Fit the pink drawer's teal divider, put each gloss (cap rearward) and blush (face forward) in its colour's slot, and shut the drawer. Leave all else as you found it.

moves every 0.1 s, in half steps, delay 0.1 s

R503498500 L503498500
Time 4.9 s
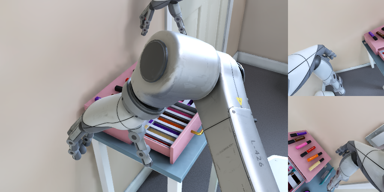C538 R512606456500600500405500530104t509490633i525612635m507613635r489613631e575577524 L483601335500600500595500470104t509510633i525388635m506387635r489387631e541594257

R501500501
R501500501e500500500 Le499500501
Re501496501 L501498501e501498501
L501500501e504494499
R503500500e501492501 Le506494500
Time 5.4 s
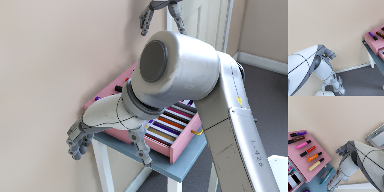C538 R512606456500600500405500530104t509490633i525612635m507613635r489613631e575576524 L483600335500600500595500470104t509510633i525388635m506387635r489387631e541593257

Re503492503 Le506494500
Re504488502 Le507490499
Re504488502 Le509488498
Re504486502 Le510488499
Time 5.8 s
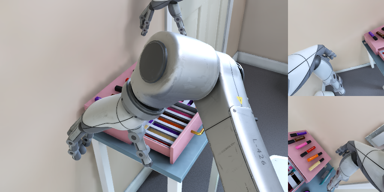C538 R512606456500600500405500530104t509490633i525612635m507613635r489613631e576573524 L483601335500600500595500470104t509510633i525388635m506387635r489387631e543590257

Re506484503 Le511486501
Re506482503 Le511486501
Re504484502 Le511486501
Re506484500 Le511486501
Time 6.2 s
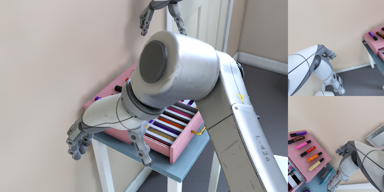C538 R512606456500600500405500530104t509490633i525612635m507613635r489613631e577569525 L483601335500600500595500470104t509510633i525388635m506387635r489387631e546587256

Re506484500 Le510486502
Re506484500 Le510486502
Re506486500 L503498500e510488502
Re504488499 Le508488503
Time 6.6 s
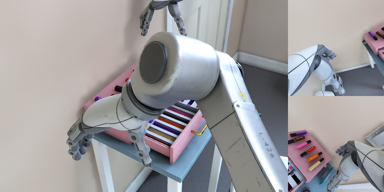C538 R512606456500600500405500530104t509490633i525612635m507613635r489613631e578565525 L483601335500600500595500470104t509510633i525388635m506387635r489387631e549584256

R503498500e504490499 Le506490503
Re503492500 Le504492502
Re503494500 L503496500e503494503
R503496500
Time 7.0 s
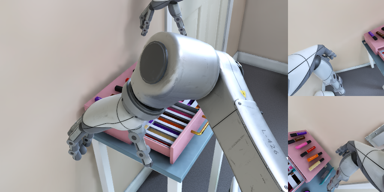C538 R512606456500600500405500530104t509490633i525612635m507613635r489613631e579563525 L483601335500600500595500470104t509510633i525388635m506387635r489387631e551582256

hold
hold
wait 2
Rr500499500
Rr499481501
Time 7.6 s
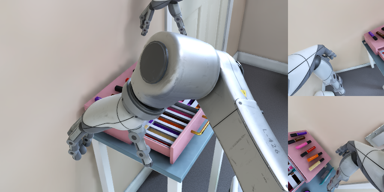C538 R512606456500600500405500530104t509490633i525612635m507613635r489613631e579563525 L483601335500600500595500470104t509510633i525388635m506387635r489387631e551582256

Rr499449488
Ri501500500r500434456
Rr501452446
Rr502481457
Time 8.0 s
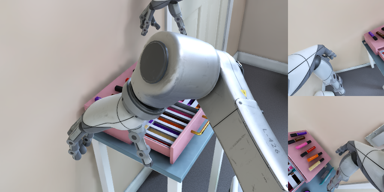C538 R512606456500600500405500530104t509490633i525612635m507613635r488562618e579563525 L483601335500600500595500470104t509510633i525388635m506387635r489387631e551582256

hold
Rr501499493
Rr500501495
Li499500500m500505500r500501500
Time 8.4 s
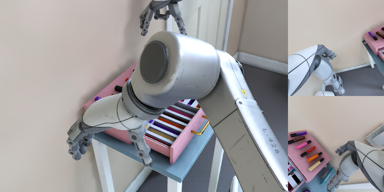C538 R512606456500600500405500530104t509490633i526612635m507613635r490542574e579563525 L483601335500600500595500470104t509510633i525388635m506387635r489387631e551581256

Li496500500m499530495r499519501
Li493500500m499557473r499551488
Li493500500m500556454r500567456
Lm501533452r501548446
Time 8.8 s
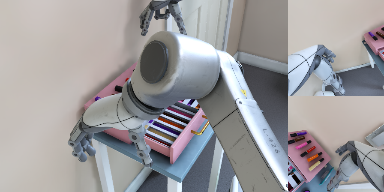C538 R512606456500600500405500530104t509490633i526612635m507613635r489544571e579563525 L483601335500600500595500470084t509510633i520388635m506432621r488423627e551581256

Lm501511471r502519457
hold
Lm500501497r501501493
Lr500499495
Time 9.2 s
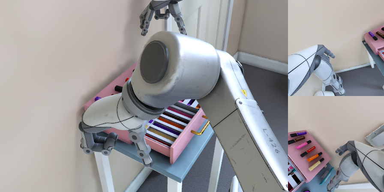C538 R512606456500600500405500530104t509490633i526612635m507613635r489544571e579563525 L483601335500600500595500470074t509510633i517388634m506453582r489457576e551581256

hold
hold
hold
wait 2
R503500500497500500500
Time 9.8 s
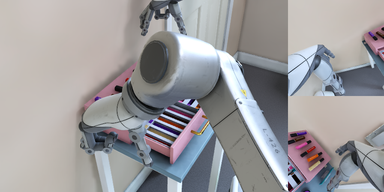C538 R512606456500600500405500530104t509490633i526612635m507613635r489544571e579563525 L483601335500600500595500470074t509510633i517388634m506453581r489456571e551581256

R510506493492502497500
R524514481483504494500e506504500
R538520465472508487500e511502509
R553524451460512480500e515510508
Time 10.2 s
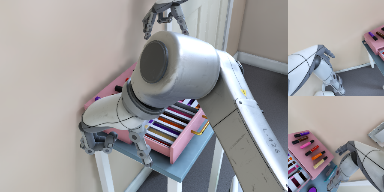C538 R517609451505599487406509533104t509490633i526612635m507613635r489544571e580563526 L483600335500600500595500470074t509510633i517388634m506453581r489456571e551581256

R568524441449518471500e521514511
R578520431438528462500e526514514
R587506423430538453500e532520514
R590488421425546441500e539520519
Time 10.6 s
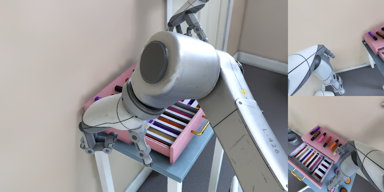C538 R533612434522580444421548538104t509490633i526612635m507613635r489544571e585567528 L483600335500600500595500470074t509510633i517388634m506453581r489456571e551581256

R584470423423556430500e540520517
R571454430423566419500e544522519
R551440443424574407500e547522516
R526432460427578396500e550520516
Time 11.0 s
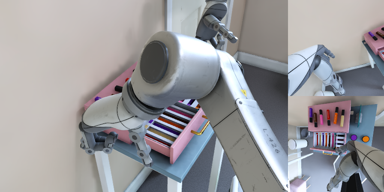C538 R547603418517530406471592525104t509490633i526612635m507613635r489544571e592569531 L483600335500600500595500470074t509510633i517388634m506453581r489456571e551581256

R500434479432580386500e549522515
R477448499438582381500e550520514
R460466518442580377500e552522512
R450488535446576376500e550518511
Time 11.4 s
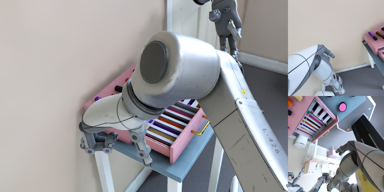C538 R541588416454490412557572462104t509490633i526612635m506613635r489544571e605573535 L483600335500600500595500470074t509510633i517388634m506453581r489456571e551581256

R448512544452570379500e546516509
R452530552454564385500e542512508
R459546553460560393500
R471554551465552405500
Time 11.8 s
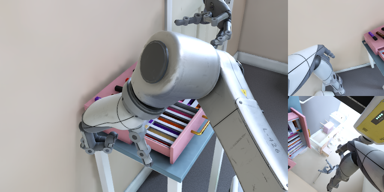C538 R530594426422518440562503421104t509490633i526612635m506613635r489544571e611574537 L483601335500600500595500470074t509510633i517388634m506453581r489456571e551581256

R482554546471544418500
R490548539476538432500
R496540528481530450500
R501528518489520467500
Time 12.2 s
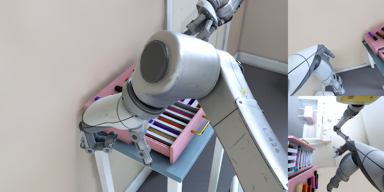C538 R527607437428554457520457412104t509490633i526612635m506613635r489544571e619576538 L483600335500600500595500470074t509510633i517388634m506453581r489456571e551581256

R501514510495510483500
R501504504
hold
hold
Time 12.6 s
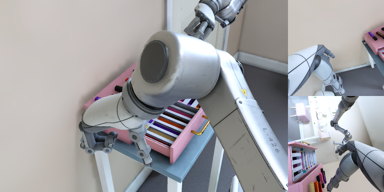C538 R527609438430558459513454412104t509490633i526612635m506613635r489544571e620576538 L483600335500600500595500470074t509510633i517388634m506453581r489456571e551581256

hold
hold
R503498500
hold
R503498500
R503498500
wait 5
R493496504499504499500
R474492513499514496500
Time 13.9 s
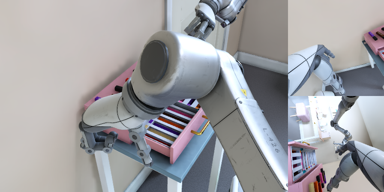C538 R527609438430558459513454412104t509490633i526612635m506613635r489544571e620576538 L483600335500600500595500470074t509510633i517388634m506453581r489456571e551581256

R452488528499524493500
R434486541498532489500
R428492552498538483500
R429498559501542475500e482504495
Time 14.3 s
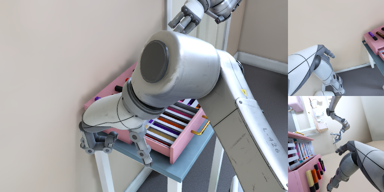C538 R513608448428565474488452413104t509490633i526612635m506613635r489544571e617576537 L483600335500600500595500470074t509510633i517388634m506453581r489456571e551581256

R439508561502542466500e482512492
R465526556505538455500e481514491
R486530548507532451500e478512490
R508532533507522448500e475510490
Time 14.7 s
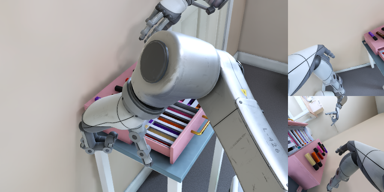C538 R504613461447585493451463421104t509490633i526612635m506613635r489544571e613577536 L483600335500600500595500470074t509510633i517388634m506453581r489456571e551581256

R532530517505510446500e479510492
R547522504505500449500e479508492
R555514495505494455500e479504492
R554506491503490462500e480502493
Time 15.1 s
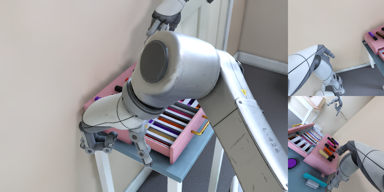C538 R514619463481598497440486421104t509490633i526612635m506613635r489544571e609579534 L483600335500600500595500470074t509510633i517388634m506453581r489456571e551581256

R547500489501490469500e483504494
R534498493502492479500e486498497
R519498497501494489500e490498498
hold
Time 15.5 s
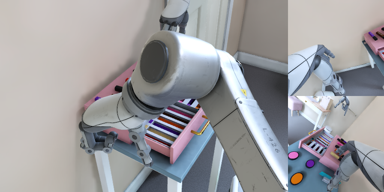C538 R522620461498600497444497417104t509490633i526612635m506613635r489544571e607579534 L483601335500600500595500470074t509510633i517388634m506453581r489456571e551581256

hold
hold
hold
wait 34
R501500501t501505501i500497501m500497500 L502498511500512500500t501495501i500508502
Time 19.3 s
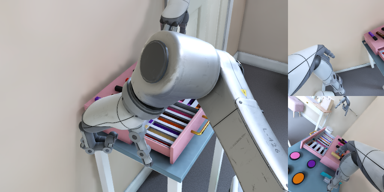C538 R522619461498600497444497417104t509490633i526612635m506613635r489544571e607579534 L483600335500600500595500470074t509510633i517388634m506453581r489456571e551582256

R500502503t501508501i500493501m500494500 L502498528500530500500t501492501i499511502
R497502503t502510500i500490500m500491500 L502498550500554500500t502490501i500513501
R497502503t502510500i500490500m500489500 L504502570500576500500t502490500i500511500
R497502503t502510500i500491499m500489500 L505510582501588501500t502491500i500509500
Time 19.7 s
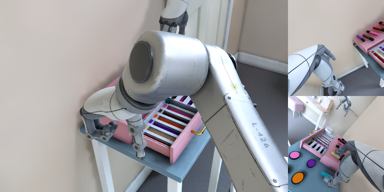C538 R522620461498600497444497417085t510501634i526601636m506604635r489544571e607579534 L483601345501600499577499437055t510499634i517402636m506453581r489456571e546580259

R497502503t502510500i500491500m500489500 L503522587501594501500t502491500i500509500e445510547
R496506504t502511500i500490500m500489500 L503540589501596501500t502490500i500510500e439524561
R493510507t502511500i500490500m500489500 L503554589503596500500t502490500i500510500e434530576
R491512508t502510500i500489500m500489500 L503560587501594499500t502490500i500510500e432530586
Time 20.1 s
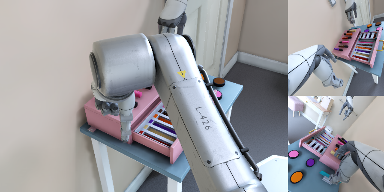C538 R520622462499600497444497417060t513514634i526590636m506590635r489544571e606580533 L484609364500600499517499402038t512487634i516414636m506453581r489456571e534584271

R491512508t502509500i500489500m500489500 L505556580501586499500t502491500i500510500e436526591
R491514508t501509500i500489500m500489500 L506540560503562500500t502492500i500511500
R491514508t501509500i500489500m500489500 L504522537501540501500t501493500i499507499
R493512507501502501500t501509500i500489500m500489500 L504510516501520501500t501492500i499507499
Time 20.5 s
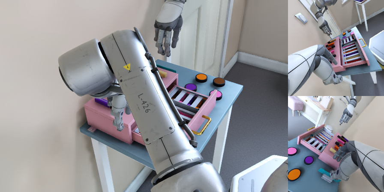C538 R518625464499600497444497417035t514525634i526576636m506576635r489544571e606581533 L484619377500600500469500405022t514477634i516426636m506453580r489456571e524587286

R490514507t501509500i500494500m500495500 Lt500498500i500503499
R490516507t501508501i500494500m500495500 Lt500494499i501511498m500500498r500500499
R490518507t500503500m500496500 Lt500499500i500501500m500499500r500501500
R491518508i500498500m500499500 Lt501497500i500500501
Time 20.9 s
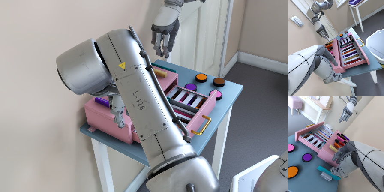C538 R515629466498600497443497418018t516534635i526567636m506568636r489544571e605583532 L484619378500600500466500406012t515472634i517434634m507453579r489456571e524588287

R491518508t500506498i499496499m500496499r500500499 Lt500499500i500498501m500500501
R491516508t500501500i500499500m500499500r500499500 Lt501486496i502514496m500500498r500499498
R491514505 Lt500499500i499500500m500501500r500499500
R493510504r500500501 Lt500499500i499500500
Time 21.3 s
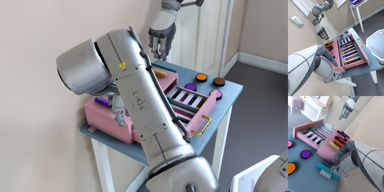C538 R513633468498600497443497418013t516536634i525565635m506566635r489543571e604584531 L484619378500600500466500406004t516465632i518438634m507453579r489456570e524588287

R497506503 Lt499505502i499491502m500500501r500500501
R497504503
R497504503
R497504503
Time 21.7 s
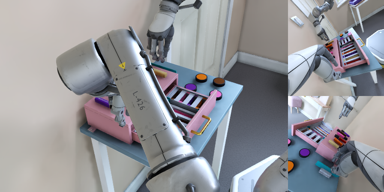C538 R512634468498600497443497418015t516535634i526566636m506566635r489544572e604585530 L484619378500600500466500406011t515469634i517431635m507453580r489456571e524588287

R499504501
hold
hold
hold
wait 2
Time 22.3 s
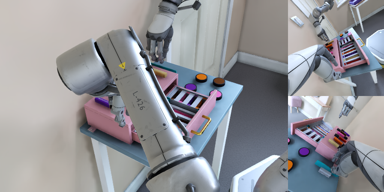C538 R511635469498600497443497418015t516535634i526566636m506566635r489544572e603586530 L484619378500600500466500406011t515469634i517430635m507453580r489456571e524588287

hold
L501496499
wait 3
R503514500
R503528500
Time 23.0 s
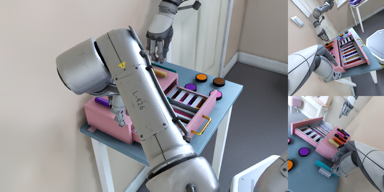C538 R511635469498600498443497418015t516535634i526566636m506566635r489544572e603586530 L484619378500600500466500406011t515469634i517430635m507453580r489456571e524588287

R501538499
R501538499
R503532497499498501500
R503520500
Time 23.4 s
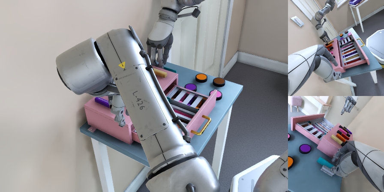C538 R511643469498600497443497418015t516535634i526566636m506566635r489544572e604590528 L484619378500600500466500406011t515469634i517430635m507453580r489456571e524588287

hold
R501500499
hold
hold
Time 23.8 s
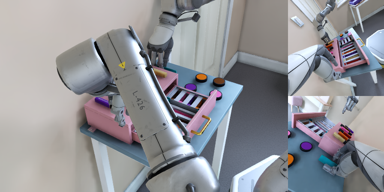C538 R512646469498600497444496417015t516535634i526566636m506566635r489544572e604591528 L484619378500600500466500406011t515469634i517430635m507453580r489456571e524588287

Rt500502500i500497500m500498500 L503498500
Rt501505500i500494500m500495500
Ri500494500
Rt501505500i500494500m500495500
Rt501504500i500494500m500495500
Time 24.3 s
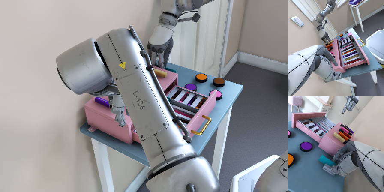C538 R512646469498600497444496417007t517538634i526561636m506562635r489544572e604591528 L484619378500600500466500406011t515469634i517430635m507453580r489456571e524588287

Rt501504500m500495500
Rt500501500i499497499m500498500
R501492501t501509497i498494498m500497498r500500498
R501482501t502518493i497491496m500493496r500500497
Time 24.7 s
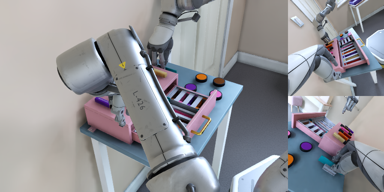C538 R512646469498600497444496417001t517540635i526557636m506558636r489544572e604591528 L484619378500600500466500406011t515469634i517430635m507453580r489456571e524588287

R501470499t503525489i497488494m499490494r500500497
R503462497t502523490i497487494r500500497
R506460486t502523490i497486494m499489494r500500497
R510460469t502522491r500500497
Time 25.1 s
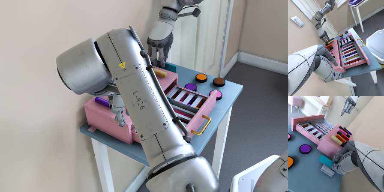C538 R512639468497600497444496417000t517543634i526557636m506557635r489544568e604588529 L484619378500600500466500406011t515469634i517430635m507453580r489456571e524588287

R517442441t502522491r500500497
R522424415t502523491r500501497
R527428399t502523491r500501497
R530446394t502523491r500501497
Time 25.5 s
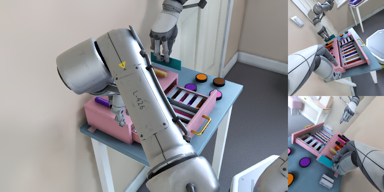C538 R515626454497600497444496417000t517543634i527556636m506557635r489544564e598586528 L484619378500600500466500406011t515469634i517430635m507453580r489456571e524588287

R530470391t502523491r500501497
R529488392t502523490
R529504398t502523490r500501499
R527514408t502523490m500490495r500501499
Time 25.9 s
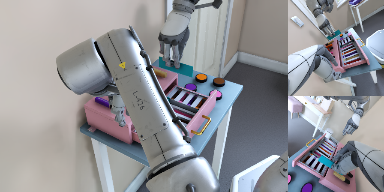C538 R521621430498600497444496417000t517543634i527556636m506557635r489545561e587593518 L484619378500600500466500406011t515469634i517430635m507453580r489456571e523588287

R519522431t502523491
R513524458t502523490
R508528482t502523490
R503532494t502523490
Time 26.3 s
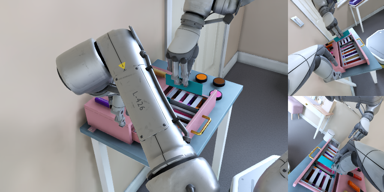C538 R524626417498600497444496417000t517543634i527556636m508557635r489546560e584600511 L484619378500600500466500406011t515469634i517430635m507453580r489456571e524588287

R501534501t502523490m498489494
R501534501t502523490
R503528500t502523490
R501520501t502523490
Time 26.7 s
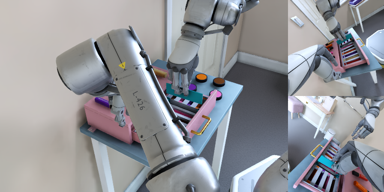C538 R524632417498600497444496417000t517543634i527556636m507557635r489546560e586603510 L484619378500600500466500406011t515469634i517430635m507453580r489456571e524588287

R501508501t502523490
Rt502523490
Rt502523490
Rt502523490
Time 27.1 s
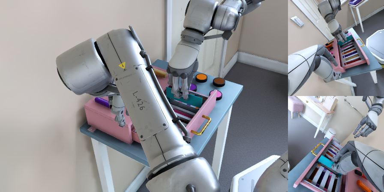C538 R524635417498600497444496417000t517543634i527556636m507557635r489546560e588605510 L484619378500600500466500406011t515469634i517430635m507453580r489456571e524588287

R501500501500502500500t502523490
R501500501499504501500t502523490
R501502501497506503500t502523490
R503504503497506503500t502523490
R501506501497504503500t502523490
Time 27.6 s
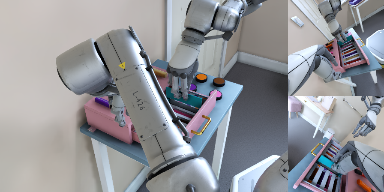C538 R524636417497600496441494419000t517543634i527556636m507557635r489546560e590607510 L484619378500600500466500406011t515469634i517430635m507453580r489456571e524588287

R501506501t502523490
R503508500t502523490
R503510500t502523490
R503514500t502523490
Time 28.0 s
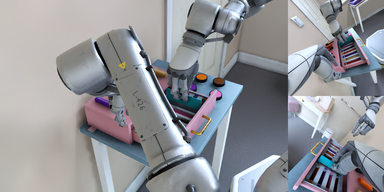C538 R524638417496600495440493420000t517543634i527556636m507557635r489546560e591608509 L484619378500600500466500406011t515469634i517430635m507453580r489456571e524588287

R503514500t502523490
R503514500t502523490
R503518500t502523490
R503522500t502523490
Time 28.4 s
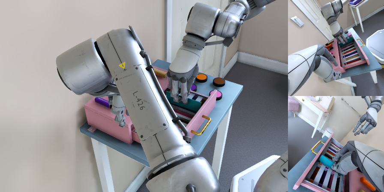C538 R524640417496600494440493420000t517543634i527556636m507557635r489546560e593609509 L484619378500600500466500406011t515469634i517430635m507453580r489456571e524588287

R501522501t502523490
R501520501t502523490
R501516501t502523491
Rt502523491
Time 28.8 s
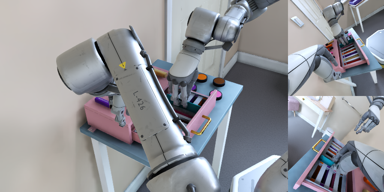C538 R524643417495600494440493420000t517543634i527556636m507557635r489546560e594610508 L485619378500600500466500406011t515469634i517430635m507453580r489456571e524588287

R501508501t502523491 L500500500
R501500501t502523490
R501498501t502523490
Rt502523490
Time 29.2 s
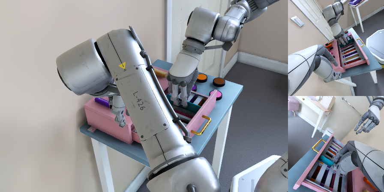C538 R524643417496600495440493420000t517543634i527556636m507557635r489546560e593610509 L484619378500600500466500406011t515469634i517430635m507453580r489456571e524588287

Rt502523490
Rt502523490
Rt502518493i497490496m499492496
Rt501506498i499497499m500497499
Rt500499500i500501500m500501500
hold
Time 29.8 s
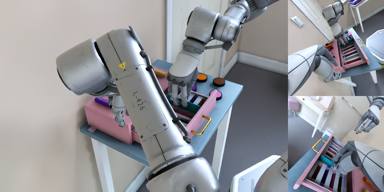C538 R524643417496600495440493420000t517542634i527557636m507558635r489546560e593610509 L484619378500600500466500406011t515469634i517430635m507453580r489456571e524588287

Rt500499500i500501500
Rm500501500
Rt500498500i500503500m500503500
Rt499493500i500509500m500508500r500499503
Rt499492500i499508500r500499506
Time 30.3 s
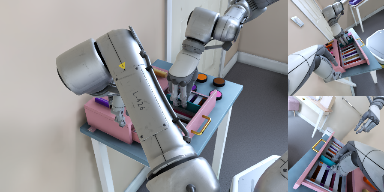C538 R524643417496600495440493420007t517538634i527561636m507562635r489546560e593610509 L484619378500600500466500406011t515469634i517430635m507453580r489456571e524588287

Rt499495500r500499507
Rt500499500r500499506
Rr500499505
R503496500r500499504
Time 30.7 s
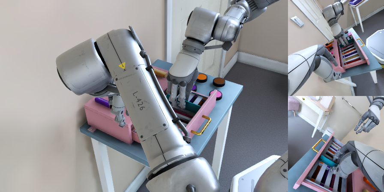C538 R524643417496600495440493420017t516534634i526567636m507567635r489544569e593610509 L484619378500600500466500406011t515469634i517430635m507453580r489456571e524588287

R503486500
R501472501
R507456505497504497500
R514448512493510490500
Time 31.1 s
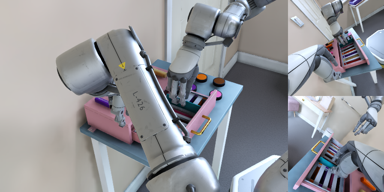C538 R524637418496600494439493421016t516534634i526567636m507567635r489544571e592608510 L484619378500600500466500406011t515469634i517430635m507453580r489456571e524588287

R526460522487520480500
R535482533483526472500
R533504530483524475500
R523514522487516482500
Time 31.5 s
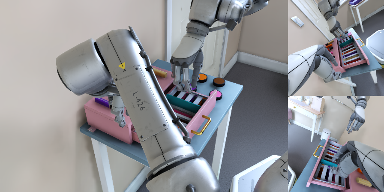C538 R531633423511598482426496433016t516534634i526567636m507567635r489544571e599607515 L484619378500600500466500406011t515469634i517430635m507453580r489456571e524588287

R512510510492508491500
hold
hold
hold
Rt500499500i500502500m500499500
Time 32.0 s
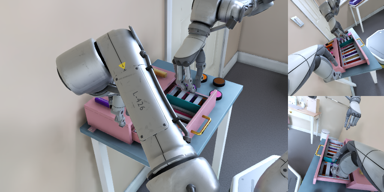C538 R533634424514597478424496435016t516534634i526567636m507567635r489544571e602607516 L484619378500600500466500406011t515469634i517430635m507453580r489456571e524588287

Rt498490502i499513502m499492493
Rt496474502i497529502m498480474
Rt494465500i494538499m499480456
Rt495466497i495532497m500490457
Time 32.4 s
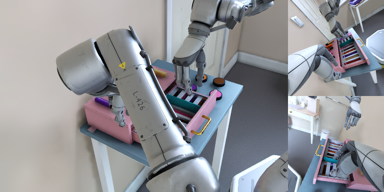C538 R533634424514597478424496435042t512512636i523594638m505547609r489544571e602607516 L484619378500600500466500406011t515469634i517430635m507453580r489456571e524588287

Ri494518496m501499475
Ri495507498m501500491
Rm501501495
hold
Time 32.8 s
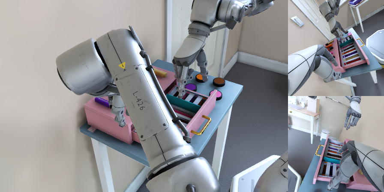C538 R533634424514597478424496435072t509491633i516612634m506546583r489544571e602607516 L484619378500600500466500406011t515469634i517430635m507453580r489456571e524588287

Rt500499500
R504500504499504499500t501506501i500497501
R511500509495508494500t501510501i500493501
R518500516488512490500t502512501i500490501
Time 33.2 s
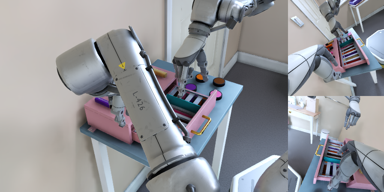C538 R533634424515596477422497437069t509493634i516611635m507547580r489544571e602608516 L484619378500600500466500406011t515469634i517430635m507453580r489456571e524588287

R526502522482518486500t502510500i500490500
R534506531478524482500t502509500i500490500
R541508536474528478500t502510500i500490500
R545516540468532477500t502510500i500489500
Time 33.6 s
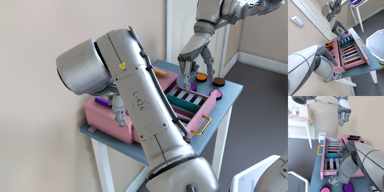C538 R540635430522588457412499452047t512508634i516595636m507547580r489544571e618609520 L484619378500600500466500406011t515469634i517430635m507453580r489456571e524588287

R548530540466532480500t502510500i500489500
R545536537467530481500t500500499i500498500e610510499
R538532533471526486500t500508499i501491499m500500498r500500499
R530528527478520490500t500499500i500498500m500499500r500499500
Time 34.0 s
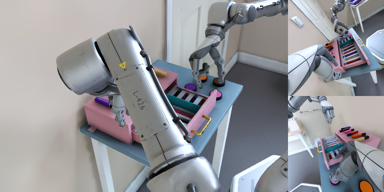C538 R550641437520571433404502473036t513515634i516587635m507547580r489544571e642610521 L485619378500600500466500406011t515469634i517430635m507453580r489456571e524588287

R522522518485516492500t500502500i500496500
R515514511490510495500i500498500m500500501r500500501
R508506503496504498500t500510499i501488499m500500498r500500498
Rt500499500i499500500m500501500r500500501
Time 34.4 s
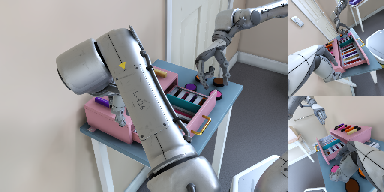C538 R553644440516565425402503481029t513518634i517580635m507547580r489543571e650610520 L484619378500600500466500406011t515469634i517430635m507453580r489456571e524588287

Rt500499500i500502500
Rt499497501i499506501m500500501r500500501
hold
Rt500501500i500501500
hold
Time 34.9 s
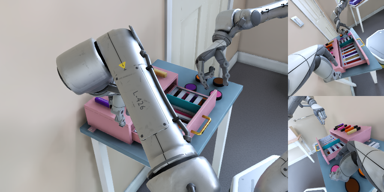C538 R553644439517565426402503481030t513519634i516582636m507547580r489543571e650610520 L484619378500600500466500406011t515469634i517430635m507453580r489456571e524588287

R500498497
hold
hold
hold
R501512501
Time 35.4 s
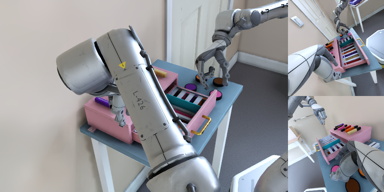C538 R553644439517565426402503481029t513519634i516582635m507547580r489543571e649610520 L484619378500600500466500406011t515469634i517430635m507453580r489456571e524588287

R501524501499498499500
R501530501
R501530501
R501524501
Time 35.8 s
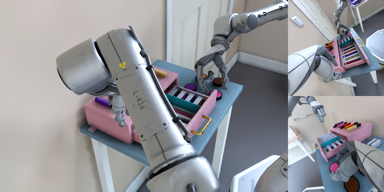C538 R553651440518564425402504480029t513519634i516582635m507547580r489543571e649611519 L484619378500600500466500406011t515469634i517430635m507453580r489456571e524588287

R501516499
R501508499
hold
hold
Rt501503500i500497500
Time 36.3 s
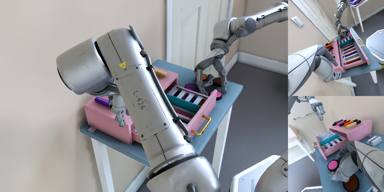C538 R553653440518564425402504480029t513519634i517582635m507547580r489543571e649612518 L484619378500600500466500406011t515469634i517430635m507453580r489456571e524588287

Rt501504500i500495500
hold
Ri500495500
Rt501504500i500495500
hold
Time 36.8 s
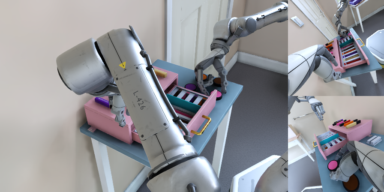C538 R553653440518564425402504480026t514520634i517577635m507547580r489543571e649612518 L485619378500600500466500406011t515469634i517430635m507453580r489456571e524588287

Rt501505500i500495500
R501500499500500503500i500495500
Rt500502500i500499500
Rt500506499i500495498m500500499r500500499
Rt501511498i501491497m500500497r500500497
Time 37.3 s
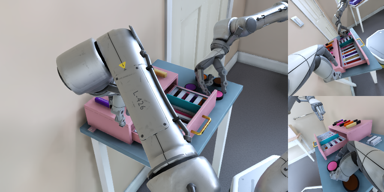C538 R553652440518564425402504480024t514520634i517574636m507547580r489543571e649612518 L484619378500600500466500406011t515469634i517430635m507453580r489456571e524588287

Rt501513498i501489497m500500496
R499494499t501513498i501491498r500500497
R497480497503498503500t501513498m500500497r500500497
R489452491515492508500t501511498i501492498m500500497r500500497
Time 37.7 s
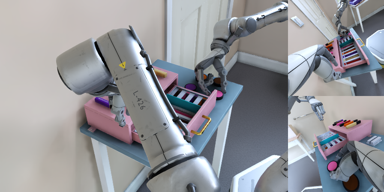C538 R553652440518564426402504480022t514521634i517572635m507547576r489543568e649612519 L484619378500600500466500406011t515469634i517430635m507453580r489456571e524588287

R474424483535482514500t500507499i500495499m500500497r500500497
R460416471551472524500t500508499i501494499m500500497r500501497
R449430462564462534500t500508499i501492499m500500497r500501497
R447452459567458544500t500510499i501490498m500500497
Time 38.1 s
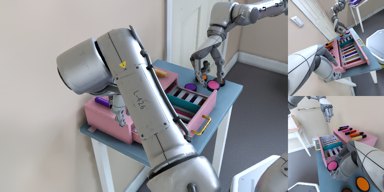C538 R546638436517585451407499465022t514522634i516574635m507547572r489544564e627610521 L484619378500600500466500406011t515469634i517430635m507453580r489456571e524588287

R447474459566458551500t500511498i501489497m500500497r500501498
R451492461561460555500t500507499i501493498m500501498
R455500463554462559500t500505499i501495499r500501499
R465506470542468551500t499506499i501494499m500501501r500501501
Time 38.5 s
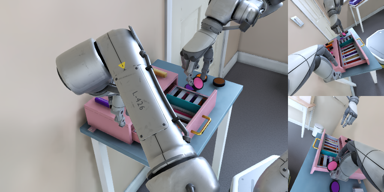C538 R534634431494600495422492438022t514522634i516573635m507547569r489545562e609611516 L484619378500600500466500406011t515469634i517430635m507453580r489456571e523588287

R477514481527476538500t500508499i501493499
R488514490513486523500t500506499i501494499
Rt500505499i501495499
Rt499505499m500499501r500499501
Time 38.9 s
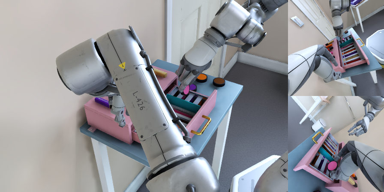C538 R527636427465593514438488423023t514522634i516573636m507548570r489546563e605614511 L484619378500600500466500406011t515469634i517430635m507453580r489456571e524588287

R501500501500500500500t499505499m500499502
Rt499505499
R501500499t499506499
R501502499499502499500t499506499
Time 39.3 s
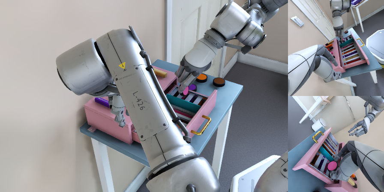C538 R527637427464592514438488422023t514521634i517573635m507547572r489545563e605614511 L484619378500600500466500406011t515469634i517430635m507453580r489456571e524588287

R501506499t499506499r500500501
R500508500t499506499
R499508501t499506499
R498506504t499505499
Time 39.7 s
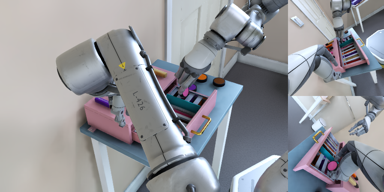C538 R526638427465593514437488423023t514521634i517573635m507547572r489545564e606615510 L484619378500600500466500406011t515469634i517430635m507453580r489456571e524588287

R500506503t499505499
R506506497t499505499
R510508493t499506500
R510510493t499506500
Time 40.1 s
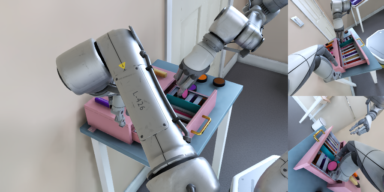C538 R527640427465593514437488423023t514521634i517573635m507547572r489545564e607616509 L484619378500600500466500406011t515469634i517430635m507453580r489456571e524588287

R510510496t499506499
Rt499506499
Rt499506499
Rt499507499i501493498r500500499
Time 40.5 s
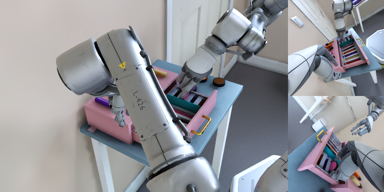C538 R528641426465592514437488423022t514522634i517573635m507547572r489545564e608617509 L484619378500600500466500406011t515469634i517430635m507453580r489456571e524588287

Rt499508499i501492498m500501499r500501498
Rt499504499i500496499m500500499r500500499
Rt500499500i500501500m500499500r500500501
Rm500499501
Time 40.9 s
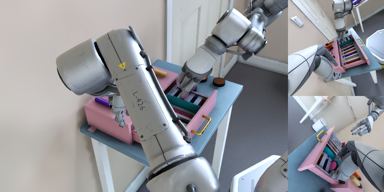C538 R528641426465593514437488423023t514522634i517573635m507548571r489546563e608617509 L484619378500600500466500406011t515469634i517430635m507453580r489456571e524588287

Rt500499500i500501500
Rt500498500i500501500
Ri500501500
Rt499494500i500505500
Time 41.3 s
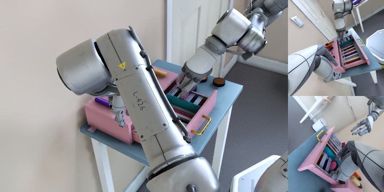C538 R528641426465593514437488423024t514521634i517575635m507547572r489545564e608617509 L484619378500600500466500406011t515469634i517430635m507453580r489456571e524588287

Rt499493500i500507500m500500504r500499503
Rt499492500i500508500m500500506r500499505
Rt499496500i499507500m500500506r500499505
R503494500500502500500i499508501m500500504r500499504
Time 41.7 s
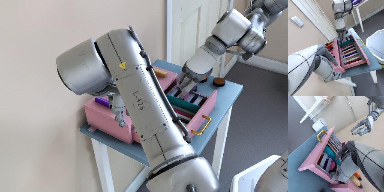C538 R528641426465593514437488423030t513516633i517579635m507547577r489544568e608617509 L484619378500600500466500406011t515469634i517430635m507453580r489456571e524588287

R504480502499502499500t500501501
R511464512493506490500t501503500i500507500
R524456529485514478500t501504500i500503500m499500501
R540460550473522465500i500498500
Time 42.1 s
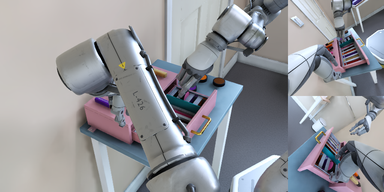C538 R530637428471595512434489426034t513516634i516586636m507547579r489543571e607614512 L484619377500600500466500406011t515469634i517430635m507453580r489456571e524588287

R555478569463530453500t500502500i500496500
R566498581453534448500
R571512584446536449500
R570528582444536454500
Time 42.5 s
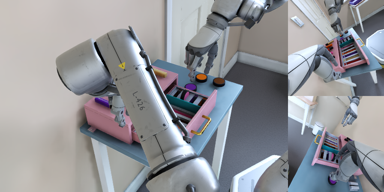C538 R541634439500599489418494443030t513518634i516583636m506547580r489543571e620606523 L484619378500600500466500406011t515469634i517430635m507453580r489456571e524588287

R566548578447534459500
R554550565455528471500
R538538544468520483500
R522522524483512491500
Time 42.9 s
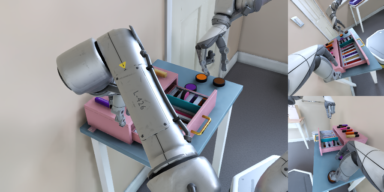C538 R556641454519584449406501466030t513518634i516583635m506547580r489543571e647592532 L485619378500600500466500406011t515469634i517430635m507453580r489456571e524588287

R510510508
hold
hold
R501498499500500500500
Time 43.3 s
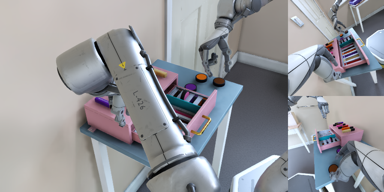C538 R559644457520579442404502471030t513518634i516583635m506547580r489543571e652590532 L484619378500600500466500406011t515469634i517430635m507453580r489456571e524588287

hold
hold
R501510499
R502522496500498500500
R502530496
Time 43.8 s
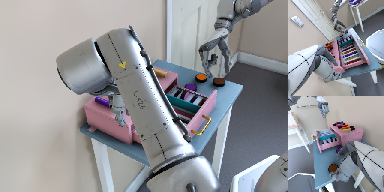C538 R559646457520579442404502471030t513518634i516583635m506547580r489543571e652591532 L484619378500600500466500406011t515469634i517430635m507453580r489456571e524588287

R500530497
R500524500
R503516500
hold
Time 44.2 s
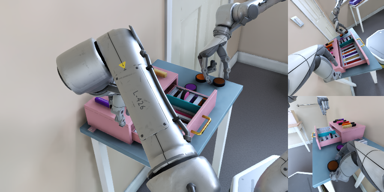C538 R559652457520579442405502470030t513518634i516583635m506547580r489543571e651594530 L484619378500600500466500406011t515469634i517430635m507453580r489456571e524588287

R501502499
hold
R501502499500500500500t500499500i500499500
Rt500504500i501494500m500500499r500500499
Rt500508499i501490499m501500497r500500497
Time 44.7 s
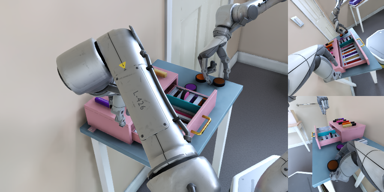C538 R559652457521579442405503470030t513518634i516583635m506547580r489543571e651594530 L484619378500600500466500406011t515469634i517430635m507453580r489456571e524588287

R500500497501500501500t501511499i501488498m501500496
R491486490510496505500t501513498i501490498r500500497
R480468478521490511500t500511499i500492499m500500497r500500497
R461438460539480522500t500510499i500491499m500500497r500500497
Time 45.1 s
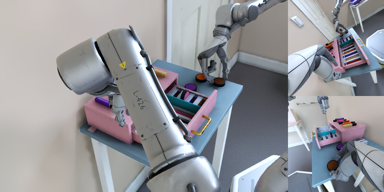C538 R557651456520582447405503468021t514523633i517575635m507547576r489543567e648596530 L484619378500600500466500406011t515469634i517430635m507453580r489456571e524588287

R446420449550476531500t500510499m500500497r500500497
R455436460540482526500t500511498i501488497m500500497r500501497
R476464476522490515500t500508499i501492498m500500497r500501497
R487480485512492510500t500504499i501495499
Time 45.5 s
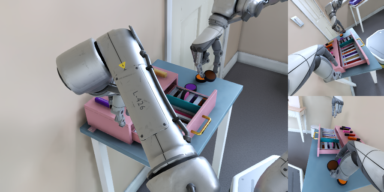C538 R547638448510596476411498455021t514524634i516575635m507547572r489544564e632601528 L484619378500600500466500406011t515469634i517430635m507453580r489456571e523588287

R489482485511494509500t499505499m500501499r500501499
R488482487512494510500t500505499r500501501
R487484485512494510500t500506499m500501501
R483482475512492510500t500506499e431442525
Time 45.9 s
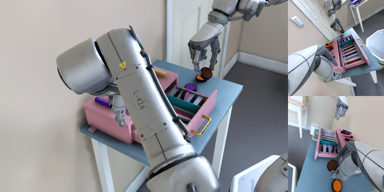C538 R544635446504599485413496450022t514523634i516575635m507547571r489545563e626603526 L484619378500600500466500406011t515469634i517430635m507453580r489456571e524588287

R487482480512492510500t499505499r500500501e401346563
R490484492511494509500t499506499i501494499e405326557
R492482497511494509500t499507499i501493499e424366526
R475480479522488521500t499509499i501492499m500500499r500500499e418440491
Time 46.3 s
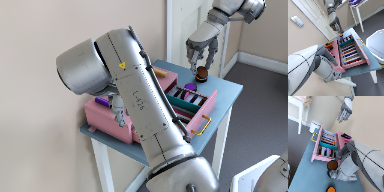C538 R540631443497600495416495446022t514523634i517575635m507548572r489545564e606573536 L484619378500600500466500406011t515469634i517430635m507453580r489456571e524588287

R453480454541476542500t499510498i501491498m500500498r500501498e399508457
R438490441549470553500t499511498i501490498m500501497r500501497e397546437
R439500442546472556500t499509498i501491498e418560434
R454518455533478545500t499511498i501490498
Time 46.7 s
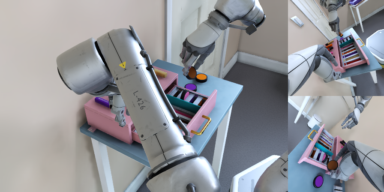C538 R528628435466592521430489430022t514523634i517575635m507548569r489546561e586580525 L484619378500600500466500406011t515469634i517430635m507453580r489456571e524588287

R473536473520486531500t499512498i501489498m500500499
R489540488509492516500t499512498
R499534496t499512497
R501522499t498508498i501492498
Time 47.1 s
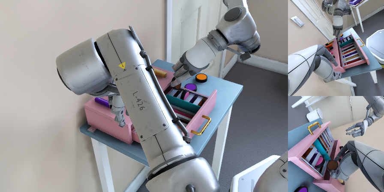C538 R522635430447580529439487422022t514524634i516575636m507549568r489546561e585589519 L484619378500600500466500406011t515469634i517430635m507453580r489456571e524588287

Rt498504499i501495499m500500501r500500501
Rt498504500m500499502r500499502
Rt498505499m500499503
Rt498506499m500499503r500499502
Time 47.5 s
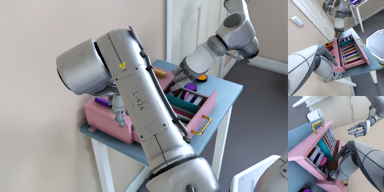C538 R521637430447580528439487422023t514522634i517575636m507548569r489546562e586590519 L484619378500600500466500406011t515469634i517430635m507453580r489456571e524588287

Rt498506499
R501498501t498506499
R501498504t498506499
Rt498506499
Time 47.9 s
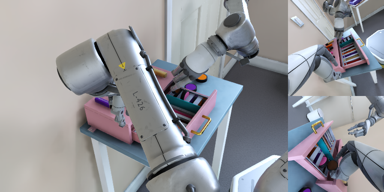C538 R521637430447580528439487422022t514523634i517575636m507547572r489545564e586590520 L484619378500600500466500406011t515469634i517430635m507453580r489456571e524588287

Rt498506499
Rt498506499
Rt498506499
Rt498506499
R504502499497500503500t498506499
R506504500494500505500t498506499
R503506503t498506499
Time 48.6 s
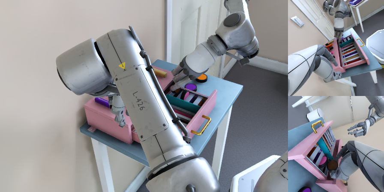C538 R522637430446580527439485422022t514523634i517575636m507547572r489545564e588591520 L484619378500600500466500406011t515469634i517430635m507453580r489456571e524588287

R500506503t498506499
R497504503t498506499
R497504503t498506499
R503506500t498506499
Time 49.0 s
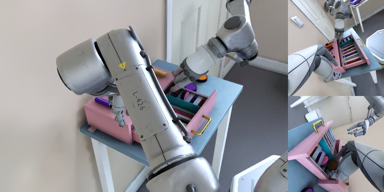C538 R521639430445579526439484422022t514523634i517575636m507547572r489545564e589592520 L484619378500600500466500406011t515469634i517430635m507453580r489456571e524588287

R507508496t498506499
R509510495t498506499e500504497
R510510496t498506499
R507506496t498506499
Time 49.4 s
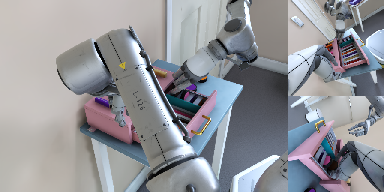C538 R522640430445579526439484422022t514523634i517575636m507547572r489545564e589593520 L484619378500600500466500406011t515469634i517430635m507453580r489456571e524588287

Rt498506499
Rt498507499
Rt498508499i501494499
Rt498506499i500495499m500500499
Rt499502500i500499500m500500499
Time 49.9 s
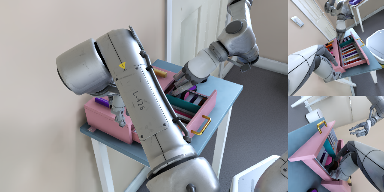C538 R523641429445579527439484422022t514523634i517575636m507547572r489545564e589593519 L484619378500600500466500406011t515469634i517430635m507453580r489456571e524588287

Rt500499500i500501500m500500501
Rm500500501
Rt500498500i500501500
Ri500501500
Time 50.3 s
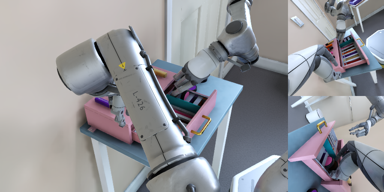C538 R523641429445579526439484422023t514522634i517576636m507547572r489545564e589593519 L484619378500600500466500406011t515469634i517430635m507453580r489456571e524588287

Rt499495500i500503500
Rt499493500i500506500m500500503r500499503
Rt499493500m500500505r500499505
Rt499497500i499505500m500500506r500499506
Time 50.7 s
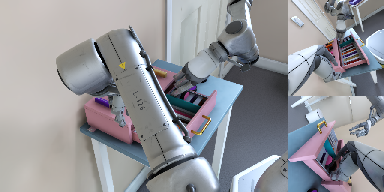C538 R523641429445579526439484422029t513517634i517579635m507547575r489544566e589594519 L484619378500600500466500406011t515469634i517430635m507453580r489456571e524588287

Ri499505500m500500505
Rt500499500i499506500r500500503
R501496501497500497500i499506500
R503484506492506491500i499507500
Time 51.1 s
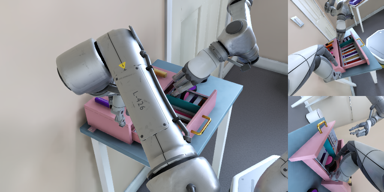C538 R523641430446580526439484422031t513517634i516580635m507547579r489544571e589593520 L484619378500600500466500406011t515469634i517430635m507453580r489456571e524588287

R504466510487512482500t500501500i499507500
R506446522476522468500t500502500i500501500
R508436533464532454500i500498500e497424538
R512452540453538448500i500497500e519426545
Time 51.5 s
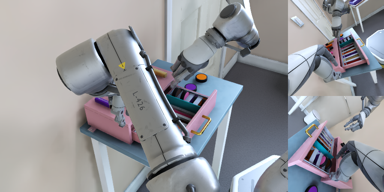C538 R524634433464591519427485433033t513518634i516586635m507547580r489544571e589587522 L484619378500600500466500406011t515469634i517430635m507453580r489456571e524588287

R514474542446540449500t500501500e546442547
R516488545438540453500
R518498546435540459500i501499500
R519504548432540464500
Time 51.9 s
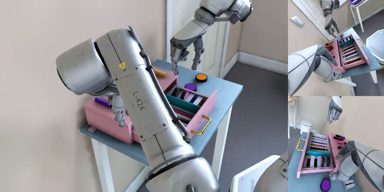C538 R529629441503597476406495467030t513519634i516583635m507547580r489544571e603573535 L484619378500600500466500406011t515469634i517430635m507453580r489456571e524588287

R519510548431540471500
R521526543434538479500
R518544538441532486500
R514560525459522494500
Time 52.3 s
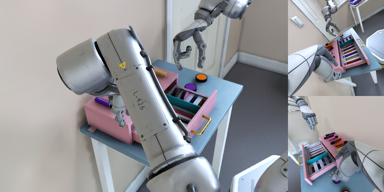C538 R533633449505572431400502495030t513519634i517583635m507547580r489544571e624577538 L485619378500600500466500406011t515469634i517430635m507453580r489456571e524588287

R509566513478514496500
R506552503490506498500
R501530499
R500512497
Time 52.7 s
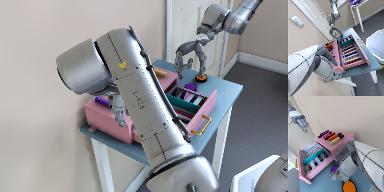C538 R534644450502564423400503500030t513519634i517583635m507547580r489544571e629585536 L484619378500600500466500406011t515469634i517430635m507453580r489456571e524588287

hold
hold
hold
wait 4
R501510499
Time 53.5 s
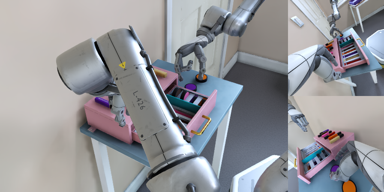C538 R534644450502565424400503501030t513519634i517583635m507547580r489544571e629586535 L484619378500600500466500406011t515469634i517430635m507453580r489456571e524588287

R501522499500502500500
R501530499
R501530499
R501524499
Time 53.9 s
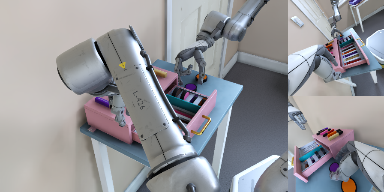C538 R534650450501564424400503501030t513519634i517583635m507547580r489544571e630589534 L484619378500600500466500406011t515469634i517430635m507453580r489456571e524588287

R501516499
hold
R503502500
hold
hold
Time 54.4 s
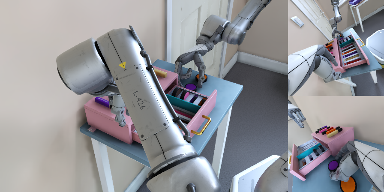C538 R534652450501564424400503501030t513519634i517583635m507547580r489544571e629591533 L484619378500600500466500406011t515469634i517430635m507453580r489456571e524588287

Rt501503500i500497500
Rt501504500i500496500
Ri500496500
Rt501504500i500496500
Rt501505500i500496500
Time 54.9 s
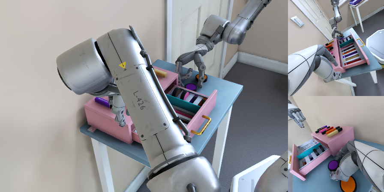C538 R534652450501564424400504501027t514520634i517578635m507547580r489544571e629591533 L485619378500600500466500406011t515469634i517430635m507453580r489456571e524588287

Ri500496500
Rt501505500i500496500
Rt500502500i499500500
Rt500505499i500497499
Rt501510498i501493498m500500498r500500497
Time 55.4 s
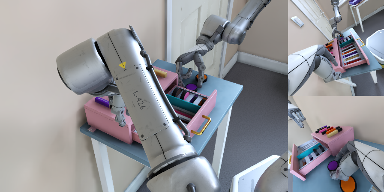C538 R534652450501564424400504501025t514521634i516576635m507547580r489544571e629591533 L484619378500600500466500406011t515469634i517430635m507453580r489456571e524588287

Rt501514498i501489498m500500496
Rt501513498i501490498r500500497
R501494499t501513498m500500497r500500497
R501480499t501513498i502490498m500500497r500500497
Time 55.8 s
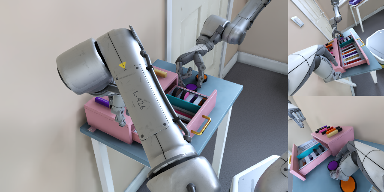C538 R534652450501565424400504501022t514522634i516574635m507547576r489544568e629591533 L484619378500600500466500406011t515469634i517430635m507453580r489456571e524588287

R501456499t500511498i501491498m500500497r500500497
R501430499t500507499i500494499m500500497r500500497
R500414492508494503500t500506499i500495499m500500497r500501497
R500410479522484504500t500508499i501493499e452426522
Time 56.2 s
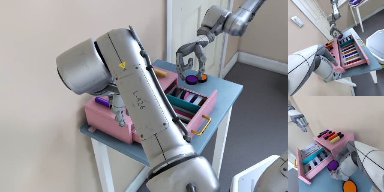C538 R534639450502567425400502500022t514523634i516575635m507547572r489544564e629584536 L485619378500600500466500406011t515469634i517430635m507453580r489456571e524588287

R496422463539472507500t500509499i501492499m500501498
R495446447555462515500t500510498i501491498m500501498r500501498
R497468438563456521500t500511498i501489498m500501498
R499484436564452528500t500512498i502488497
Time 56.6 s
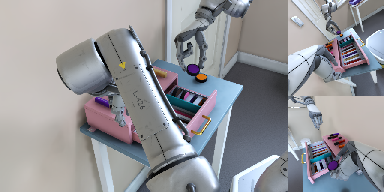C538 R533628441509590457403497475023t514523634i516575635m507548569r489546561e610573537 L484619378500600500466500406011t515469634i517430635m507453580r489456571e524588287

R502494436562452535500t500512497m500500499r499501499
R504500436559452541500t500510498i502490498
R506514438555454545500t500509498i501492498e417538448
R507532442546456547500t500508499i501493499e442554448
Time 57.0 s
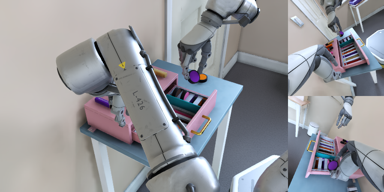C538 R533629429488599501421491439023t514523634i517575635m507548568r488547560e589578527 L484619378500600500466500406011t515469634i517430635m507453580r489456571e524588287

R508540455534464540500t499506499i500495499m500500501r500499501e469556458
R506534471520476528500t499505499m500500502r501499502
R505522485509486516500t499505499m500499503r501499503
Rt499506499
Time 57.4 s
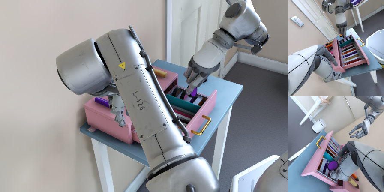C538 R532636422465593514437488424023t514522634i516575635m507548570r489546562e585587521 L484619378500600500466500406011t515469634i517430635m507453580r489456571e524588287

Rt500506499
R500498500500500500500t500506499m500500501r500500501
Rt499506499
R503500500499500501500t499506499
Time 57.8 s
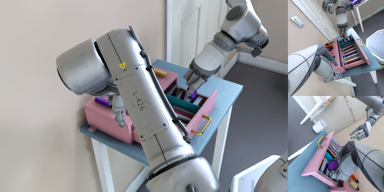C538 R532636422464592514438488423023t514522634i516575635m507547572r489545564e586588520 L484619378500600500466500406011t515469634i517430635m507453580r489456571e524588287

R506504503494500503500t499506499
R506508503494500503500t499506499
R503510503t499506499
R499508501t499506499
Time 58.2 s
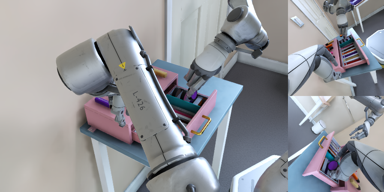C538 R533638422462592512438484423023t514522634i516575635m507548572r489545564e588590521 L484619378500600500466500406011t515469634i517430635m507453580r489456571e524588287

R497506503t499506499
R500504503t499506499
R504506499t499506499
R509508495t499506499
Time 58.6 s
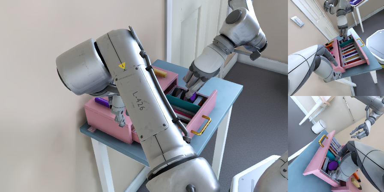C538 R532640423463592512438485423023t514522634i516575635m507548572r489545564e589591521 L484619378500600500466500406011t515469634i517430635m507453580r489456571e524588287

R510508493t499506499
R509506495t499506499
Rt499506499
Rt499507499i501494499
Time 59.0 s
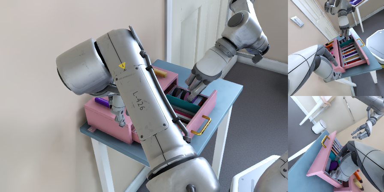C538 R534641422462592512438485423023t514522634i516575635m507548572r489545564e590593520 L484619378500600500466500406011t515469634i517430635m507453580r489456571e524588287

R503502500t499508499i501493499
Rt499509499i501492498m500500499r500500499
Rt499504499i500496499
Rt500499500i499500500m500500501r500500501
Ri500501500m500500501r500500501
R503500500499502501500t500499500
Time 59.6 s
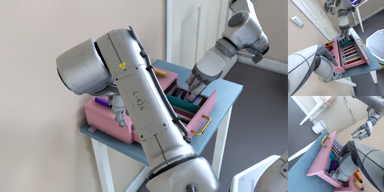C538 R534641422462592512438485423023t514522634i516576635m507547572r489545564e590593520 L484619378500600500466500406011t515469634i517430635m507453580r489456571e524588287

Rt500498500i501501500
Ri500501500
Rt499494500i500504500
Rt499493500
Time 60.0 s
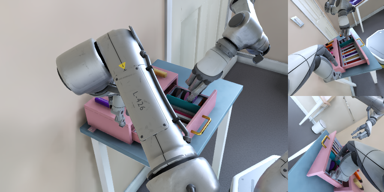C538 R534641422462592512438484423024t514522634i516577635m507548572r489545564e590593520 L484619378500600500466500406011t515469634i517430635m507453580r489456571e524588287

Rt499492500
Rt500498500i500503500
R501492501499500499500
R501478504497502497500t500502500i500503500
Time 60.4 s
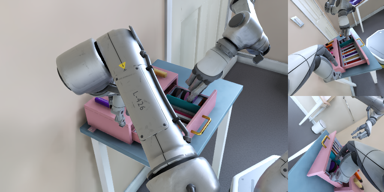C538 R534641422462592512438484424032t513515634i516579635m507548572r489545564e590593520 L484619378500600500466500406011t515469634i517430635m507453580r489456571e524588287

R505462520491506487500t500503500i500503500m500500501r500499501
R508456544482514471500m500499504r500499504e512422546
R510464570470522455500i500501500m500499506r500499505
R514482593456528443500m499500506r500499505
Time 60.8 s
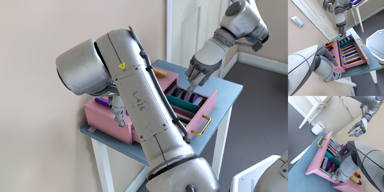C538 R535634428478597504430487430031t513518634i516583635m507547575r489544567e594579529 L484619378500600500466500406011t515469634i517430635m507453580r489456571e524588287

R519500604443532438500
R520510609438534441500e584386551
R515514594444530454500m500500501r500500501e544390528
R508516563462520473500e508424509
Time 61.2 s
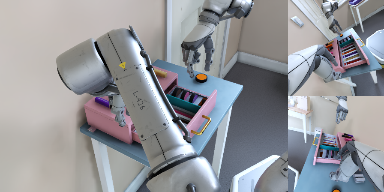C538 R541634448516592463412496452031t513518634i516583635m506547579r489544570e611555540 L485619378500600500466500406011t515469634i517430635m507453580r489456571e524588287

R505518536477512483500
R509520524481508485500
R500522533485512489500
R500520535485514489500e432442473
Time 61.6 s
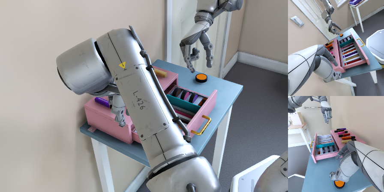C538 R543638455523580445408499460030t513518634i516583635m507547580r489544571e606545539 L484619378500600500466500406011t515469634i517430635m507453580r489456571e524588287

R511520530482508486500e447470478
R517524528479506486500e461500484
R513528529478508488500e476524492
R509518519485506492500
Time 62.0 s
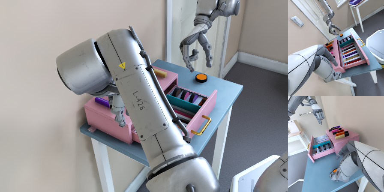C538 R544642462524570433405502468030t513518634i516583635m507547580r489544571e596537535 L484619378500600500466500406011t515469634i517430635m507453580r489456571e524588287

R505508506
R503500500
hold
R501500499
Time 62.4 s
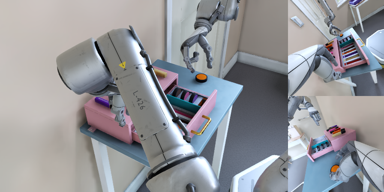C538 R545644464524565428405503470030t513518634i516583635m507547580r489544571e595540535 L484619378500600500466500406011t515469634i517430635m507453580r489456571e524588287

R499510499
R499520499e493524498
R501528499499500499500e499534501
R501532499e503540503 Le497500506
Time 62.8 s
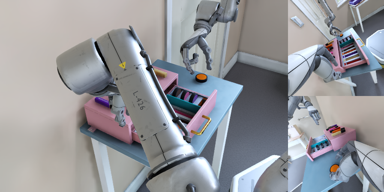C538 R545647464525565428405503470030t513518634i516583635m507547580r489544571e595544535 L484619378500600500466500406011t515469634i517430635m507453580r489456571e524588287

R501526499e504536502
R501516499e504526502
R501506499e500514500
Re496504498
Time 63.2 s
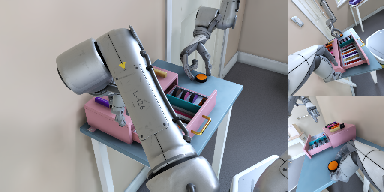C538 R545652464525564427405503470030t513518634i516583635m507547580r489544571e596549536 L484619378500600500466500406011t515469634i517430635m507453580r489456571e523588287

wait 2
Rt500502500i500497500
Rt501504500i500495500
hold
Ri500496500
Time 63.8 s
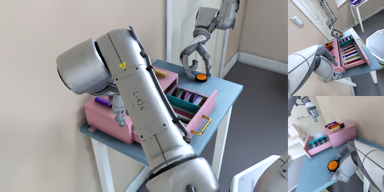C538 R545652464525564427405504470028t513519634i516580635m507547580r489544571e596549536 L484619378500600500466500406011t515469634i517430635m507453580r489456571e523588287

Rt501504500i500496500
R501500499i500496500
Rt501504500i500496500
Rt501504500i500495500
Rt500501500i500499500
Rt500506499i500495499m500500499r500500499
Rt501510499i501492498m500500497r500500497
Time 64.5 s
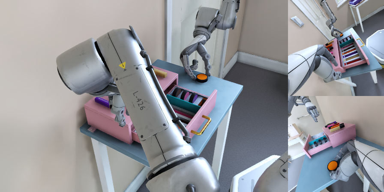C538 R545652464525564427405504470024t514521634i517575636m507547580r489544571e596549536 L484619378500600500466500406011t515469634i517430635m507453580r489456571e523588287

Rt501512498i501489497
R500494494506496503500t501512498m500500497r500500497
R499480482514492506500t501513498i501490498m500500497r500500497
R496458457525486512500t501511498i501492498m500500497r500500497
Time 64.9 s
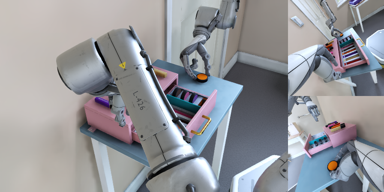C538 R544651463526568431405503468022t514522634i517574635m507547576r489544567e597547536 L484619378500600500466500406011t515469634i517430635m507453580r489456571e523588287

R493430427541476522500t501512498i501490498m500500497r500500497
R494416408555468528500t500512498m500500497r500501497e533520513 Le500500506
R495418399563464537500t500512498i501489498m500500497r500501497e492534497
R491434398563464545500t500510498i501491498m500500497r500501497e435536473
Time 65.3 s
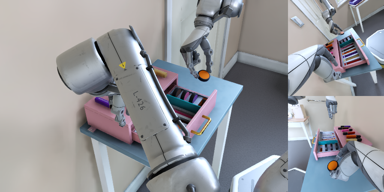C538 R543636446521593468415502448021t514523634i516574635m507547572r489545563e601550538 L485619378500600500466500406011t515469634i517430635m507453580r489456571e524588287

R491462395560462551500t500511498i501489498m500500497e395548450
R494488395554464553500t501512498m500501497r500501498e377564428
R497508402549466553500t500512498i502488497
R501518421537472547500t500511498r499502499
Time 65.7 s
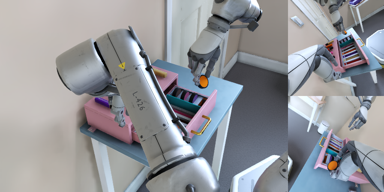C538 R539632425486598511432498427022t514523634i516574635m507548568r489546561e577563523 L484619378500600500466500406011t515469634i517430635m507453580r489456571e524588287

R501524448524480532500t500511498m500501499
R501522472513488518500t500511498i501490498
R502512490505494509500t500507499i501494499
Rt499505499i500496499m500499502r500499501
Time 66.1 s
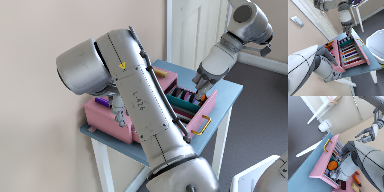C538 R538636418469593521440498420022t514523634i516574635m507549567r488547560e569572515 L484619378500600500466500406011t515469634i517430635m507453580r489456571e524588287

R504500502500500500500t500505499m500499503r501499502
Rt499505499m500499503r501498503
Rt500506499m500500502
Rt499506499m500500502r500499502
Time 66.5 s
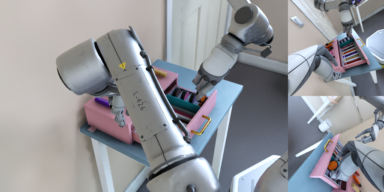C538 R538636418469593521440497420023t514522634i516575635m507548570r489545562e569573514 L484619377500600500466500406011t515469634i517430635m507453580r489456571e524588287

Rt499505499
R500500503t499505499
Rt499505499
Rt499506499
R503498500t499506499
Rt499506499
Rt499505499
R504500502499500499500t499505499
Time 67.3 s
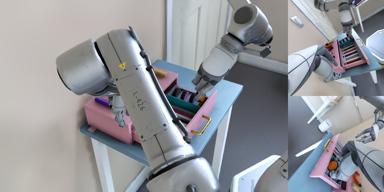C538 R538637418469593521440497420023t514522634i516575635m507548572r489545564e569573514 L484619378500600500466500406011t515469634i517430635m507453580r489456571e524588287

R506502500t499505499
R503506500499500499500t499506499
R500508503t498506499
R498508504t498506499
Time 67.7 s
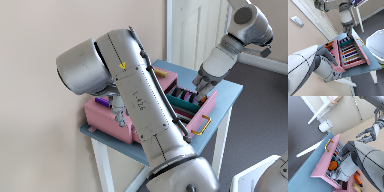C538 R538638418470593520440497420023t514522634i516575635m507548572r489545564e570573515 L484619378500600500466500406011t515469634i517430635m507453580r489456571e524588287

R497506503t498505499i501494499
R501504499t498505499
R507502496t498506499
R512502495t498506499i501495499
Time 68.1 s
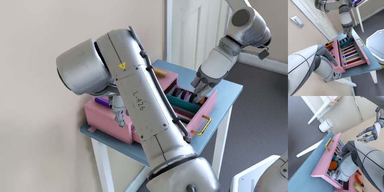C538 R538639418470593520440497420023t514522634i516575635m507548572r489545564e570574515 L484619378500600500466500406011t515469634i517430635m507453580r489456571e524588287

R512504495t498506499
Rt498507499i501494499
Rt498508499i501492499m500500499r500501499
Rt498510499i501491499m500500498r500501498
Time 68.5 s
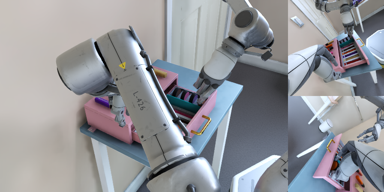C538 R540639418470593520440497420023t514522634i516575635m507548572r489545564e570575514 L484619378500600500466500406011t515469634i517430635m507453580r489456571e524588287

Rt499511498i502490498m500501497
R503502500499500499500t499513498i502489498r500501498
R501500501492500494500t499513497i502489497m500501498e508490512
R497498506483502491500t498513498
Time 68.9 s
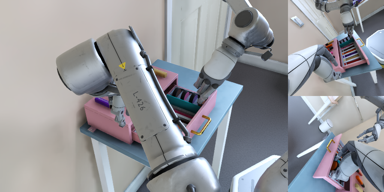C538 R540639417470594519440497420023t514522634i517574635m507549569r489546561e571575515 L484619378500600500466500406011t515469634i517430635m507453580r489456571e524588287

R495498510476504489500t498512498r500500499
R495498510474502489500t499512498
R495500507482502492500t499512498
R496504504t499513498
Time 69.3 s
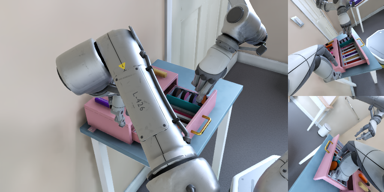C538 R539639418477597505438490422023t514522634i517574635m507549568r489546561e577574521 L484619378500600500466500406011t515469634i517430635m507453580r489456571e524588287

R497508503t498509499i500493499
R503508500497500497500t498507499i500494499
R509510498493500490500t499509499i501493499m500499501r500500501
R512512495489500485500t499511498i502491498
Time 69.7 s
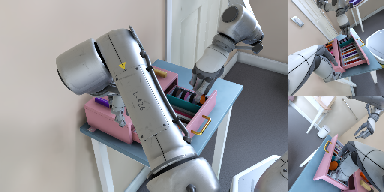C538 R538640419480598501437488423024t514522634i516575635m507549568r489546560e579573522 L484619378500600500466500406011t515469634i517430635m507453580r489456571e524588287

R509508495492500488500t499512498i502489498m500500499
Rt499513497i502487497r500500499
Rt498512497
Rt498512497
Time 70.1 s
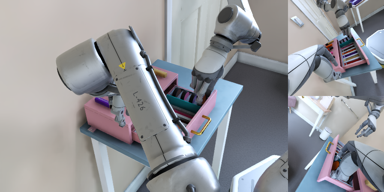C538 R539641418487599497437489423023t514522634i517575635m507549567r489546561e580573523 L484619378500600500466500406011t515469634i517430635m507453580r489456571e524588287

Rt499512498
R503498500t499512498
R503496500t499512498i501488497
R503494500t499513498
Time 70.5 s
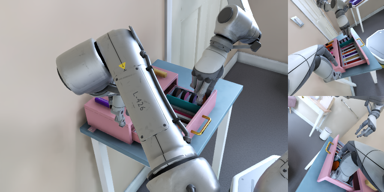C538 R539641418487599497437489424024t514522634i517575635m507549567r489546560e580573523 L484619378500600500466500406011t515469634i517430635m507453580r489456571e524588287

R501492501t498509499i500491499
Rt498506499i500495499m500500501r500500501
Rt498506499m500499503r500499502
R501498499t498507499i501494499m500499504r500499503
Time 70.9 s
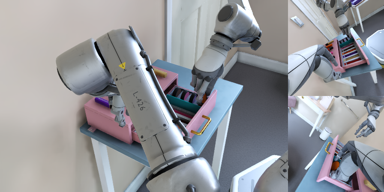C538 R539640418487599497437489424024t514521634i516575636m507549568r489546561e580572523 L484619378500600500466500406011t515469634i517430635m507453580r489456571e524588287

Rt498507499
Rt498507499
Rt498506499m500500501r500500501
R501498501501498501500t498506499
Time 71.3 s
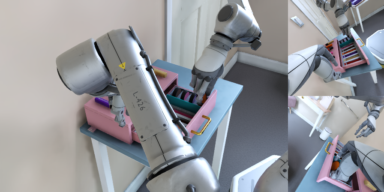C538 R539640418487599497437489424024t514521634i517576636m507548571r489545563e579572523 L484619378500600500466500406011t515469634i517430635m507453580r489456571e524588287

R499500501507494505500t498506499e485482495
R497502503510492505500t498507499
R497504503508496503500t498507499
R499506501504498502500t498507499
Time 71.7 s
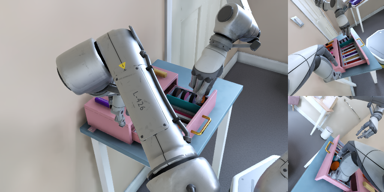C538 R538640419484599502440492421024t514521634i517576636m507548572r489545564e576569522 L484619378500600500466500406011t515469634i517430635m507453580r489456571e524588287

R500506500t498506499
R501504501t498506499
R503502500t498506499
R503502500t498506499
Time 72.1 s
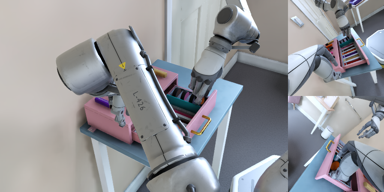C538 R538641419484599502440492420024t514522634i517576636m507548572r489545564e576570521 L484619378500600500466500406011t515469634i517430635m507453580r489456571e524588287

Rt498506499
Rt498506499
Rt499507499i501492498
Rt499509499i501491498m500500499r500500499
R503500500t499511499i501489498m500500498r500500498
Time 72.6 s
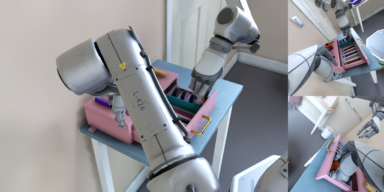C538 R538642418484599502440492420024t514522634i517575635m507548572r489545564e576570521 L484619378500600500466500406011t515469634i517430635m507453580r489456571e524588287

R506502497t499512498i501489498m500501497r500501498
R507502496t499513497i501487497r500501498
R507504496t499513497m500501498
R509504495t499513497
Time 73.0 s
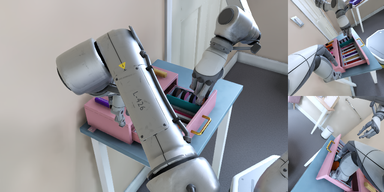C538 R539642418484599502440492420024t514522634i516575636m507549569r489546561e576571521 L484619378500600500466500406011t515469634i517430635m507453580r489456571e524588287

Rt499513498i502488497r500500499
Rt499513498
R506502497t499513498
Rt499513498
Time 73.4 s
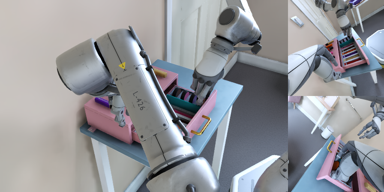C538 R539642418484599503440492420024t514522634i517575635m507549568r489546560e576571521 L484619378500600500466500406011t515469634i517430635m507453580r489456571e524588287

Rt499507499i500494499
R507502499t500501500i500499500
R507500502t500499500i500501500
R506498503
R506498503t499497500i500499500
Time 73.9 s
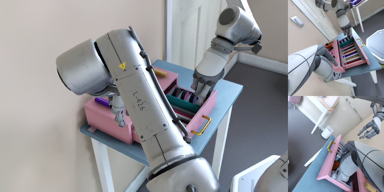C538 R540642418484599502440492420025t514522634i516578636m507549568r489546560e577571521 L484619377500600500466500406011t515469634i517430635m507453580r489456571e524588287

Ri500499500
R504498502t499493500i501502499
Rt499491500i501502499
Rt499491500
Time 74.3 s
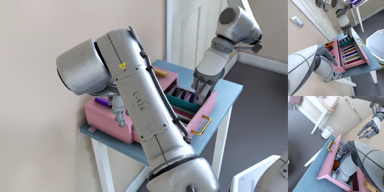C538 R540642418484599502440492420028t514520634i517579635m507549568r489546560e577571522 L484619377500600500466500406011t515469634i517430635m507453580r489456571e524588287

Rt500497500i500503500m500499502r500499502
Rt500502500i499502500m500499506r500499506
Rt501505500r500498508
Rm500500506
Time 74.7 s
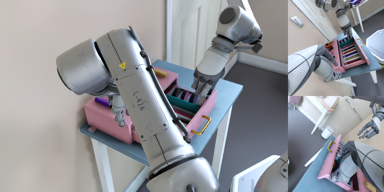C538 R540642418484599502440492420033t513515634i517581635m507548572r489545564e577571522 L484619378500600500466500406011t515469634i517430635m507453580r489456571e524588287

R500496500i499499501m500499507r500499506 L500498497
R499488501t501504501i500495501r500499504 L494498487
R490476509t501507500i500491500 L484498471
R471458524501500499500t501510501i500494500 L472498452497500500500
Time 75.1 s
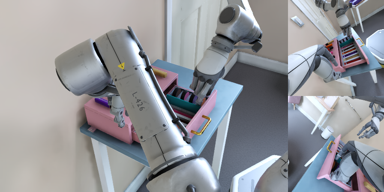C538 R540640419484599502440492420026t514520634i516579636m507547579r489543571e577568522 L483619376500600500466500406011t515469634i517430635m507453580r489456571e524587286

R447446540502500496500t502510500i500493499 L469498445
R428440555500500494500t500499500i500497500 L475500458
R415444564500502494500t500503499i501491499m500500499r500500498e501386510 L484504474
R411458568500502494500t500501500i500499500m500500501r500501500e496398498
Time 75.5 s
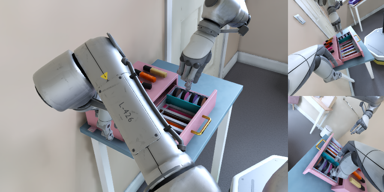C538 R527629429487599502440494420015t515528634i516572635m507547580r489543572e577547525 L477620366500600500466500406011t515469634i517430635m507453580r489456571e525585283

R413474568500502494500t500502500i500499500r500501500e491410490 L500498497
R416488566500500494500t500506499i500496499m500500499r500500499
R428496555502500496500t500501500i499500500m500501500r500499500
R449496539t500502500i500499500
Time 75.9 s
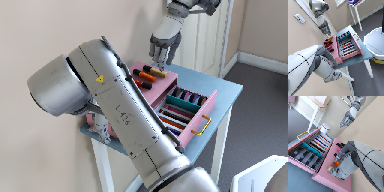C538 R508624443492600502439497420009t515531634i517567635m507547579r489544570e574530522 L476620365500600499466499406011t515469634i517430635m507453580r489456571e525585282

R472496523t500504499i501496499m500500499r500500499
R491498511t500500501i500501500m500500501r500500501
hold
Ri499504501r500500501
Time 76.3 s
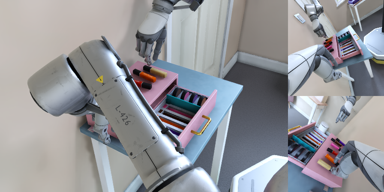C538 R502624447492600503439498421007t516533634i517567635m507547580r489543571e572527520 L476620365500600499466499406011t515469634i517430635m507453580r489456571e525585282

hold
hold
hold
R504500499
hold
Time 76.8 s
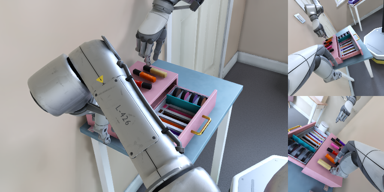C538 R503624447492600503439498421011t515531635i516569635m507547581r489543571e572527520 L476620365500600499466499406011t515469634i517430635m507453580r489456571e525585282

hold
R501510499499500499500
R500522500
R501530501
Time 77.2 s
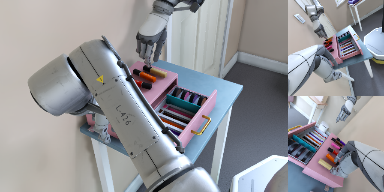C538 R503627447493600503439498421011t515531635i516569635m507547581r489543571e572529520 L476620365500600499466499406011t515469634i517430635m507453580r489456571e525585282

R503530500
R503524500
R501516501
hold
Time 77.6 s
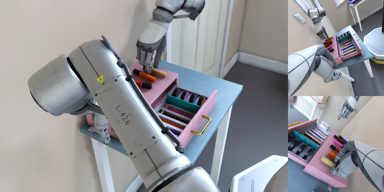C538 R503632447493600502439498421011t515531635i516569635m507547581r489543571e571535520 L476620365500600499466499406011t515469634i517430635m507453580r489456571e525585282

R501500499
Rt500500499
R503500500t500501499
Rt501504499i500498500
Rt501505500i501495500
hold
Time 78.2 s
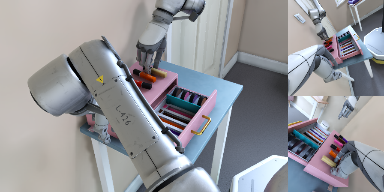C538 R503633447493600502439498421009t516533634i516569635m507547581r489543571e571535521 L476620365500600499466499406011t515469634i517430635m507453580r489456571e525585282

Rt500503500i500495500
Rt501504500i500495500
Rt500502500i500497500
Rt500507498i501493498m500500499r500500499
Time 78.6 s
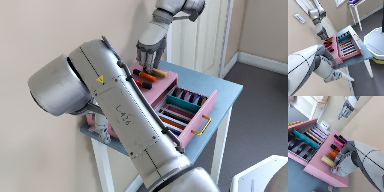C538 R503633447493600502439498421004t516536634i517564636m507547581r489543571e571535521 L476620365500600499466499406011t515469634i517430635m507453580r489456571e525585282

Rt501515495i502486494m500500496r500500497
R503496500t502521492i504480491
R502484496t502521493m500500496r500500497
R501468489t502521492i504480492m500500497r500500497
R503452465503500500500t502521493m500500497r500500497
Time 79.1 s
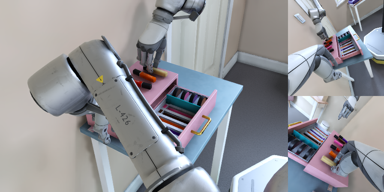C538 R503630447493600502439498421001t516537634i519562635m507547576r489543568e571532520 L476620365500600499466499406011t515469634i517430635m507453580r489456571e525585282

R507444437504500502500t502521492m500500497r500500497 L503498500
R508460408505498506500t502520493m500500497r500501497
R509484391505498506500t502520493m500500497r500501497e446524449
R508500384507498505500t502520493m500500497r500501497
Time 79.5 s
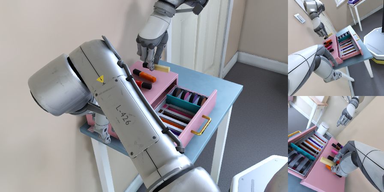C538 R503622431491599506440499420001t516538634i521563635m507547572r489544564e563532513 L477620365500600499466499406011t515469634i517430635m507453580r489456571e525585282

R508508381505498506500t503520493m500500497
R510526383507496507500
R509548386507496507500t503520492m500501498r500501499
R509564403504498507500e451584417
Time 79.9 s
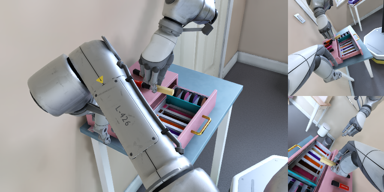C538 R504626406487598511442501419001t516538634i521563635m507547569r489545561e549543496 L476620365500600499466499406011t515469634i517430635m507453580r489456571e525585282

R508572425e468580432
R506558456500500503500t504520493i500479491r500501499e485562460
R505538482e495544480
R503516497e500522494
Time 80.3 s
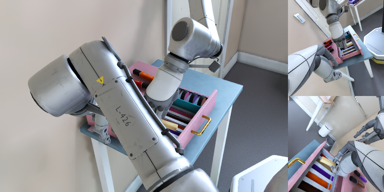C538 R505638392485598513442502419001t517538634i520563635m507548568r489546561e545554486 L476620365500600499466499406011t515469634i517430635m507453580r489456571e525585283

Re500510497
Ri503480492
hold
hold
R501498501
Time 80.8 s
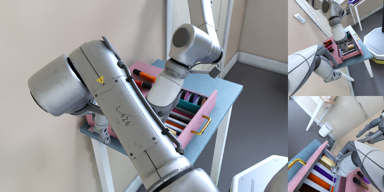C538 R505641391484598513442501419002t516538634i517563635m507548568r489546560e545557486 L476620365500600499466499406011t515469634i517430635m507453580r489456571e525585282

R500498503
hold
R500496503
R501496501
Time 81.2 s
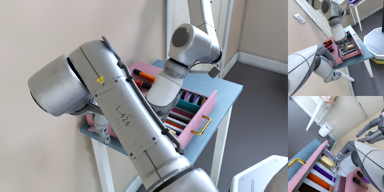C538 R504641392484598513442501419002t516538634i517563635m507548568r489546560e545557486 L476620365500600499466499406011t515469634i517430635m507453580r489456571e525585282

hold
hold
R511500498501498501500
R519502497503498503500
R514500498
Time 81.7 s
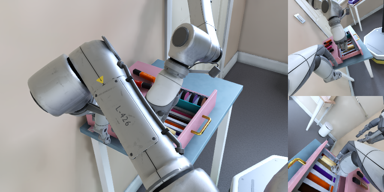C538 R506641391484598513442501418002t516538634i517563635m507548568r489546560e545557486 L476620365500600499466499406011t515469634i517430635m507453580r489456571e525585282

R507498499
hold
hold
R503502500499502501500
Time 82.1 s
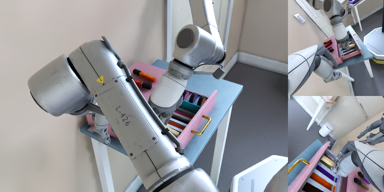C538 R507641391483598514442501418002t516538634i517563635m507548568r489546560e545557486 L476620365500600499466499406011t515469634i517430635m507453580r489456571e525585282

R504508499
R504512499499502501500
R503514500
R503514500
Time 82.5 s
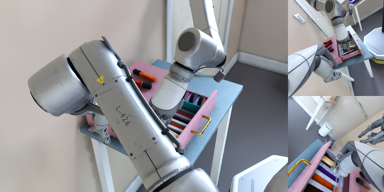C538 R507643391482598513441500419002t516538634i517563635m507548568r489546560e545561486 L476620365500600499466499406011t515469634i517430635m507453580r489456571e525585282

R503512500
R501510501
R501506501
hold
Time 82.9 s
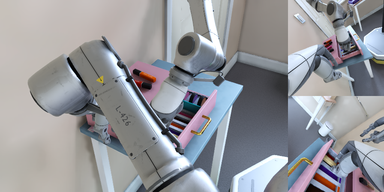C538 R507646391482598513441500419002t516538634i517563635m507548568r489546560e546563486 L476620365500600499466499406011t515469634i517430635m507453580r489456571e525585282

R503500500
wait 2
R500500503
R497498506500498500500
R491498508
R491498508
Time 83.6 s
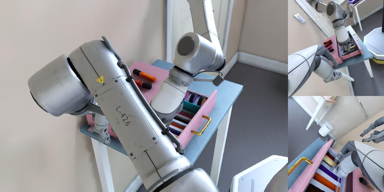C538 R506646391482598513442500419002t516538634i517563635m507548568r489546560e546563486 L476620365500600499466499406011t515469634i517430635m507453580r489456571e525585282

R497500506503500506500
R500502503507500510500
R503502500
hold
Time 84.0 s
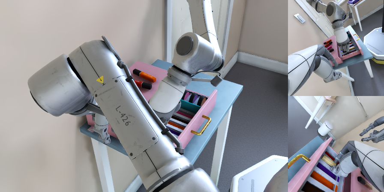C538 R505646392478596515442500419002t516538634i517563635m507548568r489546560e546564486 L476620365500600499466499406011t515469634i517430635m507453580r489456571e525585282

Rt503520493i504480492
R501502501t503520492
Rt502516495i503485495
Rt501505498i500495498
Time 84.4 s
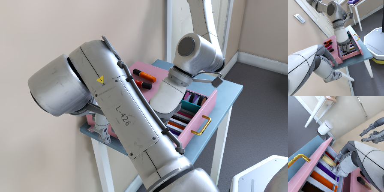C538 R505646392478596515442500419002t516538634i518563635m507548568r489546560e546564486 L476620365500600499466499406011t515469634i517430635m507453580r489456571e525585283

Rt500499500i499500500
Ri499501500
Rt500500499
Rt500500499i499502500
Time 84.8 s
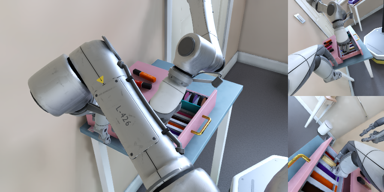C538 R505646392478596515442500419005t516535634i517563635m507548568r489546560e546564486 L476620365500600499466499406011t515469634i517430635m507453580r489456571e525585283

Rt500498500i499505500
Rt500497500i499507500
Ri499507500
Ri499507501
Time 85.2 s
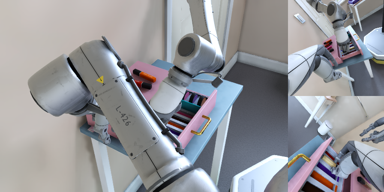C538 R505646392478596515442500419008t516532634i517565634m507548568r489546560e546564486 L476620365500600499466499406011t515469634i517430635m507453580r489456571e525585283

R501498501i499506501
R501482504i500501500m500498503r500498504
R499460514i500498500m500497505r500497507
R491432541497502497500m500499507r500498508e508434539
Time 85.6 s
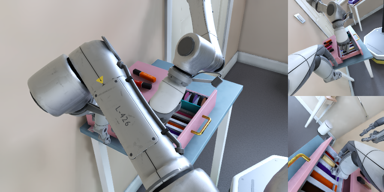C538 R505644393478596516442500419011t515531634i516571635m507547569r489545562e546561487 L476620365500600499466499406011t515469634i517430635m507453580r489456571e525585282

R483410570495504494500r500499506e521406562
R477410597492506491500m500500503r500500504e538396577
R472424615491508490500m499500502r500500503e550406579
R468452622491508490500m499500502e555428572
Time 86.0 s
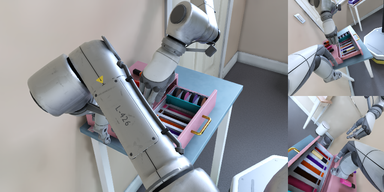C538 R501626409483598512439499420010t515531634i516570635m507546575r489543570e554541503 L476620365500600499466499406011t515469634i517430635m507453580r489456571e525585283

R468478622491506490500m500500502e552444560
R469494618491506490500m500500502e545452546
R472500609492508491500m500500503e533454527
R479508581495506494500
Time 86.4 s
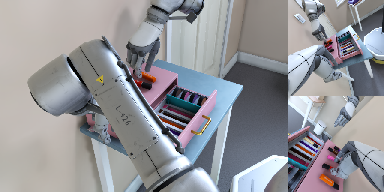C538 R494622435491599505435498424010t515531634i516570635m507546577r489544571e564530513 L476620365500600499466499406011t515469634i517430635m507453580r489456571e525585282

R488514552497504497500m500501502
R495510524
R500504508m500501501
hold
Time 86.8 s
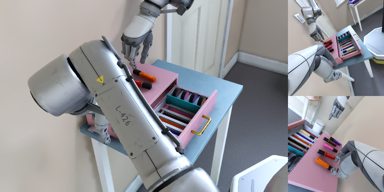C538 R492625444493600503433497425010t515531634i516569635m507546580r489544571e566529514 L476620365500600499466499406011t515469634i517430635m507453580r489456571e525585282

hold
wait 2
R504498499
R506500497
hold
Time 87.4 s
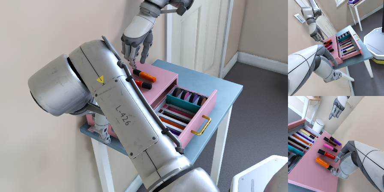C538 R492625444493600503433498425011t515531634i516569635m507547580r489544571e566529515 L476620365500600499466499406011t515469634i517430635m507453580r489456571e525585282

hold
hold
R500508500
R500520500
R500528500
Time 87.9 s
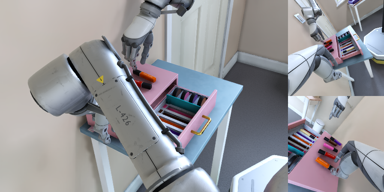C538 R492626444493600503433498425011t515531634i516569635m507547580r489544571e565531515 L476620365500600499466499406011t515469634i517430635m507453580r489456571e525585282

R501530501
R501522501500498500500
R503514500
R501506499
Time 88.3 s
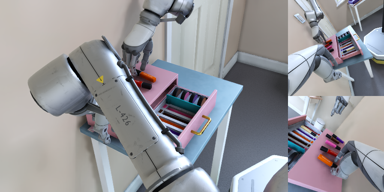C538 R492632444493600503434498425011t515531634i516569635m507547580r489544571e564536514 L476620365500600499466499406011t515469634i517430635m507453580r489456571e525585282

hold
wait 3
Ri500499500
Rt500503500i500496500
hold
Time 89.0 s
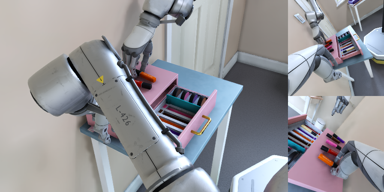C538 R492633444493600503434498425010t515531634i516569635m507547580r489544571e564536514 L476620365500600499466499406011t515469634i517430635m507453580r489456571e525585282

Ri500496500
Rt500503500i500496500
Ri500496500
Rt500503500i500495500
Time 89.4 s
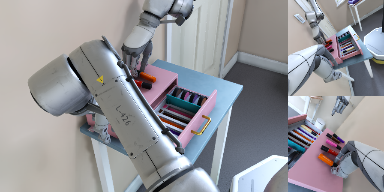C538 R492633444493600503434498425005t516535634i517564636m507547580r489544571e564536514 L476620365500600499466499406011t515469634i517430635m507453580r489456571e525585282

Ri501496499
Rt501510497i502489496m500500497r500500498
Rt501518493i503482492r500500497
R504496499t502520493i503481492m500500496r500500497
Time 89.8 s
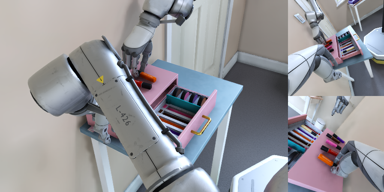C538 R492633444493600503434498425003t516535634i517562635m507547579r489544570e564536514 L476620365500600499466499406011t515469634i517430635m507453580r489456571e525585282

R509482486t502521493i504481492m500500497r500500497
R517466468501498501500t502521493m500500497r500500497
R531452439504496504500t502521493m500500497r500500497
R544446414504492507500t502520493m500500497r500500497
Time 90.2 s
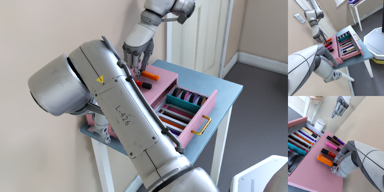C538 R493629441493600503434498424001t516536634i520561635m507547575r489544567e564535514 L476620365500600499466499406011t515469634i517430635m507453580r489456571e525585282

R551464399504492507500t502520493i500480492m500500497r500501497
R553492395505492506500t502520493m500500497r500501497e461526460
R551524399505490506500
R547548409503492506500t503520493i499480491m500500497r500501498
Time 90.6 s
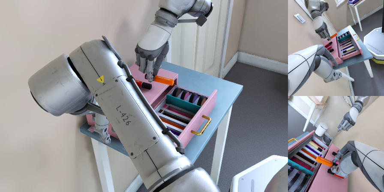C538 R503622420488599507439498421001t516537634i522561636m507547571r489544563e559537510 L476620365500600499466499406011t515469634i517430635m507453580r489456571e525585282

R534564434501494504500
R522570459
R512558481500498503500i504481492m500501499r500501499
R507536496
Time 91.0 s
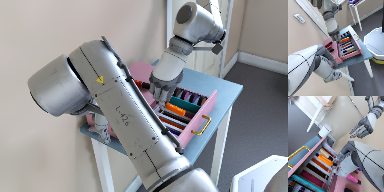C538 R509635405485598509442498418002t516536634i517561635m507547569r489545561e553554501 L476620365500600499466499406011t515469634i517430635m507453580r489456571e525585283

R504516502
R501504501
hold
hold
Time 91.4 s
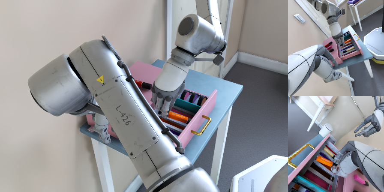C538 R510641404484598508443497418002t516537634i521561636m507548568r489546560e553560501 L476620365500600499466499406011t515469634i517430635m507453580r489456571e525585282

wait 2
R503498503t505520492
R503496503t505520492
Rt506520492
R501498501t506520493i500480491
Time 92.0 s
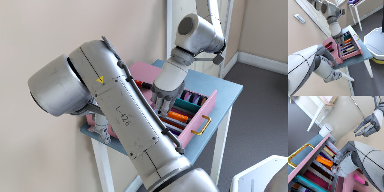C538 R510640404484598508443497418002t516537633i521562636m507548568r489546560e554560501 L476620365500600499466499406011t515469634i517430635m507453580r489456571e525585282

Rt506520493
Rt506520493
R501500501499506499500t506520493i503481492
R501504501499518496500t506520493
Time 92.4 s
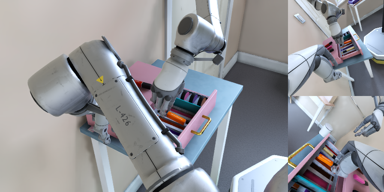C538 R510641404484598508442497419002t516537633i517562635m507548568r489546560e554560501 L476620365500600499466499406011t515469634i517430635m507453580r489456571e525585282

R499510501500522494500t506520493e495514488
R499514501500516497500t506520493e496514490
R501516501500508500500t506520493
R503514500t506520493
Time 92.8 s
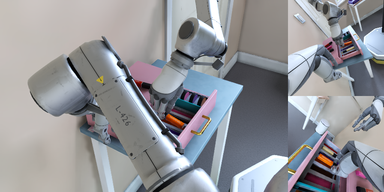C538 R509644405488599510432499426002t516537633i517562635m507548568r489546560e553564499 L476620365500600499466499406011t515469634i517430635m507453580r489456571e525585282

R503510500t506520493
R501508501t506520493
Rt506520493
Rt506520493
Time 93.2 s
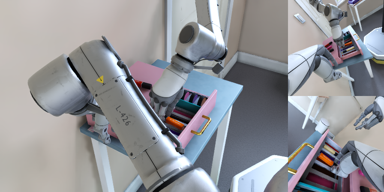C538 R509646405488599510432499426002t516537633i517562635m507548568r489546560e554566499 L476620365500600499466499406011t515469634i517430635m507453580r489456571e525585282

Rt506520493
Rt506520493
Rt506520493
R503496500t506517494i503483493
R503490500t506515495i503485494
R503484500501496501500t506514496i502486495
R504482499501488504500t506513496i502487495
R504484499501486504500t506512497i502488496
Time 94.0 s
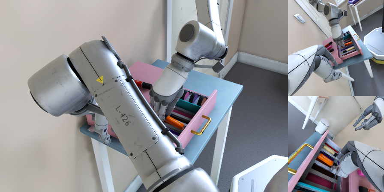C538 R510644404487599510434499425002t516537634i517562635m507548568r489546560e554563500 L476620365500600499466499406011t515469634i517430635m507453580r489456571e525585282

R504488502500488503500t506512497
R503494500501492501500t506512497
R503496500t506512497
R503498500500500500500t506511497
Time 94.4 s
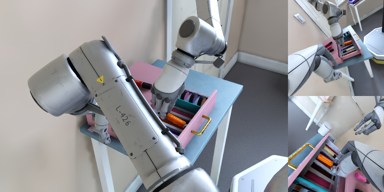C538 R510642404484598510440498420002t516537634i517562636m507548568r489546560e553561500 L476620365500600499466499406011t515469634i517430635m507453580r489456571e525585282

Rt506511497i502488496
Rt506511497
R500498503t506511497i501489496
R498502504497502500500t506511497
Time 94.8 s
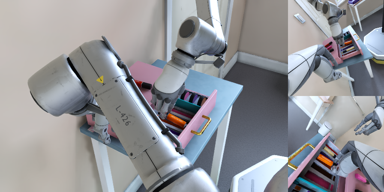C538 R510642404484598510440498420002t516537634i518563636m507548568r489546560e553561500 L476620365500600499466499406011t515469634i517430635m507453580r489456571e525585282

R500504506496502498500t506511497
R501508504497502500500t506511497
R501510501t506511497
R503512500t506511497
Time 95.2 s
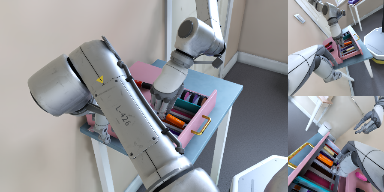C538 R510644405485599508439497421002t516537634i517563635m507548568r489546560e555564501 L476620365500600499466499406011t515469634i517430635m507453580r489456571e525585282

R503508500t506511496
R503506500t506511496
R501504501t506511497
Rt506511497
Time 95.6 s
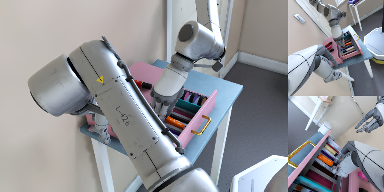C538 R510645405485598508439497421002t516537634i517562635m507548568r489546560e555565501 L476620365500600499466499406011t515469634i517430635m507453580r489456571e525585282

Rt506511497
Rt506511497
Rt506511497
Rt503505499i501494499
Rt500499500i500499500
Ri500501500
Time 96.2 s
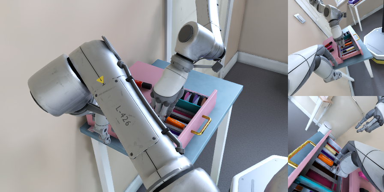C538 R509646405485598508439497421003t516536634i517563636m507548568r489546560e555566501 L476620365500600499466499406011t515469634i517430635m507453580r489456571e525585282

hold
Rt500500499i500501500
Rt500499500i500502500
Rt499497500i499505500
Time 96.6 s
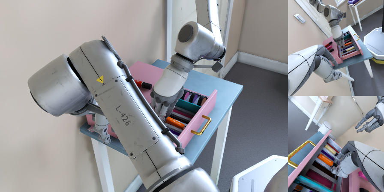C538 R509646405485598508439497421005t516534634i517563636m507548568r489546560e555566501 L476620365500600499466499406011t515469634i517430635m507453580r489456571e525585282

hold
Ri499505500
Rt500501500m500499503r500499504
R503490500t500501500m500500505r500499506
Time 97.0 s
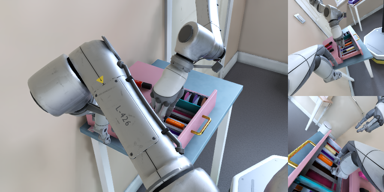C538 R509646405485598508439497421010t515532634i516568636m507548568r489546560e555566501 L476620365500600499466499406011t515469634i517430635m507453580r489456571e525585282

R503478500m500497506r500499506
R497456503499500499500t500499500m500500507r500499506
R488432508499498499500r500499505e489426502
R471418518500496497500m499501504r500499504
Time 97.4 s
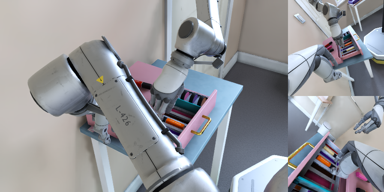C538 R509641405485599508439497421009t516532634i516570636m507546574r489545567e554562501 L476620365500600499466499406011t515469634i517430635m507453580r489456571e525585282

R447416534500492494500
R429432546502488490500m500500502
R415456553501486489500m500500502
R420474546500488492500
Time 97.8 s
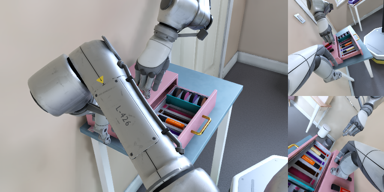C538 R496624413490599507445501417011t515531634i516570636m507547579r489544571e552531499 L476620365500600499466499406011t515469634i517430635m507453580r489456571e525585282

R440486535500492494500
R459498526502494496500e474402391
R464504522502494496500e468392329
R463502525e474426332
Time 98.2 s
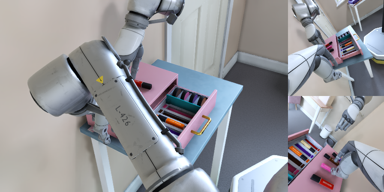C538 R484623421495600507451503413011t515531634i516570636m507547580r489544571e547509475 L476620365500600499466499406011t515469634i517430635m507453580r489456571e525585282

R464504522503498500500e482484403
R482510516e487514468
R497510511501498499500e492516494
hold
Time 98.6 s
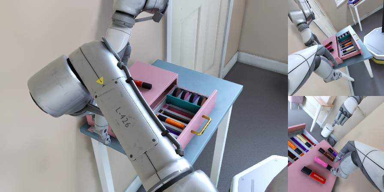C538 R477624424495600507453504412011t515531634i516570636m507547580r489544571e544507464 L476620365500600499466499406011t515469634i517430635m507453580r489456571e525585283

R504498499500500500500
R504498499
hold
hold
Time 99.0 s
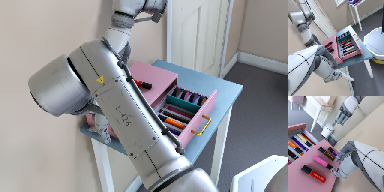C538 R477624424496600508453505412011t515531634i516570636m507547580r489544571e544507464 L476620365500600499466499406011t515469634i517430635m507453580r489456571e525585282

hold
R506500500
hold
hold
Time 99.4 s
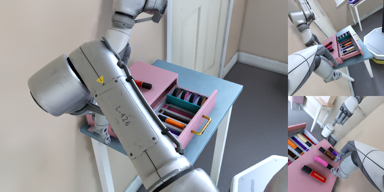C538 R478624424496600508453505412011t515531634i516570636m507547580r489544571e544507464 L476620365500600499466499406011t515469634i517430635m507453580r489456571e525585282

R503500500
R503510500
R503522500e492530515
R503530500e490540522
R501530501e491538517
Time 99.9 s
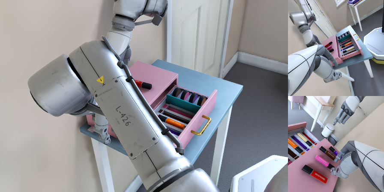C538 R478628424496600508453505412011t515531634i516570636m507547580r489544571e543512467 L476620365500600499466499406011t515469634i517430635m507453580r489456571e525585282

R503524500e491532508
R504516502e494520503
hold
hold
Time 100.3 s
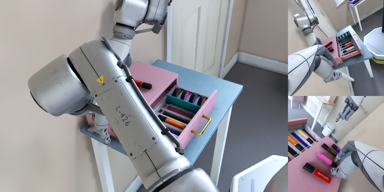C538 R478632424496600507453505412010t515531634i516570635m507547580r489544571e542516470 L476620365500600499466499406011t515469634i517430635m507453580r489456571e525585282

hold
hold
Rt500502500i500496500
Rt501504500i501495500
Ri501495500
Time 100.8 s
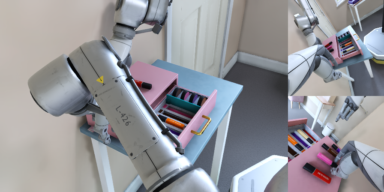C538 R478632424496600507453504412008t516533634i516568636m507547580r489544571e542516470 L476620365500600499466499406011t515469634i517430635m507453580r489456571e525585282

R504502502t501503501i501494500
Rt500503501i500494500
Rt500503501i500494500
R504502502t500501499i500496499
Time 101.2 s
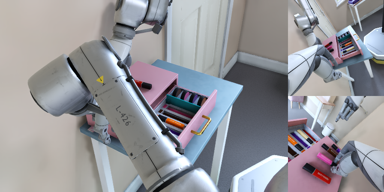C538 R478632424496600507453504412004t516536635i517564636m507547580r489544571e542516470 L476620365500600499466499406011t515469634i517430635m507453580r489456571e525585282

Rt500506498i501493498m500500499r500500499
Rt501511496i502488495m500500497r500500497
Rt501514496i502487495
R511494501503500500500t501513496m500500496r500500497
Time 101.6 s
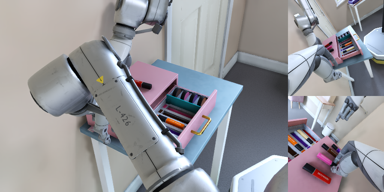C538 R478633424496600507453504412002t516536634i517563636m507547578r489544569e542516470 L476620365500600499466499406011t515469634i517430635m507453580r489456571e525585282

R526480496507502499500t501513496i502487496m500500497r500500497
R547470487514504501500t501513496m500500497r500500497
R576464477524506500500t501513496m500500497r500500497
R597472473531508499500t501513496m500500497r500501497e516488532
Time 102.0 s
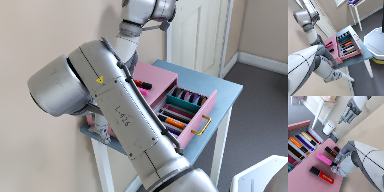C538 R487627422496598518451514414002t516537634i517562636m507547574r489544565e546513478 L476620365500600499466499406011t515469634i517430635m507453580r489456571e525585282

R608486470534508499500t501513496m500500497r500501497e503484492
R605506467534508499500t501513496m500500497r500501497e491486457
R596522469533508497500t501513496m500500497
R577540478527506497500t501513496m500500497r500501498
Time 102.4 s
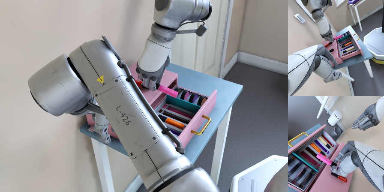C538 R508627416499591542446535424002t516537634i517562636m507547570r489545562e545511474 L476620365500600499466499406011t515469634i517430635m507453580r489456571e525585282

R552556488519504497500t501513496m500501498
R529556496509502498500t501513496m500501498r500501499
R513542499t501513496
R504522502t501513496
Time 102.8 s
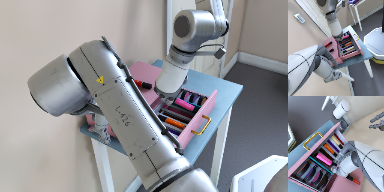C538 R516638414501587550445542428002t516537634i517562636m507548568r489546560e541519468 L476620365500600499466499406011t515469634i517430635m507453580r489456571e525585283

R503508500500500500500t501513496
Rt501513496
Rt501513496
Rt501513496
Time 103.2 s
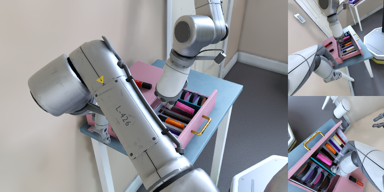C538 R516639414501587550445542428002t516537634i517562636m507548568r489546560e541520468 L476620365500600499466499406011t515469634i517430635m507453580r489456571e525585282

Rt501513496
Rt501513496
R500498500t501513496
Rt501513496
Rt501513496
Rt501513496
Rt501513496
Rt500513496
R501500501499502499500t500513496
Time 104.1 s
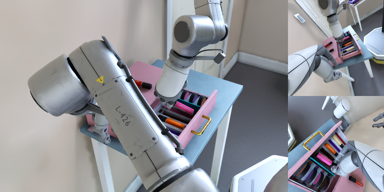C538 R515639414501587550445542428002t516537634i517562636m507548568r489546560e541520468 L476620365500600499466499406011t515469634i517430635m507453580r489456571e525585283

R501506504497504497500t500513496
R501512504t500513496
R501514501t500513496e496508493
R501514501501500499500t500513496e495510488
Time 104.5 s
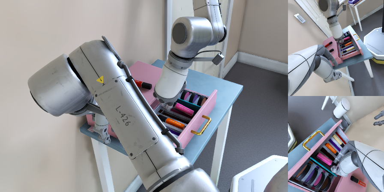C538 R515642414503587549444542428002t516537634i517562636m507548568r489546560e540522468 L476620365500600499466499406011t515469634i517430635m507453580r489456571e525585283

R501512501t500513496e496512496
R503508500t500513496e497512500
R501504501499500501500t500513496e499508501
R501502501t500513496
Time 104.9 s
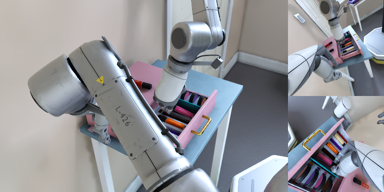C538 R515644414504587549444543429002t516537634i517562636m507548568r489546560e540524467 L476620365500600499466499406011t515469634i517430635m507453580r489456571e525585283

Rt500513496
Rt500513496
Rt500513496
Rt501510497i502490496 Lt500499500
Rt500503499i500497499
Rt500499500i500501500
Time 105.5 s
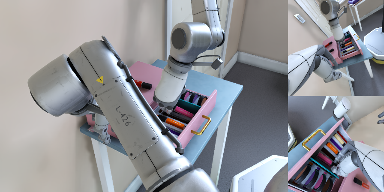C538 R515644414504587549444542429003t516537634i517563636m507548568r489546560e540524467 L476620365500600499466499406011t515469634i517430635m507453580r489456571e525585283

hold
Rt500499500i500501500
Ri500501500
Rt500497500i500503500
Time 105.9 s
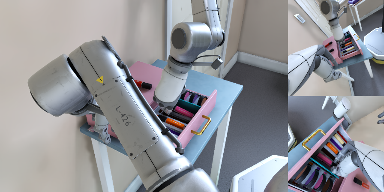C538 R515644414504587549444542429005t516534634i517564636m507548568r489546560e540524467 L476620365500600499466499406010t515468634i517430635m507453580r489456571e525585283

Rt499495500i499507500m500499503r500499503
Ri499507500m500500505r500498506
Rt499496500i498507500m500497506r500497507
Ri500501500m500499507r500498507
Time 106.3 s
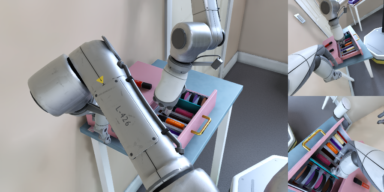C538 R515644414504587549444542429011t515532634i516570636m507548571r489544564e540524467 L476620365500600499466499406010t515468634i517430635m507453580r489456571e525585283

Ri500498500m500501505r500499505
R504496502m500501505 L503498503500498500500
R504484502t499497500m500500502 L505498512500486500500
R504466504m499500502r500500501 L509498522500472500500
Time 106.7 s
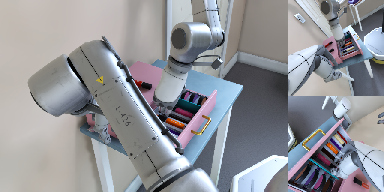C538 R515644414504587549444542429011t515531634i516570636m507547578r489543570e540523467 L476620365500600499468499405010t515468634i517430635m507453580r489456571e525585282

R509438516496502501500m499500502 L515498538499448501500
R520416533490506501500 L520498555498426504500
R537406564483510502500t500502500m500500501 L524496565498414504500
R551410592477512502500t501504500e584446643 L525498569500408503500e511560536
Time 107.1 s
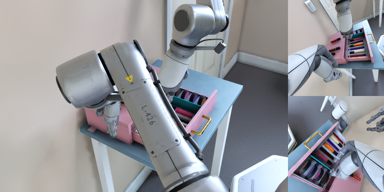C538 R518630419504590544442538428013t515528634i516569636m506547580r489543571e548511482 L479620374500600497512497401010t515468634i517430635m507453580r489456571e529590282

R559434606473514503500e606476663 L525498575498404504500e503574568
R561460612470516503500e623508667 L524498573498404504500e493574596
R564482615470516503500e641532661 L522496572497404503500
R563494610471514504500e654544639 L522498569497406503500
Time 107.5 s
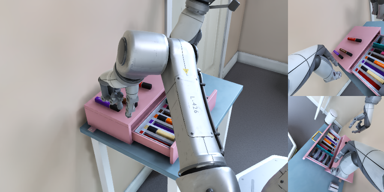C538 R529617438504596527434523428010t516532634i516569636m507547580r489543571e568509509 L484620387501600497567497426010t515468634i517430635m507453580r489456571e529602294

R556502597476514506500e647540607 L521498562497416503500
R547502581480512505500e628530572 L520498555496428501500
R541504566483510502500 L519496550496434498500e447454584
R528508545489506502500 L516498547496440498500e396362535
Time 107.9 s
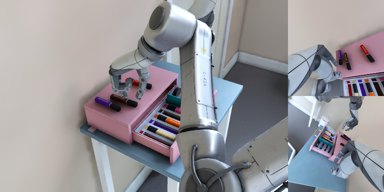C538 R542617460501600506426505433009t516532634i516569636m507547580r489543571e606518535 L489620402504600497599496486010t515468634i517430635m507453580r489456571e522607324

R517510528493504501500 L511498539497442500500e390318530
R512512519494502500500 L508498533499440499500e417328554
R508508512497502500500 L514498542497430497500e443344592
L517496555497416497500e467364624
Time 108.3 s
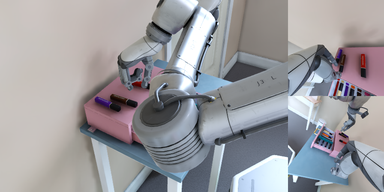C538 R546619466500600500424500435009t516532634i516569636m507547580r489543571e614521538 L492620412505600497595496531010t515468634i517430635m507453580r489456571e504571337

L520502560499410496500e492402634
L521512559499414496500e510442618
L516516545500434497500e514466590
L510514529501456499500e513476561
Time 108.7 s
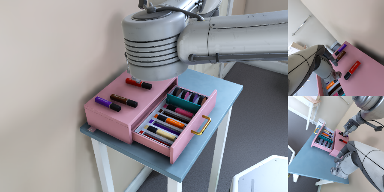C538 R546620466500600500424500435009t516532634i516569636m507547580r489543571e613521538 L496623425508600500558495582010t515468634i517430635m507453580r489456571e505556361

L505506512500478500500e508486536
L503500503500492500500
hold
hold
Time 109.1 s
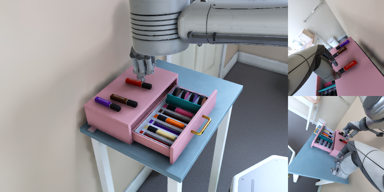C538 R546620466500600500424500435009t516532634i516569636m507547580r489543571e613521538 L497624428508600501544495590010t515468634i517430635m507453580r489456571e506554365

R501498499
hold
hold
R500498494
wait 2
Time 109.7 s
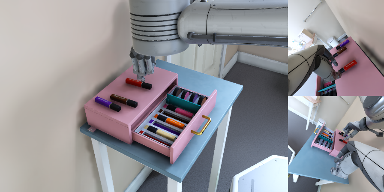C538 R546620466500600500424500435009t516532634i516569636m507547580r489543571e613521538 L497624428509600501545495589010t515468634i517430635m507453580r489456571e506554365

hold
L502510496e501492507
L502524493e501484507
L502530496503502500500e501484507
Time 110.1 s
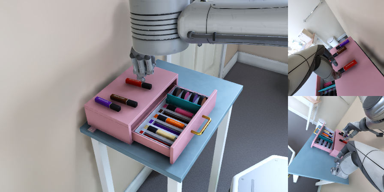C538 R546620466500600500424500435009t516532634i516569636m507547580r489543571e613521538 L497626427509600501545495589010t515468634i517430635m507453580r489456571e506552366

L502530496e502486511
L502524496e504486513
L501514499e504490513
L501506499
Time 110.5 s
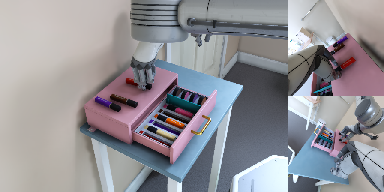C538 R546620466500600500424500435009t516532634i516569636m507547580r489543571e613521538 L497633427509600502545495589010t515468634i517430635m507453580r489456571e506549368

L501502499500500500500
hold
Li499500500
Lt500499500
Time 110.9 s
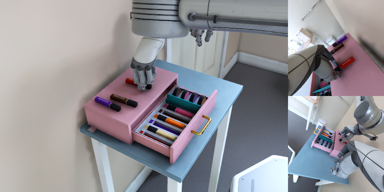C538 R546620466500600500424500435009t516532634i516569636m507547580r489543571e613521538 L497633427508600501545495589010t516468634i516431635m507453580r489456571e506549368

Lt501496500i500504500
hold
Lt501496500
Lt501496500i501505500
Li501505500
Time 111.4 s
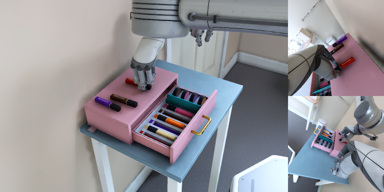C538 R546620466500600500424500435009t516532634i516569636m507547580r489543571e613521538 L497633427508600501545495589005t516463634i516432636m507453580r489456571e506549368

Lt501496500i501506500
Lt500498500i500503499
Lt500497499i501507498
Lt501492497i502511496m500500497r500500497
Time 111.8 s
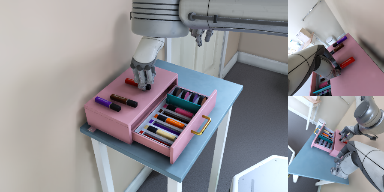C538 R546620466500600500424500435009t516532634i516569636m507547580r489543571e613521538 L497633427508600501545496589003t516462635i517434636m507453580r489456571e506549368

L503502497501502499500t501488496i502514496
L503494494501512499500t501489496m500500496r500500497e499482499
L503484489500526497500t501489496i502512496m500500497r500500497e497458494
L502470479499548496500t501489496m500500497r500500497e493446474
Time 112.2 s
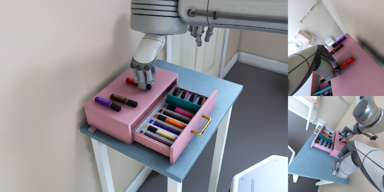C538 R546620466500600500424500435009t516532634i516569636m507547580r489543571e613521538 L497631426509600500554495584001t517461634i517436636m507453576r489456567e506544367

L503462470499570493500t501488496m500500497r500500497e487450450
L503470465498584491500t501488496m500500497r500499497
L502484463496588493500t501488496m500500497r500499497e485482427
L505496463495590494500t501488496m500500497r500499497
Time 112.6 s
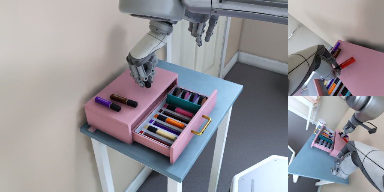C538 R546620466500600500424500435009t516532634i516569636m507547580r489543571e613521538 L497626419512599491591493540001t517461634i517436635m507452572r489455563e503535354

L505498463495590494500t501488496m500500497r500499497
L505498463493590495500t501489497m500500497e495480420
L507500464493592498500t501489497m500499497r500499499e499478422
L507500464493592498500t501489497e504480424
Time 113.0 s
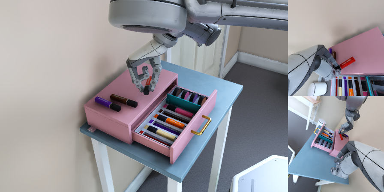C538 R546620466500600500424500435009t516532634i516569636m507547580r489543571e613521538 L498626411504598479596490472002t517462634i517436635m507452569r489454561e501531337

L506498462492590500500t501488496e506482421
L506498462493590501500e511484420
L506500462494590503500e514484417
L506506459494590503500e516484423
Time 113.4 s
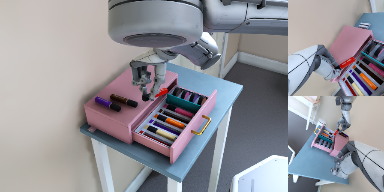C538 R546620466500600500424500435009t516532634i516569636m507547580r489543571e613521538 L499626403486596475557487419002t517461634i517435635m507451568r489454561e503527320

L505512458496590504500e519484434
L505524458495590507500
L505538458495590507500
L502546458497586506500
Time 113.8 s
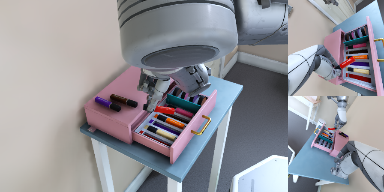C538 R546620466500600500424500435009t516532634i516569636m507547580r489543571e613521538 L499630396469594485501485401002t517461634i517435635m507451568r489454561e506525310

L502544460498578504500
L501532472500558503500
L499520482500536503500
L499510490499516501500
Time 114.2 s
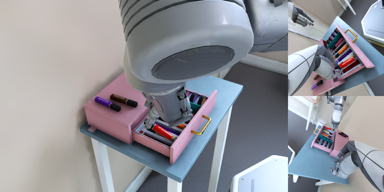C538 R546620466500600500424500435009t516532634i516569636m507547580r489543571e613521538 L499638389462592503451483415002t517461634i517435635m507451568r489454561e507525306

hold
hold
L499502501499496496500
L496506501498492491500
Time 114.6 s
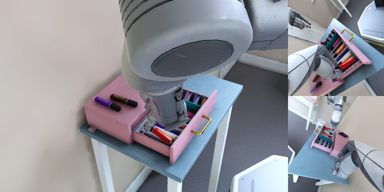C538 R546620466500600500424500435009t516532634i516569636m507547580r489543571e613521538 L499639389463593503450483415002t517461634i517435635m507451568r489454561e507524308

L496510498497492494500
L499512499497496497500
L501512499
L501512499
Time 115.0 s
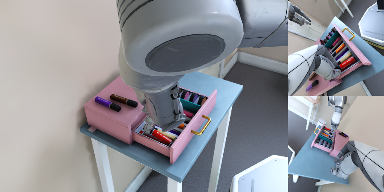C538 R546620466500600500424500435009t516532634i516569636m507547580r489543571e613521538 L499642389466594500452483414002t517461634i517435635m507451568r489454561e506525310

L501510499
L500506500
hold
hold
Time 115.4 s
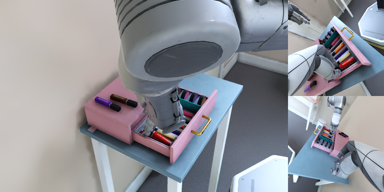C538 R546619466500600500424500435009t516532634i516569636m507547580r489543571e613521538 L499643389466594500452482414002t517462634i517436635m507451568r489454561e505526310

Lt501491498i501508498
Lt500497499i500503499
Lt500501500i500499500
hold
Lt500501500
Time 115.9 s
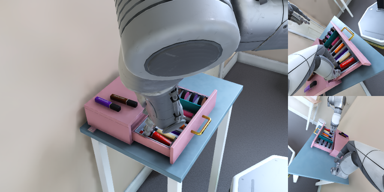C538 R546620466500600500424500435009t516532634i516569636m507547580r489543571e613521538 L499643389466594500452482414004t516462634i517434636m507451568r489454561e505526310

Lt500502500i500499500
Lt500503500i500498500
Lt499504500
L500502497
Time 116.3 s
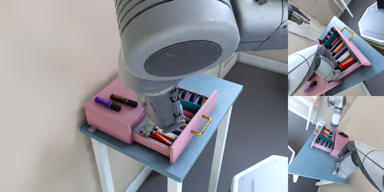C538 R546620466500600500424500435009t516532634i516569636m507547580r489543571e613521538 L499643389466594500452482414005t516463633i517432636m507451568r489454561e505527310

L500502497t499504501
hold
Lm500500502r500501502
L499498499503498500500t500502500
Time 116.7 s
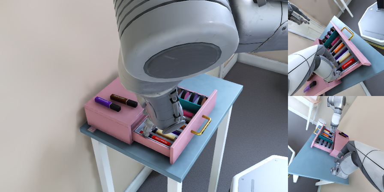C538 R546620466500600500424500435009t516532634i516569636m507547580r489543571e613521538 L499643389466594500452482414009t516466634i517432636m507451568r489454561e505527310

L499490501501486499500
L497478506501470499500t500501500m500501502r500500501
L494458514503444497500m500502504r500501504
L489442518503422497500i499500500m500501503r500501506e507502480
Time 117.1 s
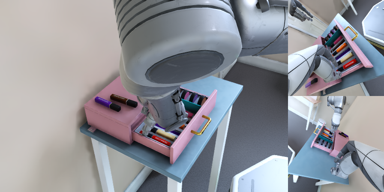C538 R546620466500600500424500435009t516532634i516569636m507547580r489543571e613521538 L498640390468594495467484407010t516468634i517431636m507452570r489455563e506528306

L486434521504410499500m500502505r500501506e503498494
L486436523506404500500m500500507r500501505e495500513
L486452523507402502500e487508533
L485470522507402502500e482514557
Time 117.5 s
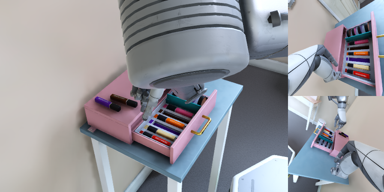C538 R546619466500600500424500435009t516532634i516569636m507547580r489543571e613521538 L495628394477595481525487404009t515468634i516431636m507454576r489456569e507527306

L483486520506402503500m499499502e478518571
L485494522504402504500e478520585
L485498522505402506500e481520595
L485498519504402507500e486520591
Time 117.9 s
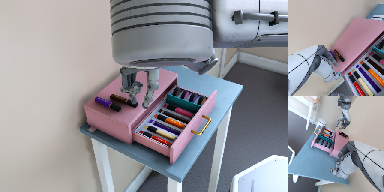C538 R546620466500600500424500435009t516532634i516569636m507547580r489543571e613521538 L492625399496597474588491453010t515468634i516431636m506453580r489457571e502531324

L485498519501402507500e490522590
L486500518501404507500e496524593
L486500518500402508500
L486500518497402508500
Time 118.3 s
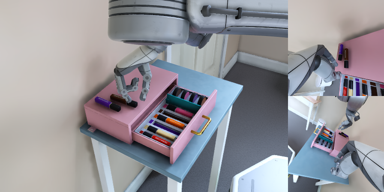C538 R546620466500600500424500435009t516532634i516569636m507547580r489543571e613521538 L489625402508597478599495516010t515468634i516431636m506453580r489457571e501534337

L486500518495406507500e509508584
L488498516497414506500e515482584
L492496512497434506500e517472572
L495496507498458504500e513478550
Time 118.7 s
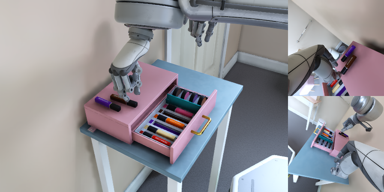C538 R546620466500600500424500435009t516532634i516569636m507547580r489543571e613521538 L486625407517598486560501580010t515468634i516431636m506453580r489457571e504534357

L497496503500480503500e507490526
hold
hold
hold
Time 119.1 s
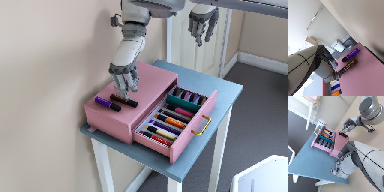C538 R546620466500600500424500435009t516532634i516569636m507547580r489543571e613521538 L486625408518598488549502587010t515468634i516431636m506453580r489457571e505532360

L503510497i500499500
L503522494
L503530494
L503532497500502503500
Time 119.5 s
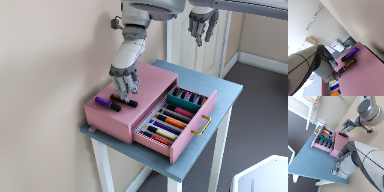C538 R546620466500600500424500435009t516532634i516569636m507547580r489543571e613521538 L486628407518598488549502587010t515468634i516430636m506453580r489457571e504535361

L501526499
L501514499
L500506497
hold
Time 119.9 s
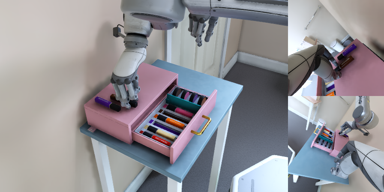C538 R546620466500600500424500435009t516532634i516569636m507547580r489543571e613521538 L486633408516598487550503587010t516468634i516430636m506453580r489457571e504538362

hold
hold
Lt500498501i500505500
Lt501496501i501506500
Li501506500
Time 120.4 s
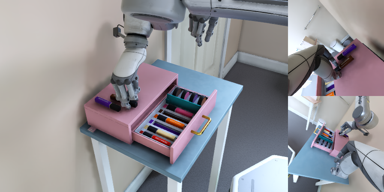C538 R546620466500600500424500435009t516532634i516569636m507547580r489543571e613521538 L486633408516598488550502587008t516468635i517434636m506453580r489457571e504538361

Lt501493500i501506500
Lt501492499i500506500
Lt501491499i500506500
Lt501493498i500505498
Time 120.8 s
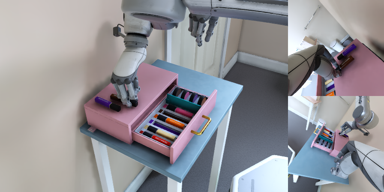C538 R546620466500600500424500435009t516532634i516569636m507547580r489543571e613521538 L486632408517598488550502587004t516465636i517438637m506453580r489457571e504538361

Lt501489496i501509496m500500498r500500498
Lt502484494i503513494m501500496r500500497
Lt501483495i502513495r500500497
L503498497499506499500t501484496i502512496m500500497r500500497
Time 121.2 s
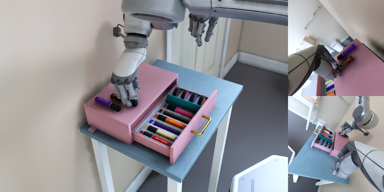C538 R546620466500600500424500435009t516532634i516569636m507547580r489543571e613521538 L486633408517598488550502587003t516465635i518439635m507453577r489457568e504538361

L507490496499518499500t502484496m500500497r500500497
L513480499499536499500t501487496i502511496m500500497r500500497
L521472502497560500500t500491498i501508498m500500497r500500497
L528478504496578498500t501490497i502509497m500500497r500499497e502462490
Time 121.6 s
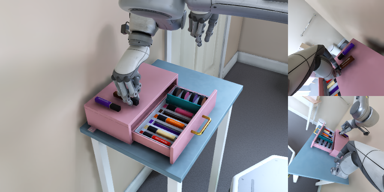C538 R546620466500600500424500435009t516532634i516569636m507547580r489543571e613521538 L488629408513597482572503570003t516464635i517438636m507453574r489457565e504533359

L531490504494586497500t501489497i502511497m500500497r500499497e502464487
L531496504494590497500t501487496i502513495m500500497
L530498503494590500500t501486496m500500497r500499498
L531500501496590501500t501485496i502514495m500499497
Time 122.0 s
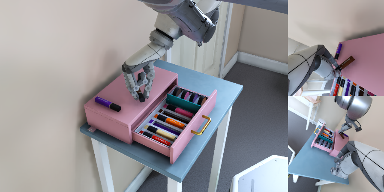C538 R546620466500600500424500435009t516532634i516569636m507547580r489543571e613521538 L494628409499596472599504510003t516464635i517439636m507452570r489455562e504527355

L533500500496590501500t501485495r500498499e496482460
L533500500496590501500t501485495e498482456
L533498500496590501500t501486495e496488442
L531500499499590501500t501486496e492512418
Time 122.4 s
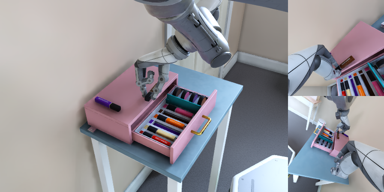C538 R546620466500600500424500435009t516532634i516569636m507547580r489543571e613521538 L500628409481595474587504451003t516464635i518438636m507451568r489454561e504523349

L530500497500588503500t501486496e492524402
L527504494498590504500t501486496e496532395
L527506494498590504500t501485496e502530395
L526512496501590504500t501485496e507526410
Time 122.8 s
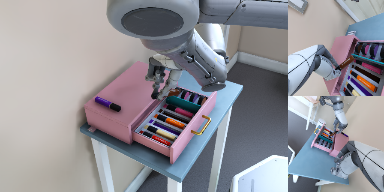C538 R546620466500600500424500435009t516532634i516569636m507547580r489543571e613521538 L507628410464593493529504404003t516464635i518438636m507451568r489454561e502528325

L524524497503590503500t501486496e508530425
L523536495503588503500t500486496e507548434
L520544495503584503500t500486496
L515540492501570501500t500486496
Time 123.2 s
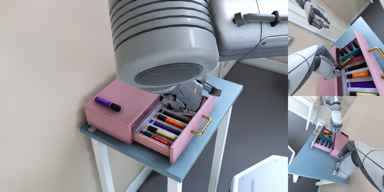C538 R546620466500600500424500435009t516532634i516569636m507547580r489543571e613521538 L512635411464592518464505407003t516464635i518438636m507451568r489454561e504536312

L507528493501548499500t500486496
L503514497501526499500t500486496
Lt500486496
Lt500488496i502512496
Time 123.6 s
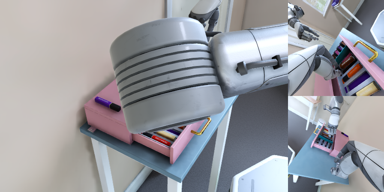C538 R546620466500600500424500435009t516532634i516569636m507547580r489543571e613521538 L514639410470591527443505418003t516464635i518438636m507451568r489454561e504544308

Lt500491497i501508497
Lt500493498i501507498m500500501r500500501
L500502500500500497500t500492498m500501502r500501502
L500504503497498494500t500492498m500501503
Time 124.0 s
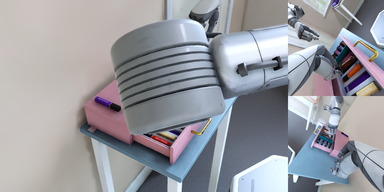C538 R546620466500600500424500435009t516532634i516569636m507547580r489543571e613521538 L514640410471592527443506418004t516465635i518438636m507452569r489454561e504544308

L498508504496496493500t500492498r500501502
L497514503t500492498i501508497
L500516500t500492498m500500501
L501514499t500492498
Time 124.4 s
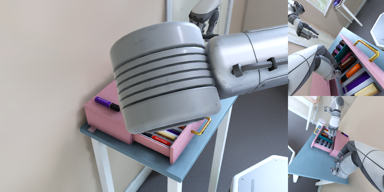C538 R546620466500600500424500435009t516532634i516569636m507547580r489543571e613521538 L513643411473593525444506417003t516465635i518438636m507452571r489455563e504546310

L501512499t500492498
L501508499t500492498
Lt500492498
L501500499t500492498
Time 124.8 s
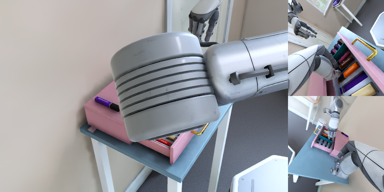C538 R546620466500600500424500435009t516532634i516569636m507547580r489543571e613521538 L513645411473593525444506417003t516465635i518438636m507452572r489455563e504548310

Lt500492498
Lt500492498
Lt500492498
L501498499499500499500t500496499i501504499
Lt500499500i500501500
Lt500501500i500499500
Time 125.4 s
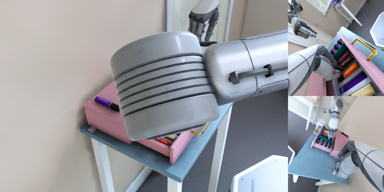C538 R546620466500600500424500435009t516532634i516569636m507547580r489543571e613521538 L513645411474593524444506417004t516465635i518438636m507452572r489455563e504548310

hold
Lt500501500i500499500
Lt500502500i500499500
Lt499506500i499495500
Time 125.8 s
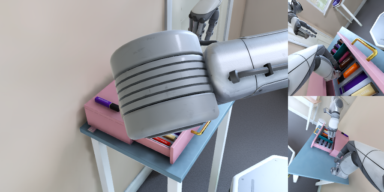C538 R546620466500600500424500435009t516532634i516569636m507547580r489543571e613521538 L513645411474593524444506417006t516466635i518436636m507452572r489455563e504548310

Lt499506499i499493499m500500502r500501504
Li499495499m500499504r500501505
Li499495500m500499504r500501506
L500496500500498500500t499505500m499499504r500501504
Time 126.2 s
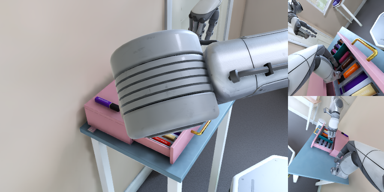C538 R546620466500600500424500435009t516532634i516569636m507547580r489543571e613521538 L513645411474593524444506417010t516468633i517432635m507452575r489456568e504548310

L499486499500496500500i499496501r500501503
L493470498499482499500t499504501i499497501m500500502
L485452498497460497500t500499501i499500500m500500502
L477438499496440493500t501496501i500502500
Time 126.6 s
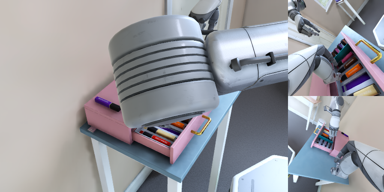C538 R546620466500600500424500435009t516532634i516569636m507547580r489543571e613521538 L511639411472594519458505409017t515473634i516428636m507452578r490457571e503540312

L469432499496422490500t501496500m500501501
L462438497498410489500m500501501e504416543
L459452497499406487500m500501501e502436547
L458468495501408489500m500501501e499462544
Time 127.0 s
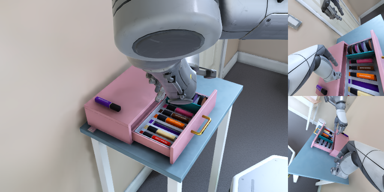C538 R546620466500600500424500435009t516532634i516569636m507547580r489543571e613521538 L503626410476597500521505402011t515469634i516430636m507453579r490457571e504523319

L459486494502408490500e495486548
L458496492505406490500e493498552
L458498495507406493500e492504551
L459498494509406495500e493510552
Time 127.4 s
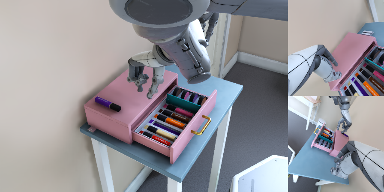C538 R546620466500600500424500435009t516532634i516569636m507547580r489543571e613521538 L494625408489599490579503439011t515469634i516430636m507453580r490457571e504521328

L458498492510406496500e493512549
L458498492511408498500e495514548
L461500493511408501500e495518548
L462500491511406501500e496522549
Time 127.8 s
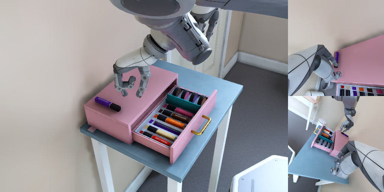C538 R546620466500600500424500435009t516532634i516569636m507547580r489543571e613521538 L485625407498600494600503504011t515469634i516430636m507453580r490457571e503524338

L462500491511406503500e497524544
L462500491511408506500e498526545
L464498493510414508500e499526544
L471498494508428506500e500526538
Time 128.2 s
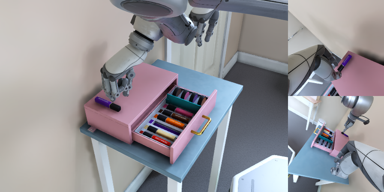C538 R546620466500600500424500435009t516532634i516569636m507547580r489543571e613521538 L477625405496600501575502566011t515469634i516430636m507453580r490457571e502528346

L482500495504450504500
L492500497503472503500
L497498500501488501500
hold
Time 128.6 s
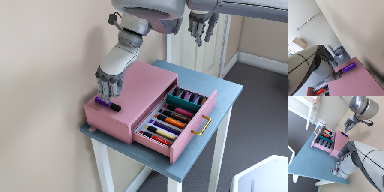C538 R546620466500600500424500435009t516532634i516569636m507547580r489543571e613521538 L474625405494600502555501583011t515469634i516430636m507453580r490457571e502531349

hold
hold
L502510496499502501500
L503524494500502503500
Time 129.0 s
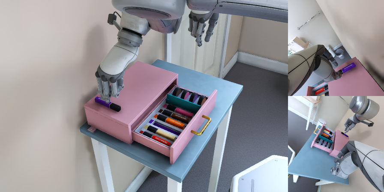C538 R546620466500600500424500435009t516532634i516569636m507547580r489543571e613521538 L474626405493600502556502583011t515469634i516430636m507453580r490457571e502531350

L502532496
L500532497
L500524497
L502514496
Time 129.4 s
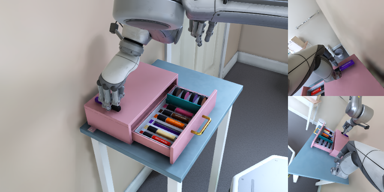C538 R546620466500600500424500435009t516532634i516569636m507547580r489543571e613521538 L474632405493600502556502583011t515469634i516430636m507453580r490457571e502535350

L503506497
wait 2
L500500497
Lt500499500i500502500
Lt501496500i501506500
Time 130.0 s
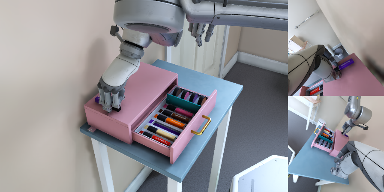C538 R546620466500600500424500435009t516532634i516569636m507547580r489543571e613521538 L474633405493600502556502583010t515468634i516430636m507453580r490457571e502537350

hold
Li501506500
Lt501496500i500506500
Lt501496500i500506500
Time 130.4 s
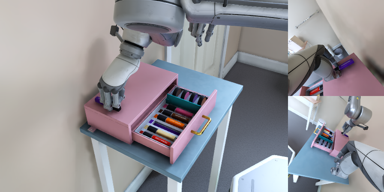C538 R546620466500600500424500435009t516532634i516569636m507547580r489543571e613521538 L474633405493600502556502583005t516466634i517437636m507453580r490457571e502537350

Lt500497499i500504498
Lt500492497i501508496m500500498r500499498
Lt501487496i502511495m500500496r500500497
Lt501487496r500500497
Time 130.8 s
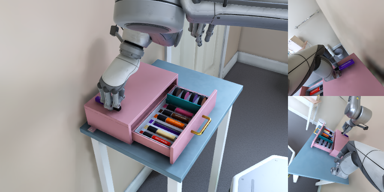C538 R546620466500600500424500435009t516532634i516569636m507547580r489543571e613521538 L474633405493600502556502583003t516466634i517439635m507453578r489456569e502537350

L503498497500502500500t501488497m500500497r500500497
L506490497499514499500t501488497m500500497r500500497
L510482496497530500500t501488497m500500497r500500497e501476486
L522476494496556498500t501487496m500500497r500500497e500464467
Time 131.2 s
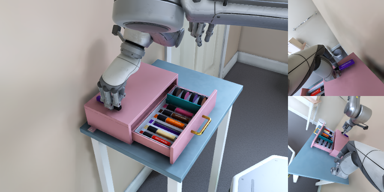C538 R546620466500600500424500435009t516532634i516569636m507547580r489543571e613521538 L474632405493600502562502578003t516465634i517439635m507453575r490456566e502536350

L530474494496578496500t501487496m500500497r500499497e500464446
L534484493496590496500t501488496m500500497r500499497e501468439
L536496492494596497500t501488496m500500497e503476435
L537498493494598500500t501488496m500500497r500499498e505484431
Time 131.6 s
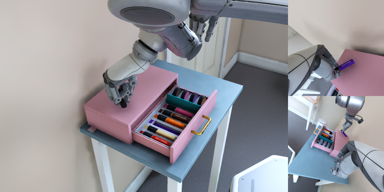C538 R546620466500600500424500435009t516532634i516569636m507547580r489543571e613521538 L482628403497600500598503521003t516465634i517439635m507453571r489456562e502526336

L537498493494598500500t501488497m500499497e506488424
L539498492494598500500t501488497r499499499e509492421
L539500492494598500500t501488497m500499499r499498499e511506414
L539500492496598501500t501488496e514514414
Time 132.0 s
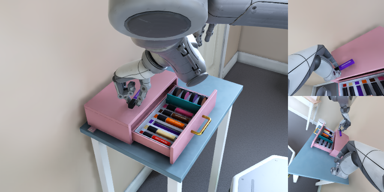C538 R546620466500600500424500435009t516532634i516569636m507547580r489543571e613521538 L490628402495600497586503450003t516465634i517439635m507452568r489454561e504525320

L536500492497598503500t501488496e516506429
L536500492497598503500t501488496e515496448
L536504492498598504500t500488496e512496465
L536516492500598503500t500488497
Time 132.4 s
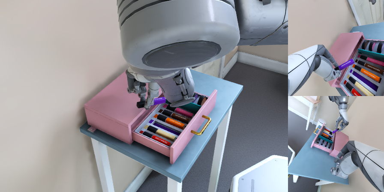C538 R546619466500600500424500435009t516532634i516569636m507547580r489543571e613521538 L498629401490599499530502404003t516465634i517439635m507451568r488453560e507524309

L534528490500596503500t500488497
L533538489501594504500t500488497
L532544490501588504500t500488496
L523536493501566501500t500488496
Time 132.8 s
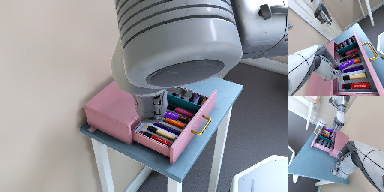C538 R546620466500600500424500435009t516532634i516569636m507547580r489543571e613521538 L505636399488599507461502408004t516465634i517439635m507451568r488453560e505530309

L514522498500542500500t500488496
L507510499500520500500t500488496
Lt500488496
Lt500488497
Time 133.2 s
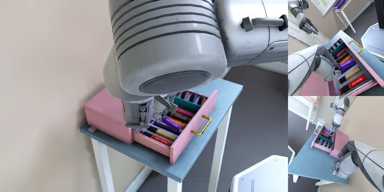C538 R546620466500600500424500435009t516532634i516569636m507547580r489543571e613521538 L507640399489599510444502417003t516465634i517439635m507451568r488453560e504533311

Lt500488497
L500500500t500488497
L501504501497498500500t500488496
L501506501496494501500t500488496
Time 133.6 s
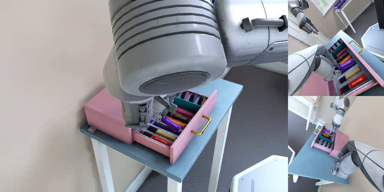C538 R546620466500600500424500435009t516532634i516569636m507547580r489543571e613521538 L507640399489599509444501417004t516465634i517439635m507451568r488453560e504533312

L501510501t500488496
L503514503499498501500t500488496
L501514501t500488496
L501512499t500488497
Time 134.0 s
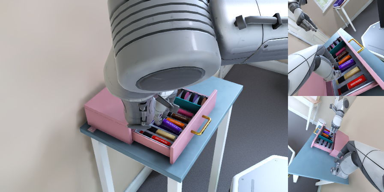C538 R546620466500600500424500435009t516532634i516569636m507547580r489543571e613521538 L507643400488599507446499416003t516465634i517439635m507451568r488453560e503534314

L501508499t500488497
L501506499t500488497
Lt500488496
Lt500488496
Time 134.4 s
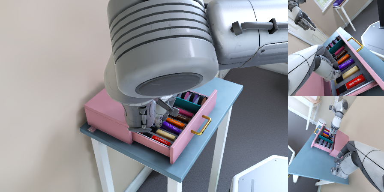C538 R546620466500600500424500435009t516532634i516569636m507547580r489543571e613521538 L507645400488599507446499416004t516465634i517439635m507451568r488453560e503536314

Lt500488496
Lt500488496
Lt499491498i501508498
Lt500497499i501503499
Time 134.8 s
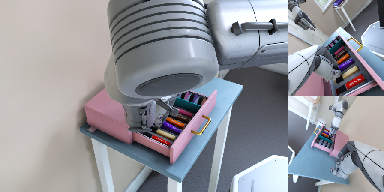C538 R546620466500600500424500435009t516532634i516569636m507547580r489543571e613521538 L507645400488599507446499416004t516465634i517439635m507451568r488453560e503536314

Lt500501500i500500499
Li500499500
Lt500501500
Li500499500
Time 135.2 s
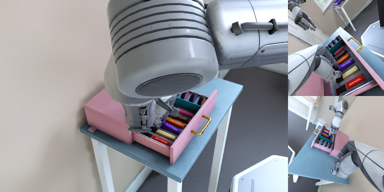C538 R546620466500600500424500435009t516532634i516569636m507547580r489543571e613521538 L507645400488599507446499416006t516466634i517436635m507451568r488453560e503536314

Lt500503500i500497500
hold
hold
Li499499500
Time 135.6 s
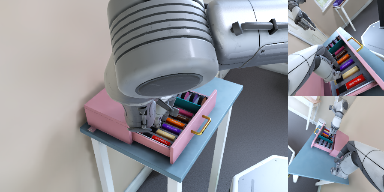C538 R546620466500600500424500435009t516532634i516569636m507547580r489543571e613521538 L507645400488599507446499416009t516468634i517434635m507451568r488453560e503536314

L503496497500498500500
L509486489504494502500t499502500
L518472478513490505500
L536452459524480511500t500501500i500497500m500499503r500502504
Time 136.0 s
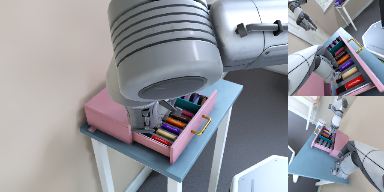C538 R546620466500600500424500435009t516532634i516569636m507547580r489543571e613521538 L508642398486599510450502414011t515470634i517434635m507451568r488453560e505535308

L549440441532472517500t500499500m500500505r500501505
L558450433534468523500m500503507r500501506
Re496500501 L560470432534466523500m500502507r501501506e606592343
L552494439532468523500m499499504e611600372
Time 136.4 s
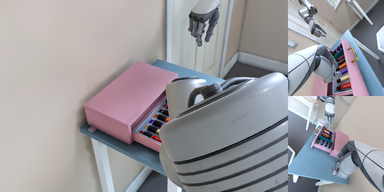C538 R546619466500600500424500435009t516532634i516569636m507547580r489543571e614521538 L519631385468591528469518406011t515469634i517431635m507454575r489455567e522547274

L548514446527472524500m499499504r500502504e606600403
L540534458520478519500
L527552473514484512500m500500502r500501502
L515554487508492506500m500500502
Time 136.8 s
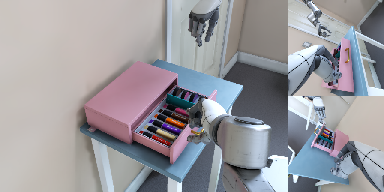C538 R546619466500600500424500435009t516532634i516569636m507547580r489543571e613522538 L526636377452581534481528406011t515469634i517431635m506453578r489457571e538562260

L507540493
L504522499
L503508500500500500500
hold
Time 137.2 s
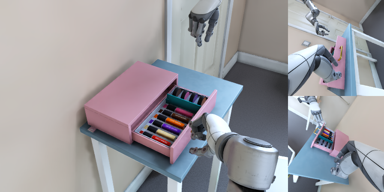C538 R546620466500600500424500435009t516532634i516569636m507547580r489543571e613522538 L527643375450579535483531406011t515469634i517431635m507453580r489457571e544572257

hold
L500498500
L497498503
L493498507
L487498509
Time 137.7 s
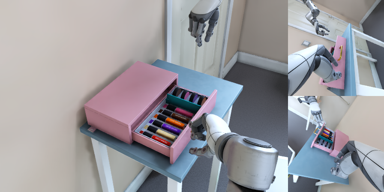C538 R546620466500600500424500435009t516532634i516569636m507547580r489543571e613522538 L526643376450579535483531406011t515469634i517431635m507453580r489457571e543572258

L484498512
L478498515
L471498518
L458500525i498496501
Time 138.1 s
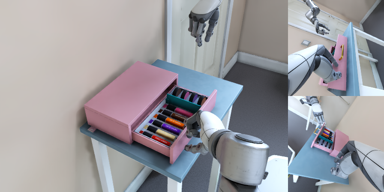C538 R546619466500600500424500435009t516532634i516569636m507547580r489543571e613522538 L523643379450579535483531406009t515469634i518434635m507453580r489457571e540573261

L449500530i498495501e463502531
L445500534
L443500536i497494501
L446498533i497493502
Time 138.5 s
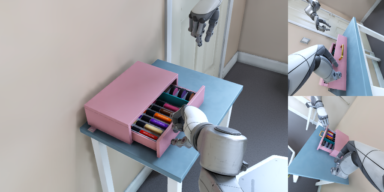C538 R546620466500600500424500435009t516532634i516569636m507547580r489543571e613522538 L513643386450579535483531406009t515469634i517434634m507453580r489457571e533574267

L448498532i497492502
L453498529
L465498521i498492501
L474498516i498492501
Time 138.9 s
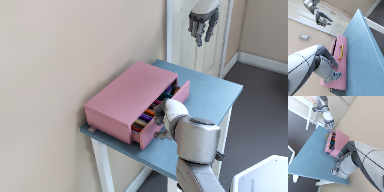C538 R546620466500600500424500435009t516532634i516569636m507547580r489543571e613522538 L503643392450579535483530406010t515469634i517433635m507453580r489457571e529576273

L480498513i497491501
L481498512i497491502
L483498511i497490502
L485498508
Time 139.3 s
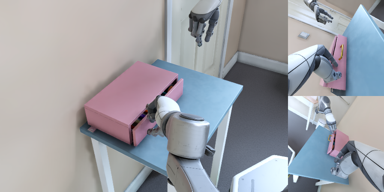C538 R546619466500600500424500435009t516532634i516569636m507547580r489543571e613521538 L500643394450579535483530406010t515469634i517433635m507453580r489457571e527576275

Li497490502
hold
Li497490501
hold
L506496497t499503500i497486501
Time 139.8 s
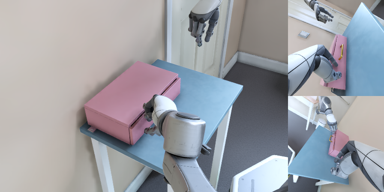C538 R546619466500600500424500435009t516532634i516569636m507547580r489543571e613522538 L499643395450579535483530406011t515469634i516431635m507453580r489457571e527576275

L519494488t499506500i497482501
L538488476t498509500i498479499e511482479
L560476462t498508500i500490499
L567458455i502502499
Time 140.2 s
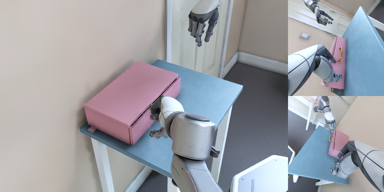C538 R546620466500600500424500435009t516532634i516569636m507547580r489543571e613522538 L506641390450579535483531406029t514477634i514410635m507453580r489457571e529572270

L563442459i502508500
L550442468
L535454479i500504500
L520474487i500502500
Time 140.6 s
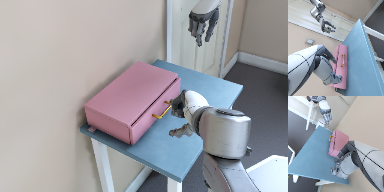C538 R546619466500600500424500435009t516532634i516569636m507547580r489543571e613521538 L516630383450579535483530406028t514479634i516417635m506453580r489457571e533563264

L507488496
L503496500
hold
hold
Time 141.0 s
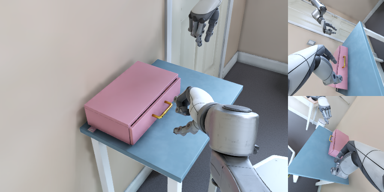C538 R546620466500600500424500435009t516532634i516569636m507547580r489543571e613522538 L518628382450579535483531406028t514479634i516418635m506453580r489457571e535560262

hold
hold
hold
hold
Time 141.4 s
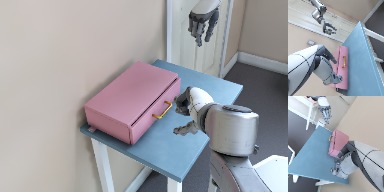C538 R546620466500600500424500435009t516532634i516569636m507547580r489543571e613522538 L518628382450579535483531406028t514479634i516418635m506453580r489457571e535560262

hold
hold
hold
hold
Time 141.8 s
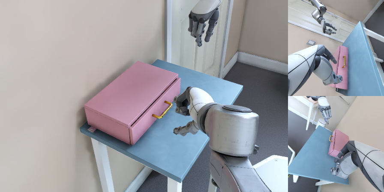C538 R546620466500600500424500435009t516532634i516569636m507547580r489543571e613522538 L518628382450579535483531406028t514479634i516418635m506453580r489457571e535560262

done
